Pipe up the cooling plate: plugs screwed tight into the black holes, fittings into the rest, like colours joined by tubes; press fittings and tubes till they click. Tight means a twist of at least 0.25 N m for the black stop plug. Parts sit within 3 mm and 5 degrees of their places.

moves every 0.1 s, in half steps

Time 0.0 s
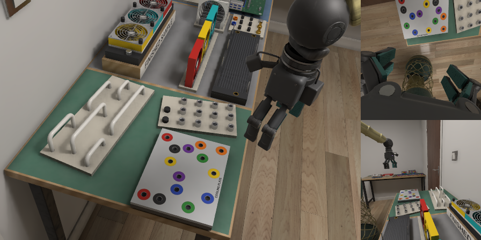C545 R556619368500600500564500577112e663516401

hold
B504500502
B515500508
B529500515
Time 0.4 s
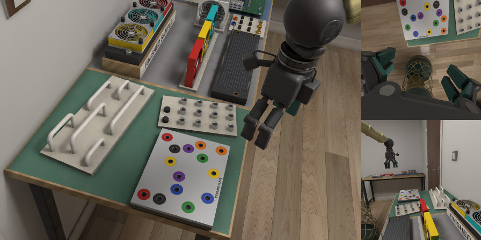C545 R553619368500600500563500578112e660516402

B541501522
R495504502 B551501527
B558502529
R498500499 B560502531
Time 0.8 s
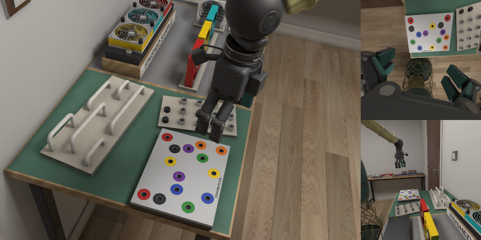C545 R529619371500600500556500583112e636516413

B558502530
B553501526
B544501521
B531501516
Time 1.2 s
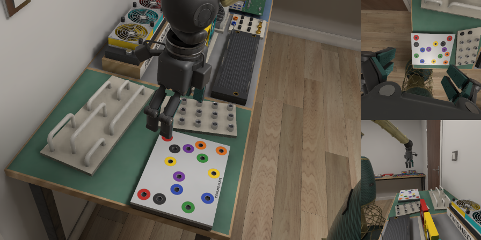C545 R507620372501600500550500587112e609516422

R504498500 B517500509
R505496498
hold
hold
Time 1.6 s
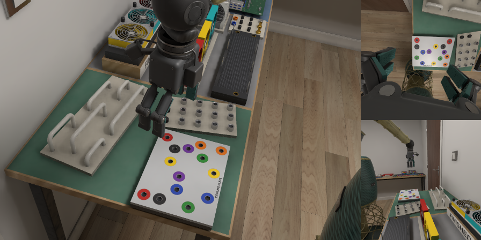C545 R506619372500600500549500587112e604516424

hold
R499504511500490500460
R502506523500480500460
R503514547500464500460
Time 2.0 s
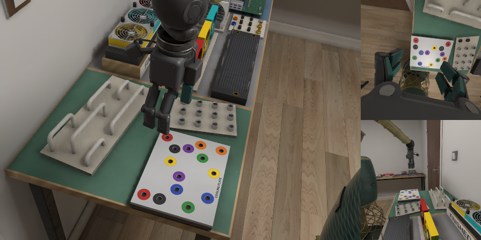C545 R505620375500600500540500592075e604517427

R501522568500452500460
R501528586500446500462e501544595
R501534595500444500500e503552600
R502542598500442500500e506554595
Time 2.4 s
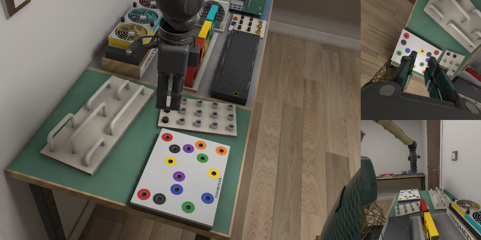C545 R506627394500600500500500600030e605526446

R501546595503442499500e507556589
R500550592503442499500
R501554590500444500500
R501560586500444500500
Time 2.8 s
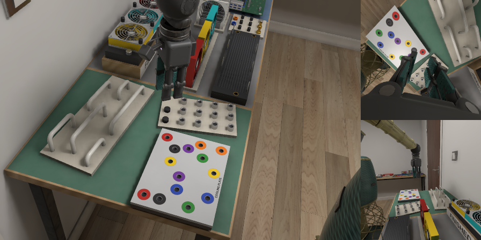C545 R506638414501600500458500591030e606539464

R502566580502442501500e505564570
R501574572502442501500e503566564
R502580566503444499500e500566558
R502586557503444499500
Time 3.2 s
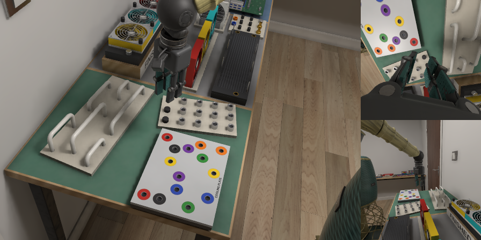C545 R507652428501600501428500569030e607553478

R502588546500442500500
R500586531500442500500
R501576521500446500500e486556529
R500562509502454501500e486546522
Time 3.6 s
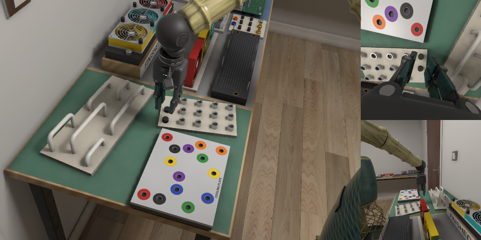C545 R507672436501600501404501529030e605566486

R500550504502466501500
R501534503500482500500
R500520500
hold
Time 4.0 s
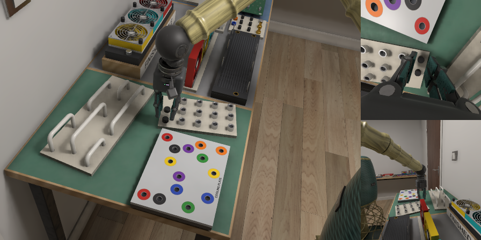C545 R507679436501600501401501517030e603571488

hold
hold
R500500500
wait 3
R500506500
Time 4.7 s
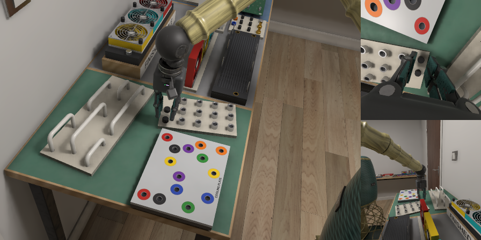C545 R507679436501600501402500517030e603571488

R500516500
R498526499
R499530497
R501524498e494514504
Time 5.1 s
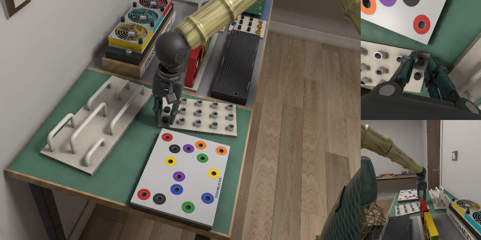C545 R507684436501600501402501517030e601573488

R500514500
hold
hold
R501500498500500500470
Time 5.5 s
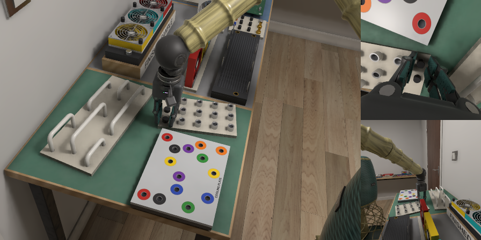C545 R507686436501600501402500517030e600574489

hold
hold
hold
hold
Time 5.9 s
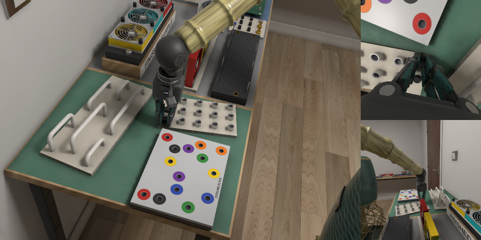C545 R507686436501600501402500517016e600574489

hold
R500488500
R499476497500498500500
R499460488500492500500
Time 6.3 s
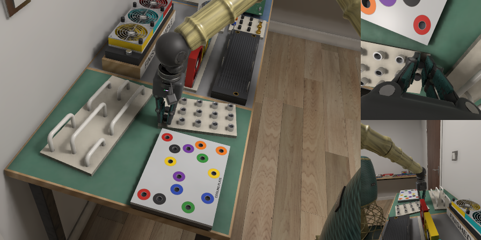C545 R507682436501600501401501516016e601573488

R499450475502484501500e506482492
R498456445502464501500e491486487
R499472419501446498500e472492479
R499486401499436497500e457498474
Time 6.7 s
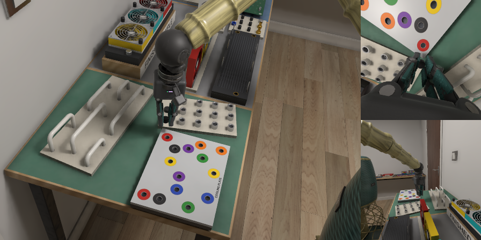C545 R506674423500600502401501486016e599570485

R499496396498430499500e450504470
R499500396500428500500e449508472
R499500396500430500500e446510468
R499500396498430499500e446510466
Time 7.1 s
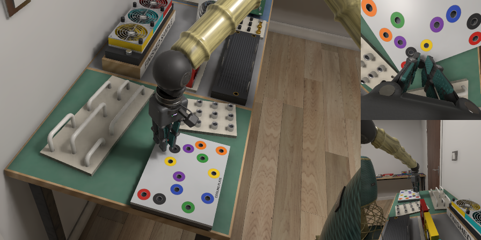C545 R506674400500600502422501438016e588571478

R499500396498428499500e445512463
R499500396500428500500e444514460
R499500401500430500500e445516459
R499500410498430499500e450518461
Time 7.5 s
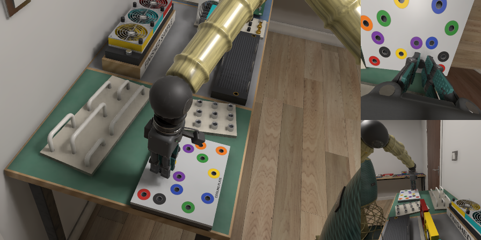C545 R506674379500600502465502406016e575573469

R499502421498430499500e456520467
R500504437498438499500e463520475
R499504453498452499500e471518481
R499508470500470500500e481514488
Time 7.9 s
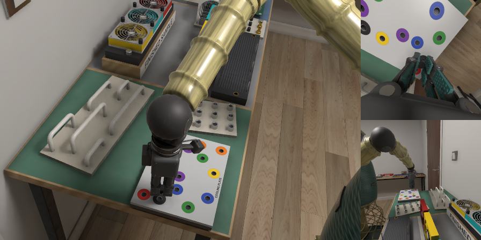C545 R506675366500600501506501400016e567577463

R498510486500486500500
hold
hold
hold
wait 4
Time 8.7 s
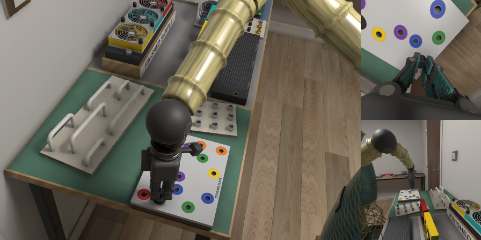C545 R506676365500600501509501400016e565579462

R500508500
R498514499
R499518497
R501516498
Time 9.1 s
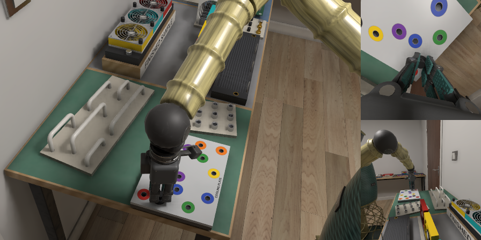C545 R505679365500600501509501400016e564580461

R500512500
R500508500
R500506500
R500506500500508500500
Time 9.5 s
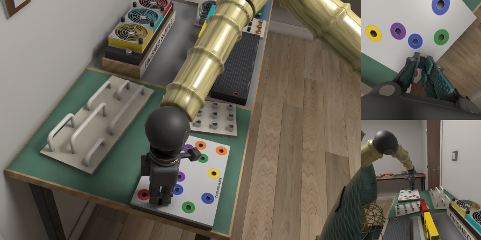C545 R505681365500600501509501400016e564580461

R500504500499544502500e501490494
R500504500499586502500e504478488
R500504500500606500500
R500504500500610500500e503462477
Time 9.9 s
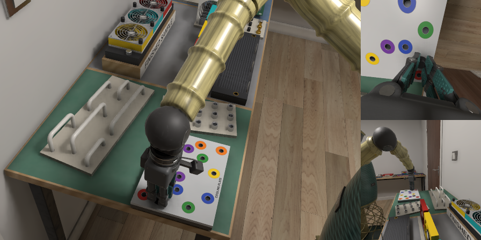C545 R505681365500600501451501413015e564575458

R501504498499610502500
R501504498499610502500e505460476
R501504498499610502500
R500502500499610502500e506456470
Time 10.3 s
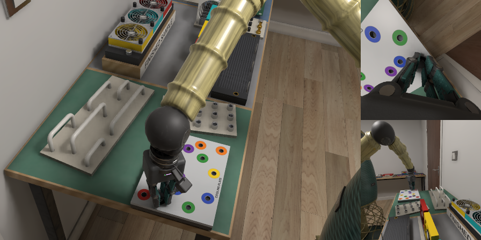C545 R505681365500600501403500475015e565567453

R501502498499610502500
R501502498499612502500e507450459
R501502498499614502500
R501502498499616502500e509446446
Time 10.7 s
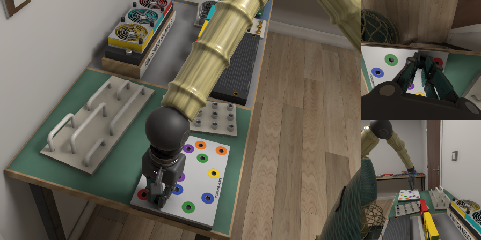C545 R505681365500600501416500554015e567556444

R501502498499616502500
R501502498499614502500e510446436
R501502498500614500500
R501502498500614500500e512448423
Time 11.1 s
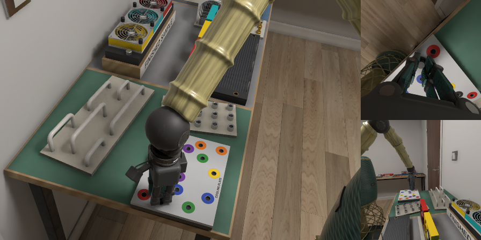C545 R505681365500600500484500599015e569545431

R501502498500614500500
R501502498499614502500e512452414
R501502498499612502500
R501502498500612500500
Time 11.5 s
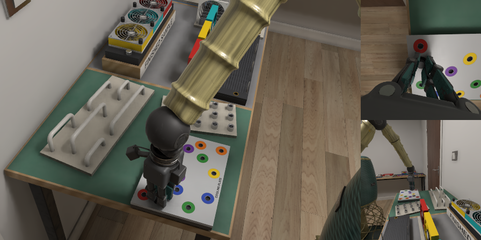C545 R505681365500600500562500578015e572535414

R501500498500614500500e515466404
R501500498500614500500
R501500498500610500500e513478412
R499500497500604500500e506488447
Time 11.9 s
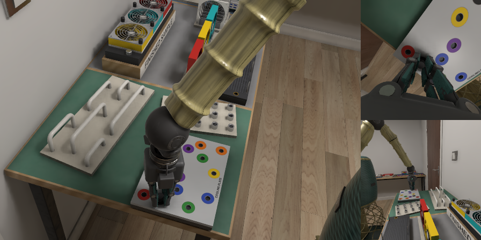C545 R505681365500600500599500517015e575529395

R499500497499586502500e501496485
R501500498499546502500e500500500
R499500497500514500500
hold
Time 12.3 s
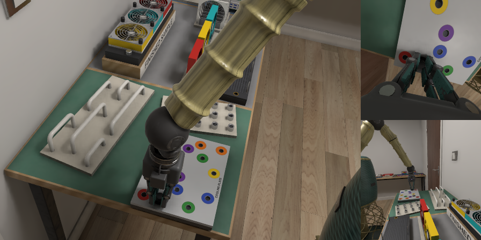C545 R505681365500600501598500478015e575529393

hold
R500500500
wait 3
R501500498500500500516
R501500498500492500500
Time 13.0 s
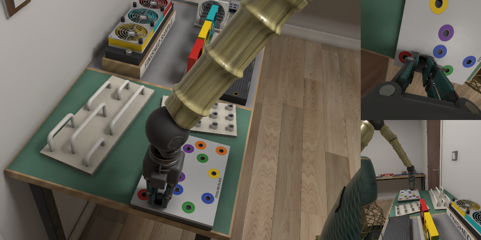C545 R505681365500600501598500479029e575529393

R500500500500452500500
R499500502502410501500e491518572
R499500502500392500500
R500500500500390500500
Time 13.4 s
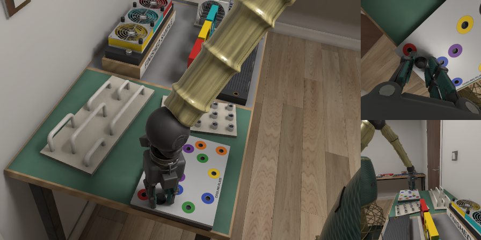C545 R505681365500600501595500532032e573532406

R500500500500388500500e485536591
R501500498503388499500e484544593
R500502500501390498500
R500502500500390500500
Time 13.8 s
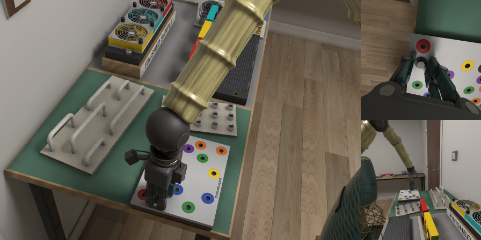C545 R505681365500600501530500595032e570541425

R498500499500388500500e489552575
R501500498500388500500
R499500502501388498500e489556566
R500500500503388499500e489556562
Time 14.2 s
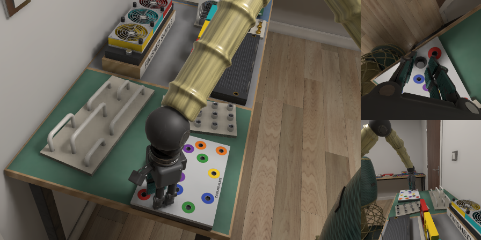C545 R505681365500600500458500591032e568552440

R501500498502388501500
R501502498500390500500e492552547
R500500500501392498500
R500502500501392498500e492550538
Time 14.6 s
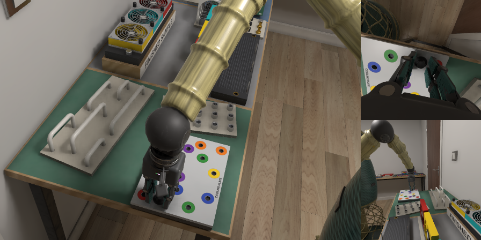C545 R505681365500600501405500531032e566563450

R500500500500392500500
R500500500500394500500e494546533
R500500500500394500500
R500502500501394498500e495542524
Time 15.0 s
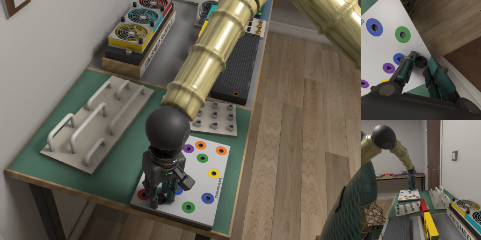C545 R505681365500600500416500445032e565573457

R501500498503394499500e495542524
R500500500502394501500
R500500500500394500500e497534519
R501500498501394498500
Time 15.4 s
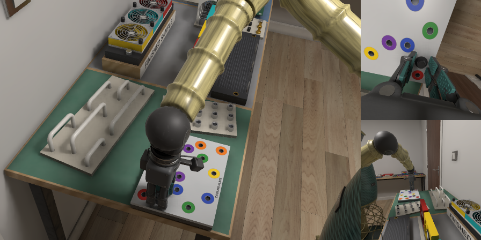C545 R505681365499600501470501404032e564581462

R501500498501416498468e497528514
R500500500500456500500
R500500500500512500500
R500500500500566500500e503478490
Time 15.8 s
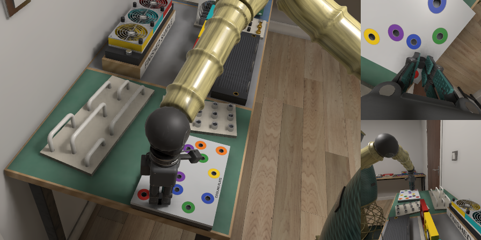C545 R505681365500600501497501400016e563584463

R500500500499598502500e505470487
R500500500499608502500e504466484
R500500500500608500500
R500500500500608500500e503462477
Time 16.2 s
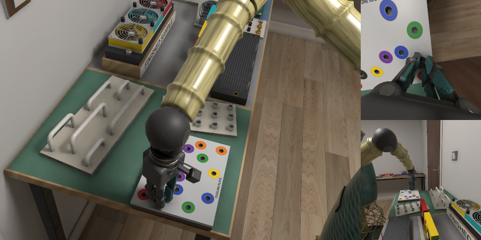C545 R505681365500600501427500431016e564577459

R500500500500608500500
R500500500499610502500e505460476
R500500500499610502500
R500498500499608502500e506456470
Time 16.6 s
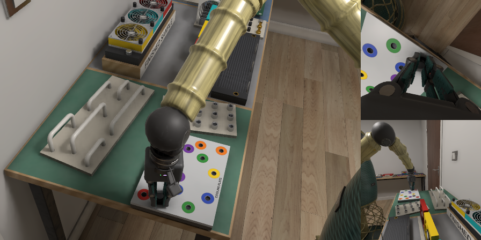C545 R505681365500600500400500505016e565568454

R500498500500608500500
R500498500500610500500e508452462
R500498500499612502500
R500498500499614502500e509446451
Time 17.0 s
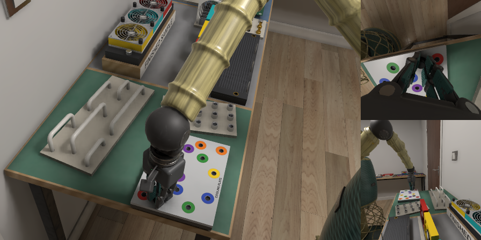C545 R505681365500600500435500576016e567558446

R500498500500614500500
R500498500500614500500e510446440
R501498498500614500500e512448437
R501498498500614500500
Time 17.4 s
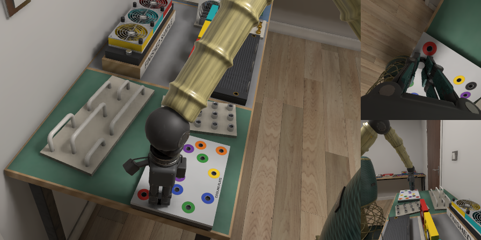C545 R505681365500600500513500599016e569547434

R501498498500614500500e513446421
R501498498500614500500e514450420
R501498498500614500500e514454415
R501498498502612501500
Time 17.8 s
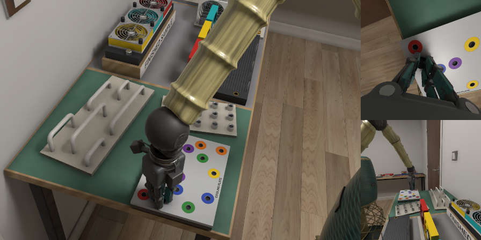C545 R505681365500600500583500556016e571537417

R501496498502612501500e514460406
R501496498500614500500
R501496498499606502500e515474413
R501496498501566503500
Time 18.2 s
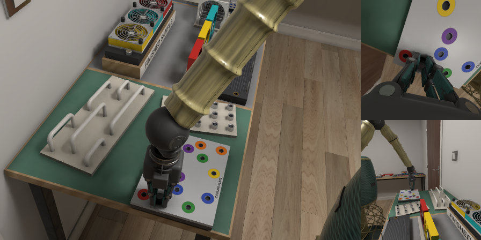C545 R505682365500600500598500483015e574530398

R499496497502524501500
hold
hold
R501496498500500500516
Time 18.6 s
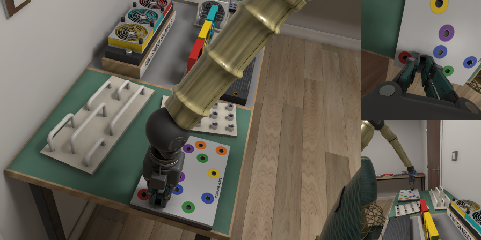C545 R505682365500600501598500478015e574529394

R501496498500490500500
R501496498500452500500
R500500500500412500500e488520577
R499502502500392500500
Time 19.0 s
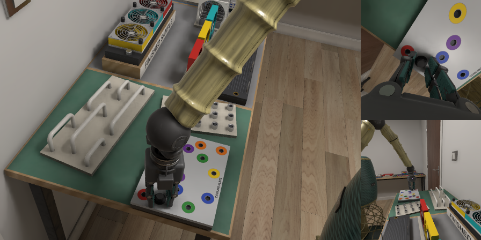C545 R505681365500600500598500522032e573531402

R499502502501388498500e485536596
R500500500503388499500
R500500500500388500500e488546590
R500500500500388500500e486550589
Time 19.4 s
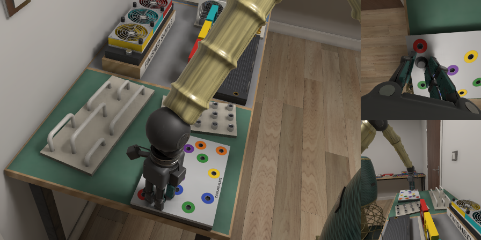C545 R505681365500600500549500587032e571539422

R500500500501388498500
R500500500503388499500e487554574
R501500498500390500500
R502500501500390500500e490556564
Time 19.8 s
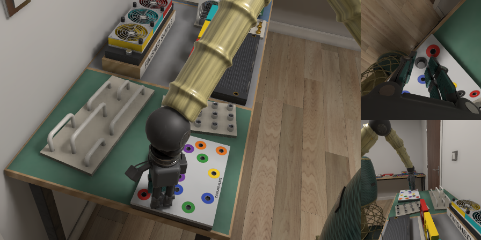C545 R505681365500600501478499598032e568551438

R500500500501388498500
R500502500501388498500e491554549
R500502500500388500500e493554546
R500500500500390500500e493550541
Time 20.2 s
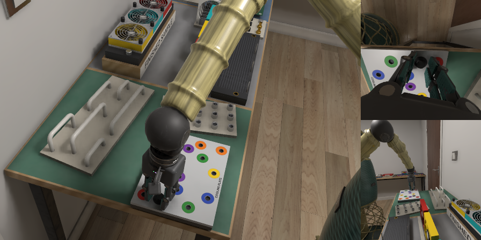C545 R505681365500600500408500540032e566562449

R500500500502392501500e494546535
R501500498502394501500
R501500498501394498500e495544529
R500500500501394498500
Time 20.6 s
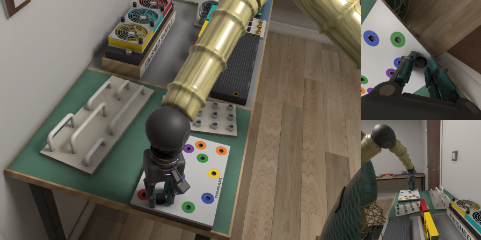C545 R505681365500600501404500472032e565571456

R500502500501394498500e494542526
R501500498500394500500
R500500500500394500500e496538521
R500500500500394500500e498538521
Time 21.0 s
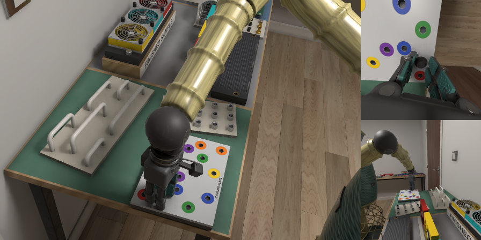C545 R505681365500600501461500408032e564580461

R500500500500394500500e496536516
R500500500502416501468
R501500498502458501500
R501500498500512500500e498502499
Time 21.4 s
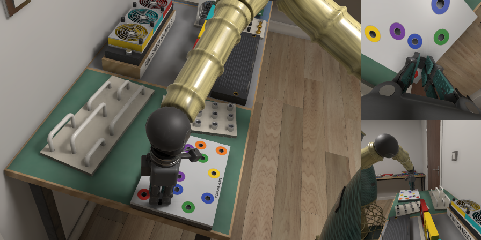C545 R505681365499600501508501400016e564584463

R500500500498564499500
R500500500498596499500e502476487
R500500500500608500500
R500500500500610500500e505464482
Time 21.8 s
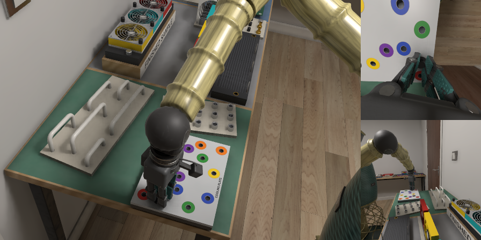C545 R505681365500600501442500419015e564580461

R500500500500608500500
R500500500499608502500e505462478
R500500500499608502500
R500500500499608502500e505460473
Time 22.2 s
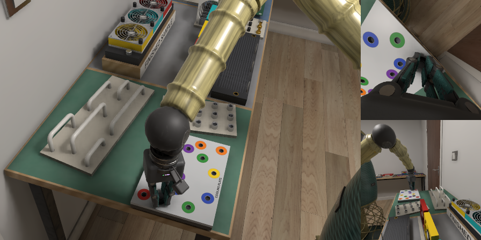C545 R505681365500600501403500475015e565571456

R500500500499610502500
R500500500499610502500e507456468
R500498500499610502500
R500498500500612500500e507450459
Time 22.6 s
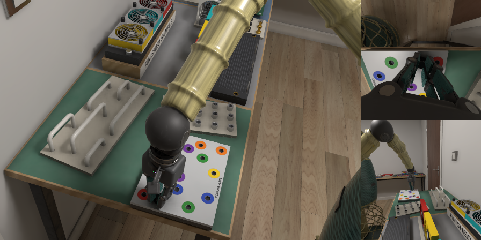C545 R505681365500600500421500561015e566562449

R501498498500614500500e507450454
R501498498500614500500
R501498498500614500500e509444442
R501498498499614502500e510446440
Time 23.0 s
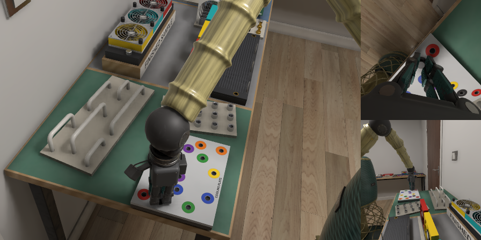C545 R505681365500600500492500600015e568551438

R501498498499614502500
R501498498500614500500e514446424
R501498498500614500500
R501498498500612500500e513452417
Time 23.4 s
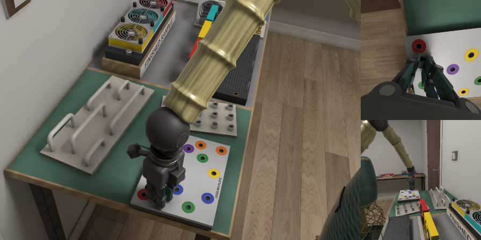C545 R505681365500600500569500572015e570540423

R501498498500612500500e514458415
R501498498499614502500e514460411
R501498498499614502500
R501498498500606500500e513472412
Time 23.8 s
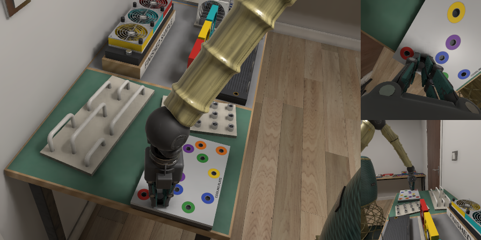C545 R505681366500600500600500498015e573532404

R499496497502566501500
R499496497502524501500
R501496498500504500500
hold
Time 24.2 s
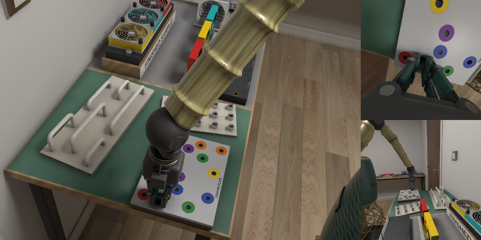C545 R505682365500600501598500478015e574530397

R501496498500500500517
hold
R501498498500490500500
R500500500500452500500e494512544
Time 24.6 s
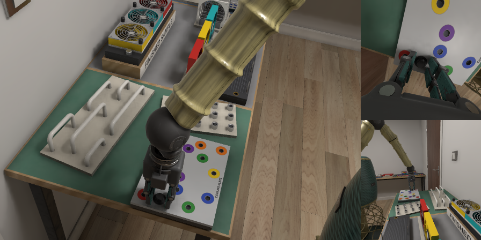C545 R505681365500600501599500485033e574530397

R500500500500412500500
R499502502500392500500e485532591
R500500500501388498500
R500500500503388499500e485544591
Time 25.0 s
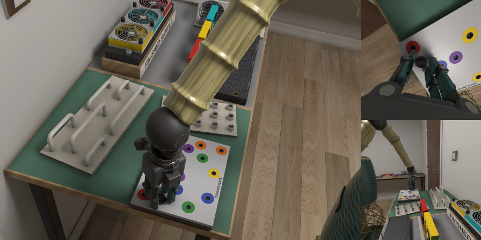C545 R505681365500600501580500560033e572536415

R500500500500388500500
R500500500500388500500
R500500500500390500500e487552574
R501500498501390498500
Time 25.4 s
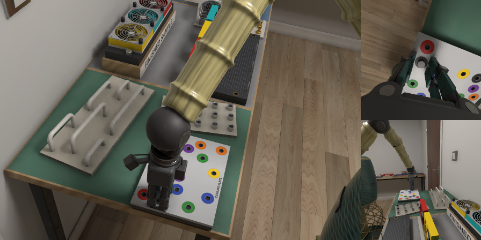C545 R505681365500600500510500600033e569546432

R499502502501388498500e489556566
R500502500500388500500e489558562
R501500498500388500500e490556555
R500500500502388501500e492552547
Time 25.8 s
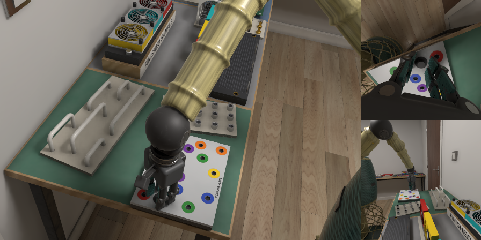C545 R505681365500600500432500574033e567558446

R500500500502390501500
R500502500501392498500e493548537
R500500500501392498500e493550537
R500500500500392500500
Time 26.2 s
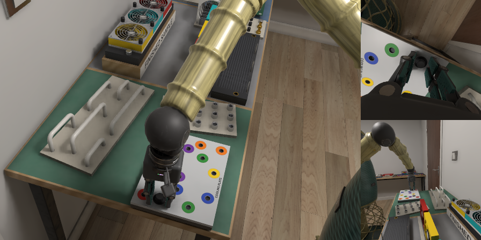C545 R505681365500600501400500502033e565568454

R501500498500394500500e495542529
R501500498500394500500
R500502500500394500500e495540522
R500500500502394501500e496540521
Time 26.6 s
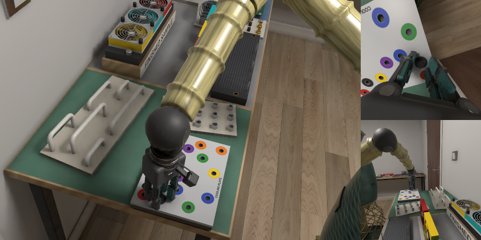C545 R505681365500600500429500430033e564577460

R500500500503392499500
R500500500501392498500e496532516
R501500498501394498500e495536518
R500500500500418500467
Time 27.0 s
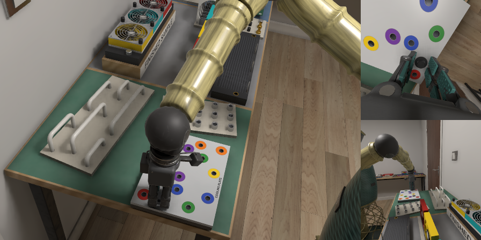C545 R505681365500600501498501400033e563585463

R500500500500458500500
R500500500500510500500e502498501
R500500500500562500500e503484495
R500500500500594500500e502472487
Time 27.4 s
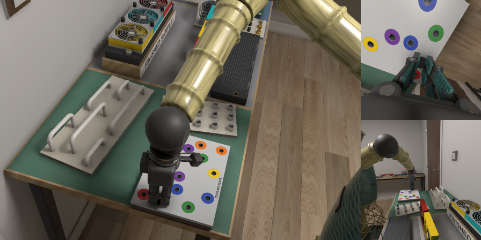C545 R505681365500600501480500402016e564585463

R500500500500604500500e502468483
R500500500499606502500
R500500500499604502500e505464482
R500500500500604500500
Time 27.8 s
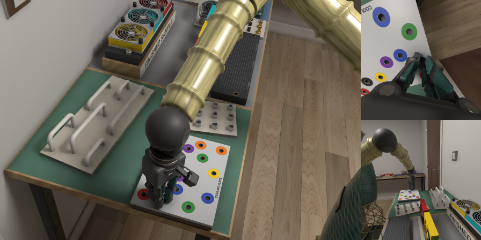C545 R505681365500600501417500444016e564577460

R500500500500604500500e505464478
R500500500499604502500e506464479
R500500500499604502500e505460476
R500500500499606502500e505456471
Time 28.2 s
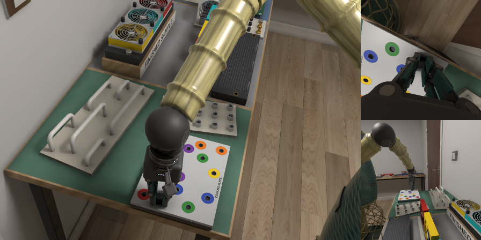C545 R505681365500600500401500517016e565569455

R500498500500606500500
R500498500500604500500e507454463
R501498498499604502500e508454462
R501498498499604502500e507454459
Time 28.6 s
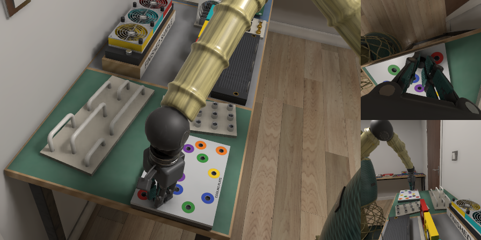C545 R505681365500600500441500581016e566560447

R501498498500604500500
R501498498500604500500e509448446
R501498498500604500500e510450445
R501498498500604500500e510450440
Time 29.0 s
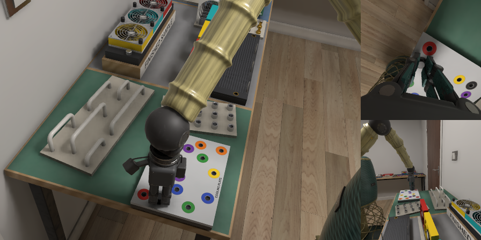C545 R505681365500600500514500599016e568549437

R501498498499604502500e511450434
R501498498499598502500
R501498498500584500500e510462440
R501498498500568500500
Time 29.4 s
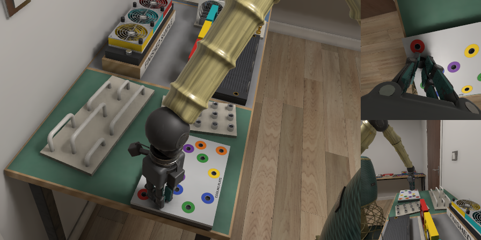C545 R505681365500600500572500569016e570540423

R501498498500554500500e507478459
R501498498500536500500
R501498498500518500500
hold
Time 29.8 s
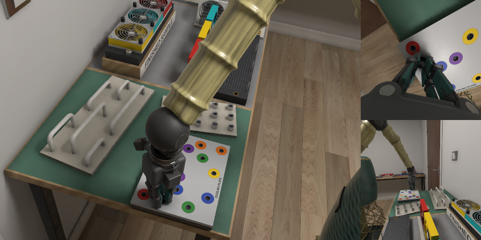C545 R505681365500600501585500552015e571537417

hold
R501498498500516500500
R501498498500528500500e503490481
R501498498500522500500
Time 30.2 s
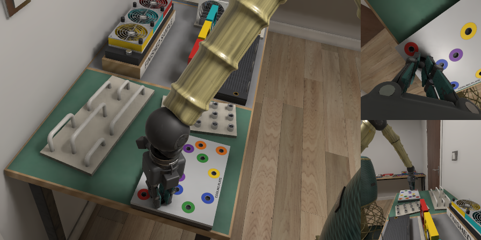C545 R505681365500600501590500543016e571536415

hold
hold
R501498498500502500514
hold
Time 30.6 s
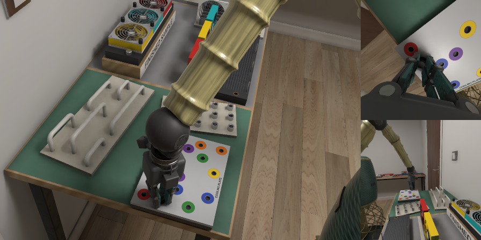C545 R505681365500600501591500541024e572535414

hold
R500496500500502500500
R500488500
R501480503500498500500
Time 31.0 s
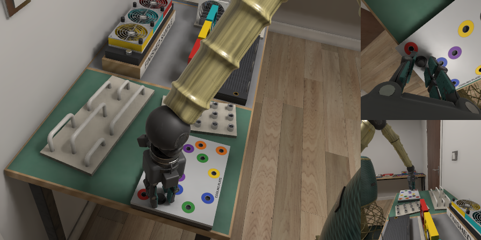C545 R505680365500600501592500540030e572535414

R501480521500490500500
R500486545500478500500
R501494572500458500500e519518590
R502498589500440500500e524532617
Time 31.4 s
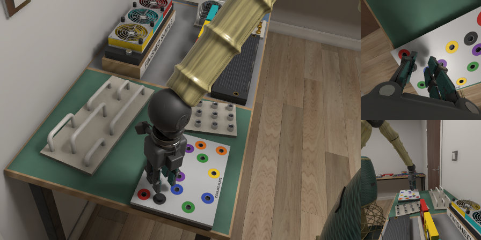C545 R506677377499600501580500560030e576535425

R502500598500430500500e529540624
R503500600500424500500e533542620
R504500598502424501500e539546614
R503500600503424499500e542548607
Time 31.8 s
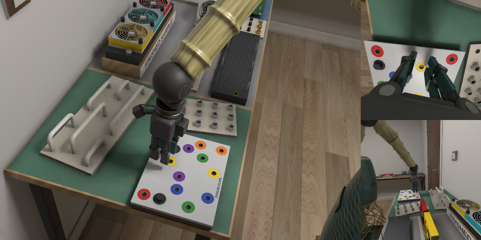C545 R506677398499600500536500593030e583545451

R503500600503424499500e543550600
R502500598502424501500e547550593
R502500598502424501500e549552585
R501500599503424499500e550552579
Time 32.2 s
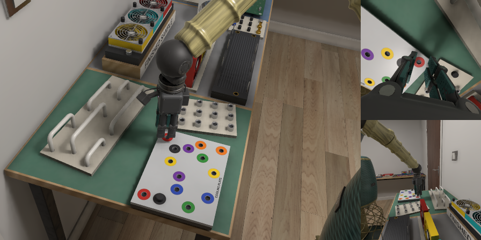C545 R507677417499600500487500599030e594556472

R501500599501422498500e551550573
R503500596500422500500e550548566
R502502589502424501500e545546557
R504504576502428501500e537544546
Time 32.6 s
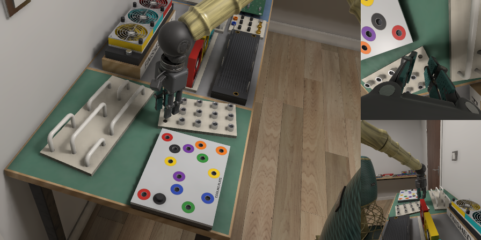C545 R507677440499600499430500572030e605567487

R501510561503440499500e528536534
R500514545503454499500
R499516524502474501500
R501512507
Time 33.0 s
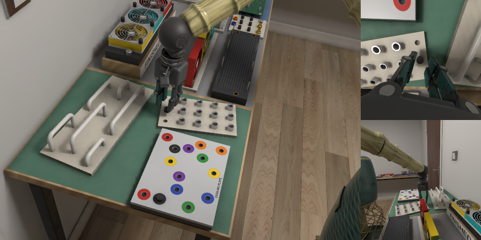C545 R507680448499600500413500549030e609573492

R501508498
R501502498500500500500
R500500500
hold
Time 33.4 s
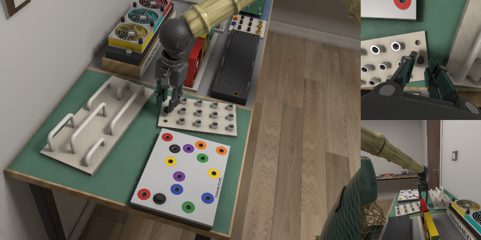C545 R508681448499600500413500549030e609574493

hold
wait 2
R501510498
R501520498
R499522497
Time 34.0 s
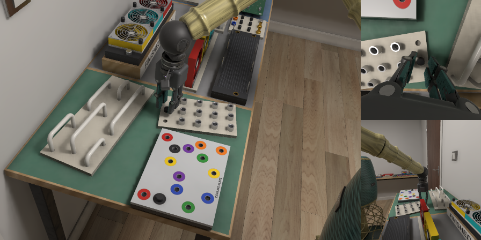C545 R508683448499600500413500549030e608574493

R499518497
hold
R500502500
R500498500500500500470
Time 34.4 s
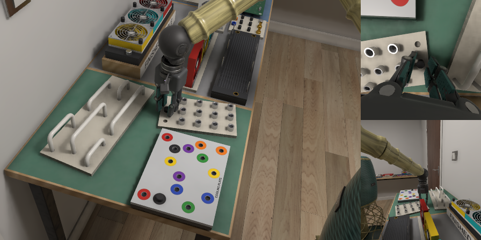C545 R508685447499600500413500549030e607575493

R500500500
hold
hold
hold
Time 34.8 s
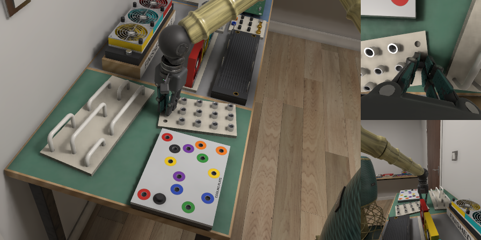C545 R508685448499600499413500549016e607575493

hold
R500488500e505500503
R501474498500498500500e509494500
R502460492500490500500e510488498
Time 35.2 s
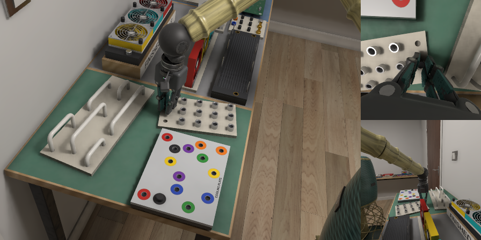C545 R508683448499600499413500549016e608575493

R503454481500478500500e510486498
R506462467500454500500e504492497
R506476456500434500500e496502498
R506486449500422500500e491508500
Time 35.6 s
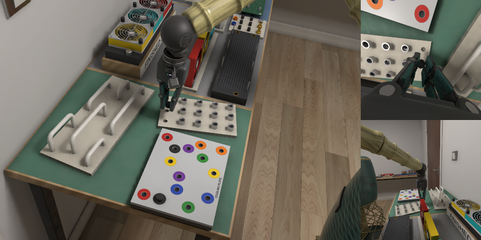C545 R509675441499600499402499519016e609573492

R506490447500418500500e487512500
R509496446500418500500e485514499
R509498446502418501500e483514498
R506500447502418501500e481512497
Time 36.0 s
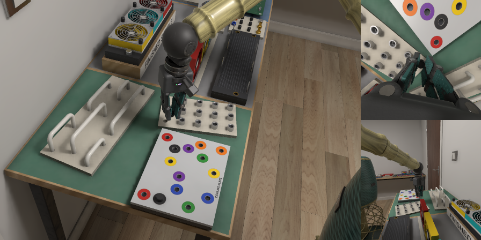C545 R510674430499600500409499459016e606575492

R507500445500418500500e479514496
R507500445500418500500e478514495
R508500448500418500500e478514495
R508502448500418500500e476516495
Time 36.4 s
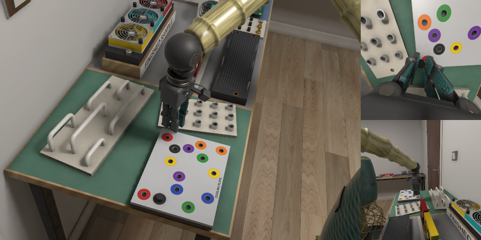C545 R512674419499600500449500414017e601578491

R506502447500420500500e474516494
R508502448500426500500e474510489
R508504453500438500500e476512490
R506508467500460500500
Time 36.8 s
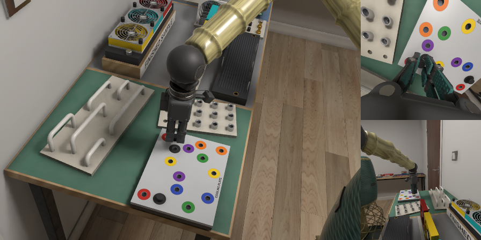C545 R514675408500600500501500400016e596581489

R502510483500482500500
R501506494
hold
hold
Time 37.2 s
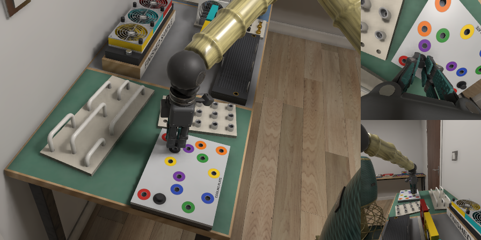C545 R514676406499600500509500400016e594581488

hold
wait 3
R500508500
R502516501
R501518498
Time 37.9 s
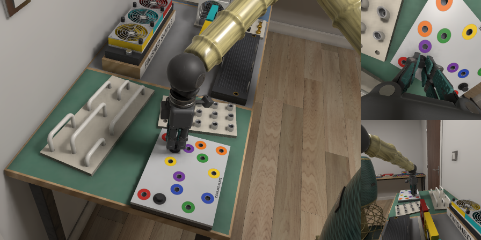C545 R514678406500600500509500400016e594582488

R501514498
R501510498
R500508500
R500506500
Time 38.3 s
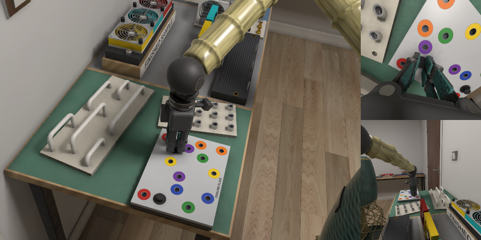C545 R514680406500600500509500400016e593583488

R500506500500506500500
R500506500500544500500e498500499
R500506500500586500500
R500506500498606499500e497476487
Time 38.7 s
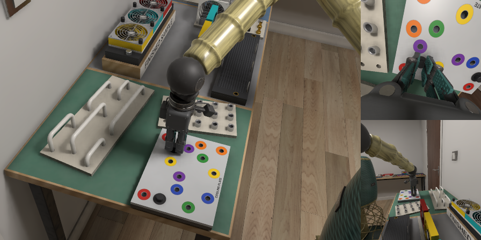C545 R514680406500600500469500405015e593581488

R500506500498608499500e498474486
R500506500500610500500e498474486
R501506498500610500500
R501504498498610499500e498470481
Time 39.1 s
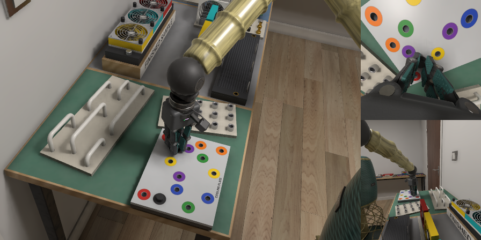C545 R514680406500600500415500447015e592575484

R501504498498610499500
R500504500498610499500e497468480
R501504498498610499500
R501504498500610500500e497466476
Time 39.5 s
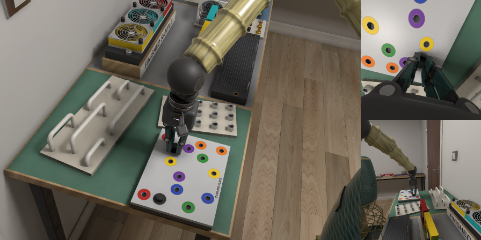C545 R514680406499600500406500533015e592567480

R501504498500610500500
R501504498498608499500e496462469
R501504498498608499500
R499504497498610499500e495458462
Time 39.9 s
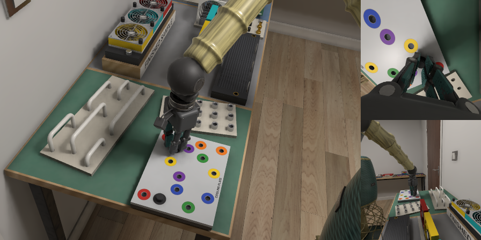C545 R514681406499600500458500591015e591559473

R499504497498614499500
R499504497498614499500e493454452
R499504497498614499500e492454449
R499504497498614499500e491452442
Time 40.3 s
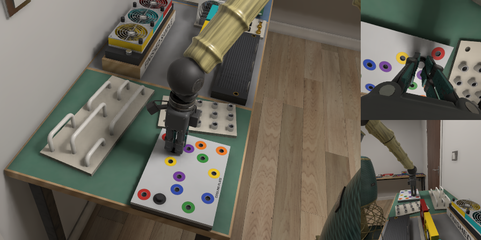C545 R514681406500600500539500592015e590549463

R499504497498614499500e490450435
R499504497498616499500e490450428
R499504497500616500500e488450422
R499502497500614500500
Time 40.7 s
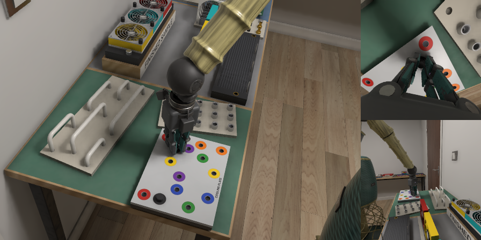C545 R514681406500600500595500533015e589538448

R499502497498614499500
R499502497500598500500e489464420
R499502497500554500500
R499502497500518500500
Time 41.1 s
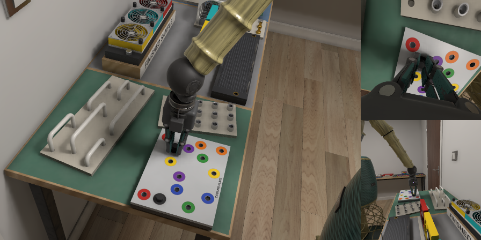C545 R514681406500600500598500478015e587531434

hold
hold
R499500497
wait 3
R499500497500498500517
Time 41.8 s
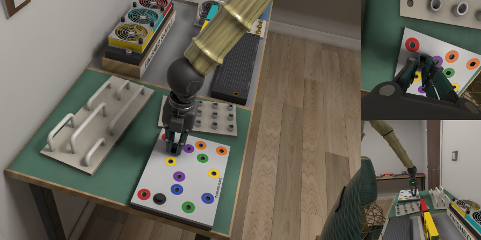C545 R514681406500600500597500478015e587530433

R499502497500490500500
R499502497500452500500
R500502500500412500500e508534573
R501500503500392500500e512546591
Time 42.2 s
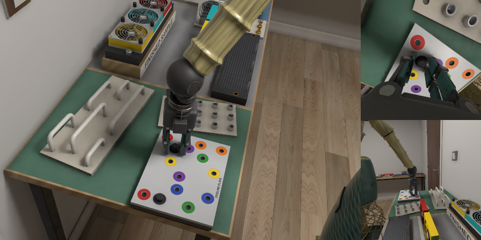C545 R514681405500600500599500512033e587534441

R501500503500388500500e511550589
R499500497502388501500e509552579
R499500497502388501500
R500500500500388500500e509554567
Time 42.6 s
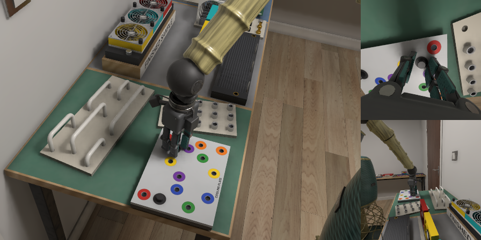C545 R514681406500600500558500582033e590545458

R500500500500388500500e507554566
R500502500500390500500
R500502500502390501500e504550549
R501500498502388501500
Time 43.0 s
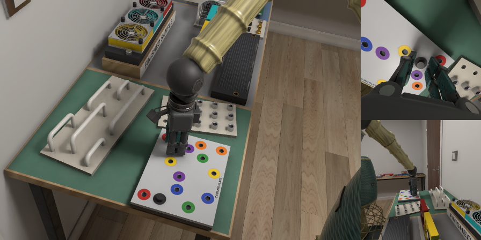C545 R514681406500600500479500598033e591556470

R500500500500388500500e506548541
R500500500500390500500e503548538
R500500500500392500500e504546536
R501500498502394501500
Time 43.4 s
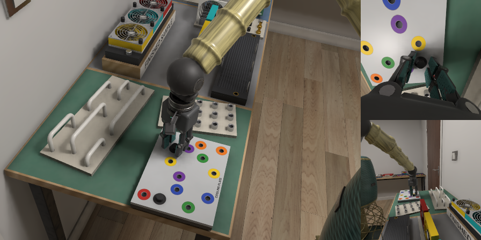C545 R514681406500600499414500551033e592566478

R501500498502394501500e501538525
R501500498502394501500
R499502502500394500500e502538523
R500500500500392500500
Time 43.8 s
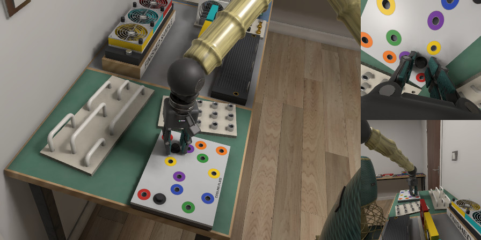C545 R514681406500600500403500474033e592573483

R499500497500392500500e502534519
R501500498502394501500
R500500500502394501500e501532516
R500500500500394500500
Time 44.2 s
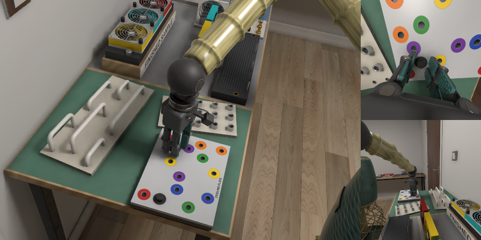C545 R514681406499600500451500413033e593580487

R500502500500394500500e500530513
R500500500500412500468
R501500498500454500500
R500498500500506500500e500502500
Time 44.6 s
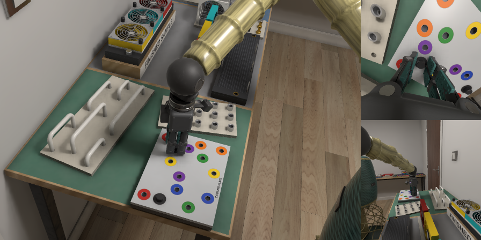C545 R514681406500600499508499400017e593584489

R500500500500560500500e500490496
R500500500500594500500e499478488
R501500498500606500500e498472486
R500500500500608500500
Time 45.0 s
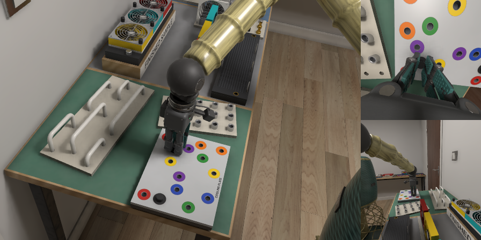C545 R514681406499600500452499412016e593581487

R500498500500610500500e497470483
R500498500498610499500
R500498500498608499500e499470484
R500498500500608500500
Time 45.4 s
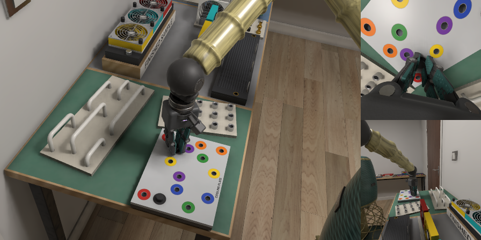C545 R514681406500600500404500473016e592574484

R501498498500608500500e497464479
R501498498500608500500
R500498500498608499500e499464475
R500498500498610499500e498464472
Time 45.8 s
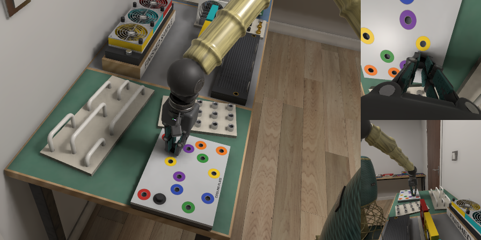C545 R514681406500600500413500550016e592566478

R501498498498610499500e497460470
R501498498500608500500e497458467
R501498498500610500500
R501498498498612499500e498452456
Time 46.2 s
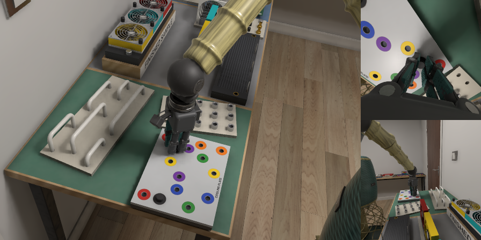C545 R514681406499600500476500597016e591557471

R499498497498612499500e497452453
R499498497498614499500e495452448
R499498497498614499500
R499498497498614499500e493448438
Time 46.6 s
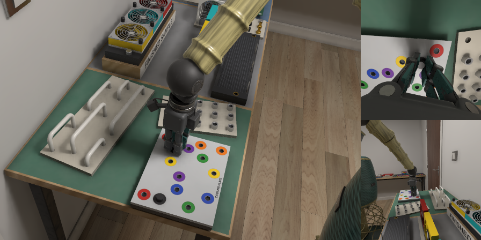C545 R514681406500600500556500583016e590546459

R499498497498614499500e493450434
R499498497498614499500e494450428
R499496497500614500500e493452420
R499496497500612500500
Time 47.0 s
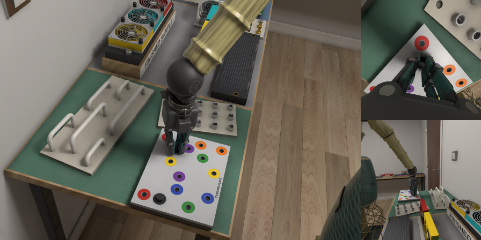C545 R514681406500600500599500514016e588536444

R499496497500580500500
R499496497500536500500
hold
hold
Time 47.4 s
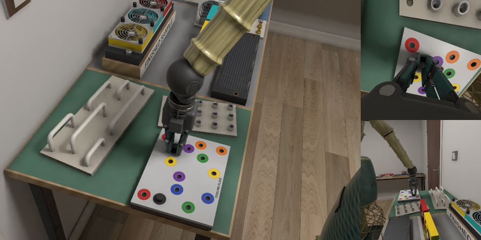C545 R514681406500600500597500478016e587531435

R499496497500498500516
R499496497500490500500e504504515
R499496497500452500500e508520547
R500500500500410500500
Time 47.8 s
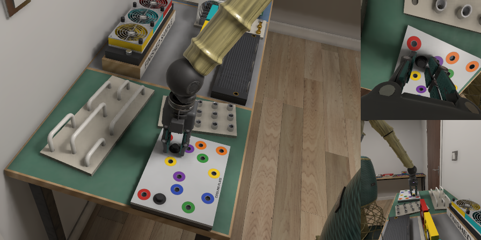C545 R514681405500600500600500493032e587533439

R501502503500392500500e510546586
R502502501500388500500
R500502500502388501500e509554581
R500500500502388501500
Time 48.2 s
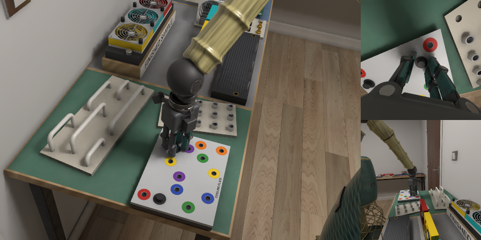C545 R514681406500600500580500560032e589543456

R500500500500388500500e509554567
R501500498500388500500
R500500500500390500500e506552555
R500500500500390500500e506552550
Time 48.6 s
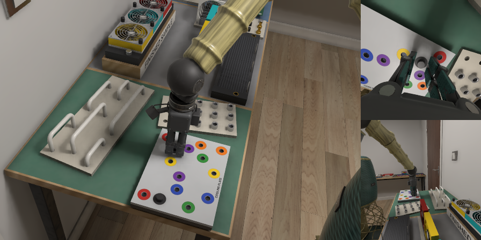C545 R514681406500600500509500600032e591554469

R500502500500390500500e505548543
R500502500502392501500e503546538
R500500500502394501500
R501500498500394500500e503540530
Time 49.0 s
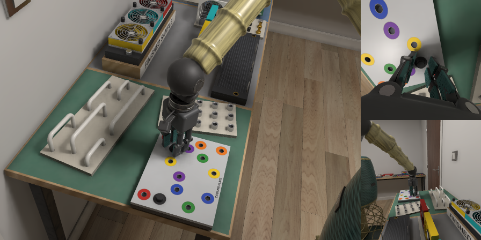C545 R514681406500600500434500575032e592564477

R501500498500394500500e503544530
R500500500502394501500
R500500500502394501500e501534521
R499498497500392500500
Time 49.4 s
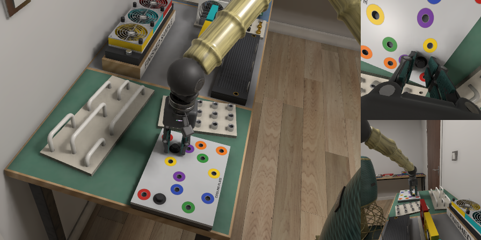C545 R514681406499600500400499496032e592572483

R500502500500392500500e501536521
R500502500502394501500
R501500498500394500500e501532516
R500498500500394500500e503534517
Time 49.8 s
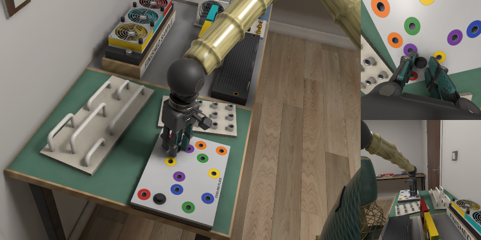C545 R514681406500600500433500426032e592579486

R500500500500394500500
R500500500502394501500e501526512
R499500497502410501468
R500502500500448500500
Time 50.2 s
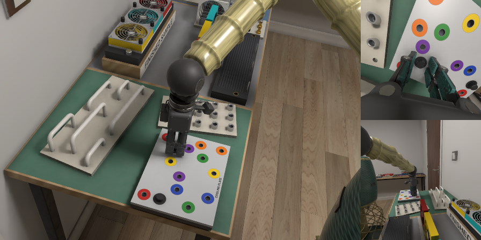C545 R514681406500600500502500400029e593585489

R500500500500498500500
R501500498500554500500e499492497
R501500498500592500500
R500500500498608499500e499476488
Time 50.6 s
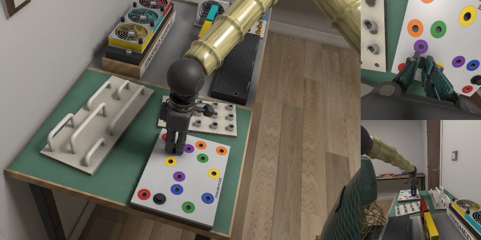C545 R514681406499600500473500404016e592582488

R500500500498610499500e501476489
R500498500500608500500
R501498498500608500500e499468484
R501498498500610500500
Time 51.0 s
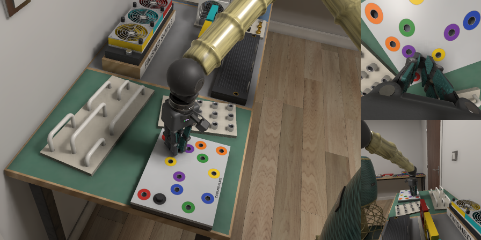C545 R514681406500600500412500452016e592577485

R500498500500610500500e498468481
R501498498498608499500
R500498500498608499500e499466479
R501498498500608500500e497462474
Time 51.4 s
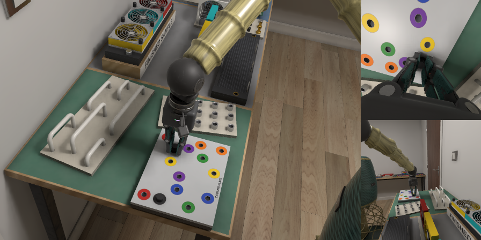C545 R514681406500600499405500530015e592569481

R501498498500608500500
R501498498498608499500e497460470
R501498498498608499500e497462470
R501498498498610499500e497460467
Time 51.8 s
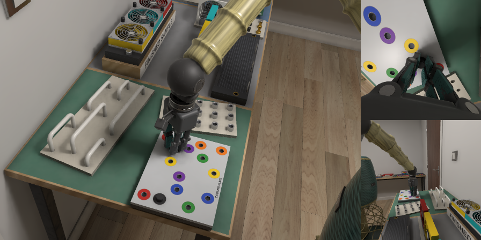C545 R514681406499600500454500589015e592561474

R499498497498612499500e496456460
R499498497498614499500e494452454
R499498497498614499500e494450450
R499498497498614499500e495448444
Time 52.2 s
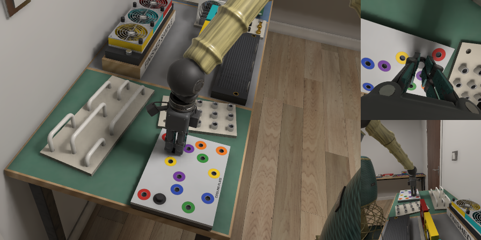C545 R514681406499600500535500594015e590551465

R499498497498614499500e495448439
R499496497500614500500e493448434
R499496497500614500500
R499496497498614499500e491448419
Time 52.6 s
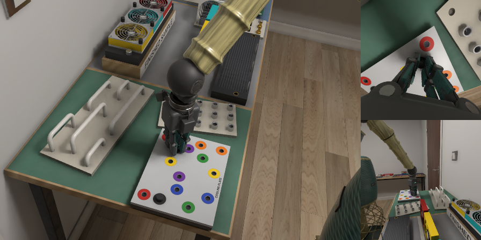C545 R514681406499600500593501536015e589540451

R499496497498614499500e491452417
R499496497500584500500
R499496497500540500500
R499496497500510500500
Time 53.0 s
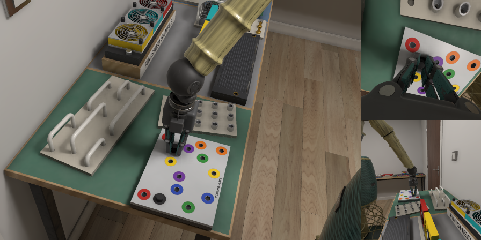C545 R514681406500600500598500479015e587533438

hold
R499496497500500500517
hold
R501498498500496500500
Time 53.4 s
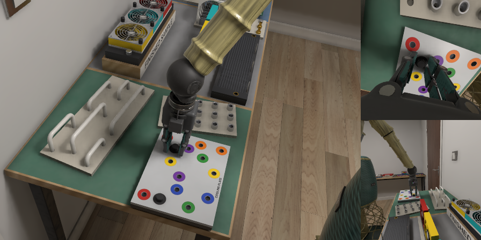C545 R514681406499600500597500478029e587532437

R500500500500468500500e504516531
R500500500500426500500
R501502503500398500500e510546581
R501500503502388501500e509552583
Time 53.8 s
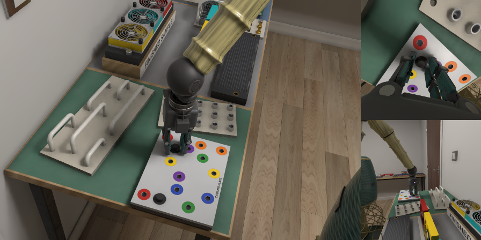C545 R514681406500600499597500524033e589538448

R500500500502388501500e508554578
R501500498502388501500
R500502500500388500500e506554564
R500500500500388500500e507558562
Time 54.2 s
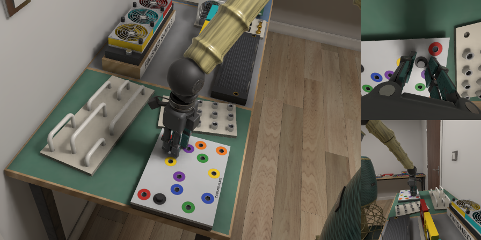C545 R514681406499600500556500583033e590549463

R500500500502388501500e506556555
R501500498502388501500
R501500498500390500500e502548541
R498500499500392500500e503546539
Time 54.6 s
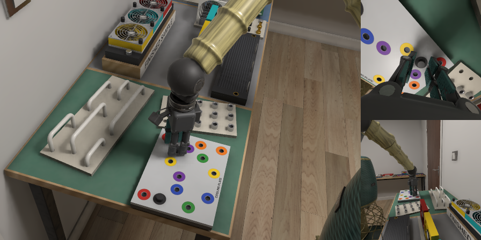C545 R514681406499600500476500597033e591560474

R499502502502394501500e503544535
R500502500502394501500
R501500498500394500500e503538526
R501498498500394500500e503540526
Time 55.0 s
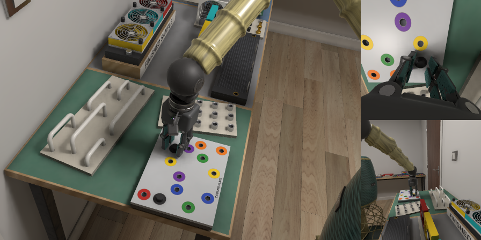C545 R514681406500600500409500542033e592569480

R500500500502394501500
R500500500502392501500e502534519
R501500498500392500500
R500500500500394500500e502534519
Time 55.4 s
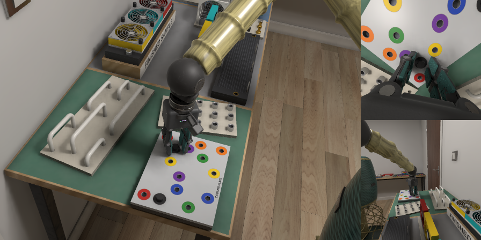C545 R514681406500600500407500464033e593576485

R500500500502394501500e500532518
R501502498502394501500
R499500497500394500500e500528513
R500500500500394500500
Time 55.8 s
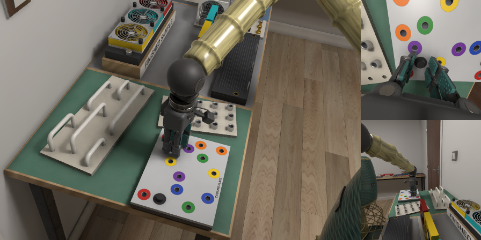C545 R514681406500600500460500408033e593582488

R500500500500398500467e501528512
R500500500502432501500
R500500500502476501500
R500500500500532500500
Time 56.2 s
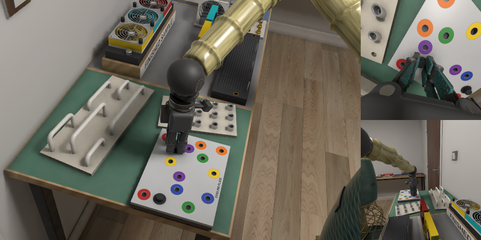C545 R514681406499600500508500400016e593586489

R500500500498578499500e499484493
R500500500498600499500e500482491
R500500500500604500500e499476488
R501500498500604500500
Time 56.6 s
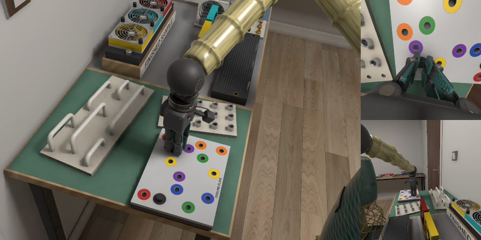C545 R514681406500600500446500416016e593581487

R500498500498604499500e500472487
R500498500498604499500e500476487
R500498500500606500500e498474486
R501498498500606500500
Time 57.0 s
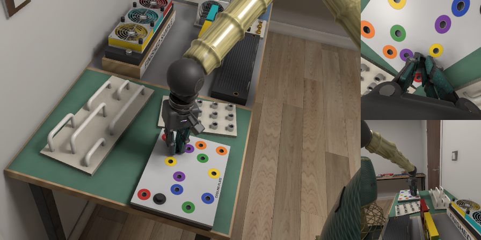C545 R514681406500600500405500467015e592575484

R501498498498604499500e499464479
R501498498500604500500e499468479
R501498498500604500500
R500498500498604499500e498464477
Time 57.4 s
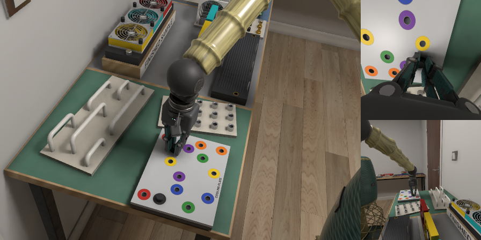C545 R514681406500600500414500551015e592568480

R501498498498604499500e499464475
R501498498498604499500e498462472
R501498498498606499500e497460470
R501498498500606500500e497458465
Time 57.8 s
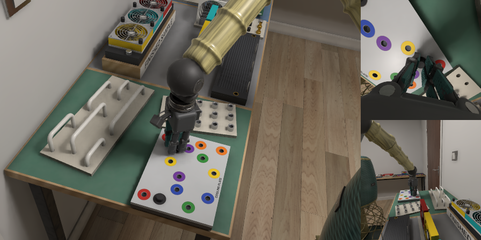C545 R514681406500600500474500596015e591560473

R499498497498604499500
R499498497498604499500e497456458
R499498497500602500500
R499498497500592500500e498458456
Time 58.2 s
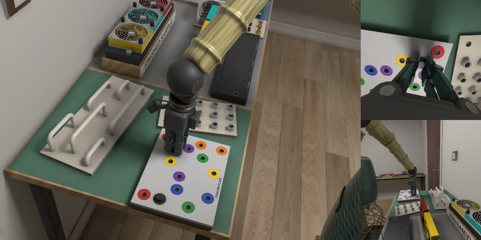C545 R514681406500600500539500592015e590550464

R499498497499578502500
R501498498499562502500
R499496497500548500500e498478477
R499496497498532499500
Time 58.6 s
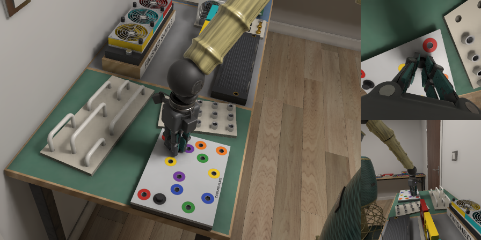C545 R514681406500600500582500557016e589544456

hold
hold
R499498497500516500500
R499498497500528500500
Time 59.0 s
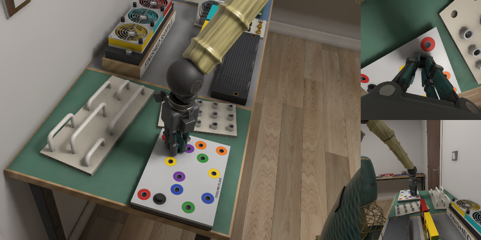C545 R514681406500600500587500548016e589543455

R499498497500522500500
hold
hold
R499498497499502502514
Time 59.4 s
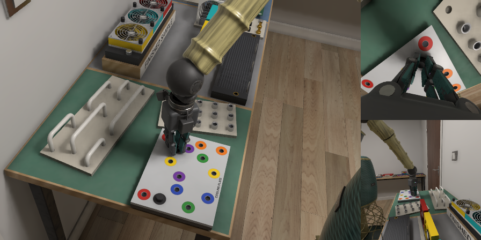C545 R514681406500600500591500541015e589541453

R499500497
R500498500
R500494500
R500486500
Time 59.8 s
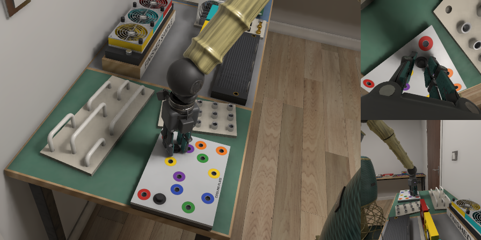C545 R514681406499600500592501540030e589541453

R503480504
R504482522e523500521
R508488547e531506536
R513494572500498500500e540510549
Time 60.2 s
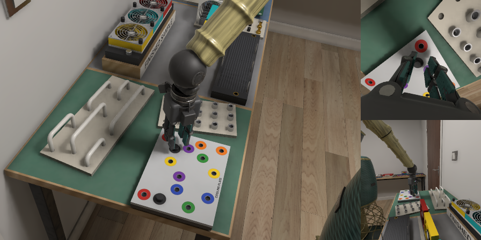C545 R515677411499600500592501540030e594541457

R517496587500496500500e548514556
R517500587e547518553
R514504579500498500500
R510510564501498498500
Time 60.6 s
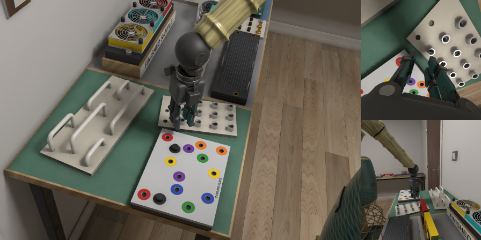C545 R518677427499600499591501541030e604544468

R508512547501498498500
R504514527
R502514510
R500508500
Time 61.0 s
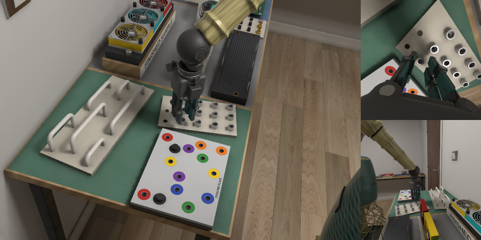C545 R519680435500600499590500543030e606546471

R499502497
hold
hold
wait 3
R500510500e496508507
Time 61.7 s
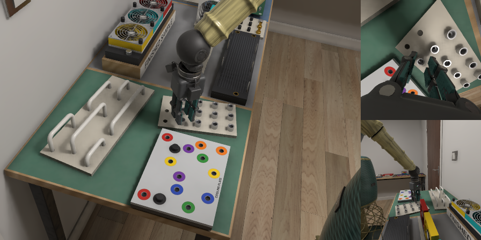C545 R519681435500600499591500543030e605546471

R498518499
R498520499
R498516499
hold
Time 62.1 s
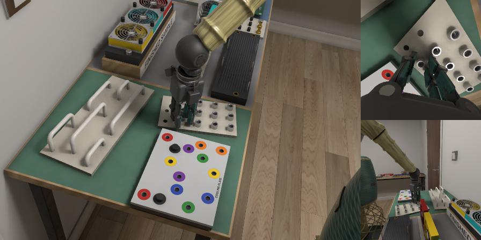C545 R519684435500600499590500543030e603548472

hold
R502500501500500500470
hold
hold
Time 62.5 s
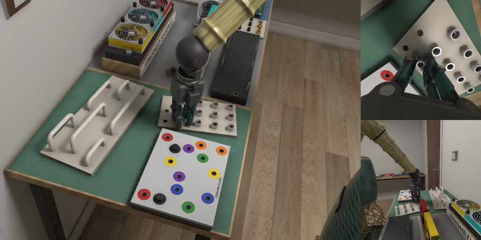C545 R519685435500600499590500543017e603548472

hold
hold
hold
R500488500
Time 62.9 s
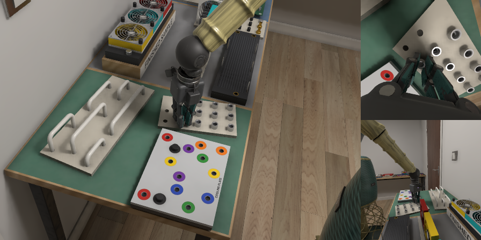C545 R519685435500600499590500543016e603548472

R499474497500498500500
R501458489500490500500e523488503
R504448479500478500500e527490505
R506454465500456500500e521496508
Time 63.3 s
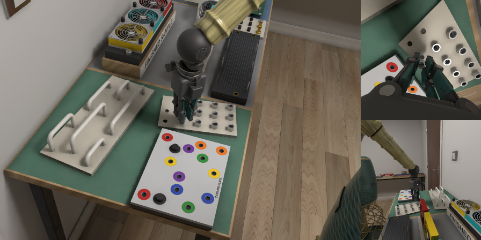C545 R519678434500600499588501547016e607546472

R508470448500434500500e507508513
R508486439500424500500e495516513
R509494437500420500500e487520512
R509498437500420500500e484522510
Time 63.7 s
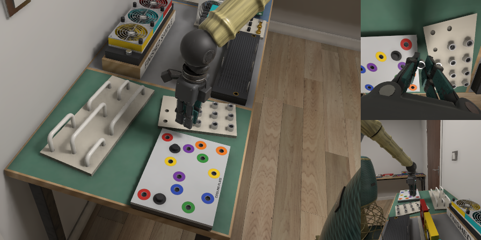C545 R521672421500600500549500587016e607548474

R511500438500422500500e480522508
R509504442499428502500e479520505
R507506450499440502500e479518503
R506508465500462500500e482514500
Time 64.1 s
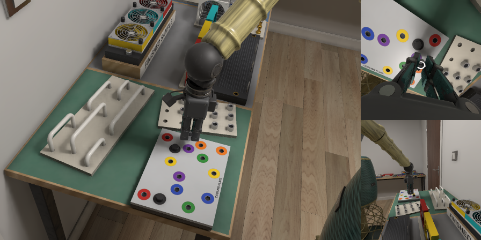C545 R524673409500600500498500600016e603552475

R502508483500484500500
R501506494
hold
R501500498500500500500
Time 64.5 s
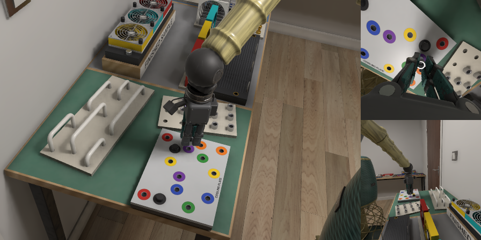C545 R524674407500600499491500600016e601553475

hold
hold
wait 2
R500506500
R499514502
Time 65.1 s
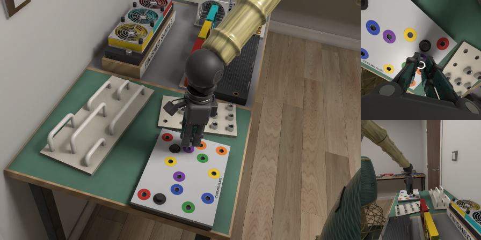C545 R524675407500600500491500600015e601553475

R499518502
R500516500
R501516498
R500518500
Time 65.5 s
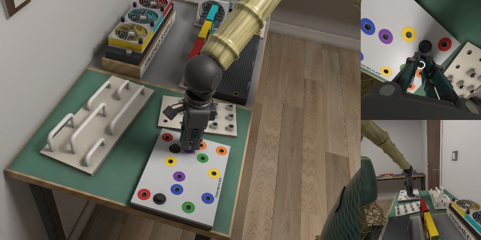C545 R524679407500600500491500600015e599554474

R500522500
R500522500e488514505
R500524500
R500532500
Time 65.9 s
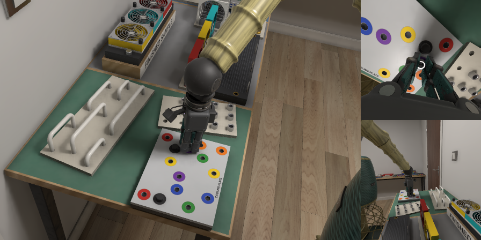C545 R524681407499600500491500600015e597556475

R500536500
R500540500
hold
hold
R500526500
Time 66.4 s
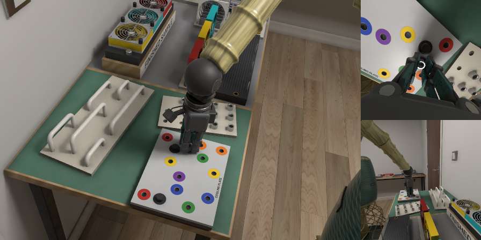C545 R524681407499600500491500600015e597555474

R500512500
R500504500
R500496500
hold
hold
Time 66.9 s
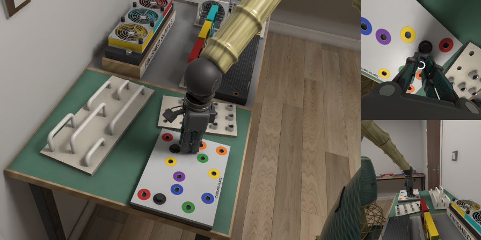C545 R524681407499600500491500600015e597555474

R500496500498500499515
R500498500
R500496500
R500494500500500500500e504504504
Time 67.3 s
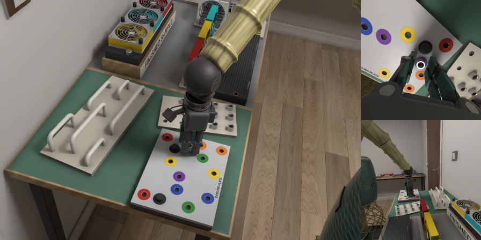C545 R524681407500600499491501600031e598555474

R500488500e507502504
R501482503e512496504
R506482519500498500500e522498514
R512490542e537504525
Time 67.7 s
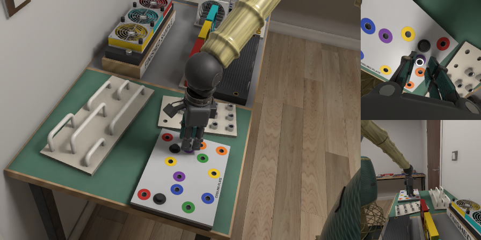C545 R524677409500600499490501600031e601554476

R519496568500496500500e553512538
R524498581501494498500e563516548
R526502582503492499500e561518544
R521506573503492499500e553518538
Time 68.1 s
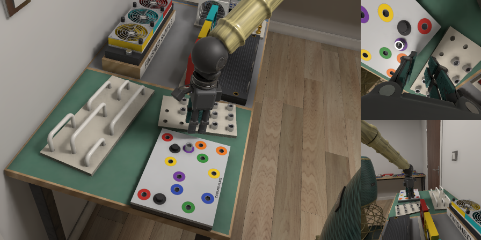C545 R528677423500600499487501599031e613558485

R516510557502492501500
R512514542
R506514523
R503512508501498498500
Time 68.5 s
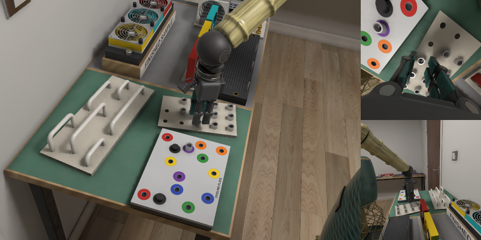C545 R532679434499600500483500598031e620561490

R500508500
hold
hold
hold
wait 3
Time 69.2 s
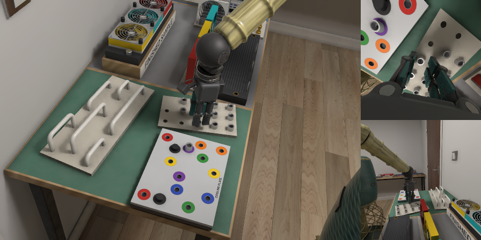C545 R532680435500600500482500598031e619561490

R499510497
R499520497
R499522497
R500516500
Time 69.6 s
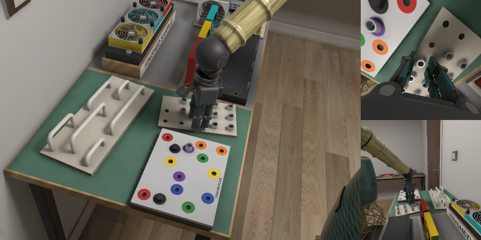C545 R532683434500600500482500598031e617562490

R500508500e498508504
Re501506503
hold
R500498500502500501470
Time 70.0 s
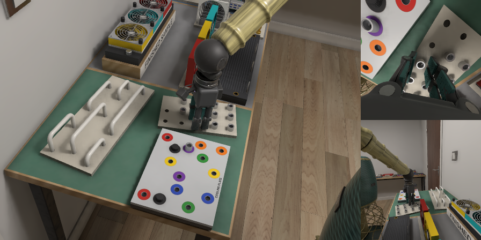C545 R531685434500600500482500598031e617563490

hold
hold
hold
hold
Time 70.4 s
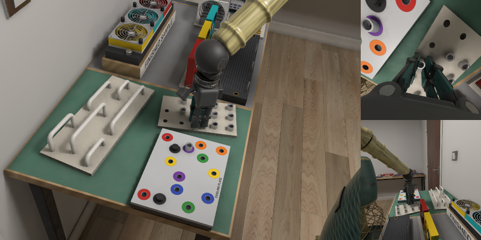C545 R532685434500600501482499598015e617563490

hold
R499490497
R499478497
R500458491
R501448480500496500500e518482496
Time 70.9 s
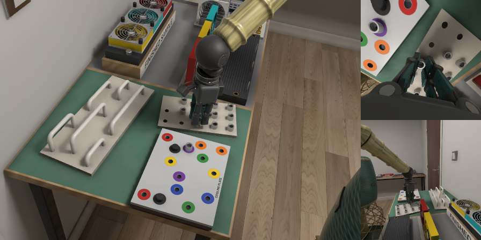C545 R531680434500600501482499598015e619560489

R502452456500492500500e501482489
R502468434500488500500
R502484425500486500500
R503496428498484499500
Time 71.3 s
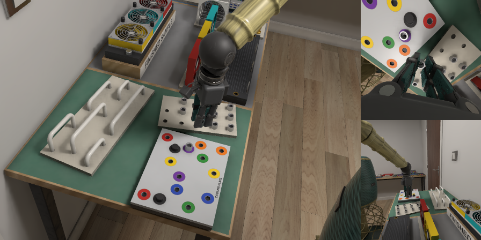C545 R532673421499600501474499597015e616555484

R503502441498486499500e465496480
R503506454498488499500e471500486
R501508471e479502492
R501510485500496500500e487504498
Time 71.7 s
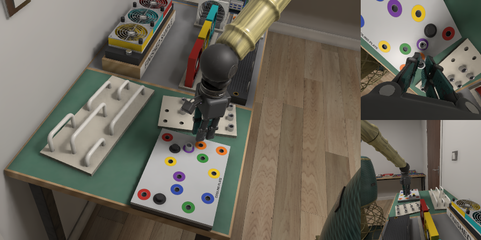C545 R533674411500600501466499594015e609554481

R500506496
hold
hold
hold
hold
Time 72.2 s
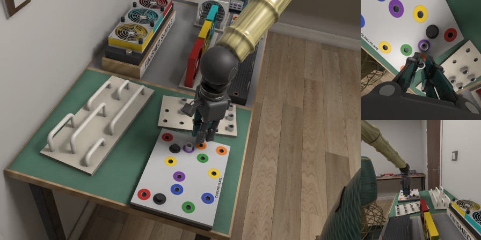C545 R533675411500600501465499594015e609555481

hold
hold
R501508498
R501514498
R500516500
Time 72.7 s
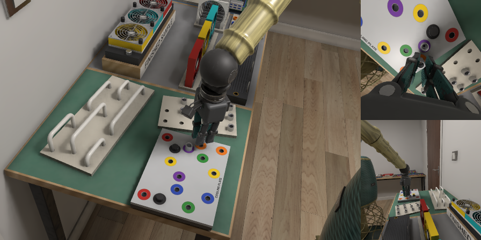C545 R533676411500600501465499594015e608555480

R500516500
R500518500
R498520499
R498520499
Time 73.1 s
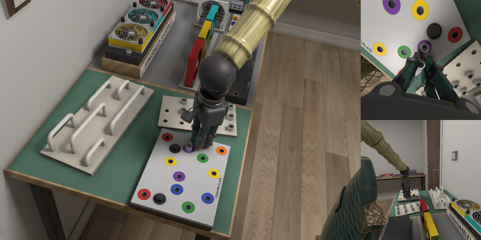C545 R532681411500600501465500594015e605556480

R501518498
R500522500e489512504
R500528500e487518504
R500532500
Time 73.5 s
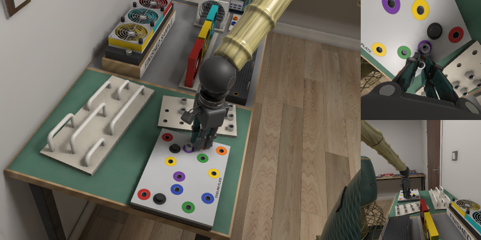C545 R533681411499600501465499594015e605557480

R500534500
hold
hold
hold
R500518500
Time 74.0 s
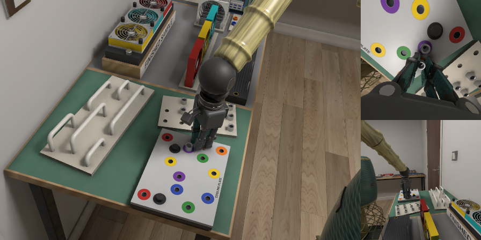C545 R533682411500600501465499594015e604557480

R500508500
R500502500
R500496500
hold
hold
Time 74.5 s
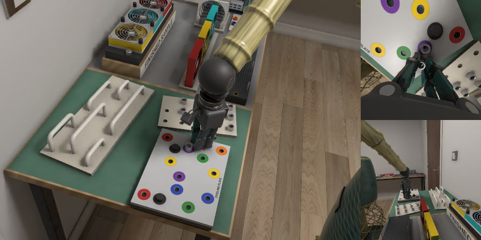C545 R533682411500600501465499594015e605557480

R498496499500500500510
R498498499
R500498500
R500496500500500500505
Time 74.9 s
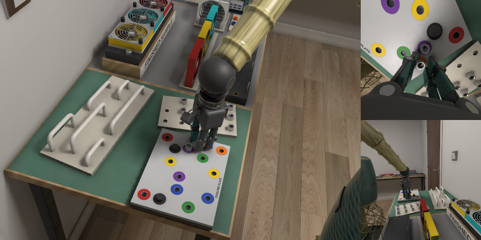C545 R532681411500600501465499594025e605557480

R500488500
R502480501
R511480514500494500500e528502516
R517484533500482500500e543512531
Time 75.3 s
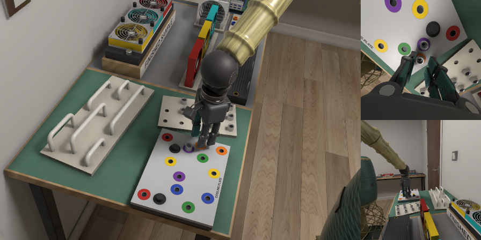C545 R534677413499600501462499592030e608556481

R528492555500462500500e562526547
R535496567501446498500e571534554
R535502567501436498500e572538552
R531506563503434499500e565538544
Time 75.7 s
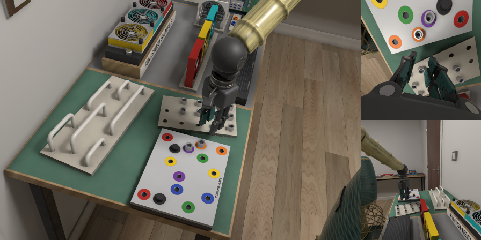C545 R541677427499600500428499570030e623562492

R525510548503446499500e550534534
R518512536501460498500
R511516519501478498500
R504514506
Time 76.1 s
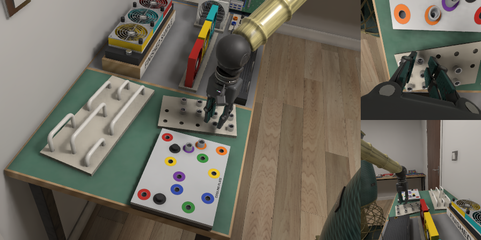C545 R544679433500600501413500550030e631569498

hold
hold
R498500499
hold
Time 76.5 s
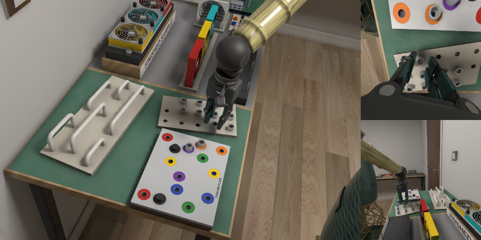C545 R544680433500600501413499550030e630569497

hold
hold
hold
R501510498
R502520496
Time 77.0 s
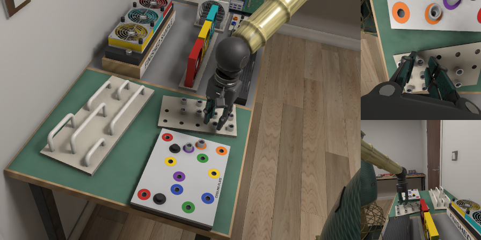C545 R544681433500600501413499550030e630569497

R501522498
R500516500
R500508500
hold
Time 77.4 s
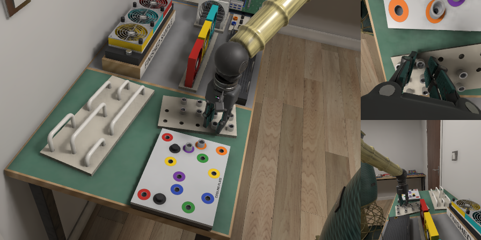C545 R544685433500600501413499550030e628570498

hold
R501500498500500500470
hold
hold
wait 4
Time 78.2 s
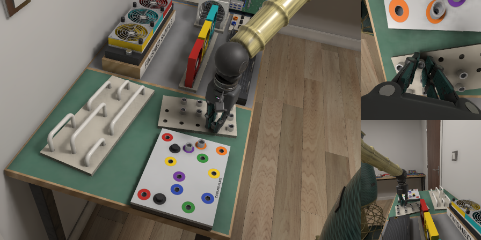C545 R544685433500600501413499550016e628570498

hold
hold
hold
R498488499
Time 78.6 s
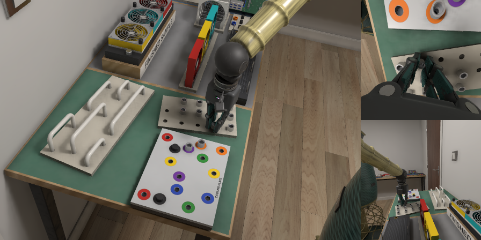C545 R544685433500600501413500550015e628570498

R497472496e511494501
R491454487500498500500
R480444472500496500500
R460454446500494500500e454468468
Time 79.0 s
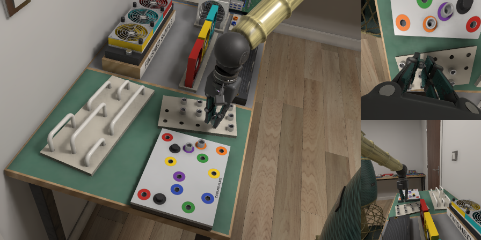C545 R542676430500600501413499549015e628566496

R443470422500492500500e419472457
R433488410500490500500e398480449
R432496409500490500500e396486445
R434500408499490502500e399492442
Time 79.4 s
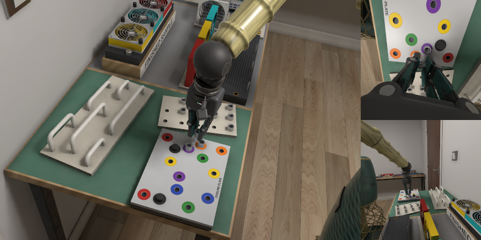C545 R527672410500600502409500542015e608561485

R432500408499490502500e403496440
R432500408499490502500e406500437
R432500409499492502500e410504434
R432500409499492502500e414506434
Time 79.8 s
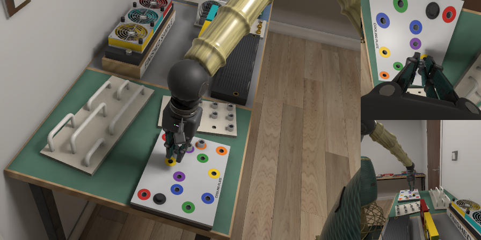C545 R513672391500600502407499536015e588560471

R433500410499490502500e418510432
R437502417499490502500e427512436
R444502425499490502500e438514442
R455502439499490502500e450514452
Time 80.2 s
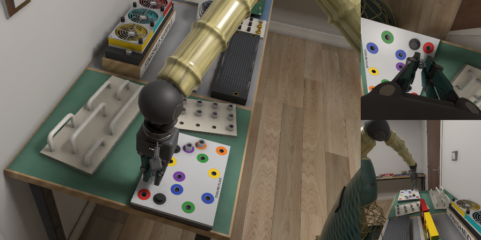C545 R500673373500600502404499528015e572562457

R465504453500492500500
R478508473
R488510487499498502500
R496506496
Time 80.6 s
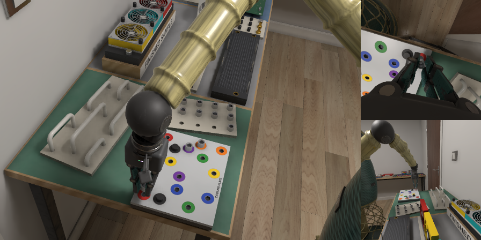C545 R496674368499600501403499525015e566565451

hold
hold
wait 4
R501508498
R501518498
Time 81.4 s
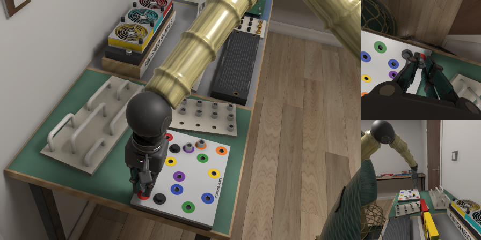C545 R496675368499600501403499525015e565565451

R501520498
R500518500
R500518500
R500518500e492516503
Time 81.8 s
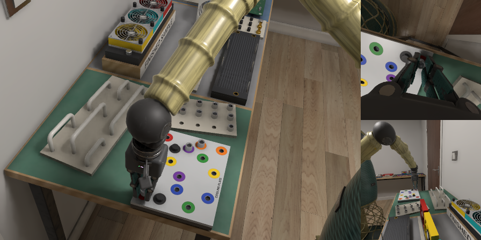C545 R496679368499600501403499525015e564566450

R500518500
R500520500
R501522498
R501530498
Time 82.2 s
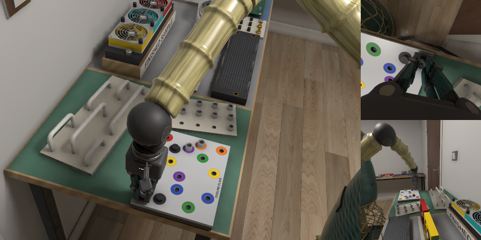C545 R496681368499600501403498525015e563568451

R501532498
R500534500
hold
hold
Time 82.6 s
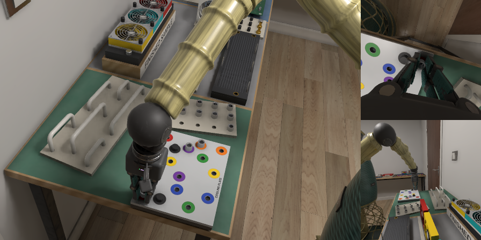C545 R496681368499600501403498525015e563568450

hold
hold
R500520500
R500510500
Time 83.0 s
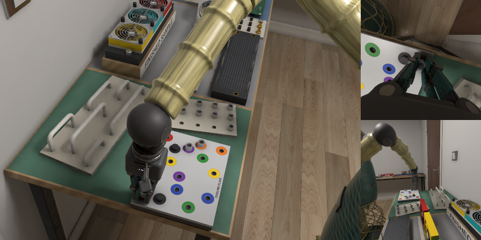C545 R496681368499600501403499525015e563568450

R501504498
R501502498500500500510
R501500498
hold
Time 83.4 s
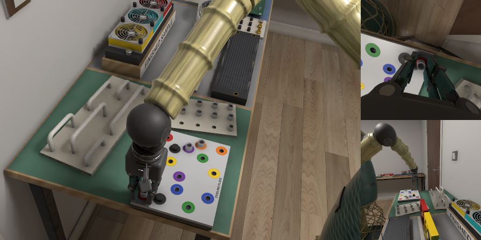C545 R496681367499600501403499525025e563568450

hold
hold
R500492500
R500484500
R500482500e504498504
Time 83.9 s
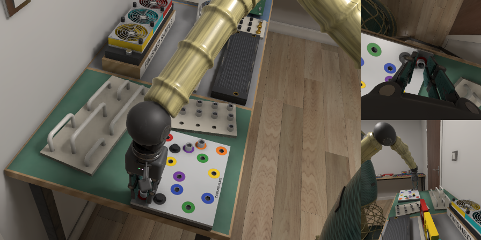C545 R496680368499600501403499525025e564566450

R500486500
hold
R500498500
R500500500500500500475
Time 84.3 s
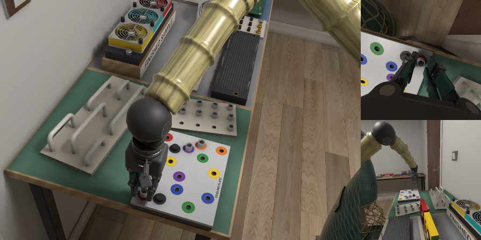C545 R496678368499600501403499525025e564566451

R500500500
hold
hold
hold
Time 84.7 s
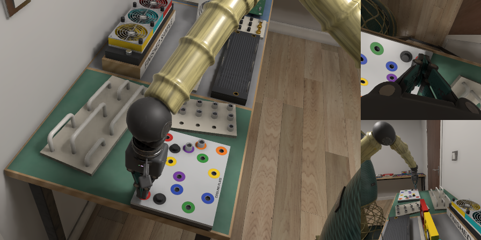C545 R496678368499600501403499525000e564566451

R500506500
R500510500
R500516500
R500520500
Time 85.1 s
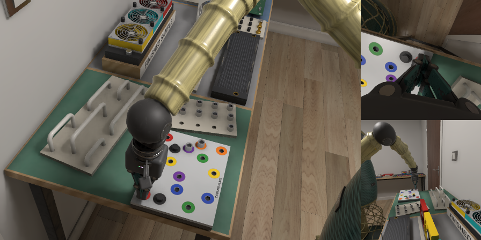C545 R496679368499600501403499525000e564567451

R500528500
R500536500
R500540500
R500542500
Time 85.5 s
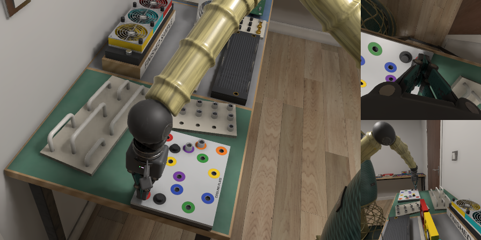C545 R496679368498600501403498525000e564567450

hold
hold
R501528498e490518502
R501514498
R501504498
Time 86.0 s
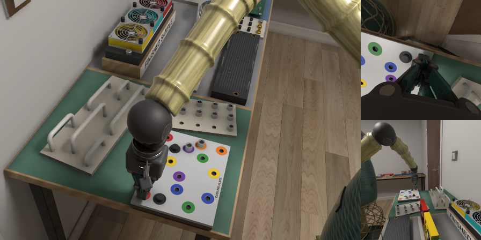C545 R496679368499600501403499525000e564567451

R501494498
hold
hold
R500498500
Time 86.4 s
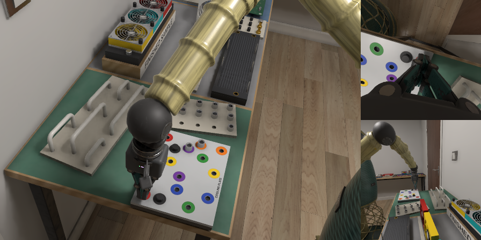C545 R496679368499600501403499525000e564566451

hold
hold
hold
R500502500500500500525
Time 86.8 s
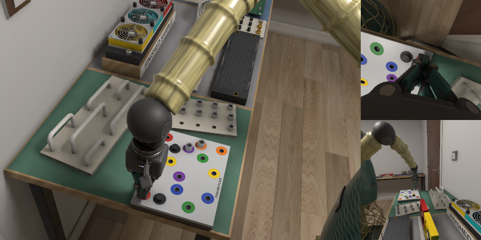C545 R496678368499600501403499525000e564566451

hold
R500500500
hold
hold
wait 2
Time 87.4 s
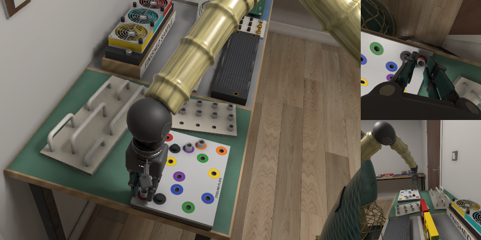C545 R496678368499600501403499525025e564566451

R498496499
R500490500500500500505
R501482498
R511484510
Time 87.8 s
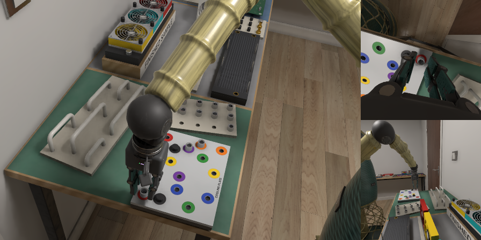C545 R496676368499600501403499525030e565565451

R525492526e524496528
R544498547e539496547
R560500564e555492559
R570500574e568488566
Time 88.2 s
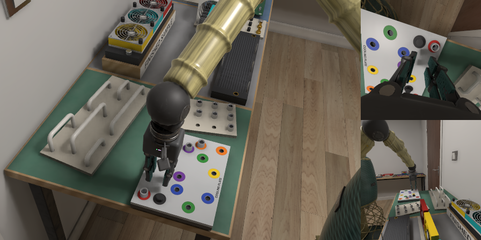C545 R506675379499600501403498525030e573563460

R576500576e574490567
R575500578e578494567
R573500577e581496566
R575502578e585500563
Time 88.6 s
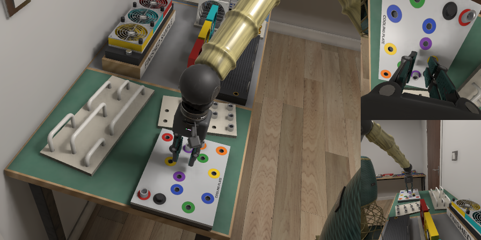C545 R522675396498600501403498525030e590562474

R574500580e590502561
R574500580e595506559
R572500579e599510557
R573500577e603514554
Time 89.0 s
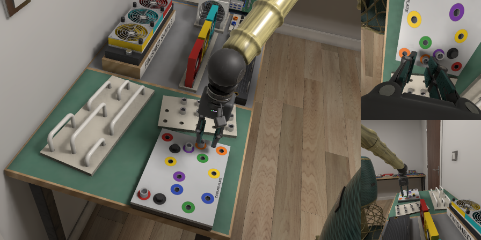C545 R538675413499600501403498525030e612563488

R573500577e606518551
R570502574e603522545
R563506566e595524539
R549510554e575524529
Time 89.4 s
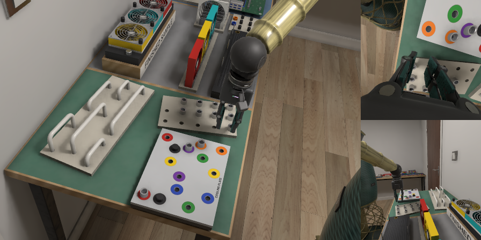C545 R551676426498600500403498525030e634568498

R536518540
R522522527
R510520512501500498500
R502512501
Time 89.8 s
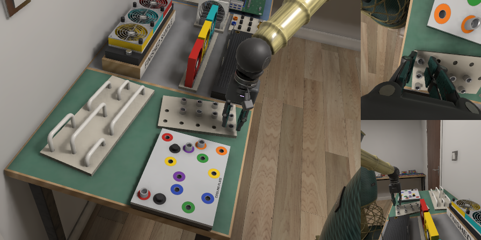C545 R557680432499600500403499525030e642572502

R498504499
hold
R500500500
hold
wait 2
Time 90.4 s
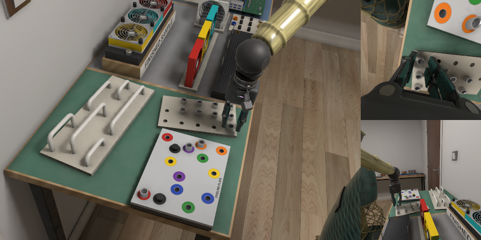C545 R557681432499600501403499525030e641572501

hold
R501510498
R499518497
R499520497
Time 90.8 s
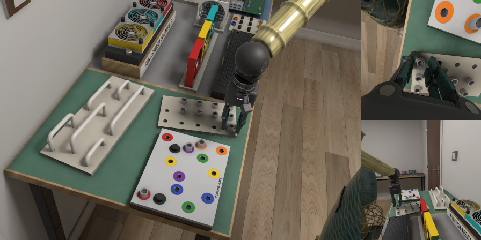C545 R556683432499600501403499525030e640572501

R500516500
hold
hold
R498498499500500500470
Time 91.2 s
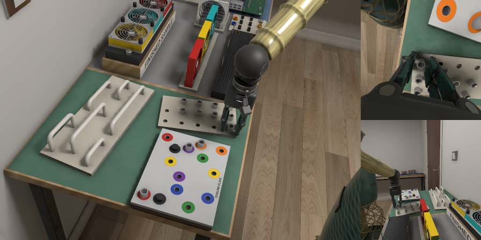C545 R557685432499600501403499525030e639573502

hold
hold
hold
hold
R501500498
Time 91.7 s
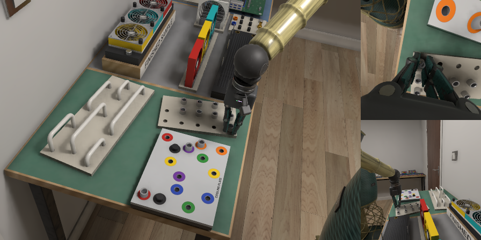C545 R556685432499600501403499525015e639573502

hold
hold
R500488500e506500501
R499474497e511496501
R494456486e504482493
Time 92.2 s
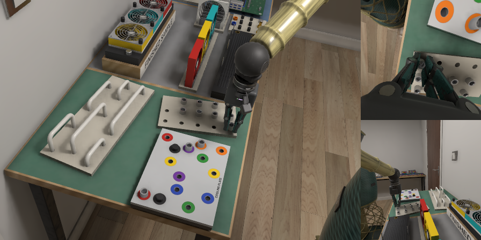C545 R556682432499600501403499525015e640573502

R487446469e488468483
R472454441e451460468
R459472417e414458457
R453488402e394462449
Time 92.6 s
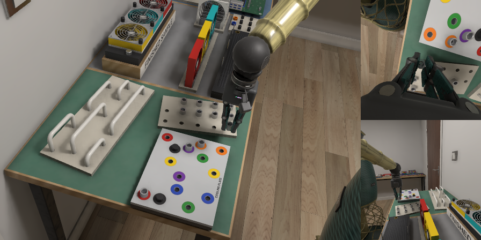C545 R551673421500600501403499525015e630565495

R452496400e389468444
R453500398e391474440
R453500398e396478436
R451500397e400484432
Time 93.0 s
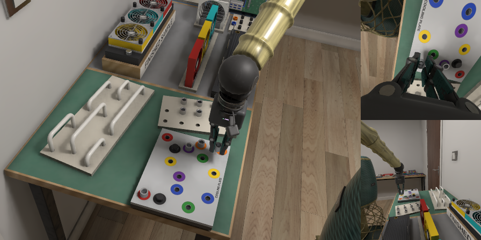C545 R541672399500600502403499525015e607558482

R451500397e404488429
R453500398e407490426
R452500400e414494425
R455502408e423498430
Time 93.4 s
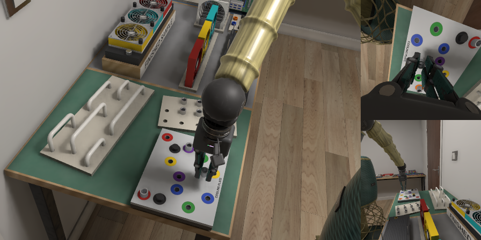C545 R531672377500600501403500525015e586555466

R460502419e436502436
R468502435e450502448
R477506448e462504460
R485508468
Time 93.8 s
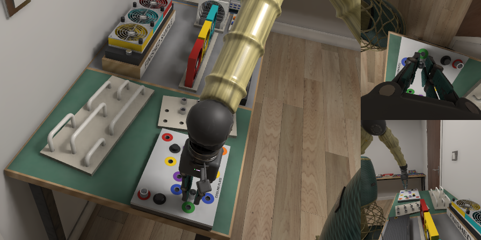C545 R524673363500600501403499525015e575555453

R492510485
hold
hold
hold
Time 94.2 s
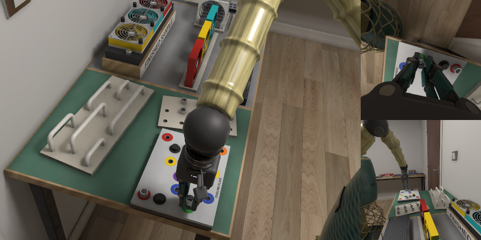C545 R523675361500600501403499525015e573556452

R501500498
hold
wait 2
R500508500
R500516500
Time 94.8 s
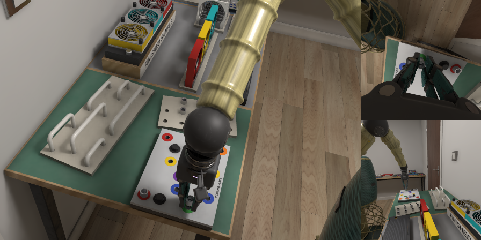C545 R523675361499600501403499525015e572556452

R500518500
R500516500
R500516500
R500518500
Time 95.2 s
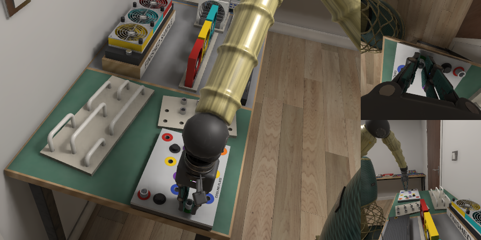C545 R523679360500600501403499525015e571557451

R500520500e489514499
R501520498
R501524498
R501530498
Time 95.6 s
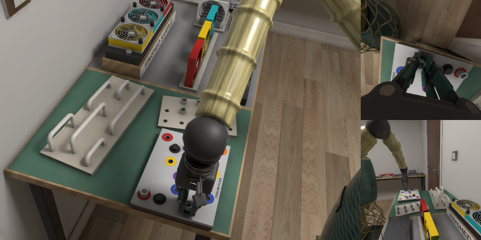C545 R523681361499600501403499526015e570558451

R500534500
R500536500
hold
hold
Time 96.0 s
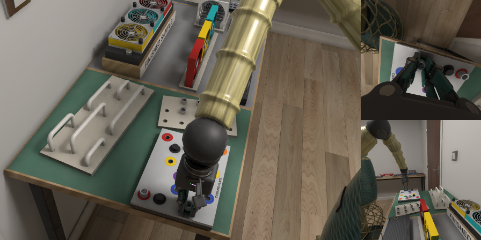C545 R523682361499600501403499526016e569559450

hold
R501518498
R501508498
R501502498
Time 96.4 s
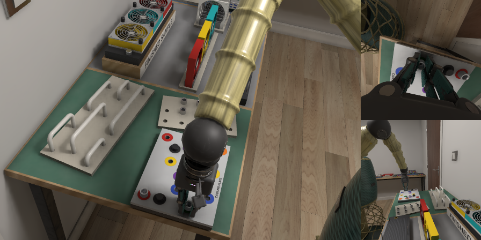C545 R523682361499600501403499526015e569559450

R501496498
hold
hold
R501498498500500500515
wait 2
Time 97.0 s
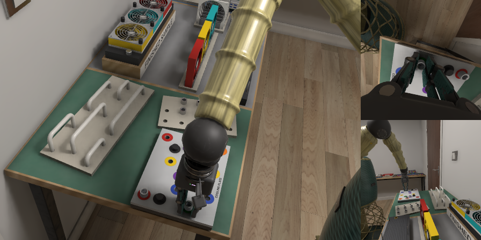C545 R523682360499600501403499526029e570558450

R500496500
R500486500e504502509
R498478504e510500512
R498480521
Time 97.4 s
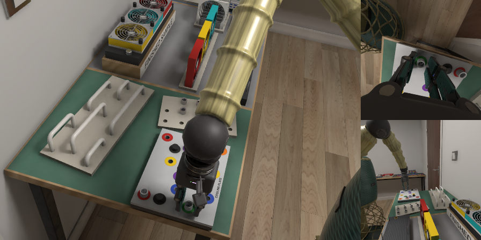C545 R523679361499600501403499526030e571558451

R500486545
R500492572
R497496590e551512568
R496498601e556520575
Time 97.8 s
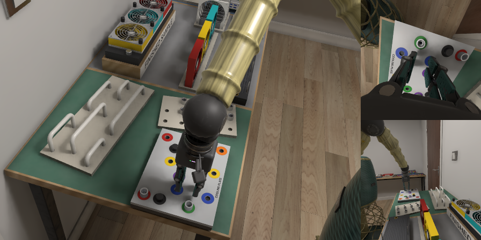C545 R522677375499600501403499526030e579558462

R496500606e560518573
R496500606e561516565
R497500604e561518560
R497500604e561518556
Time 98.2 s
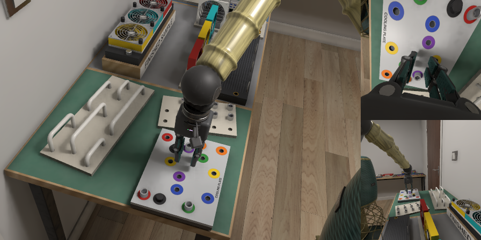C545 R522677397499600500403499526030e593563477

R497500604e561518553
R497500604e561520549
R497500604e560522546
R497500604
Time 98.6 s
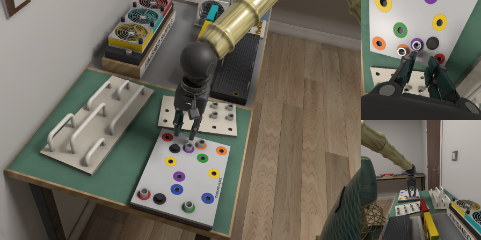C545 R521677420499600500403499525030e606568488

R496500601500500500500
R497500590e545520530
R496502579e537520525
R498508562e524518519
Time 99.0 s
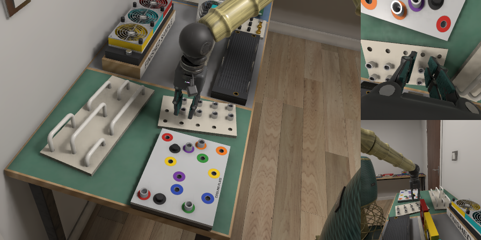C545 R521677438500600500403500525030e617572495

R497512546e514514512
R499516524e505510507
R500514509e497506501
R500508500e496504500
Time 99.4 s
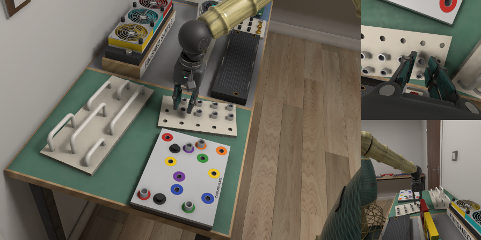C545 R520680447500600500403500525030e619575497

hold
hold
hold
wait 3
R498510499
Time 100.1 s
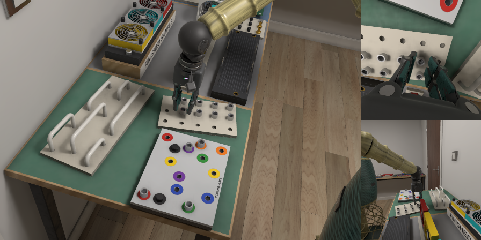C545 R520680446499600500403499525030e619575497

R497518501
R499520502
R500516500
hold
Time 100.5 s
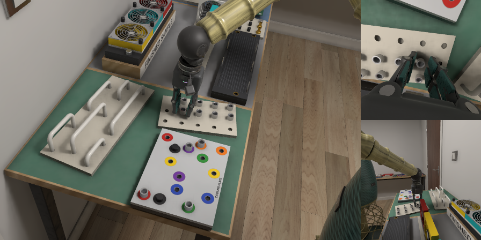C545 R520684447499600500403499525030e617576497

hold
R500500500500500500470
hold
hold
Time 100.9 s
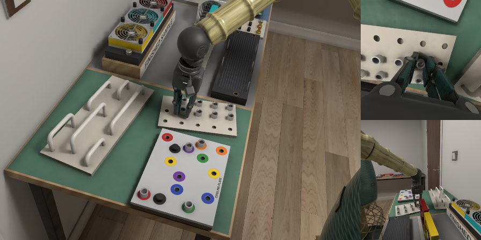C545 R520685447499600500403499525016e617576497

hold
hold
hold
R499486497
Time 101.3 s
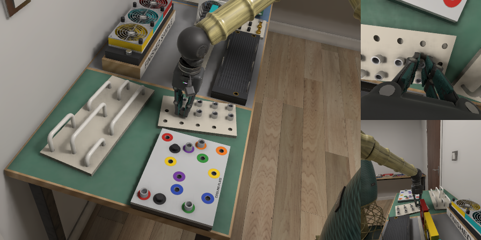C545 R520685447499600500403499525015e617576497

R500472496
R504454484e510482494
R506444467e507476490
R512454437e492468480
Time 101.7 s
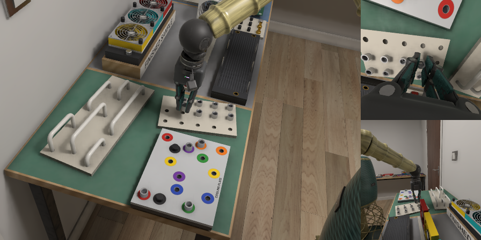C545 R520678444499600500403499525015e619572496

R517472408e473468473
R519488391e460472469
R521498387e453474465
R521502387e448474460
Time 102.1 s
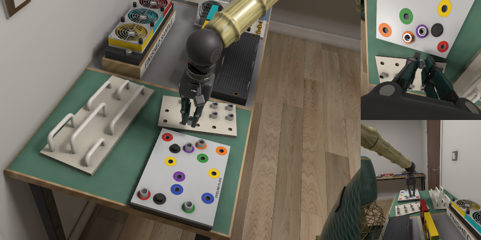C545 R524672425499600501403499525015e611565489

R521500387e447474455
R521498387e444474451
R520498389e442474446
R520500389e439476442
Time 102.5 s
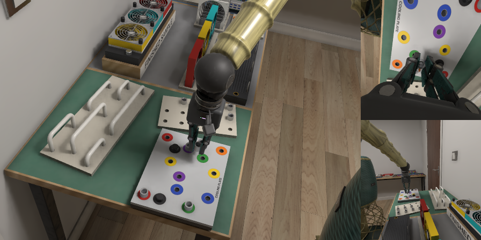C545 R529672398499600501403499526015e599559478

R520502389e439478440
R518502397e443480440
R517500408e450484443
R515502427
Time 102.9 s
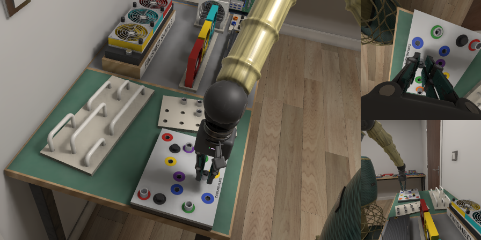C545 R533673378499600501403499525015e587554465

R511506443
R505508464
R502508483
R501506494
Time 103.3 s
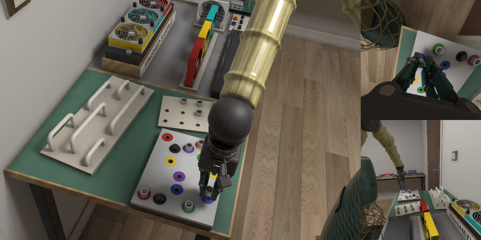C545 R535674368500600501403499525015e582553459

hold
hold
hold
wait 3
R500506500
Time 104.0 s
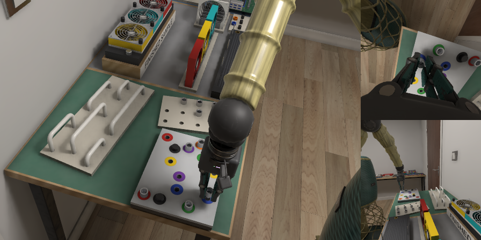C545 R535675367499600500403499525015e581553458

R502512501
R502514501
R500514500
R500516500e490512502
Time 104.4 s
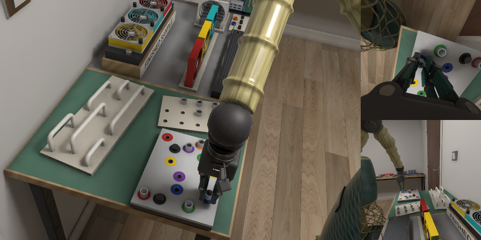C545 R535678368500600500403499525015e580554458

R500520500
R500520500
R500518500
R498522499
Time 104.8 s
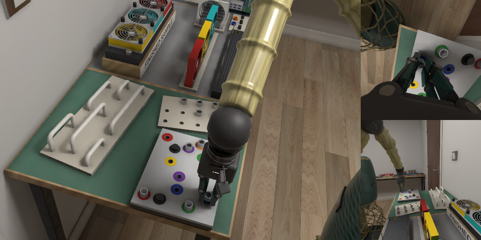C545 R535680368499600500403499526015e579555458

R498530499
R500532500
R498532499
hold
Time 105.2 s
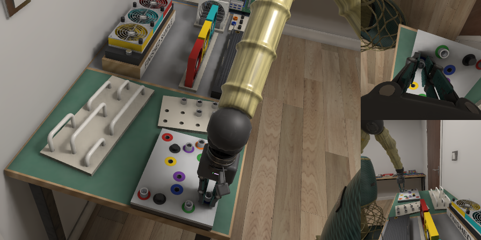C545 R535681368499600501403499526015e578555457

hold
hold
R498516499
R498508499
R498500499
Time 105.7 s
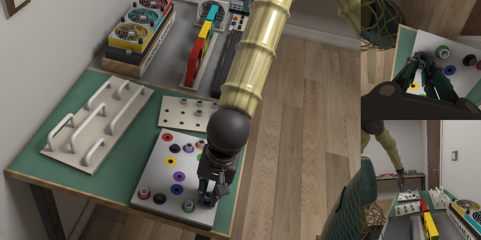C545 R535681368500600501403499526015e578555457

R498496499
R498494499
Re501504507
hold
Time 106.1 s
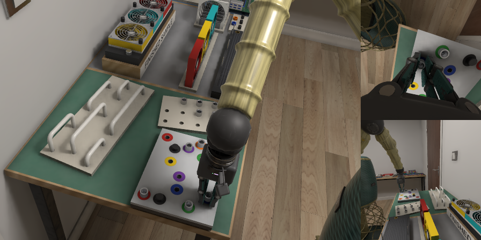C545 R535681368500600500403499526015e578555458

hold
R498496499500500500515
R498498499
R500498500
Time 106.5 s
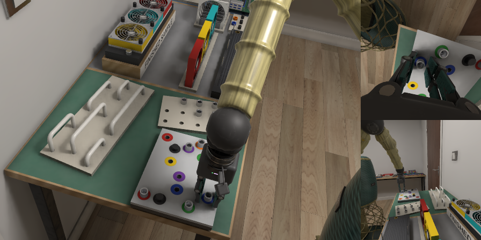C545 R535681368499600500403499526030e578556458

R500496500
R500486500
R501480503
R500484522
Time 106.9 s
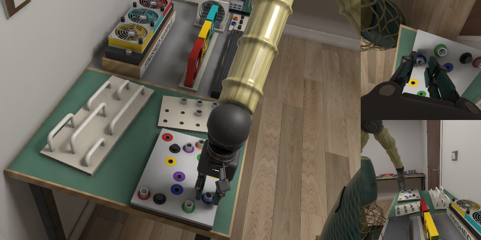C545 R535678368499600500403499525030e580554458

R500490549
R499496578e552514562
R497498595e561522574
R496500606e569522573
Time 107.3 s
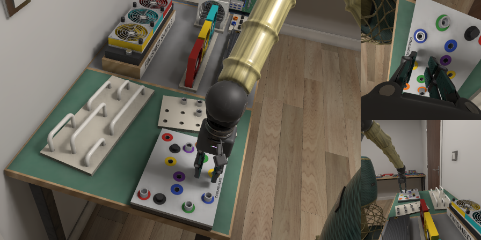C545 R535677383499600500403499526030e590557470

R497500608e571520567
R498500606e571522563
R497500608e571524558
R497500608e570524551
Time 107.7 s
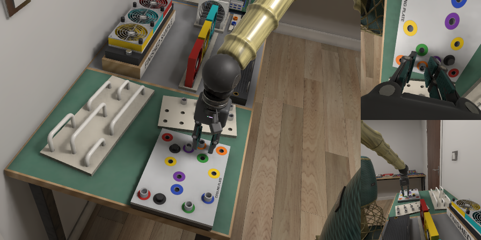C545 R534677409500600500403500526030e606562485

R495500607e569524546
R496498606e566524542
R497500604e563524539
R497502595e554524532
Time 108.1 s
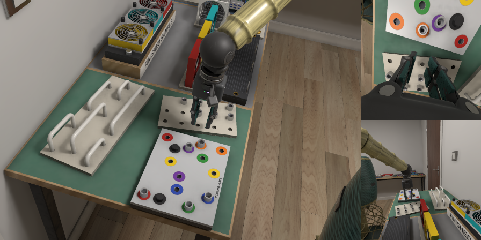C545 R533677432500600500403500526030e621568494

R498504584e544522524
R495506567e531518518
R498512548e519514512
R500514527e508508506
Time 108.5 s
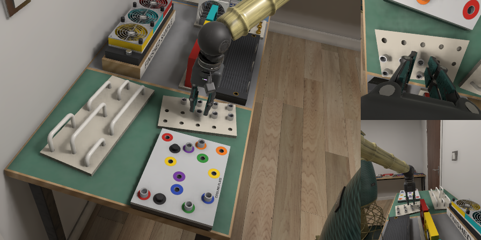C545 R533679445500600500403500526030e629572499

R499514511e498506504
Re496504500
hold
hold
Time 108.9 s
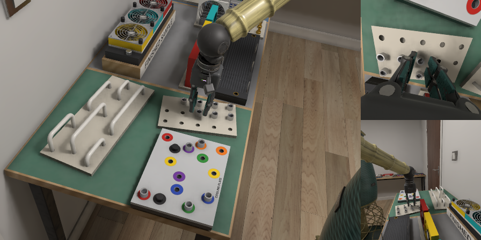C545 R533680446500600500403500526030e629573499

hold
hold
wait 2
R499510497
R499520497
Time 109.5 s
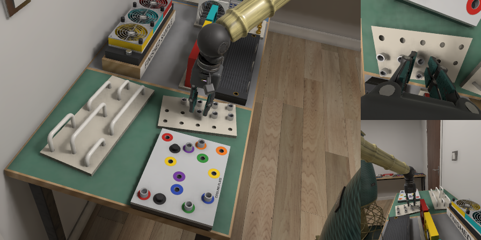C545 R533681446500600500403499526030e628573499

R501522498
R500516500
R500508500
hold
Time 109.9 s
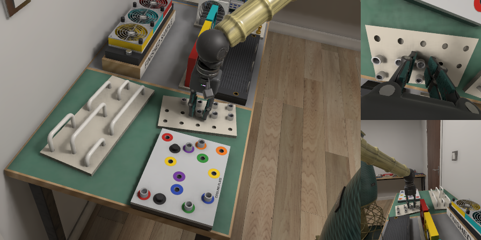C545 R533685446500600500403500526030e627574499

hold
R501500498500500500470
hold
hold
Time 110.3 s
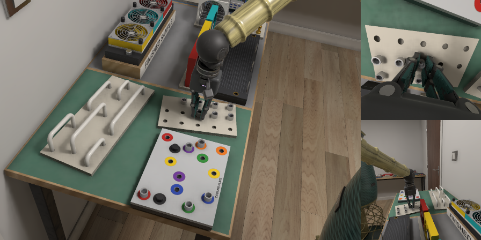C545 R533685445500600500403500526016e627574499

hold
hold
hold
R498488499
R499474497
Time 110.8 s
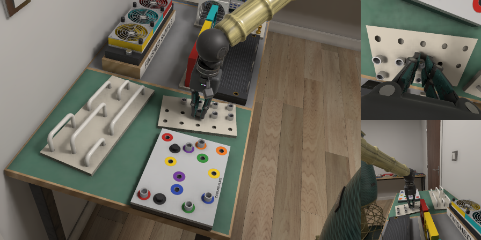C545 R533684445500600500403500526015e627574499

R497456487e507484495
R494448472e499476488
R486456444e473472478
R480470416e447470467
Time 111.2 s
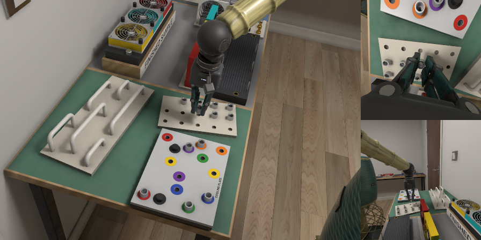C545 R531674437500600500403500526015e626569497

R476484401e430472460
R475494395e421474456
R475500393e420478450
R475500393e422480447
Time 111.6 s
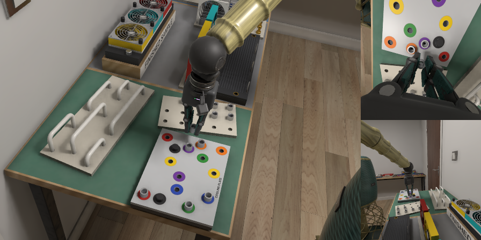C545 R525673415500600501403500526015e609563487

R475500393e422482445
R476500396e422484442
R476500396e425486440
R475500398e429488437
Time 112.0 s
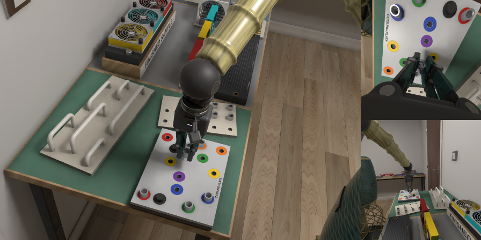C545 R521673395500600501403500526015e592559474

R478500406e437492439
R481502419e447496446
R485504436e457498456
R489504452e465500467
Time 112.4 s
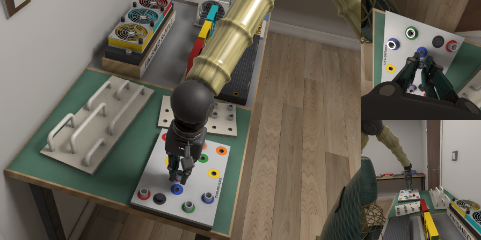C545 R516673376500600501403500526015e580557461

R494506468e477502479
R496510485
hold
R500502500
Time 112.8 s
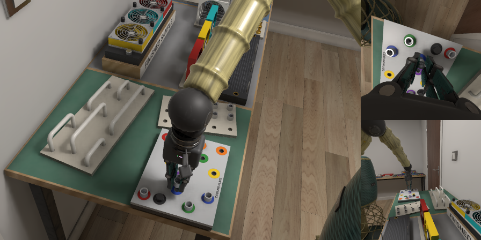C545 R516675373500600500403500526015e577558458

hold
hold
hold
R500498500
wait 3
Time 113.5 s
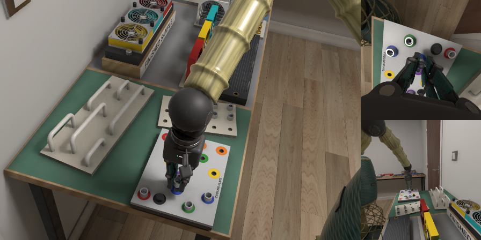C545 R516675373500600500403500526015e577558458

R500508500
R502514501
R502516501
R501516498
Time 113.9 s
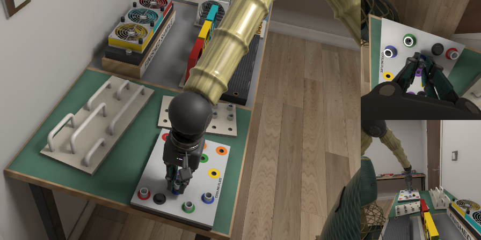C545 R516677373500600500403500525015e576558458

R501518498
R500520500
R500518500
R500518500e491512500
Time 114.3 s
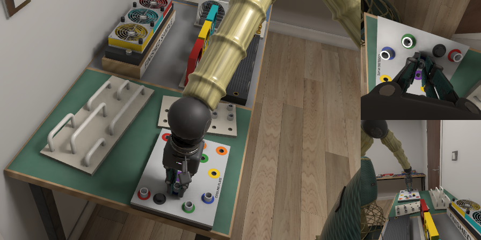C545 R516681373500600500403500526015e574560457

R500520500e490514502
R500526500e489514499
R500528500e490514497
R500528500
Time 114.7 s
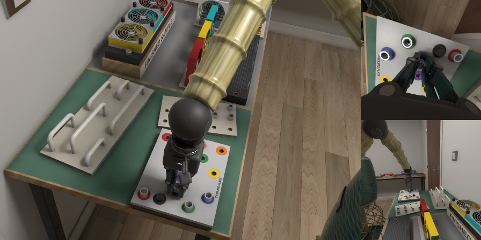C545 R516681373499600500403499526015e574560458

hold
hold
R500520500
R500510500
R500504500
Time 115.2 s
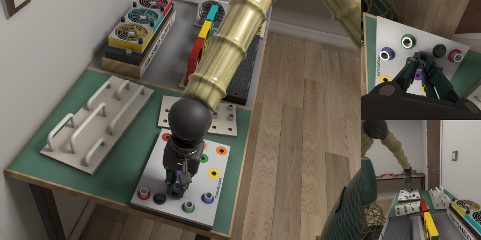C545 R516681373499600500403499526015e574560458

R500498500
R500496500
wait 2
R500498500500500500515
R500500500
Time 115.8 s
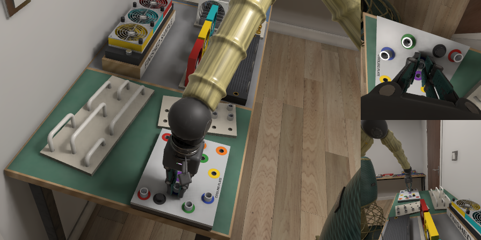C545 R516681373499600500403499526017e574560457

R500498500
R500496500
R500486500
R501480503
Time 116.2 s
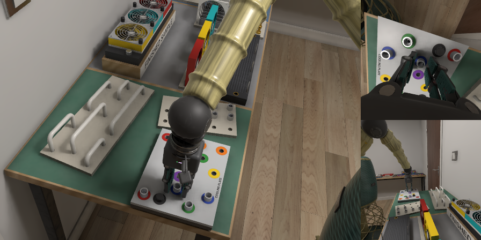C545 R516680373499600500403499526030e575559458

R510482521e520498522
R519488546e536500540
R529494571e553502556
R534498587e568504566
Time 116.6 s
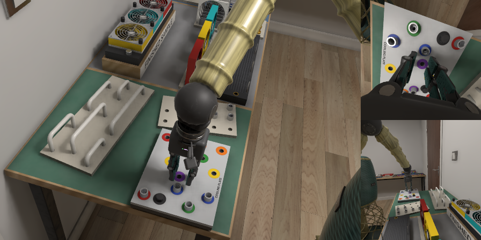C545 R519677382499600500403499526030e583559465

R539500596e578506568
R542500599e582508568
R542500599e584512565
R542500599e587514562
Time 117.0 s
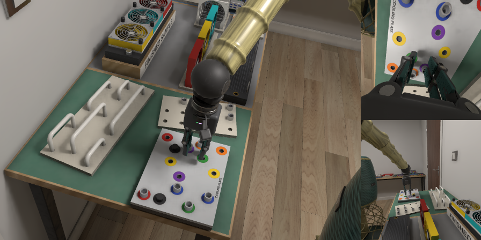C545 R528677403499600500403499526030e601561480

R540498599e591518559
R540498599e592518553
R540500599e592520549
R539500596e591526546
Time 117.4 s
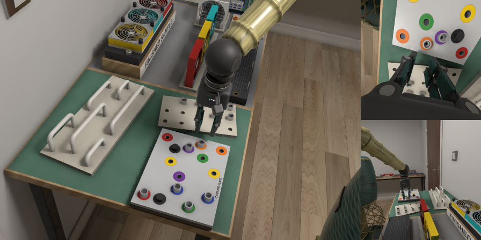C545 R537677424499600500403499526030e621565493

R536502588e582524537
R532504579e571522529
R523508561e554520523
R518512545e536516514
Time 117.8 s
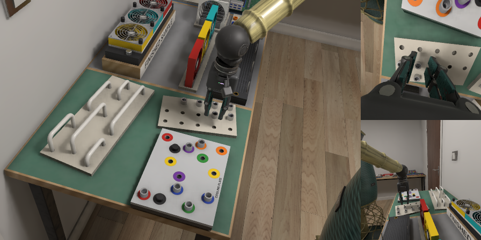C545 R543677440499600499403499526030e637571500

R510514525e514512507
R502514510e500508504
hold
hold
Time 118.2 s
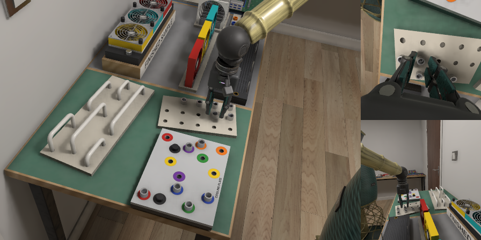C545 R545680445499600500403499526030e639573502

R501500498
hold
hold
hold
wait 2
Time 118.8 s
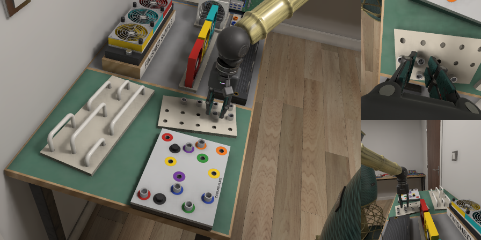C545 R545681445499600500403499526030e639572501

R498508499
R496518498
R498520499
R498516499
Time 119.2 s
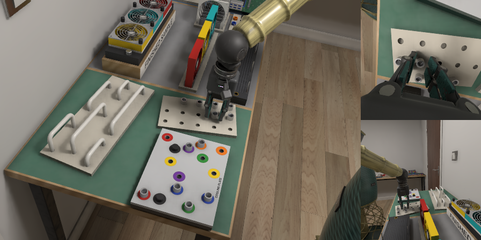C545 R545683445499600500403499526030e638573502

hold
hold
R500500500500500500470
hold
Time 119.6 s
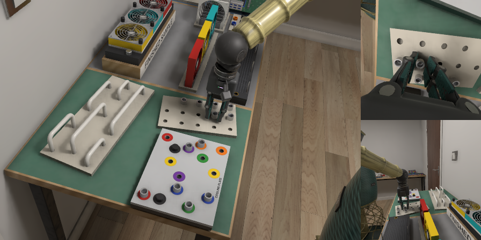C545 R545685445499600500403499526026e637573502

hold
hold
hold
hold
R501488498
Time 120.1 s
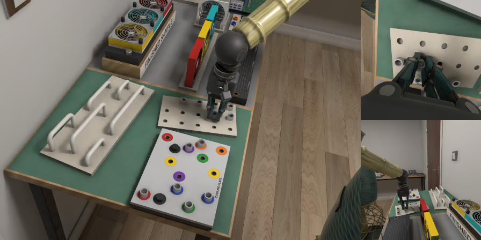C545 R545685445499600500403499526015e637574502

R499472497
R494454486e505482491
R487444469e492474485
R473454439e457466474
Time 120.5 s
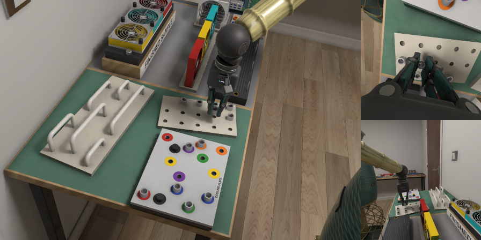C545 R544676442499600500403499526015e638570500

R462472416e425462462
R454488401e404466454
R453496398500500500500e402472450
R454500396e401478448
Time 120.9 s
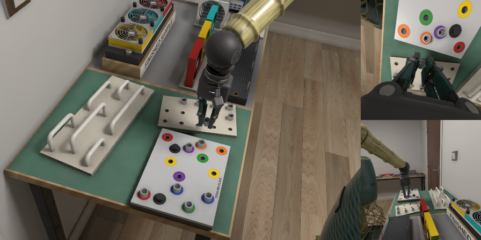C545 R536672425500600501403500526015e618562490

R454500396e405480445
R454500396e407482440
R455500399e413488438
R457500407e421492440
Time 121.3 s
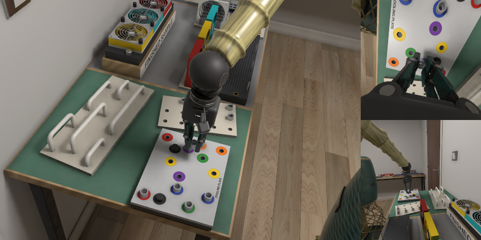C545 R525672400500600501403500526015e598558477

R461500418e431494445
R469504433e445498454
R477506448e457500465
R487508469
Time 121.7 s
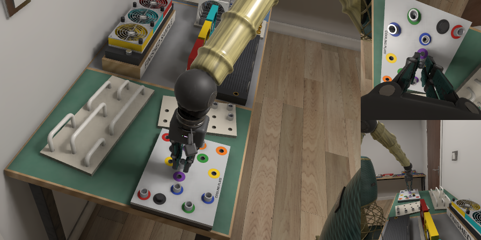C545 R518673386500600501403500526015e585557466

R492508485
hold
hold
R501500498
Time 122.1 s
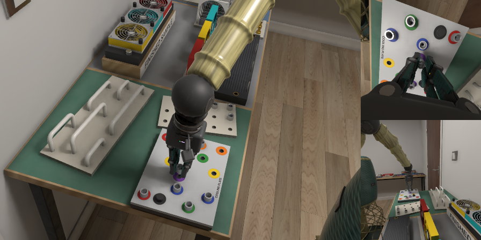C545 R517674383499600501403499526015e583557465

R501500498
hold
hold
hold
R501508498
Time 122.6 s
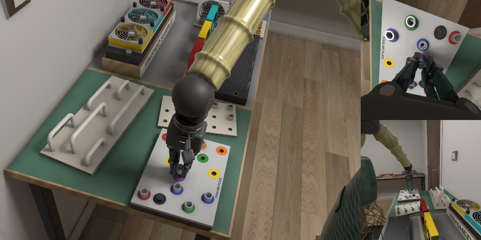C545 R517674383499600501403499526015e583557464

R503516499
R503520499
R501518498
R500518500
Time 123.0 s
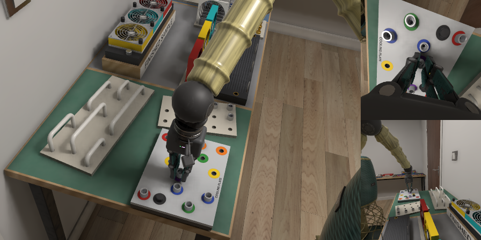C545 R517679383500600500403499526015e581558464

R500518500
R502520501e492514503
R501520498
R501524498
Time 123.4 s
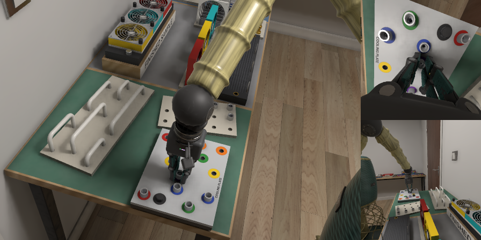C545 R517681383499600501403499526015e580560464

R500530500
R500532500
R500534500
hold
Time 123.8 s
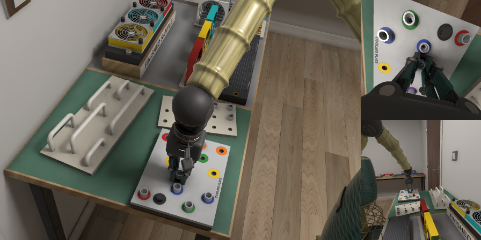C545 R517681383499600501403499526016e580560464

hold
hold
R500518500
R500510500
R501504498
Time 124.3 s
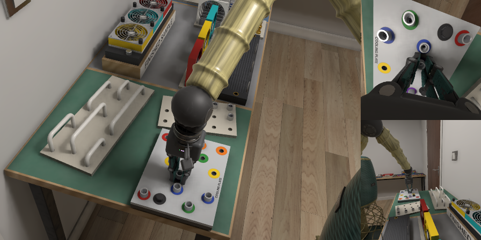C545 R517681383499600501403499526015e580560464

R501500498500500500515
hold
hold
R500498500
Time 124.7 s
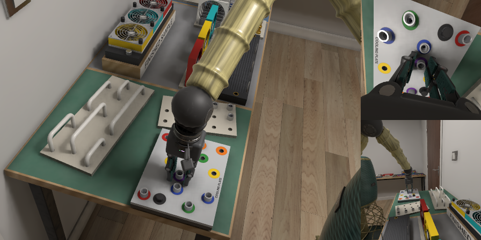C545 R517682383499600501403499526030e580560463

hold
R500492500
R500484500
R500482500e506498505
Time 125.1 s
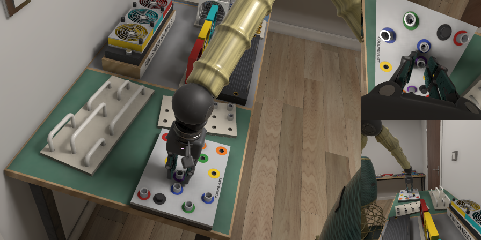C545 R517680383499600500403499526030e581559464

R500486500
R500494500
hold
R501500498500500500470
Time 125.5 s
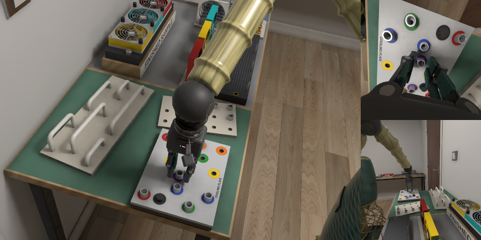C545 R517678383499600500403499526030e582559464

hold
hold
hold
hold
R500506500
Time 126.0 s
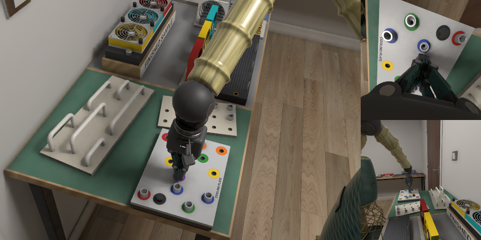C545 R518678383499600500403499526000e581559464

R500510500
R500516500
R500520500
R500528500
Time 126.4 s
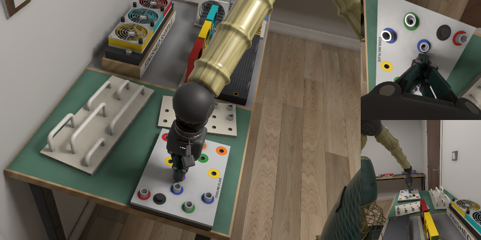C545 R518679383499600500403499526000e581559464

R500536500
R500540500
R500540500
R500540500
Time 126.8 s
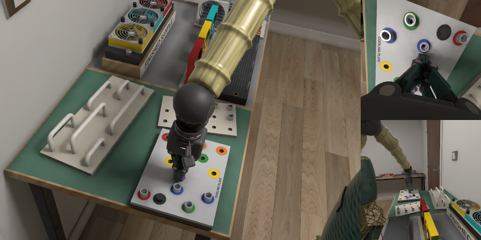C545 R518679383499600501403498526000e581559464

hold
hold
R500526500e490516502
R500514500e496510504
R500502500e499504502
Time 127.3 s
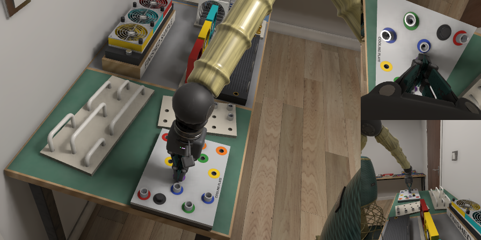C545 R518679383499600500403499526000e581559464

R500494500
R498492499
hold
hold
hold
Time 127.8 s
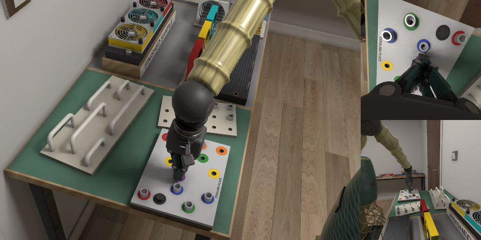C545 R517678383499600500403499526000e581559464

R501500498500500500530
hold
hold
hold
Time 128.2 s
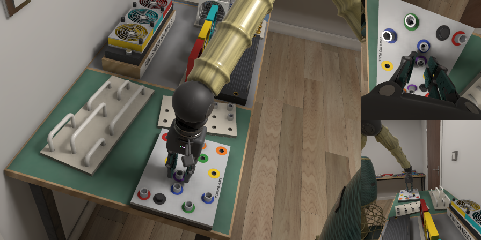C545 R517678382499600500403499526030e581559464

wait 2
R500500500
R500496500
R500490500
R500484500
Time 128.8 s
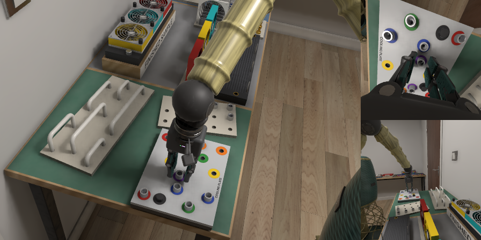C545 R517678383499600500403499526030e582558464

R506484510
R520492528
R534498548500502500500e545502540
R546500568e562504554
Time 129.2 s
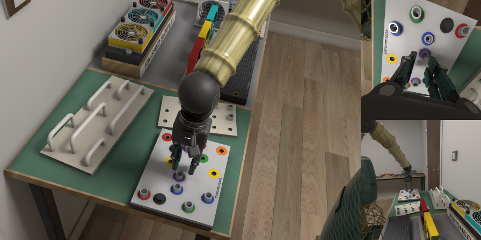C545 R521675388499600500404499526030e588557469

R552500580500502500500e577504561
R556500584500504500500e586506561
R558500585e589508559
R557500587501504498500e593510556
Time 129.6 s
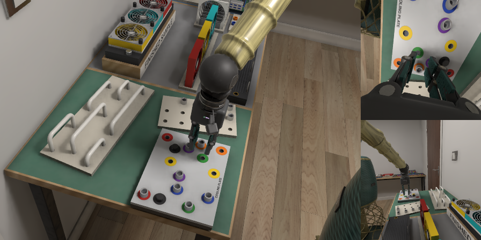C545 R531675404499600500404499528030e606559482

R557500587e595514555
R557500587503504499500e599518552
R557498587e602522547
R558500585501504498500e604526543
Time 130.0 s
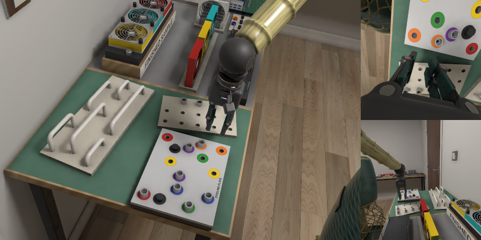C545 R545675425499600500405499531030e628563494

R552502580e598528536
R547506571503504499500e586528530
R536512557
R526518542
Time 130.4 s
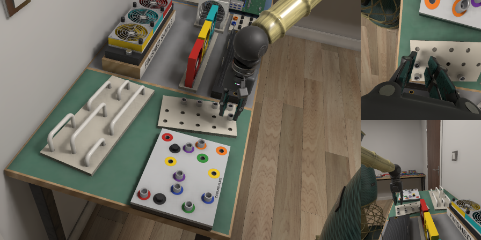C545 R555676440499600500406499533030e647569501

R516520526501502498500
R507518513
R501512503
hold
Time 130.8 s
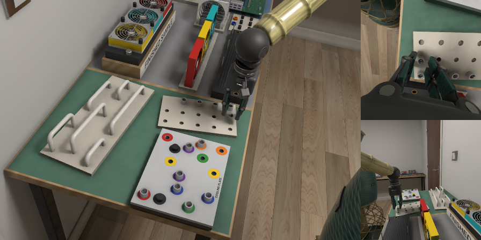C545 R558680444499600500406499534030e650572502

hold
hold
hold
hold
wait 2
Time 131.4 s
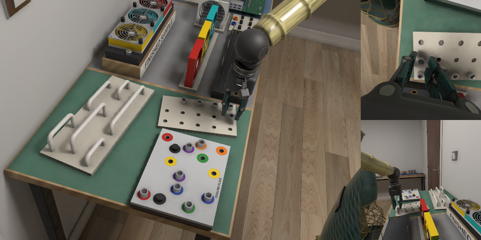C545 R558680444499600501406499534030e650571502

R501510498
R501520498
R499522497
R498516499
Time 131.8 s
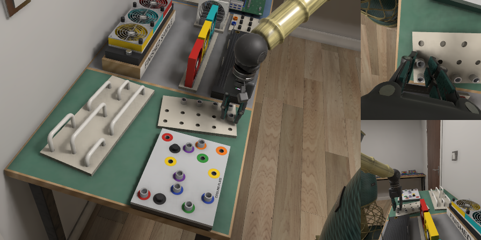C545 R557684444499600501406499534030e648572502

R500508500
hold
hold
R500500500500500500470
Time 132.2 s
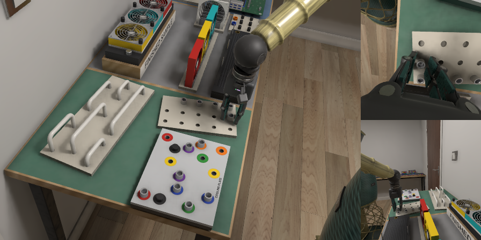C545 R558685444499600501406499534030e648572502

Re503506504
hold
hold
hold
hold
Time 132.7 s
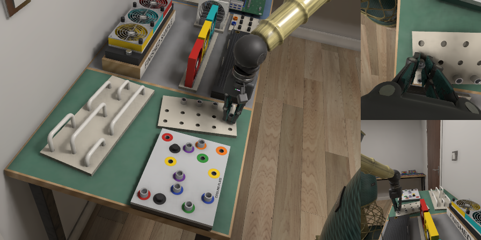C545 R558685444499600501406499534015e648573503

R501488498
R499476497
R496458489
R492448476e501476489
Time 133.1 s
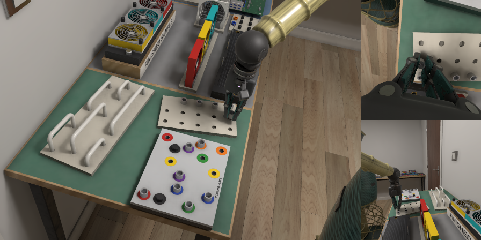C545 R557680443499600501406499534015e649571502

R484454447e471468481
R476470423e438460471
R471486407e415458464
R469494401e406460459
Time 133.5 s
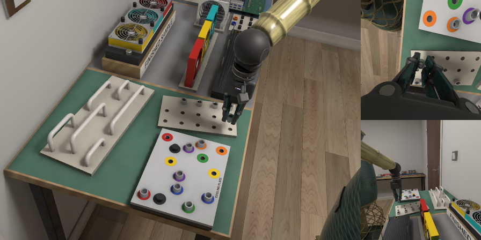C545 R553673428500600501406499534015e638563496

R470498400e404464454
R470500400499500502500e406470450
R470500400e405474448
R470500404e411476446
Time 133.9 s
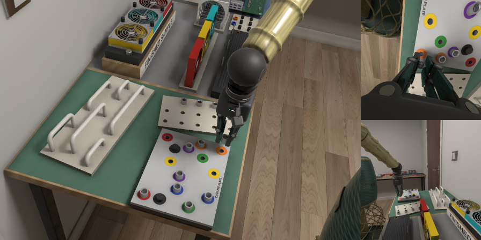C545 R547673407499600502406499534015e617555485

R473502412e421482449
R477502426
R481502439
R485506454
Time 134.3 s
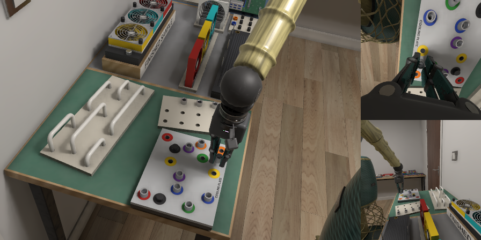C545 R542673392499600502406499534015e601551473

R489508472
R496508487
R498506495
hold
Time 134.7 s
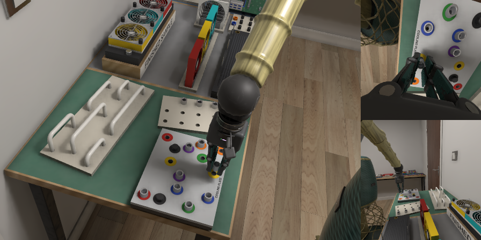C545 R541675387499600501406499534015e597551470

hold
hold
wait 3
R502506501
R502514501e493512505
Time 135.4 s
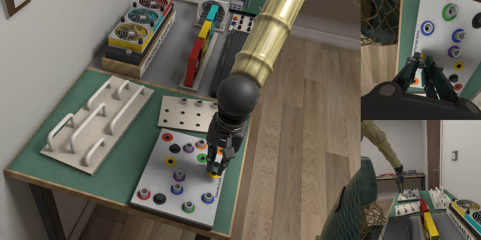C545 R541675387499600501406499534015e597551470

R500516500e491512504
R500516500
R500516500
R500518500
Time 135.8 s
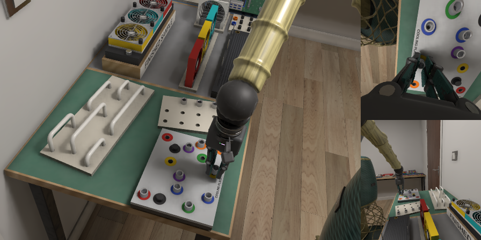C545 R541678387499600501406499534015e595553470

R498520499
R500520500
R500522500
R500526500
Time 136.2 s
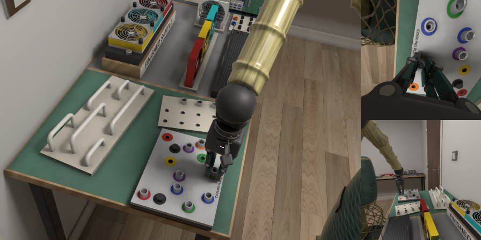C545 R540681387499600501406499534015e593554470

R500530500
R500532500
hold
hold
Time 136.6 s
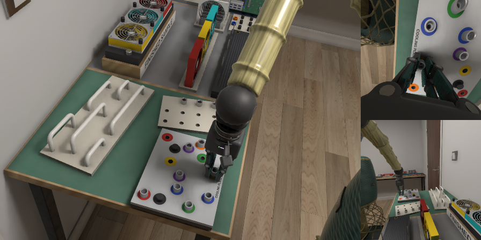C545 R540682387498600501406498534015e593554469

hold
R500516500
R502508501e497508505
R502502501
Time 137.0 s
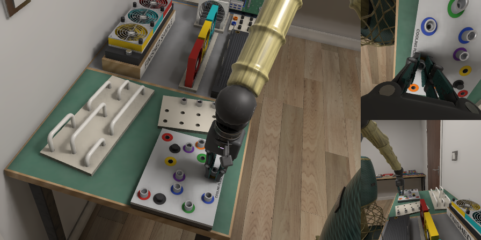C545 R540682387499600501406498534015e593554470

R500496500
hold
R500494500
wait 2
R500496500500500500515
R500498500
R500496500
R500492500
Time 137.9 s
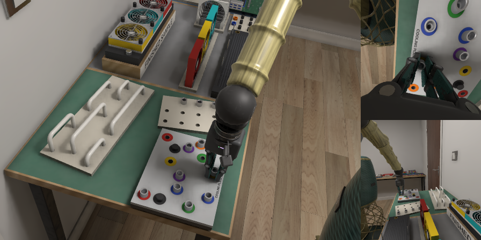C545 R540682387499600501406499534015e593554470

R502484501
R500474504
R496480521
R488486541
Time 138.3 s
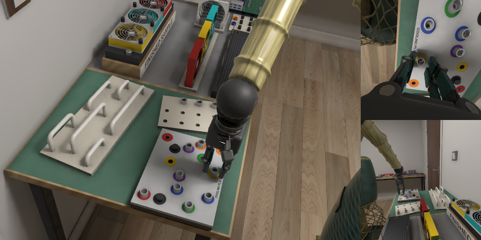C545 R540678388499600501406498534030e596553471

R480492566e542520546
R476496587e549528554
R474500596e552530553
R473500598e551528546
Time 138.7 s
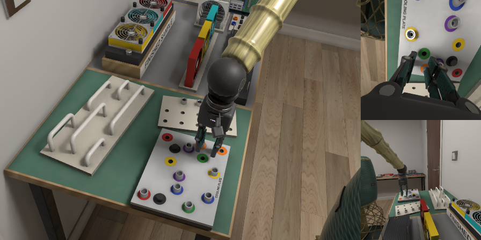C545 R535677406499600500406499534030e607558482

R473500598e546526541
R472500600e544526538
R472502600e539526533
R472500600e537526530
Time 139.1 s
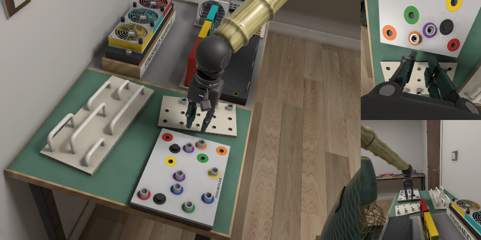C545 R529677428499600500406499534030e617564491

R473498598e532524525
R474500596e527524522
R476502587e520520517
R478504574e513518513
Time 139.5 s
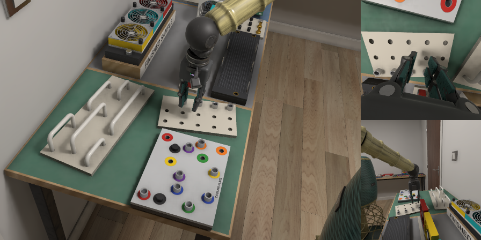C545 R524677446499600500406499534030e623569496

R485510557e506518510
R487512543
R493514523
R496512507
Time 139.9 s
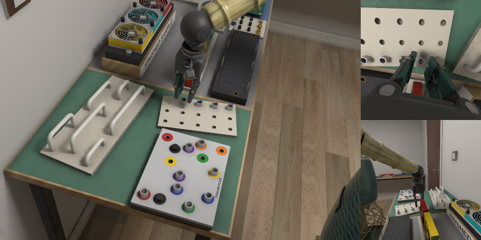C545 R521679458499600500406499534030e624573498

hold
hold
R500500500
hold
hold
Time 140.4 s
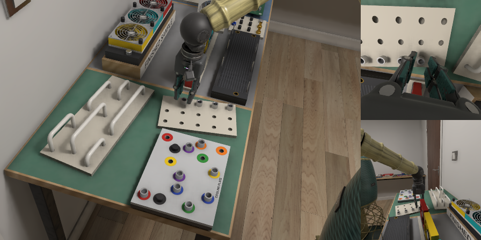C545 R521680458499600501406499534030e624573498

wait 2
R498510499
R498520499
R498522499
R500516500
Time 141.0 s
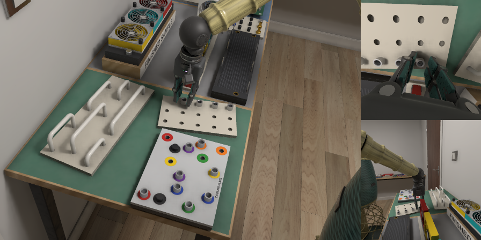C545 R521684458499600501406499534030e622574498

R501508498
R501502498
hold
R500498500500500500470
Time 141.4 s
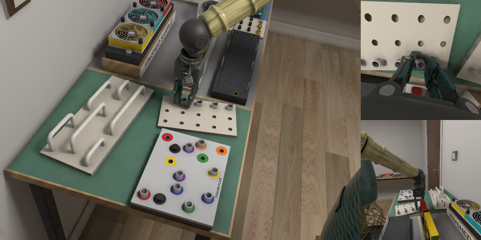C545 R521685458499600501406499534030e622574498

hold
hold
hold
hold
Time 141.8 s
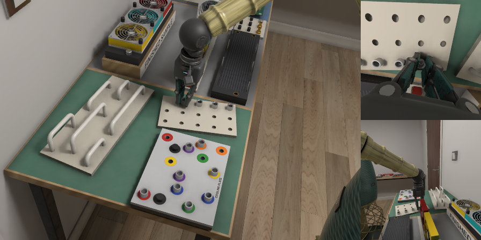C545 R521685458499600501406499534015e622574498

hold
R500488500
R499474497e508498502
R499456488
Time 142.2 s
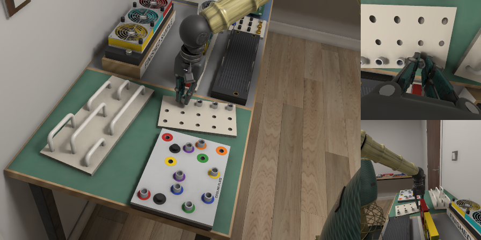C545 R521682458499600501406499534015e623574498

R497448476
R492452445
R487468415e462468469
R484486398e446476466
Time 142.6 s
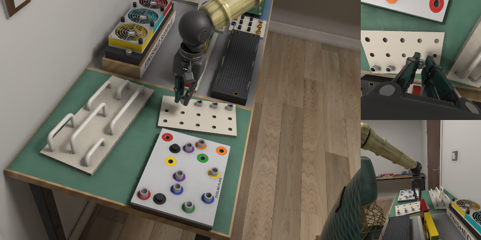C545 R519673444499600501406498534015e620567494

R483496393e438480462
R483500391498500499500e434480458
R484500389e433480455
R484500389e432480452
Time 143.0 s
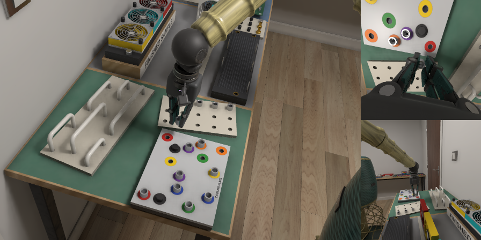C545 R515673421499600501406499534015e606562484

R484500393e434482449
R484500402e440486450
R486500412e447490453
R490502430e456492462
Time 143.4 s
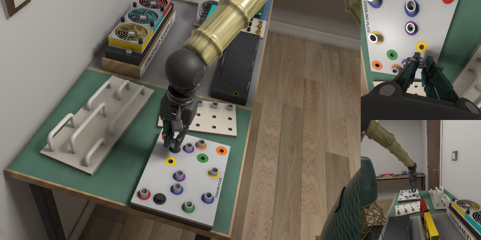C545 R512673401499600501406499534015e592559473

R494504445e465496471
R495506466e478500482
R497510483
hold
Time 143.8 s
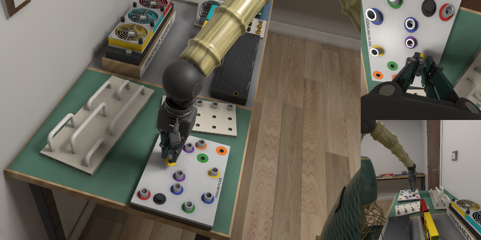C545 R512674394499600501406499534015e587558469

hold
hold
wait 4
R498508499
R497516501
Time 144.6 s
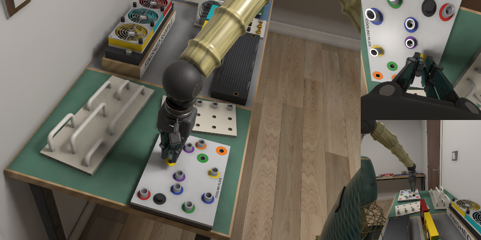C545 R511675394499600501406499534015e586559468

R499518502
R500516500
R501518498
R501520498
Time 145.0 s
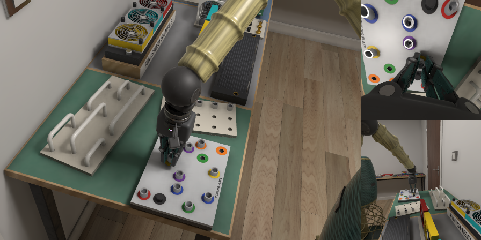C545 R511678395499600501406499534015e585560468

R500518500
R500518500
R500522500
R500528500e489518504
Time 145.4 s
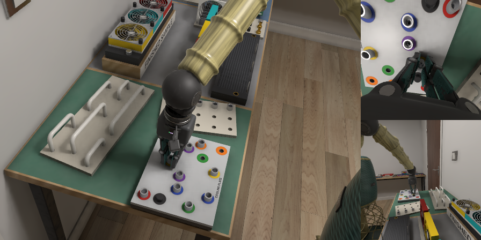C545 R511681395499600501406498534015e584560468

R500532500
R500534500
hold
hold
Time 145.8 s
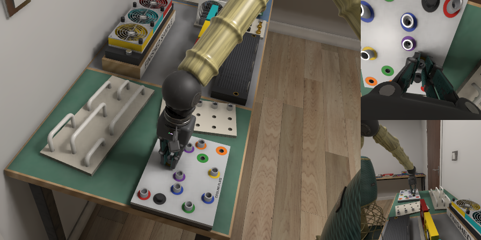C545 R511681395499600501406498534015e584561468

hold
hold
R500518500
R500510500
R500504500
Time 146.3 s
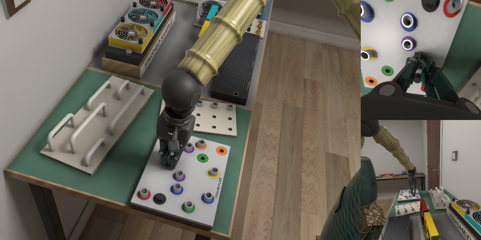C545 R511681395499600501406499534015e584561468

R500500500500500500515
hold
hold
hold
R500498500
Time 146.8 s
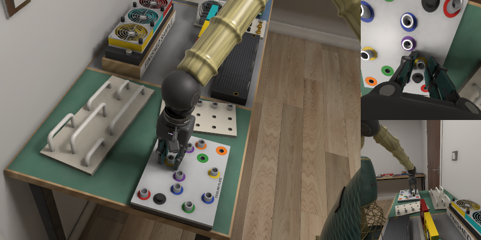C545 R511681395499600501406499534030e584561468

R500492500
R500486500
R500484500
R501486498
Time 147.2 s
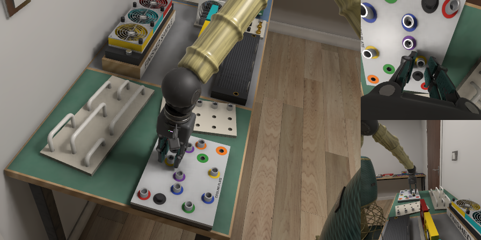C545 R511679395499600501406499534030e585560468

hold
hold
R500500500500500500470
hold
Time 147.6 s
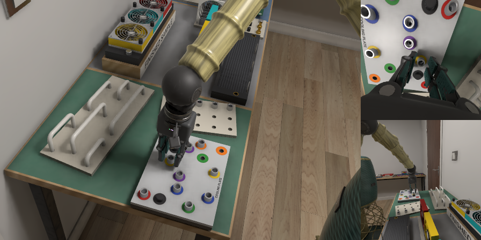C545 R512678395499600501406499534030e585559468

hold
hold
hold
R500506500
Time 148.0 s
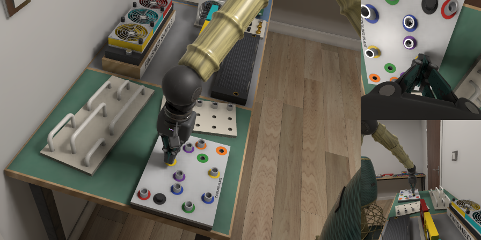C545 R511678395499600501406499534000e585559468

R500510500
R500516500e491514504
R500518500
R500528500
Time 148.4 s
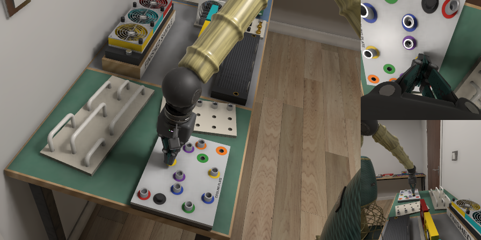C545 R511679395499600501406499534000e585560469

R500534500
R500538500
R500540500
R498540499
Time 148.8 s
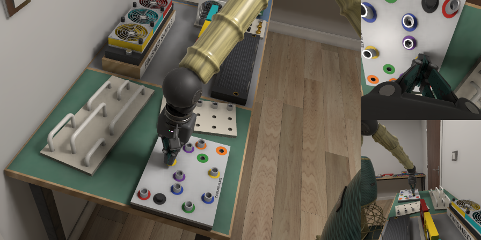C545 R512679395499600501406498534000e584560468

hold
hold
R500526500
R500514500
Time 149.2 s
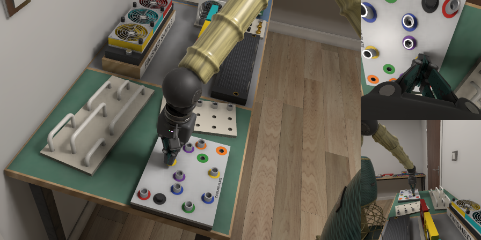C545 R512679395499600501406499534000e584560468

R498502499
R499494497
R499492497
hold
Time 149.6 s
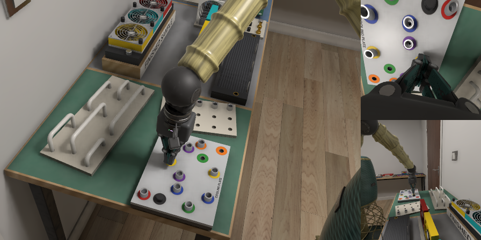C545 R511678394499600501406499534000e585559468

hold
hold
R500500500500500500530
hold
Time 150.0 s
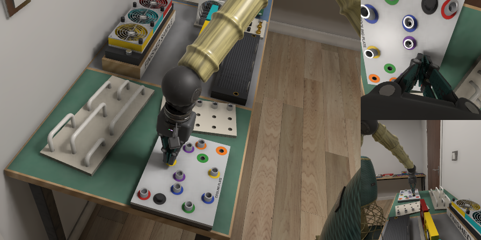C545 R511678395499600501406499534003e585559468

hold
hold
hold
R500498500
R500494500
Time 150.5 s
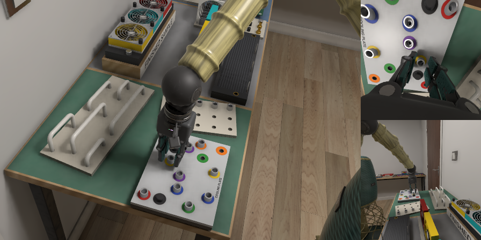C545 R511678395499600501406499534030e585559468

R500488500e506502505
R503482504
R508488524
R516494548
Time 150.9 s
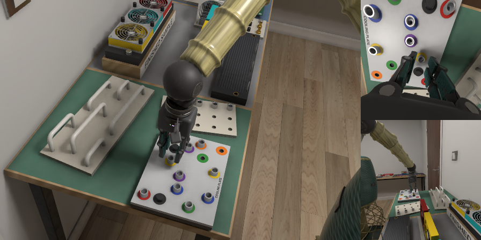C545 R512675396499600501406499534030e588559470

R526500573e553510549
R533500590e568516561
R536500601e577516561
R535500603e579514556
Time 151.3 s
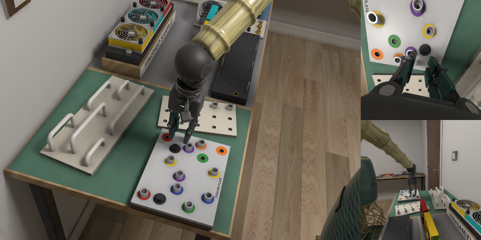C545 R518675415499600500406499534030e602561482

R536500601501500498500e579518551
R536500601e580520550
R535500603e580522545
R534500600e579522540
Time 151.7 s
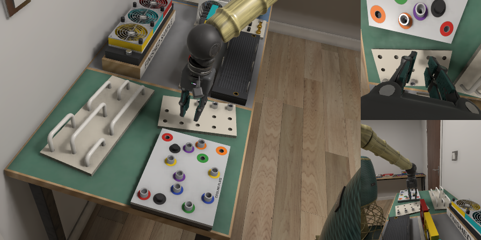C545 R526675437499600500406499534030e620566493

R531504590e571522533
R527508579e558522527
R521514560
R514520543
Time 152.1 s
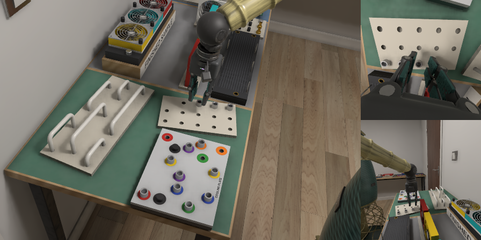C545 R532677454500600500406500534030e633571499

R506520523
R501516507
R500510500
hold
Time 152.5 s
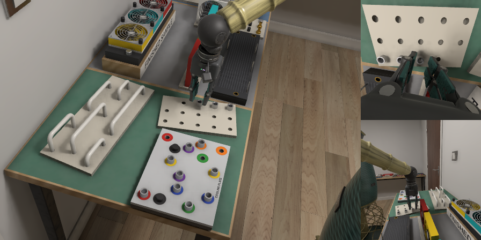C545 R533680458500600501406500534030e634572500

hold
hold
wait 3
R500508496
R501518494
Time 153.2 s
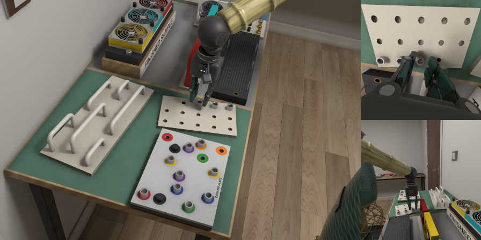C545 R533681457500600501406499534030e634572500

R500522496
R501516498
R500508500
hold
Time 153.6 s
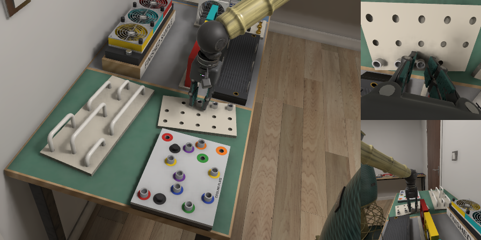C545 R533685457500600501406500534030e632573500

hold
R501498498500500500470
hold
hold
hold
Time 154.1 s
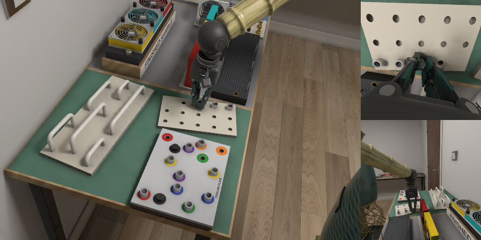C545 R533684457500600501406499534016e632573500

hold
hold
R498490499e504506504
R499478497e510498503
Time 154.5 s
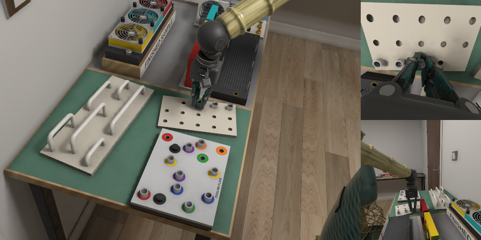C545 R533684457500600501406500534015e633574501

R499460493e511488496
R500448482
R501454453
R499468426
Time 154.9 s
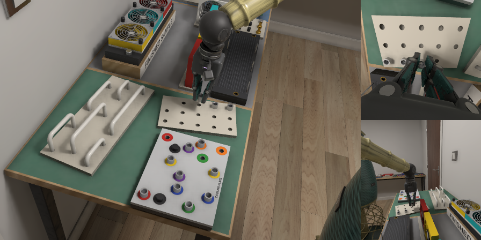C545 R533675452499600501406499534015e634569499

R498482407e457470474
R500492399e449474472
R501500395e445474468
R501502395e442474464
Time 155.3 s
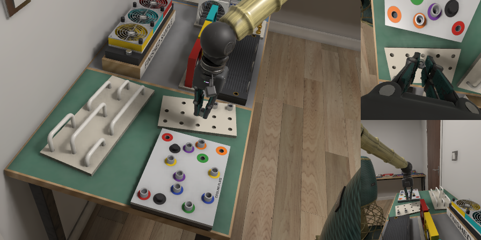C545 R533673432500600501406499534015e623562492

R499500396e439476460
R500500399e439476460
R500500408
R501502422
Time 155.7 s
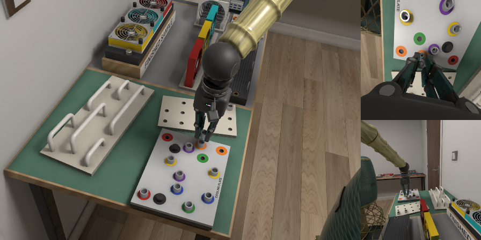C545 R533673410500600501406499534015e610556482

R500502437
R499504453
R499508470e478504491
R501510485e487508500
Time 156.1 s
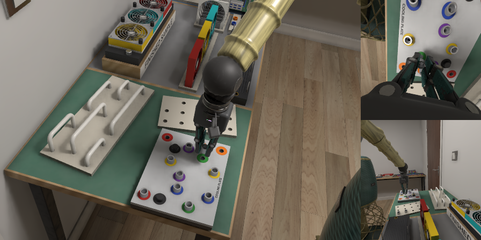C545 R533674400500600501406499534015e602554477

R500506496e496504500
hold
hold
hold
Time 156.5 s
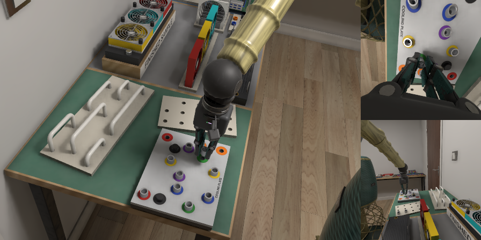C545 R533675399500600501406499534015e602555477

hold
hold
R501500498
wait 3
R500506500
R500514500
R499518497
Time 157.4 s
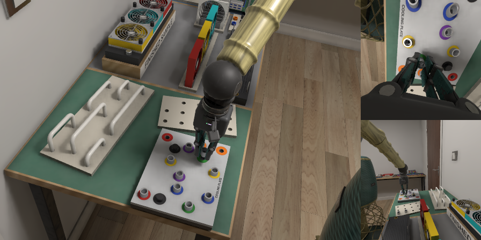C545 R533676399500600501406500534015e601555476

R499516497
R500518500
R502520501
R500520500
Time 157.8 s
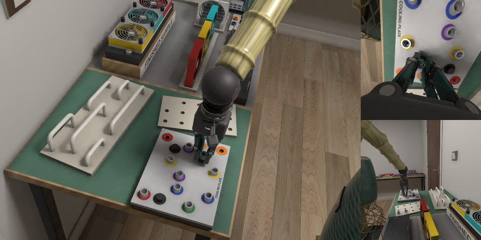C545 R533680399500600501406499534015e599556476

R501520498
R500524500e488516505
R500530500
R500534500
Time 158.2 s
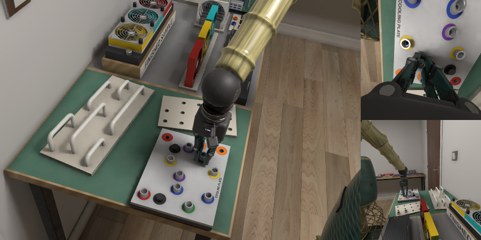C545 R533680399499600501406499534015e598557476

R500536500
hold
hold
hold
R500518500
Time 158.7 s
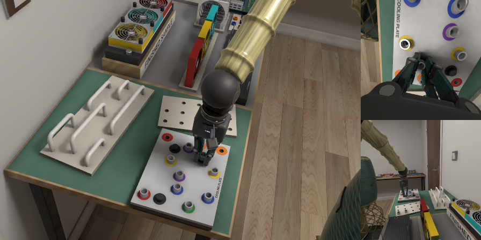C545 R533682399499600501406499534015e597558476

R500508500
R500504500
R500500500500498500515
hold
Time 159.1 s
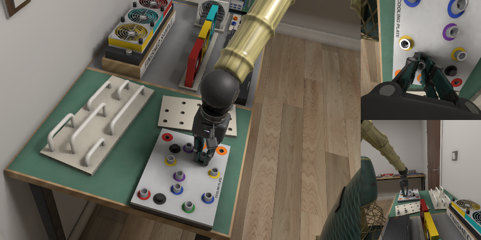C545 R533682399500600501406500534015e598557476

R501500498500500500500
hold
R498496499
R498490499
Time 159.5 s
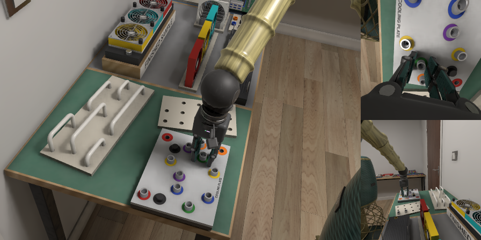C545 R533681399500600501406500533030e598557476

R500484500
R500484500
R500486500
hold
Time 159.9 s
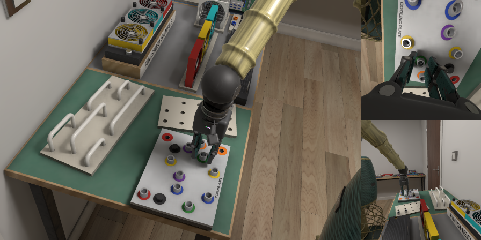C545 R533678399500600501406499534030e600556476

hold
R501500498500500500470
hold
hold
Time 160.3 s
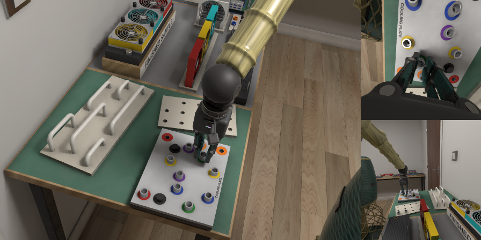C545 R533678399500600501406499534007e600555476

hold
R500502500
R500506500
R500510500
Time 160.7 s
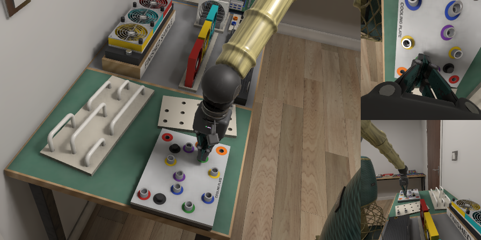C545 R533678399500600501406499534000e599556476

R500514500e493512505
R500518500
R500526500
R500532500
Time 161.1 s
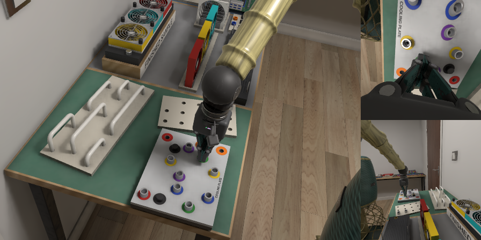C545 R533679399499600501406499533000e599556476

R500536500
R500538500
hold
hold
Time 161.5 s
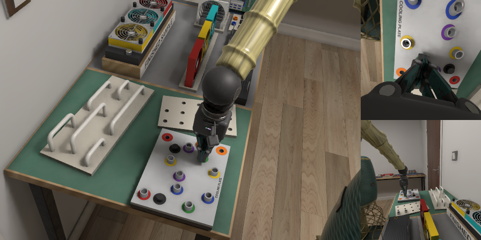C545 R533679399499600501406499534000e599556476

R500524500
R500512500
R500502500
R500492500
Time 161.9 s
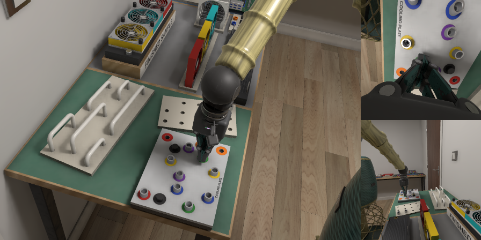C545 R533679399500600501406500533000e599556476

hold
R501494498
hold
hold
R500500500500500500530
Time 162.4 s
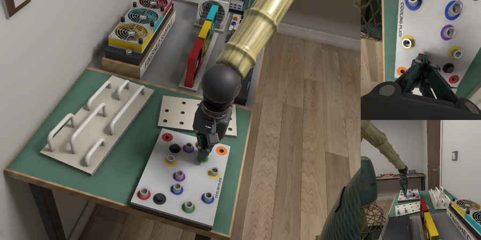C545 R533678399500600501406499534000e600555476

hold
hold
hold
hold
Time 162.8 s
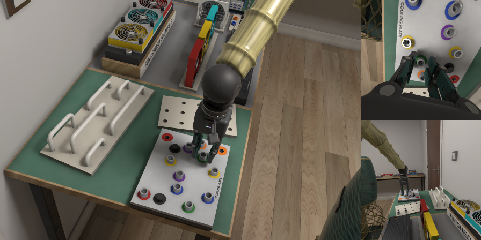C545 R533678399500600501406500534030e600555476

R498498499
R498494499e502504505
R500488500
R504484506
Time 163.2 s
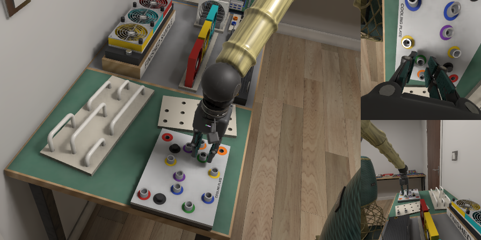C545 R533677399500600500406500534030e600556477

R506486528
R511494553
R518500583e567520549
R523500601e584528560
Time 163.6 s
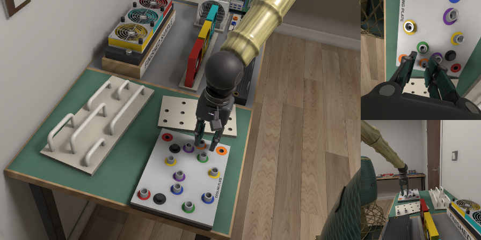C545 R535675407500600500406500534030e610557483

R524500608e590528557
R523500610e589528550
R523500610e590532548
R524500608e588534542
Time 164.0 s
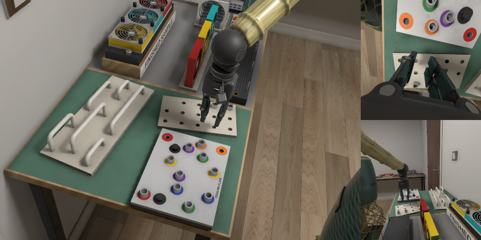C545 R541675434500600500406500533030e630564495

R521504600502500501500e577534534
R517508590
R514514570
R511520550
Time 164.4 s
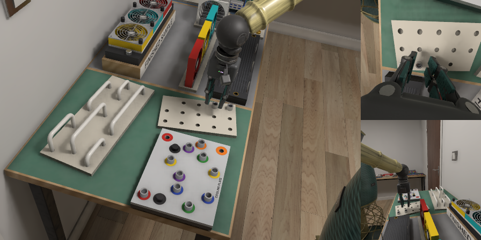C545 R545677453499600500406499533030e645571501

R504520527
R500518509
R500510500
hold
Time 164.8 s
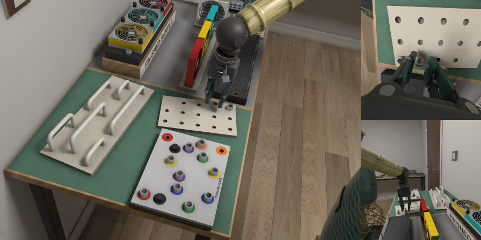C545 R545680456499600500406499533030e645572502

hold
hold
hold
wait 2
R501508498
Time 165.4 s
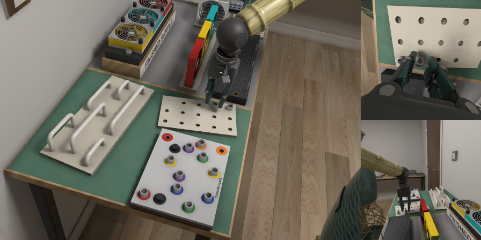C545 R546681456499600501406499533030e645572502

R502518496
R500522496e493512505
R499516497
R500508500
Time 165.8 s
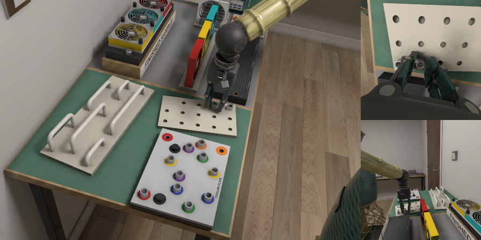C545 R546685456499600500406499534030e644574503

hold
hold
R501500498500500500470
hold
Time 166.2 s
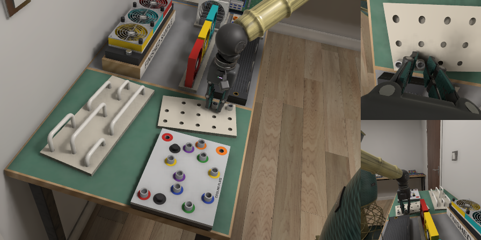C545 R546685456499600500406499534017e644574503

hold
hold
hold
hold
R500488500
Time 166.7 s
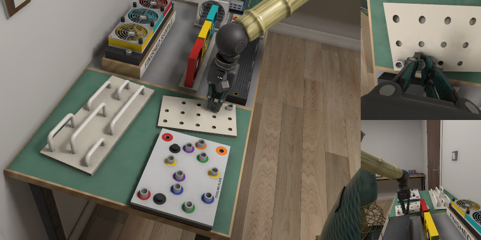C545 R546685456499600500406499534015e644574503

R499474497
R500458491
R499450479
R500454451e491474487
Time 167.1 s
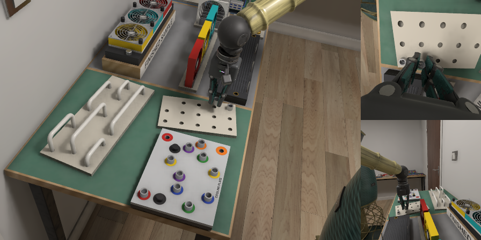C545 R546677454499600500406499534015e646570501

R502468420e471472481
R502486403e452468476
R501494395e441466470
R502498394e434466467
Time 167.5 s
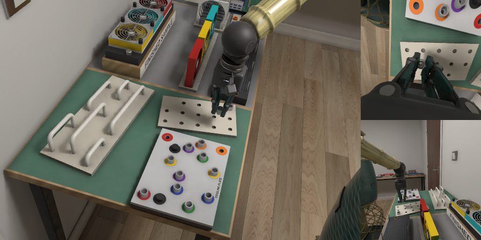C545 R546673435499600501406499533015e637563496

R502500394e431466463
R501502404e435472465
R502502416e443478467
R502504434e454484472
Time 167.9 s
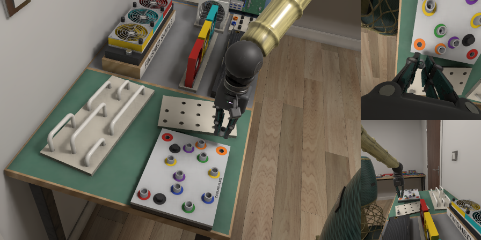C545 R547673417499600501406499534015e623557488

R502506447e462488478
R499508466
R499508484
R500506496
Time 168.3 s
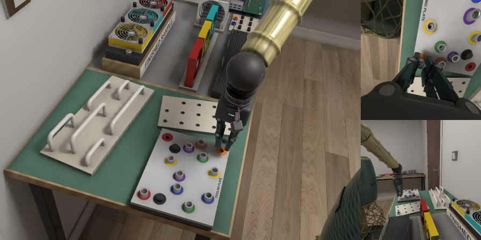C545 R547674407499600501406499533015e616555484

hold
hold
hold
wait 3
R498508499
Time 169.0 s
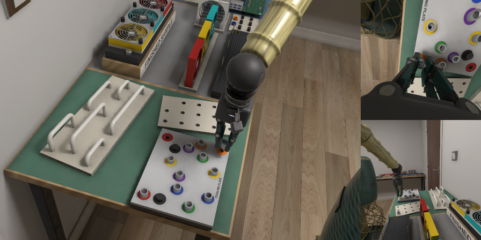C545 R547675407499600500406499534015e616555484

R498514499
R500518500
R501516498
R501516498
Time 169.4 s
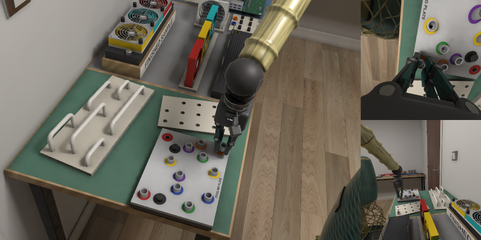C545 R547679407499600500406499534015e614556484

R500518500
R500520500
R500518500
R501522498e488514505
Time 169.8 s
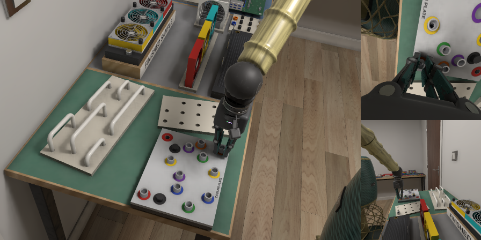C545 R547681407499600501406499534015e612556484

R500528500
R500530500
hold
R501530498
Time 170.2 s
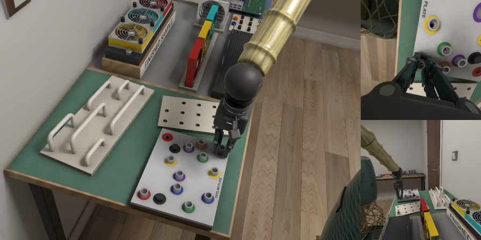C545 R547681407499600501406499534015e612557484

hold
hold
hold
R501516498
R501508498
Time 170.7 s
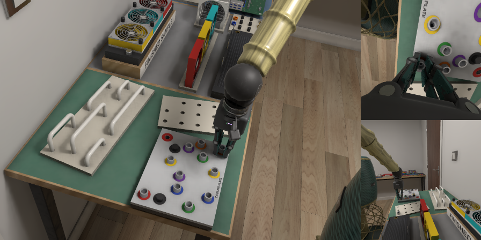C545 R547682407499600501406499534015e611557484

R501502498
R501496498
hold
hold
R499498497498500499515
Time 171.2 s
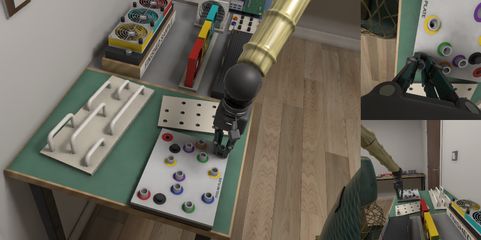C545 R547682407499600501406499534015e612557484

hold
R500498500500500500500
R500496500
R500488500
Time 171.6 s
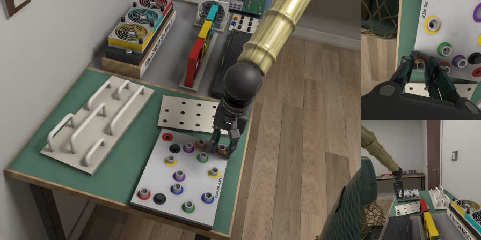C545 R547681407499600500406499534030e612557484

R501480503
R506480519e532502516
R509484540e548510529
R516492566e568518539
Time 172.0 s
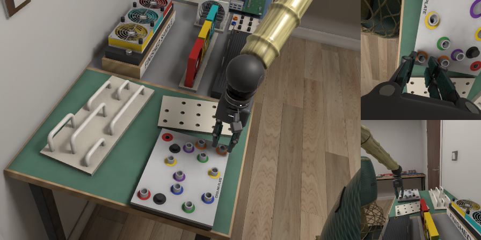C545 R548677411499600500406499534030e619557487

R520496584e581524543
R522498594e588530542
R522500598e591534542
R523502597e589536536
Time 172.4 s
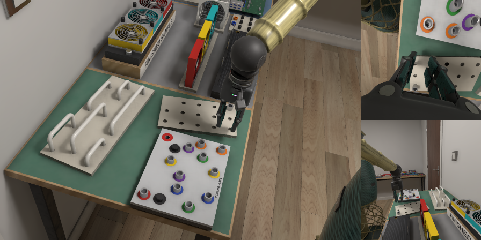C545 R553677430499600500406499534030e638564496

R522502594e585536532
R519502586e573534524
R517504573e560528519
R513508558e543522513
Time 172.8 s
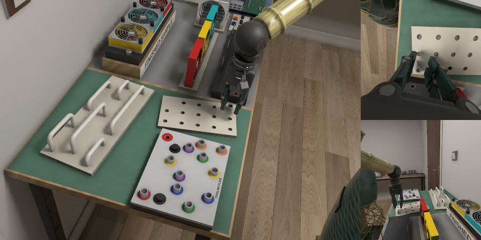C545 R556677447499600500406499534030e654572502

R510512543e527518509
R504514522
R501512507
R498506499
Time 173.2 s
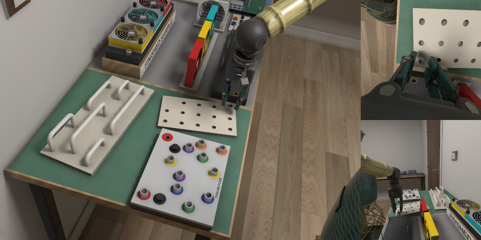C545 R558680455499600500406499534030e658574504

R498502499
hold
hold
hold
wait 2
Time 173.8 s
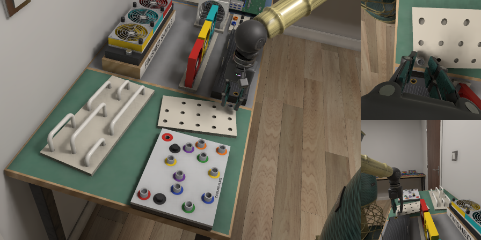C545 R558680455499600500406499534030e658574504

hold
R501508498
R501518498
R501520498
R500516500
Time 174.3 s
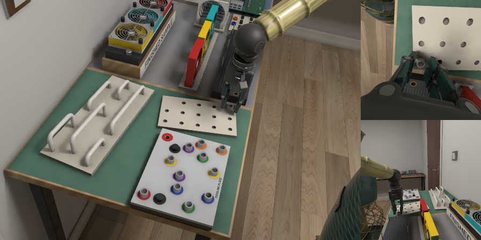C545 R558683455499600500406499534030e656575504

R500508500
hold
hold
R499500497500500500470
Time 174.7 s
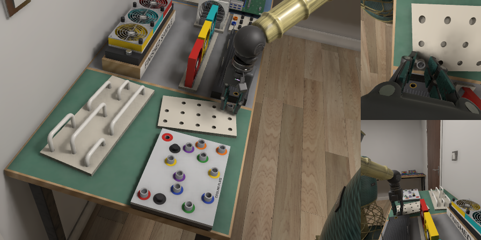C545 R558684455499600500406499534030e656575504

hold
hold
R500500500
hold
hold
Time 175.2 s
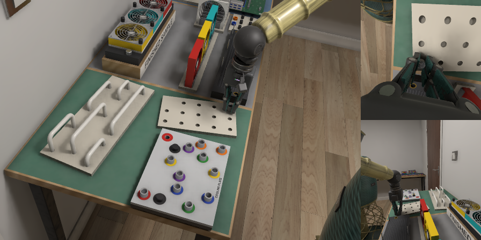C545 R558685455499600500406499534015e656575504

R501488498
R499474497
R492456494e507488495
R480448486500502500500e494480490
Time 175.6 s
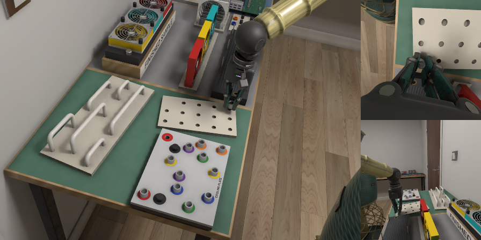C545 R558680454499600500406499534015e657574503

R458454468500506500500e456464480
R437470448501510498500e415456473
R421486435499510497500e391460467
R414496432497510501500e387466463
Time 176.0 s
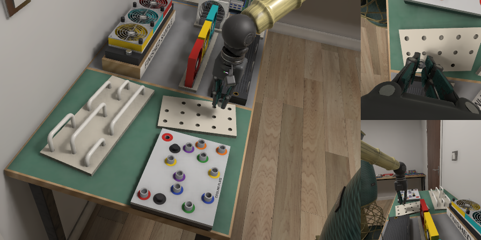C545 R545673445500600501408500539015e641565498

R413500433499512502500e388472459
R415500433499514502500e392480457
R414498432499512502500e397484455
R415498433499512502500e403488453
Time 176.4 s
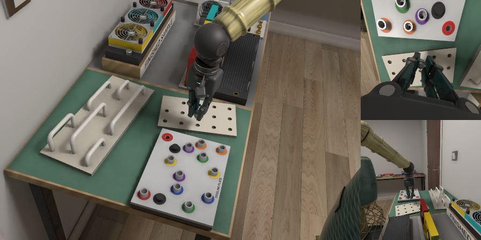C545 R527672430500600500412500547015e617560488

R423500439499512502500e412492453
R432502448499512502500e425496458
R445504459499510502500e441498466
R458506468499508502500e455502473
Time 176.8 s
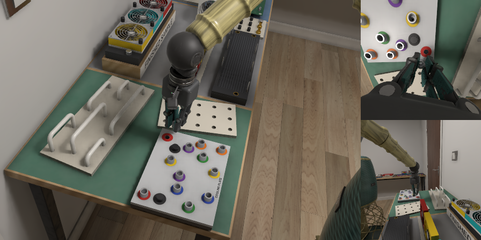C545 R512673419500600500416500555015e600559479

R474506480499506502500e472502484
R488508492e486504493
R496506498e494504499
Re498502499
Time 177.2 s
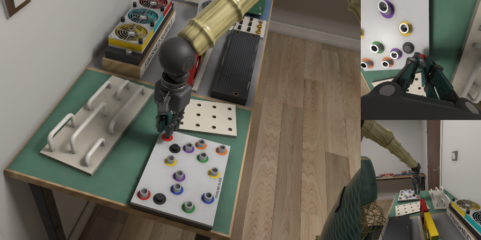C545 R509675416500600500418500557015e596559476

hold
hold
hold
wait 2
R501508498
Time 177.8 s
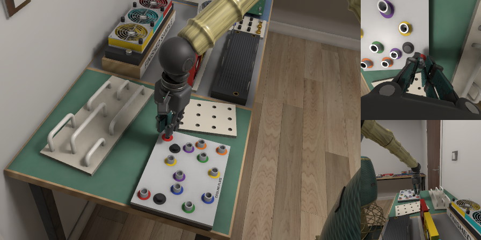C545 R509675416499600500418500557015e596559476

R500516500
R500518500
R500516500
R501516498
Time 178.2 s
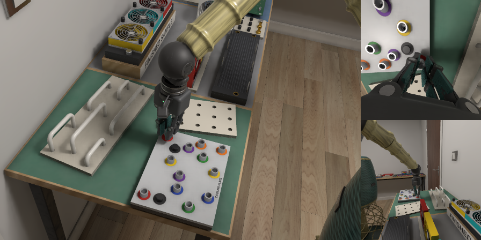C545 R509678416500600500418500557015e595560476

R501518498e492510503
R500518500e492512503
R500518500e493510501
R500518500e491510500
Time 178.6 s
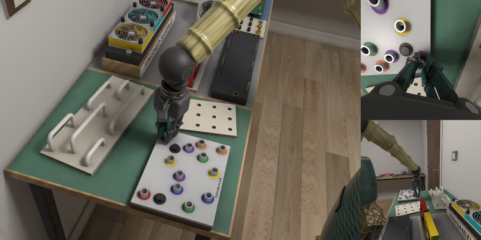C545 R509681416499600500418500557015e593562477

R501524498e489510499
R501526498e489510499
R500528500e489512499
Re487512498
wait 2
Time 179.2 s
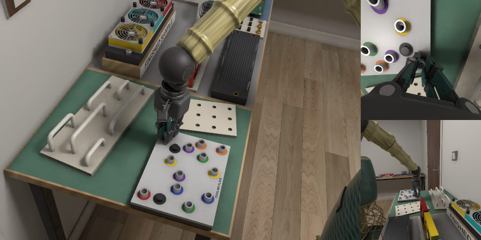C545 R509681416499600500418499557015e593562476

R501520498
R501510498
R501502498
R501498498e501502503
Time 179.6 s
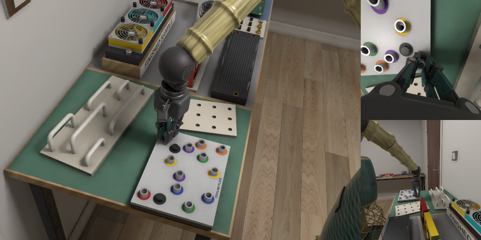C545 R509681416499600500418499557015e593561476

R501496498e501504503
Re499502502
hold
hold
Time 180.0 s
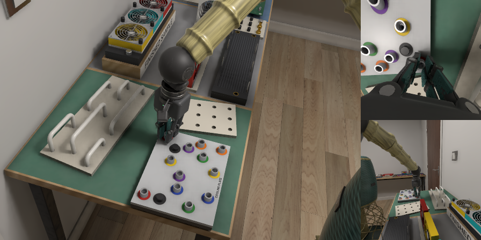C545 R509681416499600500418499557015e593561476

R501498498500500500510
hold
hold
R500496500501500498505
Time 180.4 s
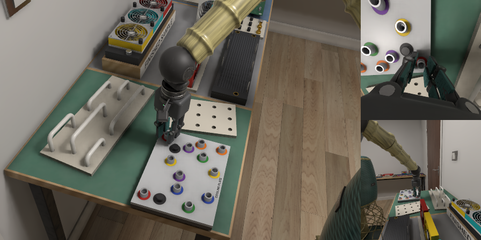C545 R509681416499600500418499557029e594561476

R500486500
R497472501
R487456509e515492505
R469446520500498500500
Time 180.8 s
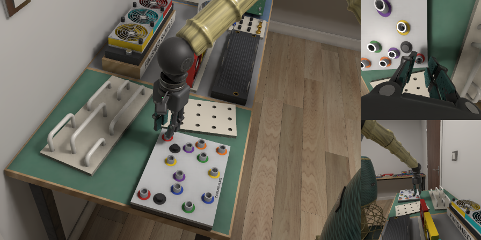C545 R508675417500600501418499557030e595559476

R446458540500494500500
R426474554500490500500e482524504
R412490563500490500500e470536503
R408498566500490500500e462538499
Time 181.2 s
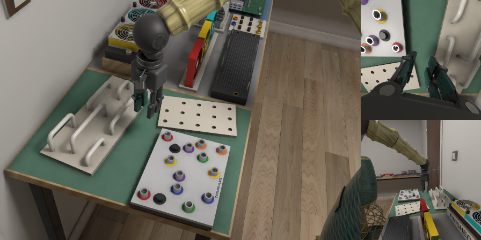C545 R493668428500600500414500552030e592563477

R409500564502490501500e458538494
R409500564502492501500e454540493
R409502564502492501500e453542487
R411502565502490501500e452542485
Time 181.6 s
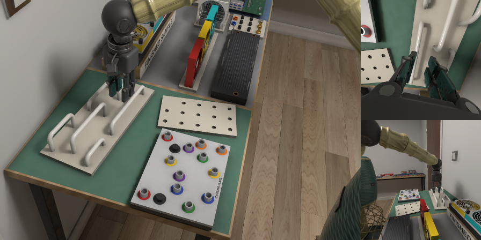C545 R471668443501600500411501545030e583572475

R419502558502490501500e454540484
R429502552503490504500e457536483
R441504542503492504500e464530482
R454502533502492501500e470526485
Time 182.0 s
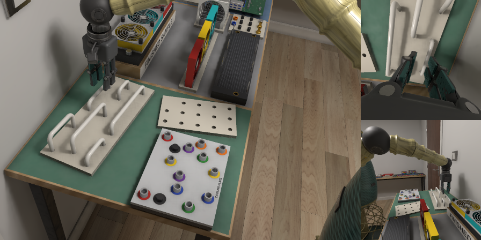C545 R458669453500600500408500540030e573581472

R470504519
R484506510
hold
hold
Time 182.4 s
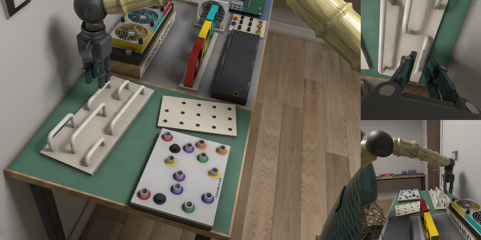C545 R454670456500600501407500538030e570584470

R500500500
hold
hold
hold
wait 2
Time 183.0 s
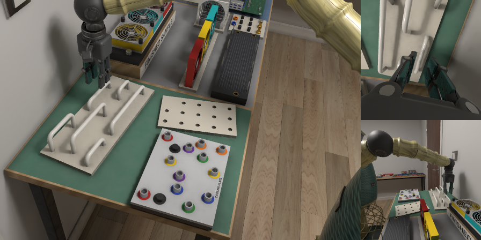C545 R454670456500600501407500538030e570584470

R501508498
R501516498
R501530498
R499540497
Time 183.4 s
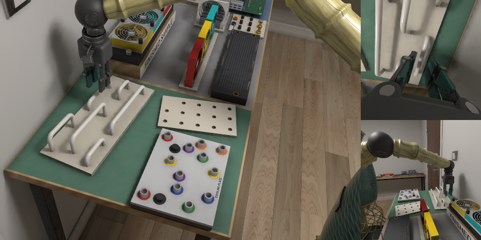C545 R454674456500600501407500538030e570585470

R501542498
R500536500e497520505
R500524500e499518506
R500514500
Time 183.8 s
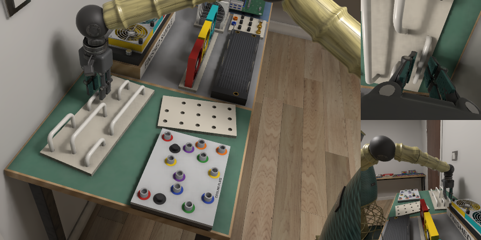C545 R454681456500600501407500538030e568589471

hold
hold
R500500500500500500470
hold
hold
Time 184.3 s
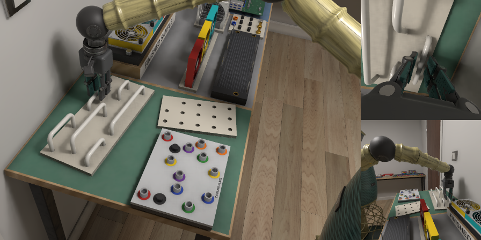C545 R454682456500600501407500538027e568589471

hold
hold
hold
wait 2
R500486500
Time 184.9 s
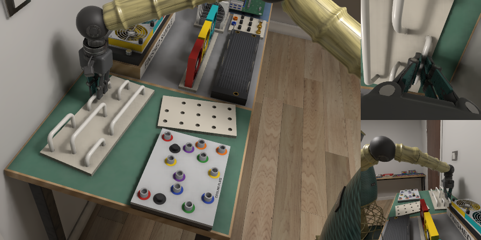C545 R454682456500600501407500538010e568589471

R500472500
R501448498
R502430496
R506426492e516468499
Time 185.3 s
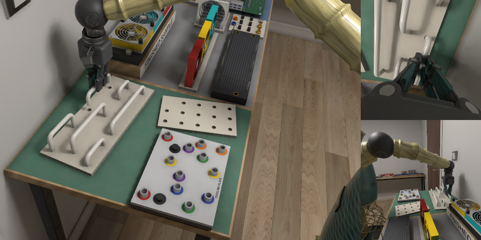C545 R454672456500600501407500538010e570584470

R516436486
R537458467500508500500
R561476446500518500500
R576490429500532500500e546446510
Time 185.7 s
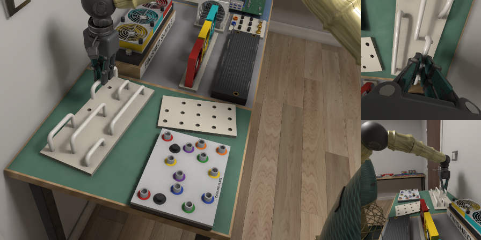C545 R460663451500600501409499541010e577575471

R581496424498544499500e546446506
R583500425498550499500e543444499
R584500423498552499500e540442491
R584498423498552499500e537442485
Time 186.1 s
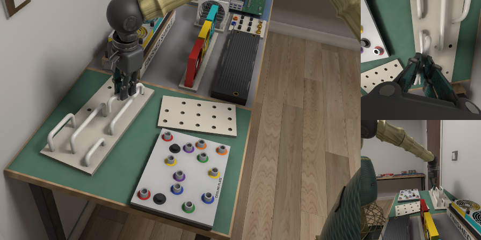C545 R479662433499600502430498572010e586562471

R584500423498552499500e533442479
R584500423498552499500e531442475
R584500423498552499500e529442470
R584500423498552499500e526440462
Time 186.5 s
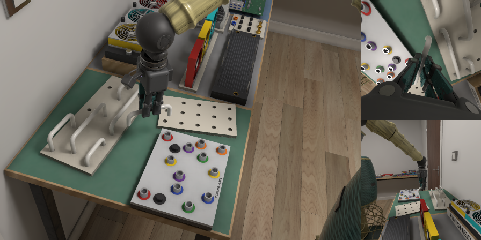C545 R497662417499600502462498593010e593549466

R584500423498552499500e525438454
R584500423498552499500e523438449
R581500424498552499500e522440444
R574506430498550499500e517446439
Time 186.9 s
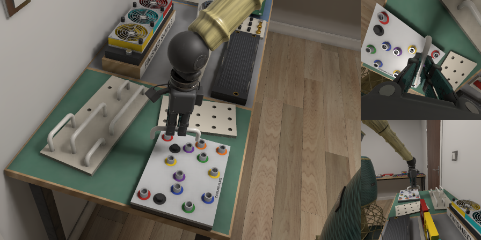C545 R515662401499600502500498600010e599535455

R564514440498546499500e510454440
R547526456498532499500
R527532473498518499500
R513530488498508499500
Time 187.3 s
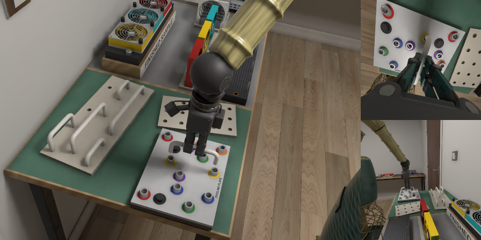C545 R526666391499600501524499597010e599528444

R504522496
R501510498
hold
hold
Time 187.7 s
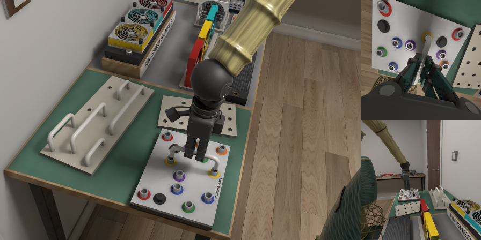C545 R526669391499600501525499597010e597529443

R500500500
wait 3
R498506499501500498500
R498514499504502497500
R497522501504502497500
R498526499e479512496
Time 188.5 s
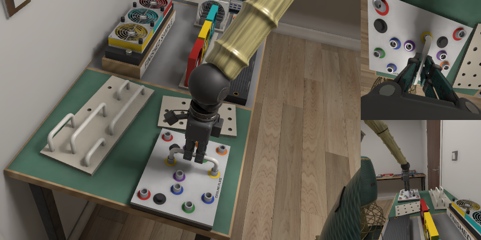C545 R526672391501600503526497597010e594529440

R500524500e483514503
R500520500e487508500
R500520500e487506495
R500526500500500500500e484506492
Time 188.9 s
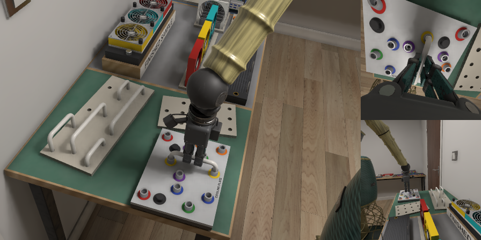C545 R526675391501600502526497597010e592531441

R500530500
R500532500
hold
hold
R500522500
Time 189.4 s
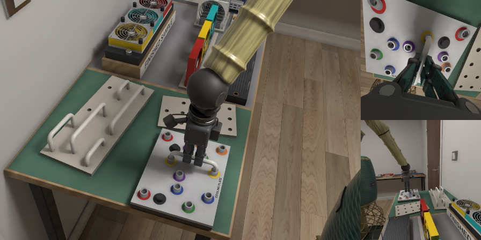C545 R526675391501600503526497597010e592531441

R500510500
R500502500
R500496500
hold
hold
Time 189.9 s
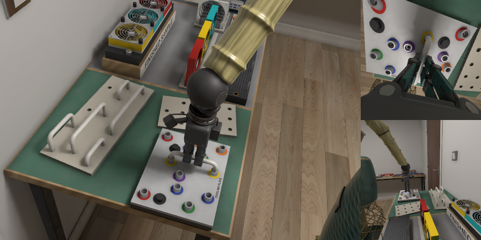C545 R526675391501600502526497597010e592531441

R500496500500500500515
R500498500
R500498500
R500496500500500500504
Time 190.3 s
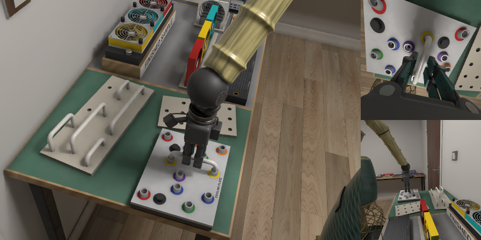C545 R526674391501600502526498597026e592531441

R500486500
R498476499
R487472500500496500500
R467476503500488500500e497514519
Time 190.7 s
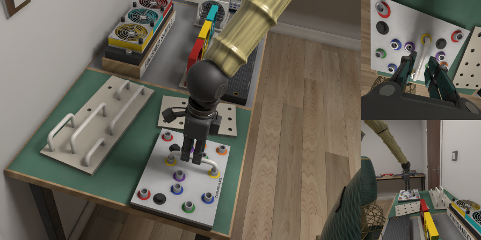C545 R525670391501600502525498597030e595530442

R438484507501470498500e476536530
R413494512501454498500e455554536
R397498513500442500500e446564536
R393500513500436500500e443570534
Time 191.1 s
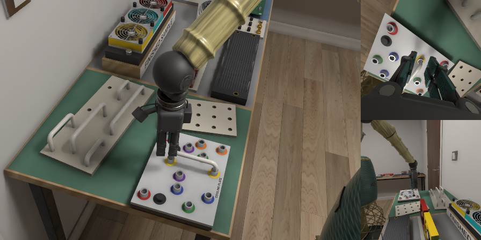C545 R505667394501600503488498599030e587540449

R393500513500432500500e442574527
R392502515500432500500e443572520
R392502515499434502500e444572512
R394500511499434502500e445570506
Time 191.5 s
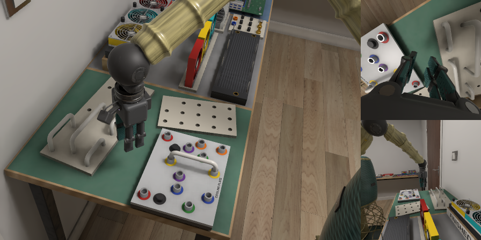C545 R481668397501600502442499581030e574556454

R402502511499432502500e447568502
R412502509499434502500e453562499
R429504507499440502500e462554496
R445504506499450502500e470544496
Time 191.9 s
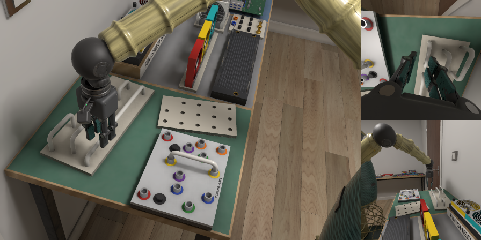C545 R464668399501600501412500547030e564570454

R467506503499468502500
R484508501502486501500
R494506499502496501500
hold
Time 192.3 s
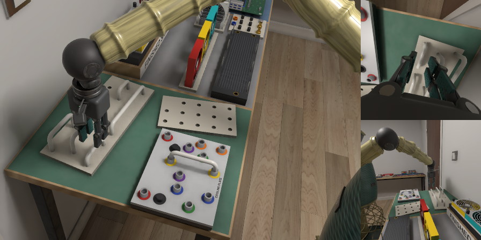C545 R461669399501600501407500537030e561574453

hold
hold
hold
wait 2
R500508500
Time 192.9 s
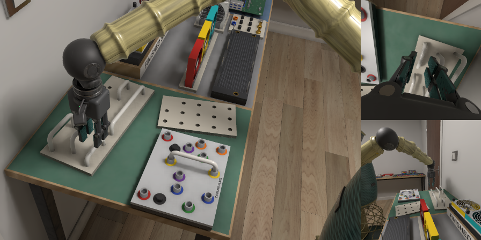C545 R461669399500600501407500537030e561574453

R499518502
R497532501
R498542499
R498542499e491522504
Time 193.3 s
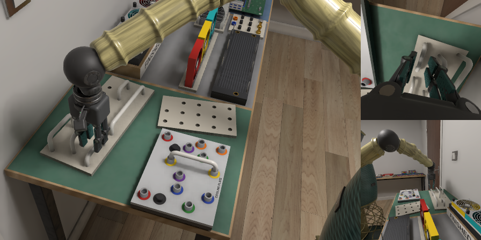C545 R460674399500600501407500537030e560576452

R500534500e493522505
R500524500
R501514498
hold
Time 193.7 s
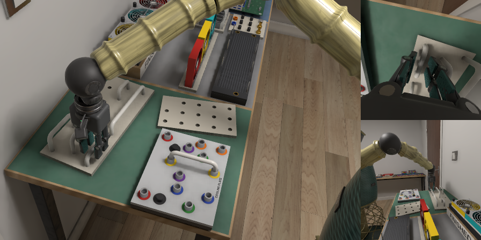C545 R460681399500600501407500537030e558580453

R500502500
R500500500500500500470
R500500500
hold
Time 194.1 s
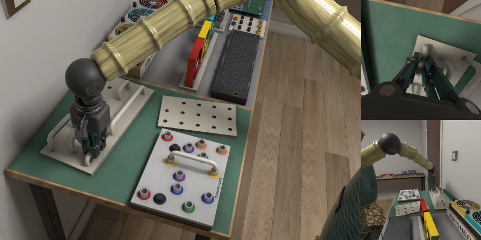C545 R460682399500600501407500537011e558580453

hold
hold
hold
R500488500
R500472500
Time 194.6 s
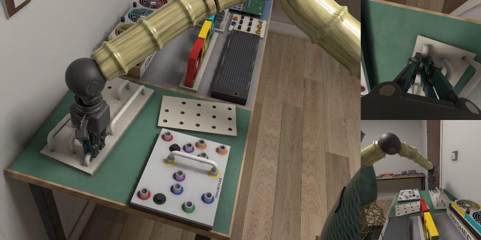C545 R460681399500600501407500537011e558579453

R501446498
R503430499e517468502
R509426496e521468504
R518436491500502500500e522466505
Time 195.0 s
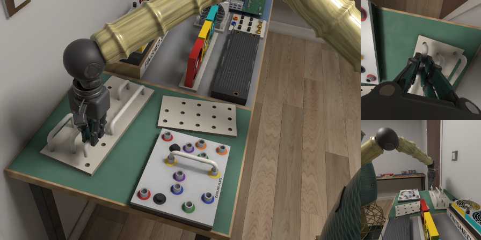C545 R461668399500600501407499537011e562573453

R547458479500512500500e530458506
R573474465500526500500e539446506
R593488457500544500500e545440500
R600494457498560499500e547434492
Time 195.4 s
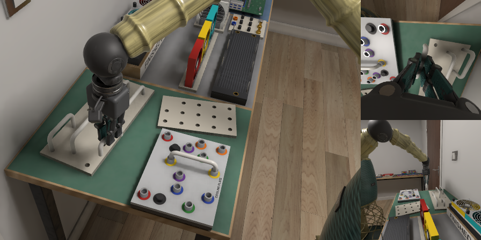C545 R475661393499600502416498554011e570561454

R603500456498568499500e545430482
R601500455498570499500e542428474
R602500453498570499500e542428465
R602502453499572497500e544428457
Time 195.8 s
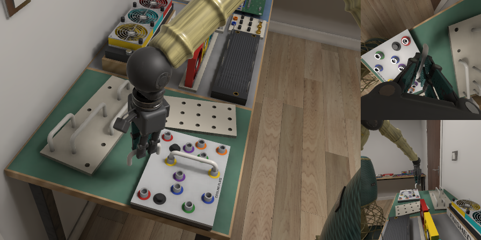C545 R497661383499600501453498588011e580546449

R601500455499572497500e545428451
R600500457500570500500e546428445
R592506459500566500500
R579518464498562499500
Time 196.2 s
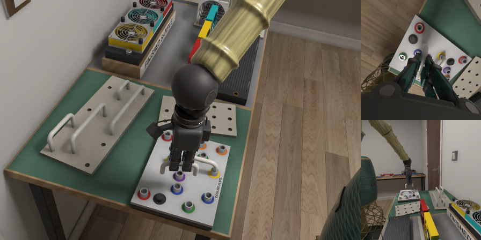C545 R518662374499600502503498600011e590530436

R553530475498544499500
R530538486498524499500
R512532495498510499500
R503520499500504500500e488506494
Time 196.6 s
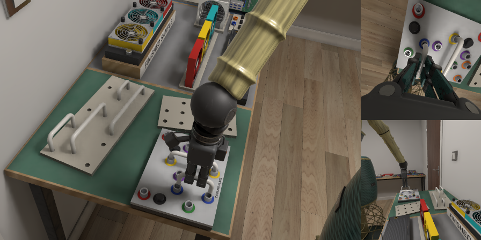C545 R526669371500600501525499597011e590526427

R500508500
R501504498
hold
hold
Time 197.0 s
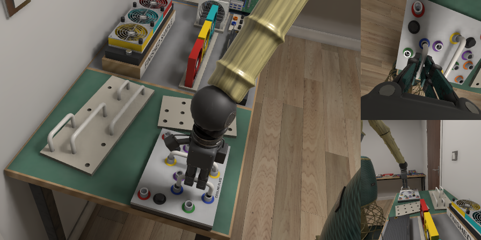C545 R526670370500600501525499597011e589526427

hold
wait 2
R496502498501500498500
R494504499502500496500
R496506500
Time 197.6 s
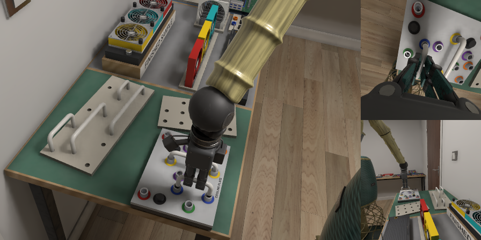C545 R525670370501600502525498597011e587527427

R500506500
R503514499
R500524500
R498524499
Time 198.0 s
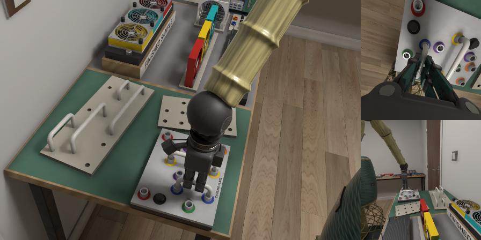C545 R525674370501600502525498597011e585528425

R498518499
R500516500
R500522500
R500524500
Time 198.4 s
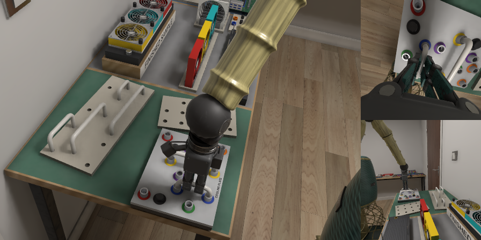C545 R525675370502600502525498597011e584528425

R500526500
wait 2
R500518500
R500508500
R500502500e501504507
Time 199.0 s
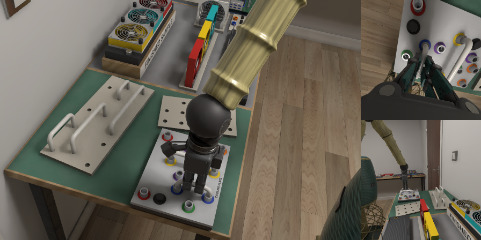C545 R525675370502600502525498597011e585528425

R500496500e502502510
Re501498503
R500496500500500500500
hold
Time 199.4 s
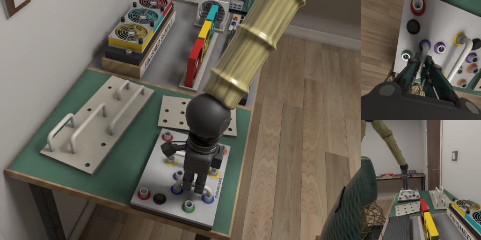C545 R525675370502600501525498597011e585529426

hold
R500498500500500500514
hold
R500496500
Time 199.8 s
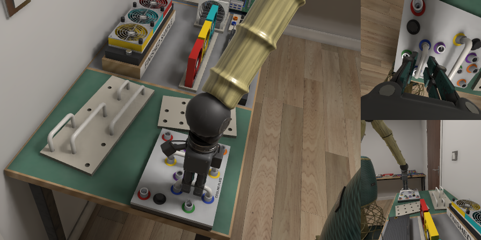C545 R525674370502600501525498597026e585529427

R500496500500500500504
R500486500
R499478502
R493474510500498500500
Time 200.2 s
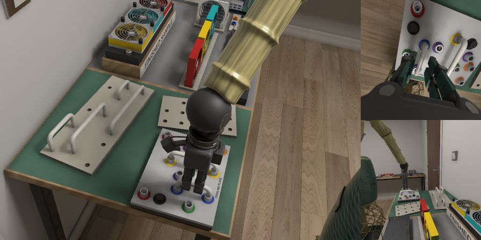C545 R525671371502600501525498597030e587528428

R484476523500494500500
R467482548500480500500
R453490570500466500500
R445498582500458500500e498550584
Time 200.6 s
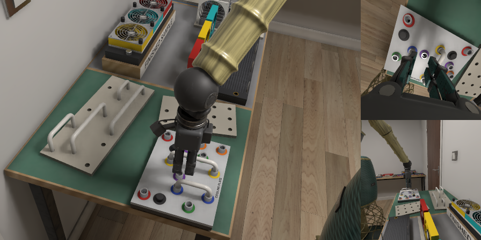C545 R519667380502600501511499599030e589531438

R442500587500452500500e497556586
R441500589502450501500e498558580
R440500588502450501500e498556571
R440502588502450501500e498558566
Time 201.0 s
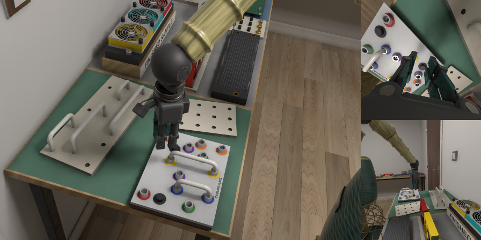C545 R504667402501600501471499596030e588544456

R440500588500450500500
R441500589500450500500
R441500589502450501500e496554547
R441500586502448501500e494556544
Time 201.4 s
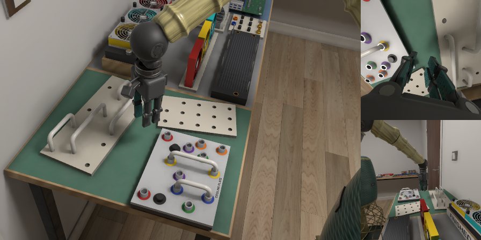C545 R493667418501600501442500581030e588556468

R441500586500448500500e493554537
R447502578500450500500e494548530
R454502569501452503500e494544526
R462502553501456503500e493536519
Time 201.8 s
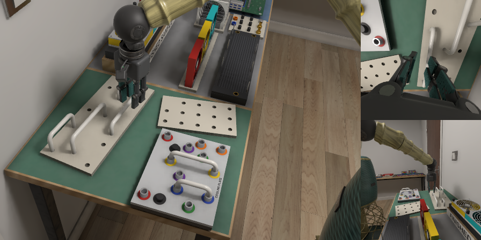C545 R481668437501600501414500550030e587567475

R472504542500464500500e493530514
R481506524500476500500
R490508511502490501500
R496504503
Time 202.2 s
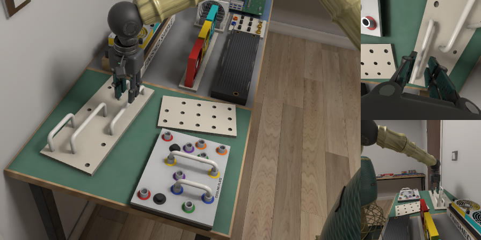C545 R477669442501600501407500537030e585572477

hold
hold
R500500500
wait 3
R503512499
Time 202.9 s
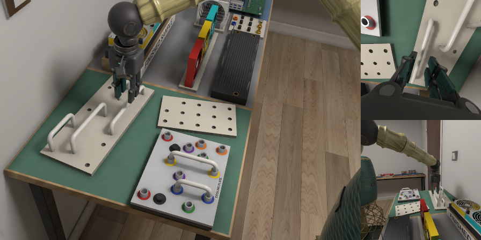C545 R477669442501600501407500538030e585572477

R504524497
R504538497
R501544498500498500500
R501538498e493522505
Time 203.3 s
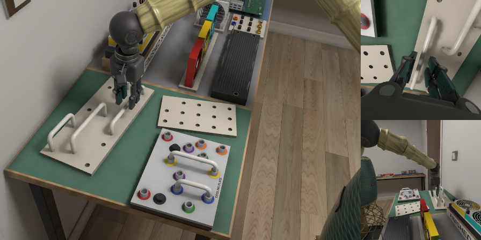C545 R478677442501600501407500537030e584575478

R500524500
hold
hold
R501500498500500500470
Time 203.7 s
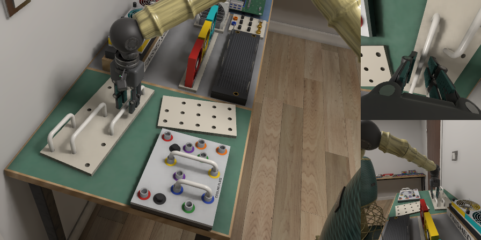C545 R478680442501600501407500537030e583577478

hold
R500500500
hold
hold
hold
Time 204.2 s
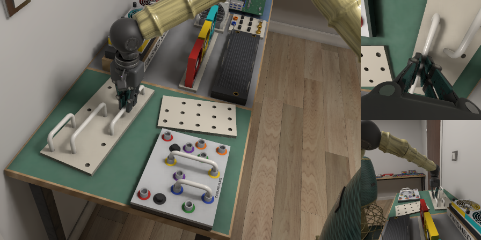C545 R478680442501600501407500537010e583577478

R500488500
R500474500
R501450498
R501432498e517472497
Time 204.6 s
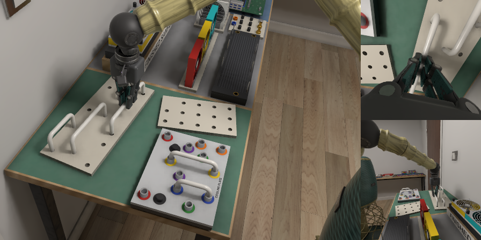C545 R478676442501600501407500537010e584574478

R504426493e517472497
R506434483
R518454460
R532472433500498500500
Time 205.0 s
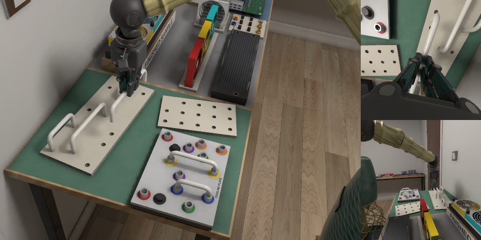C545 R480661438500600501407500537010e588567476

R541486415500496500500e507472486
R545494406498494499500e503478486
R546500404498492499500e500478482
R546500404498492499500e496476478
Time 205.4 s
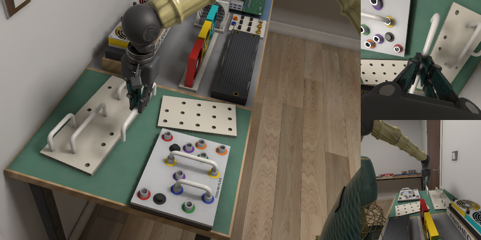C545 R489659419500600502406500533010e589561472

R547498403498492499500e492476476
R546500404498492499500e488478474
R541510415500492500500e486486475
R535518430500494500500
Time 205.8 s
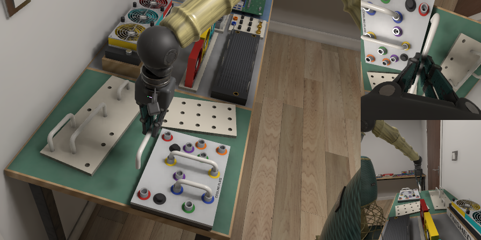C545 R499660399500600502404499527010e587556467

R523530454498496499500
R511534474
R504532488
R502520496
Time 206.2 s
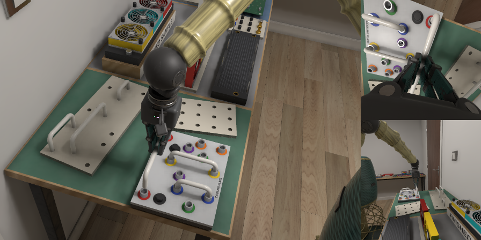C545 R502666392500600501403500525010e583557464

R500508500
R500502500
hold
hold
hold
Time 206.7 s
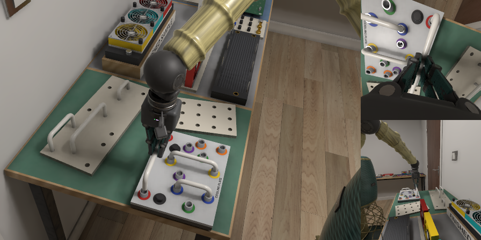C545 R502668392500600501403500525010e583557464

hold
hold
R500506500502500501500
R499512497e492506498
R499520497502500501500e489510499
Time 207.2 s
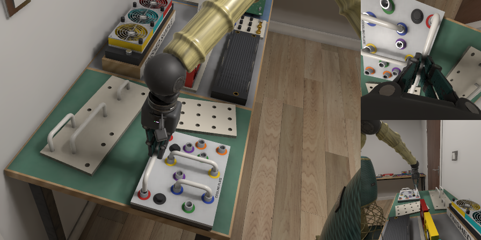C545 R502669392500600502403499525010e582557464

R498526499
R500524500
R500518500
R500518500
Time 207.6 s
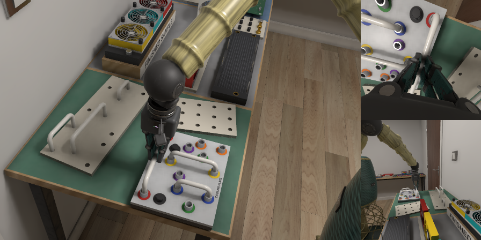C545 R502673392500600502403499525010e580559463

R500522500
R500524500
R500526500
hold
hold
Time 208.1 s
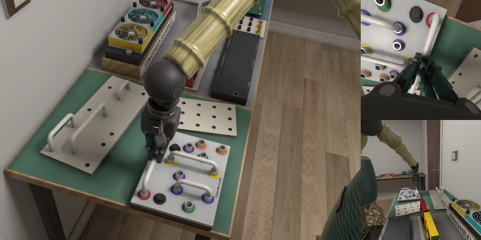C545 R502673392499600502403499526010e580559463

R500516500
R500508500
R500502500
R500498500
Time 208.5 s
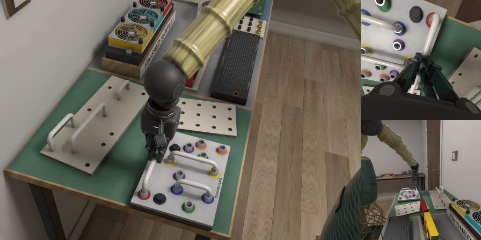C545 R502673392499600502403499526010e580558463

R500496500
Re500504504
hold
hold
R500498500500500500515
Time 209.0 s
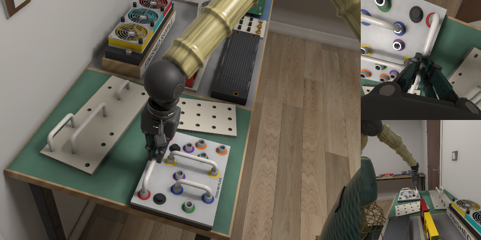C545 R502673392499600502403499526010e580559463

R500500500
R500498500
R500496500500500500504
R500486500
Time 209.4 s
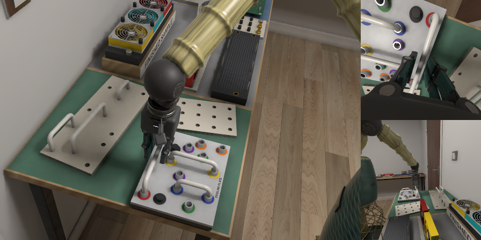C545 R502672392499600502403499526030e581559463

R500478500
R496472507
R491474522
R481482546e517510524
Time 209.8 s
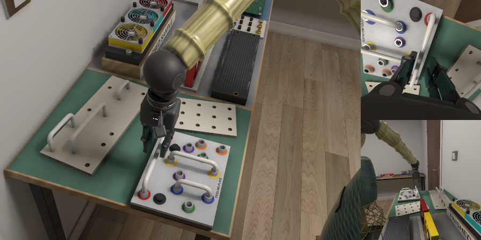C545 R501667394499600502403499526030e583557464

R471490571501502498500e517520533
R464496585500504500500
R460500592500504500500
R459500594500504500500e513526531
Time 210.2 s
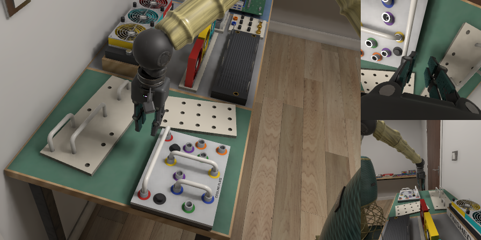C545 R495666409500600502404499527030e587561471

R458500596500504500500e511528530
R460500596500504500500e510526525
R460500596502504501500e507524521
R459498594502506501500e502524519
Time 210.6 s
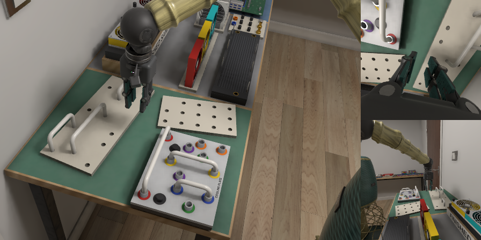C545 R486666429500600501405500530030e589567477

R459500594e498526517
R459502594500504500500e495528513
R461504590500504500500e495528511
R466510581502506501500e491528509
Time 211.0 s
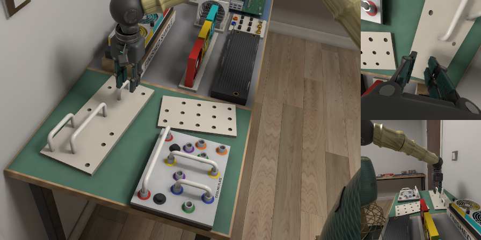C545 R476666452501600500406500534030e588574480

R470520568
R479530546502504501500
R487534525
R495528511
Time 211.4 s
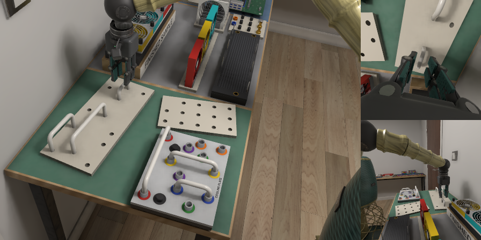C545 R472671463501600501407500536030e585579481

R498516504
R500506500
R501502498
hold
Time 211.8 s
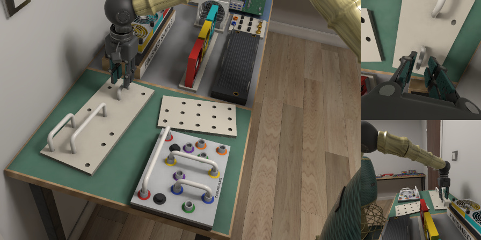C545 R471674464500600501407500536030e585580481

hold
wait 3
R501506498500502500500
R504514497
R502522496500502500500
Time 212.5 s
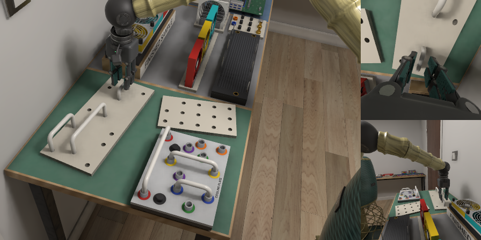C545 R472676463500600501407500537030e585580481

R501524498
R500520500
R500512500
hold
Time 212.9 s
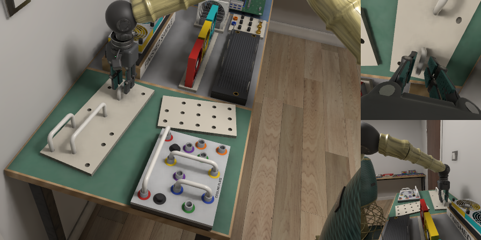C545 R472680463500600501407500538030e584582481

hold
R500500500500500500470
hold
hold
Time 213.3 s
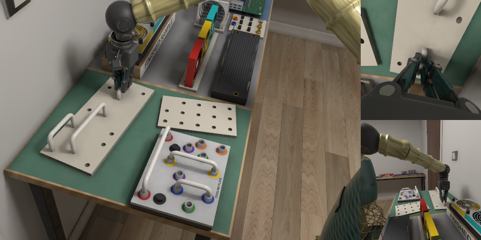C545 R472680464500600501407500538011e584582482

hold
hold
hold
R501488498e504502504
R501472498
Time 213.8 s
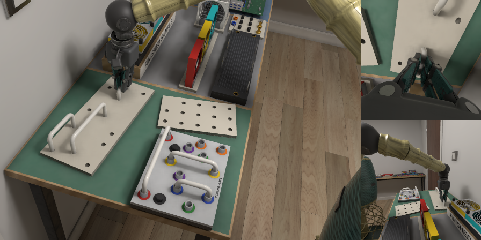C545 R472679463500600501407500538011e584582482

R504444497
R505422494500504500500
R518412482500516500500e527454496
R535420471500528500500
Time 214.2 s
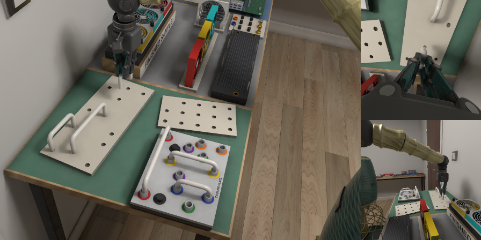C545 R475662461500600501411499545011e588574481

R554446456500538500500
R570472441498546499500
R581492433498548499500e550450498
R586498432498550499500e548454498
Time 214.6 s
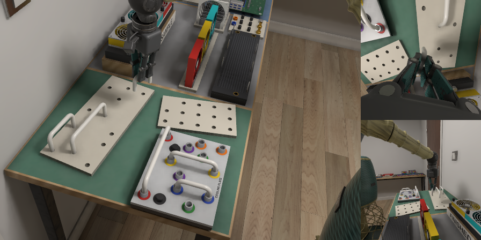C545 R487657450499600501427498569011e599562480

R587502430498550499500e545452491
R585500429498548499500e543448486
R588500428499548497500e541448481
R588498428498550499500e539448477
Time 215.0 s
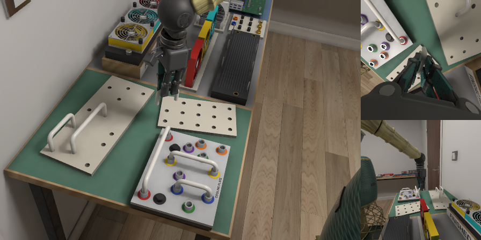C545 R509657434500600502461499592011e608551477

R587500430498550499500e539448472
R587500430498550499500e537446467
R588500428498548499500e534446463
R585502429498548499500e531446457
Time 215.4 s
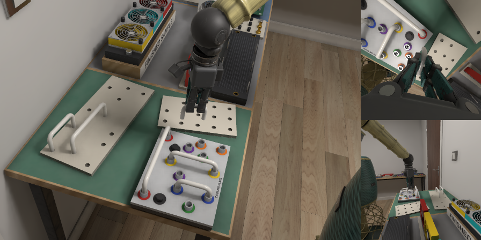C545 R527657419499600501496499600011e617539470

R576514438498548499500e518452455
R563526447498544499500e505462455
R540538464498530499500e488478467
R521544481500516500500e477496479
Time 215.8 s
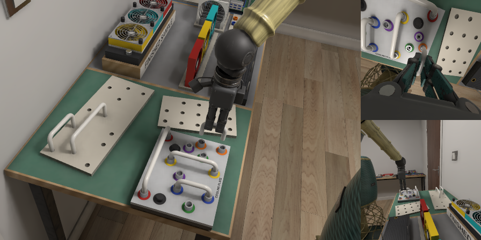C545 R539663409500600501523499597011e618530461

R507536495500508500500
R503522499
R501508498
hold
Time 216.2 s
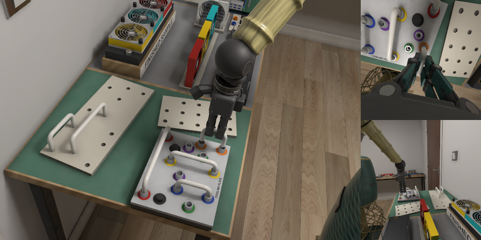C545 R540667409499600501526499597011e615531460

hold
hold
R500500500
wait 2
R500506500502500496500
R500512500503500495500
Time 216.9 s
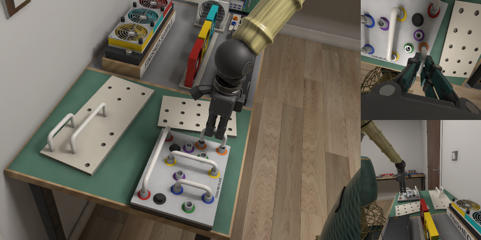C545 R540668409500600501525499597011e614531459

R500522500
R500526500
R500522500
R500518500
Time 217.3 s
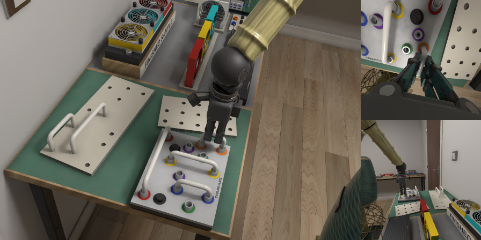C545 R540673409502600502525498597011e610532458

R500516500
R500514500
R500514500
R501516498
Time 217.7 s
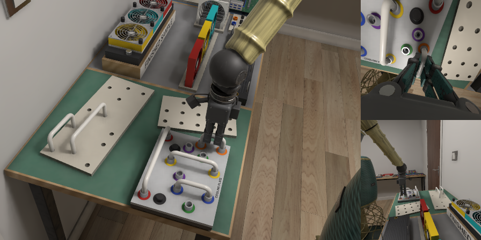C545 R539674409503600501525498597011e608533458

Re490504497
hold
hold
R501510498
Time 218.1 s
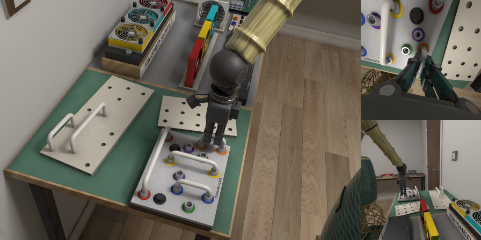C545 R539674409503600502525498597011e608533459

R501506498
R501500498
R501498498
R501496498
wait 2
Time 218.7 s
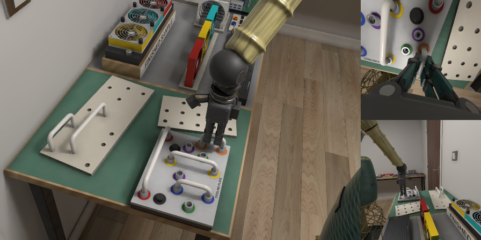C545 R539674409503600501525498597011e609533459

R501498498502500501514
hold
hold
R500494500501500503506
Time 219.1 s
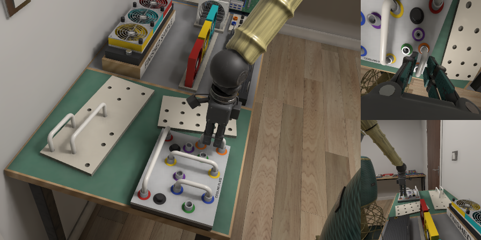C545 R540674409502600502525497597028e609532458

R500484500
R498474499500500500500
R491468500
R480466503500496500500
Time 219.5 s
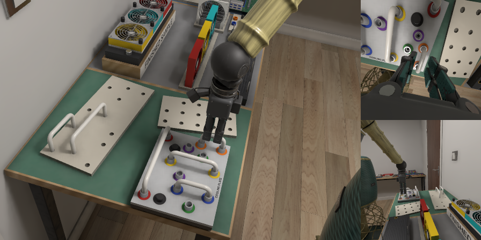C545 R538668409502600502525497597030e612531458

R453476505500484500500e487518516
R425488507501472498500e461536520
R402498511501460498500e443548520
R394500511500452500500e436552519
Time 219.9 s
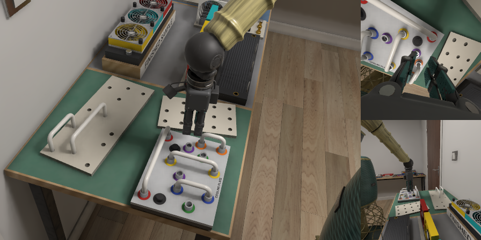C545 R521666411503600503502497600030e605537462

R391498512500450500500e436556517
R389500511500450500500
R386502512497448501500
R389500511499448502500e435560505
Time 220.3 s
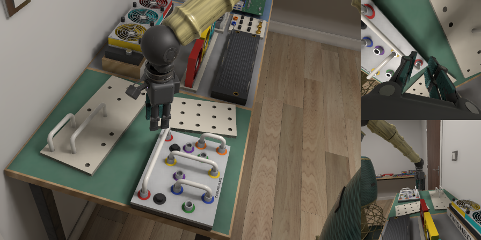C545 R497665413502600502464499593030e591550464

R391500512499448502500e435560501
R389502511499448502500e435560492
R387502510499448502500e433562486
R391502512499448502500e435562483
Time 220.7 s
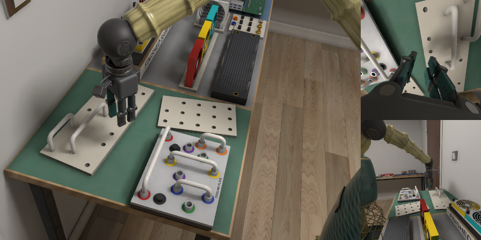C545 R474665416502600501432500573030e577563463

R400502512499448502500e440558481
R411506509499450502500e446556479
R428510506501454503500e455548482
R446516504501462503500e468542488
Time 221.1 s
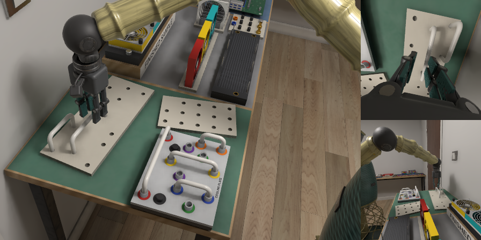C545 R456667418502600501411501545030e565575459

R471516503501476503500e481526493
R488514501499488502500
R496508498
hold
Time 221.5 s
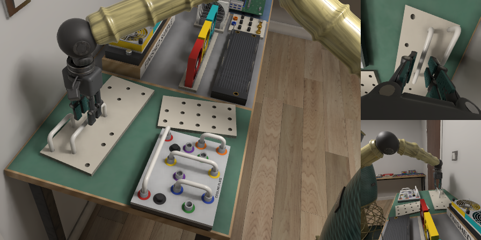C545 R453670418501600501407501537030e562580458

hold
hold
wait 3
R500504500
R499512502
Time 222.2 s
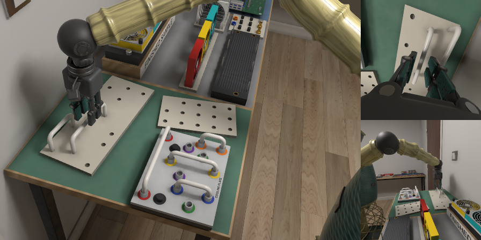C545 R453671418501600501407501537030e562580458

R499520502
R500522500
R500518500
R500512500
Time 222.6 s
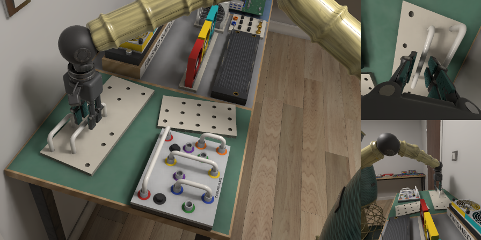C545 R453675419501600501407501537030e561582458

hold
hold
R501500498502500501470
hold
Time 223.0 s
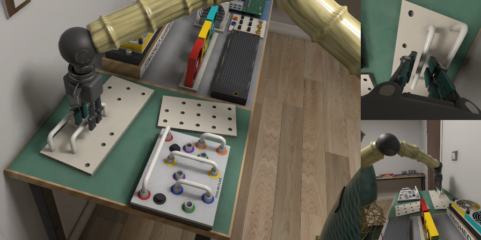C545 R453675418501600501407500537027e561582458

hold
hold
hold
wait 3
R500488500
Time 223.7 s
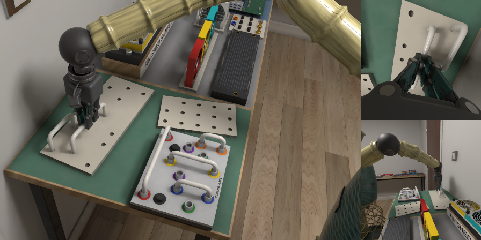C545 R453675418501600501407500537010e561582458

R500472500
R500448500e509480500
R503428499500500500500e513472500
R507418495e517464497
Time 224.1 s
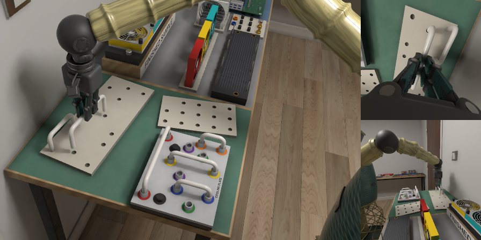C545 R453665419500600501407500537010e563577458

R519424489e521462499
R543446477e531458509
R567466465498498499500e543456517
R585482456498496499500e547458522
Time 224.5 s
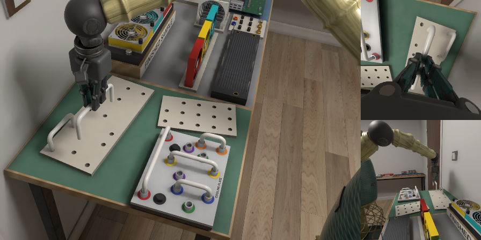C545 R462653414500600501407500537010e570568460

R594494451501494498500e546464523
R597500450501494498500e546466521
R597502450499494497500e545468518
R597500450e544470515
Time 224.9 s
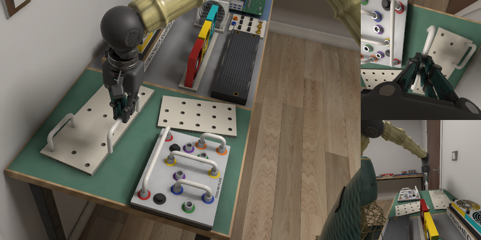C545 R480652405500600502406499533010e580560464

R598500449498496499500e540472514
R598500449498494499500e539472511
R597500450499494497500e535472506
R597500450499494497500e534474504
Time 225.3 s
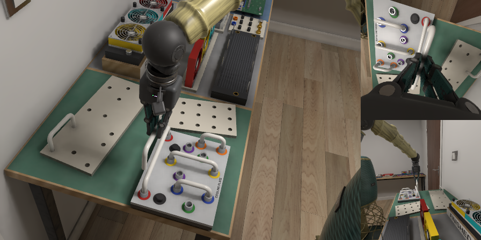C545 R503652393500600502404500530010e589553466

R595502449e530474502
R589504453501496498500e527476500
R580504457500494500500e521480497
R564514467
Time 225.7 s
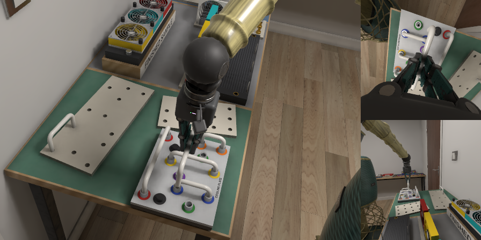C545 R522653383500600502403499526010e595548466

R545526478
R522538487499500497500
R507544495
R501534498e483516503
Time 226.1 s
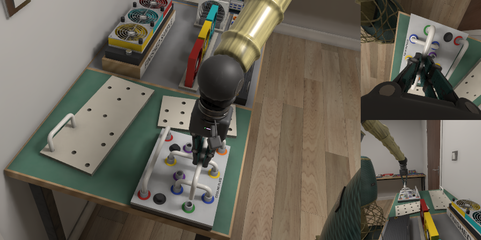C545 R529660380501600502403500525010e593548464

R500520500
R500510500
hold
hold
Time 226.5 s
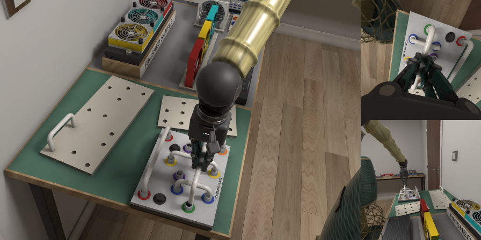C545 R529663380501600501403500525010e592549465

hold
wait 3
R497502496
R496504496
R497504496
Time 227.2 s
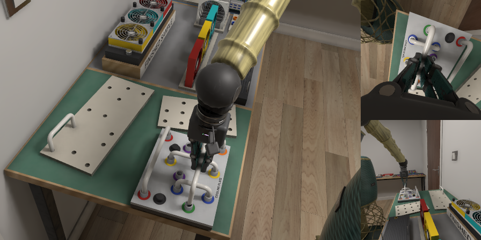C545 R528663380501600502403500525010e591549464

R498506499
R500514500
R500524500
R500522500
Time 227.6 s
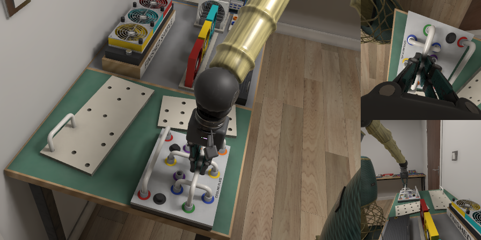C545 R528667380501600502403500525010e589550464

R501514498
R501510498
R500514500
R500516500
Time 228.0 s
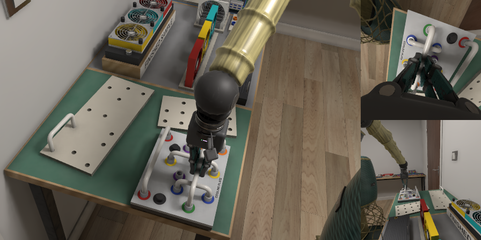C545 R528668380500600501403500525010e589550464

hold
hold
R500520500
R500522500
R500524500
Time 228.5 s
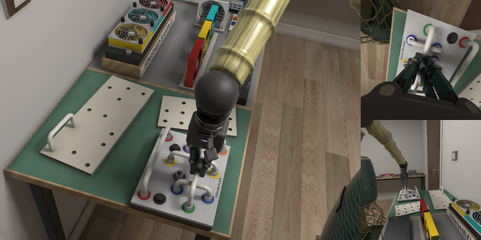C545 R528668380500600501403500525010e589550464

hold
hold
R500516500e492510503
R500508500e496508503
R501502498e497502501
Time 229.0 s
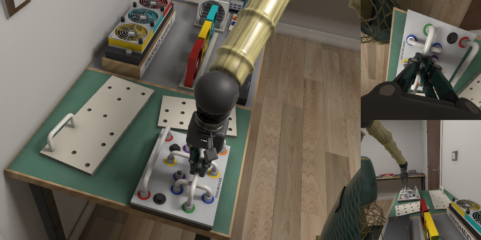C545 R528668380500600501403500525010e589551464

R499496497e498500499
hold
hold
hold
R499496497501500498520
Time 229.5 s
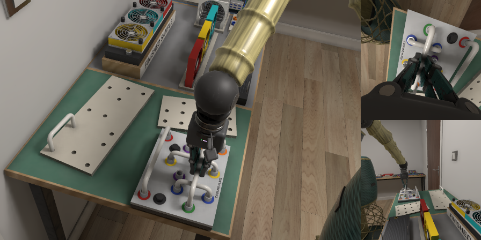C545 R528668380500600501403500525010e589551464

R499498497
R500496500
R500494500500500500500
R500486500
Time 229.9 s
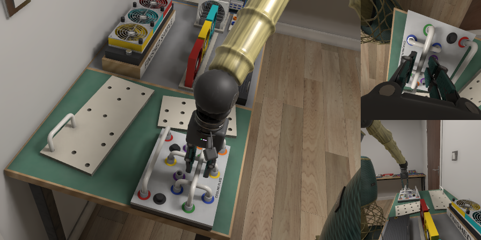C545 R528667380501600502403500525031e589551464

R498476499
R487472504
R470476511
R442484522500502500500e487514503
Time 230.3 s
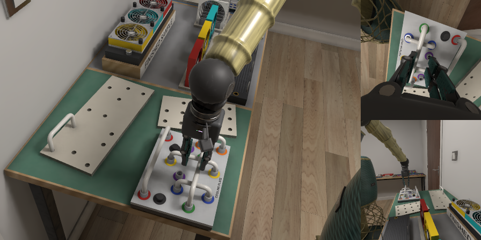C545 R523661381501600502403500526031e591549464

R418492528e475524501
R402498534500504500500e466530496
R397500535e461530494
R397500535502504501500e460530491
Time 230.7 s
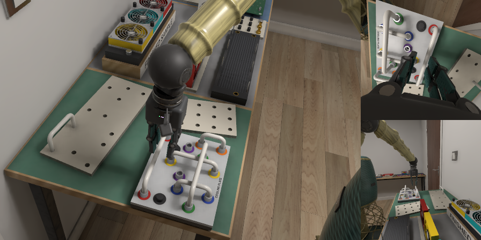C545 R505661388501600501404501528031e584555464

R397502535501504503500e458530486
R394502536499504502500e458532486
R394500536499504502500e455532482
R396500537501504503500e454536479
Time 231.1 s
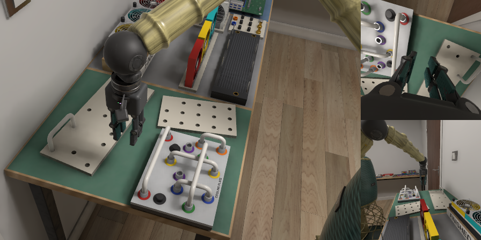C545 R480661396501600500405501531031e575563461

R397500535501504503500e452538476
R397500535e451538473
R395500534501504503500e447540467
R395500534e447542462
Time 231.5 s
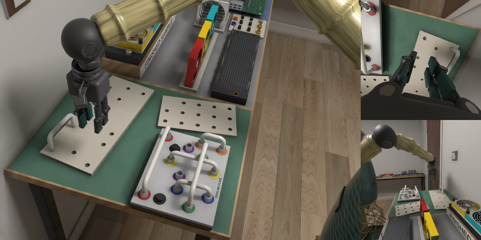C545 R458661404501600500406501534031e564571455

R398502534501504503500e447546460
R408510532501504503500e449546459
R421518527501504503500e453546460
R441528519e463544470
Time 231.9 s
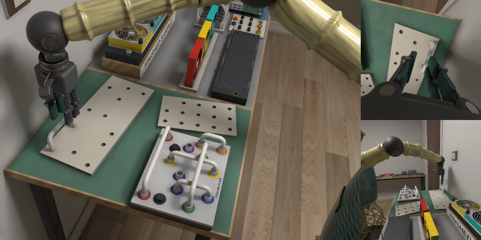C545 R439663411501600500407501536031e553582446

R462536512501502503500e475536483
R482532504e487520491
R495520502e497510501
R500508500502502501500
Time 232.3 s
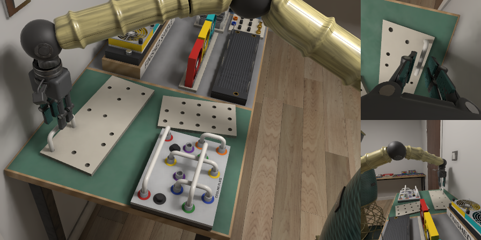C545 R436669412500600500407500537031e549588444

hold
hold
hold
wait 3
R501506498
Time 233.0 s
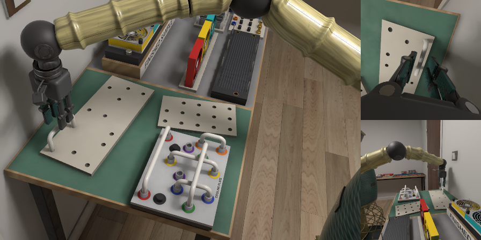C545 R436669412500600501407500537031e549588444

R500514500
R500522500
R500526500
R500520500
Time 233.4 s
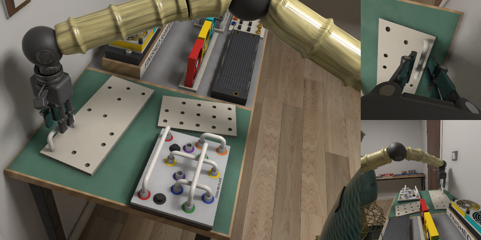C545 R436674412500600500407500537031e549589444

R500512500
hold
hold
R501498498500500500470
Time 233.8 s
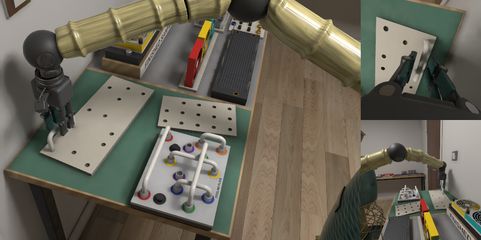C545 R436675412500600500407500537031e548590444

hold
R500500500
hold
hold
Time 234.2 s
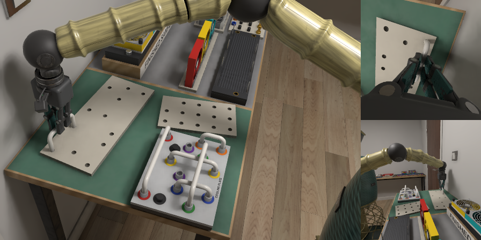C545 R436675412501600500407500537010e548590444

hold
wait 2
R500488500
R500472500
R504444497e513474502
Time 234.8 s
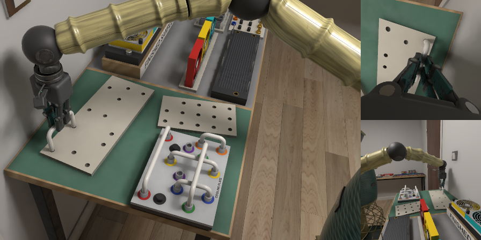C545 R436671412501600500407500537010e549589444

R511422496e518464505
R527414496500498500500e528450512
R545420491500496500500e540442523
R570446486500496500500e551442537
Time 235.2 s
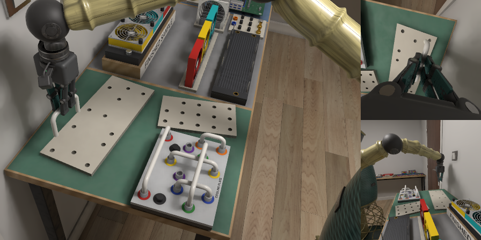C545 R443654410499600501407499536010e555578447

R592476482500496500500e559446548
R605494479499496497500e563452552
R610498477499496497500e562458549
R611500475499494497500e564460546
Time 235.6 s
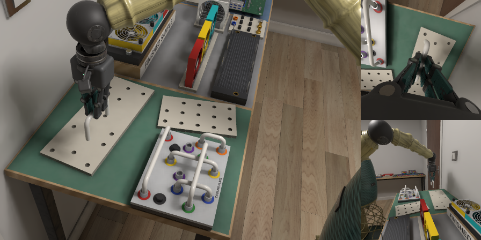C545 R465652406499600501406499533010e568567457

R611502475499494497500e562464541
R611500475499496497500e562466538
R611502475499496497500e561470535
R610500477499496497500e562472533
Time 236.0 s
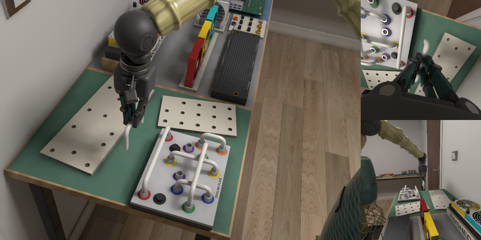C545 R489652401499600501404499529010e582559465

R610502477498496499500e561474531
R607502478499494497500e558476527
R600502479499494497500e552480522
R586502481e543484517
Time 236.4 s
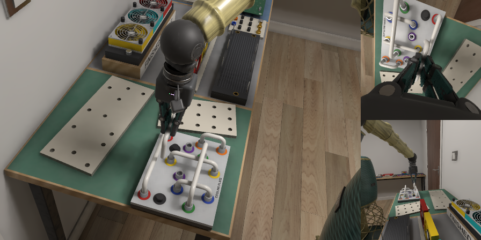C545 R509652397499600501403499526010e595554471

R571502484499498497500e533488514
R546512489
R525524495
R510540498
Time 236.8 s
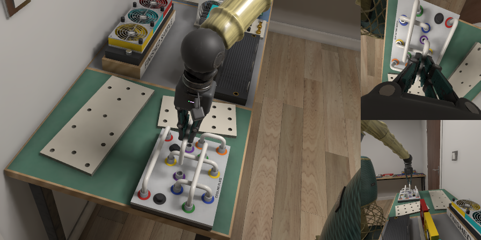C545 R520656395500600501403500525010e599552473

R503546499
R499536497
R500522500e491512504
R500510500
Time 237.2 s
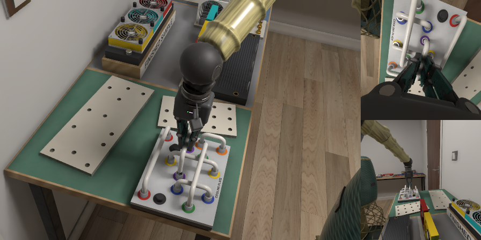C545 R520663395500600501403500525010e596554473

R500504500
hold
hold
hold
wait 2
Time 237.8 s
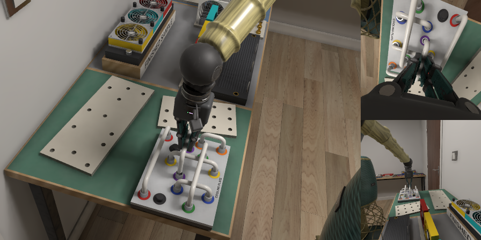C545 R520663395500600500403500525010e596555473

R501504498
R501510498
R500518500
R500524500
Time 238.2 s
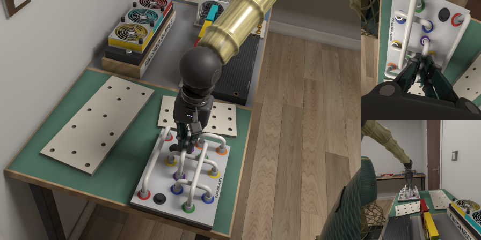C545 R520665395500600500403500525010e595556473

R500522500
R501516498
R501514498500502500500
R500518500
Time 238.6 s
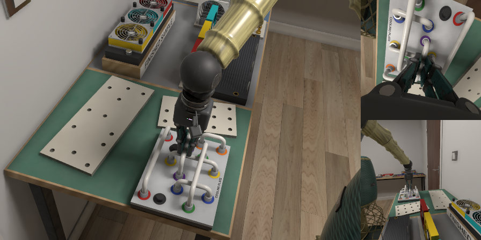C545 R520668395500600501403500525010e594556473

R500520500
R500520500
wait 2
R500514500
R500506500e496508503
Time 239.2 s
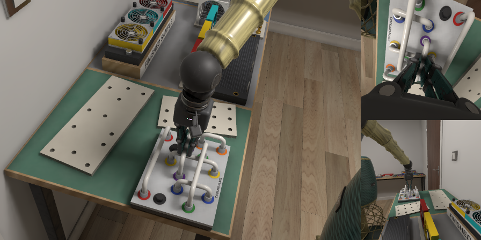C545 R520668395500600501403500525010e594556473

R500502500
R500498500
R500496500
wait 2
R498498499501500498514
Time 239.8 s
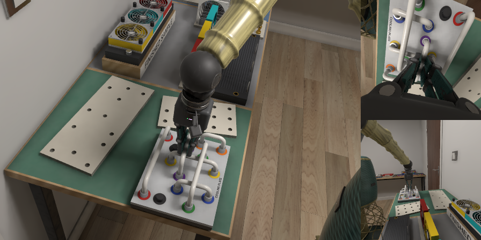C545 R520668395500600500403500525010e594556473

hold
hold
R501496498500500500505
R503484499
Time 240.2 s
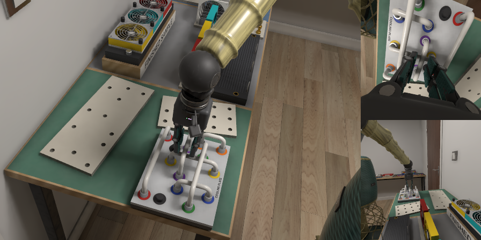C545 R520668395500600501403500525028e594556473

R503470499500500500540
R500444500501500498540e522482500
R501420498500500500540e531476500
R515404492500500500540e543466499
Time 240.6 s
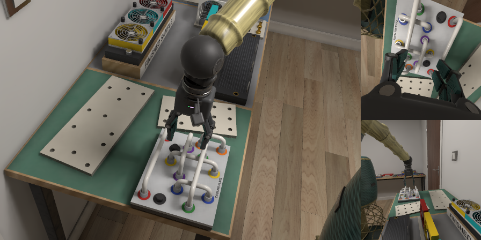C545 R520656394500600501403500525070e599552473

R530400484500502500540e549460496
R544412475500500500530e548462493
R550430472e544466493
R547450474e534474495
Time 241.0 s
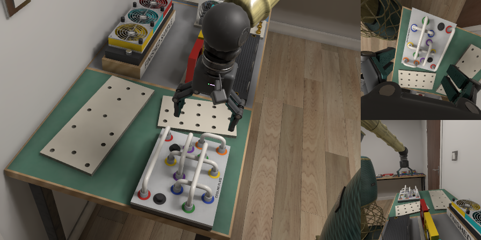C545 R527639391500600501403499525112e610544472

R540464478e527480496
R529478483499500497500
R519488489
hold
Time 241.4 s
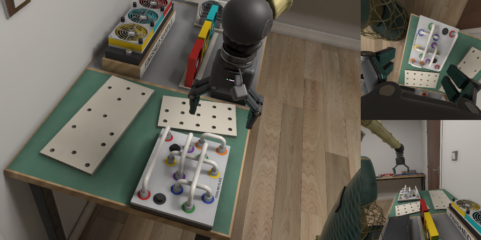C545 R536632386500600501403500525112e614541471

hold
R500500500
hold
hold
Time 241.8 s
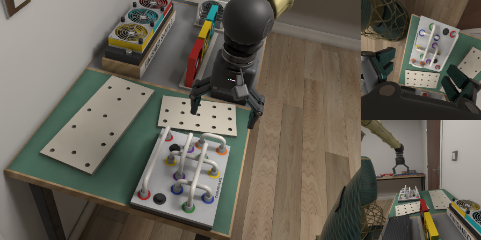C545 R536631386501600501403500525112e614541471

hold
hold
hold
hold
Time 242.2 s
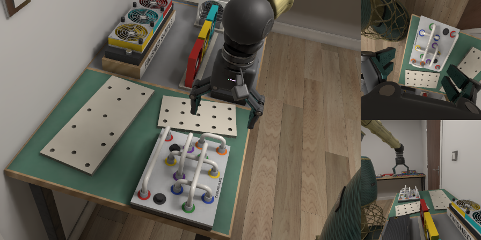C545 R536631386501600501403500525112e614541471

hold
hold
hold
hold
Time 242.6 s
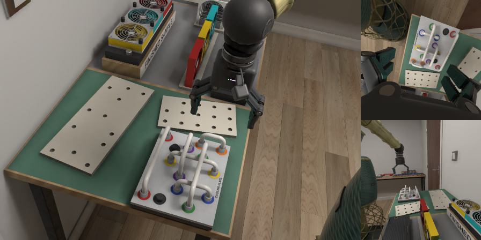C545 R536631386501600501403500525112e614541471

done
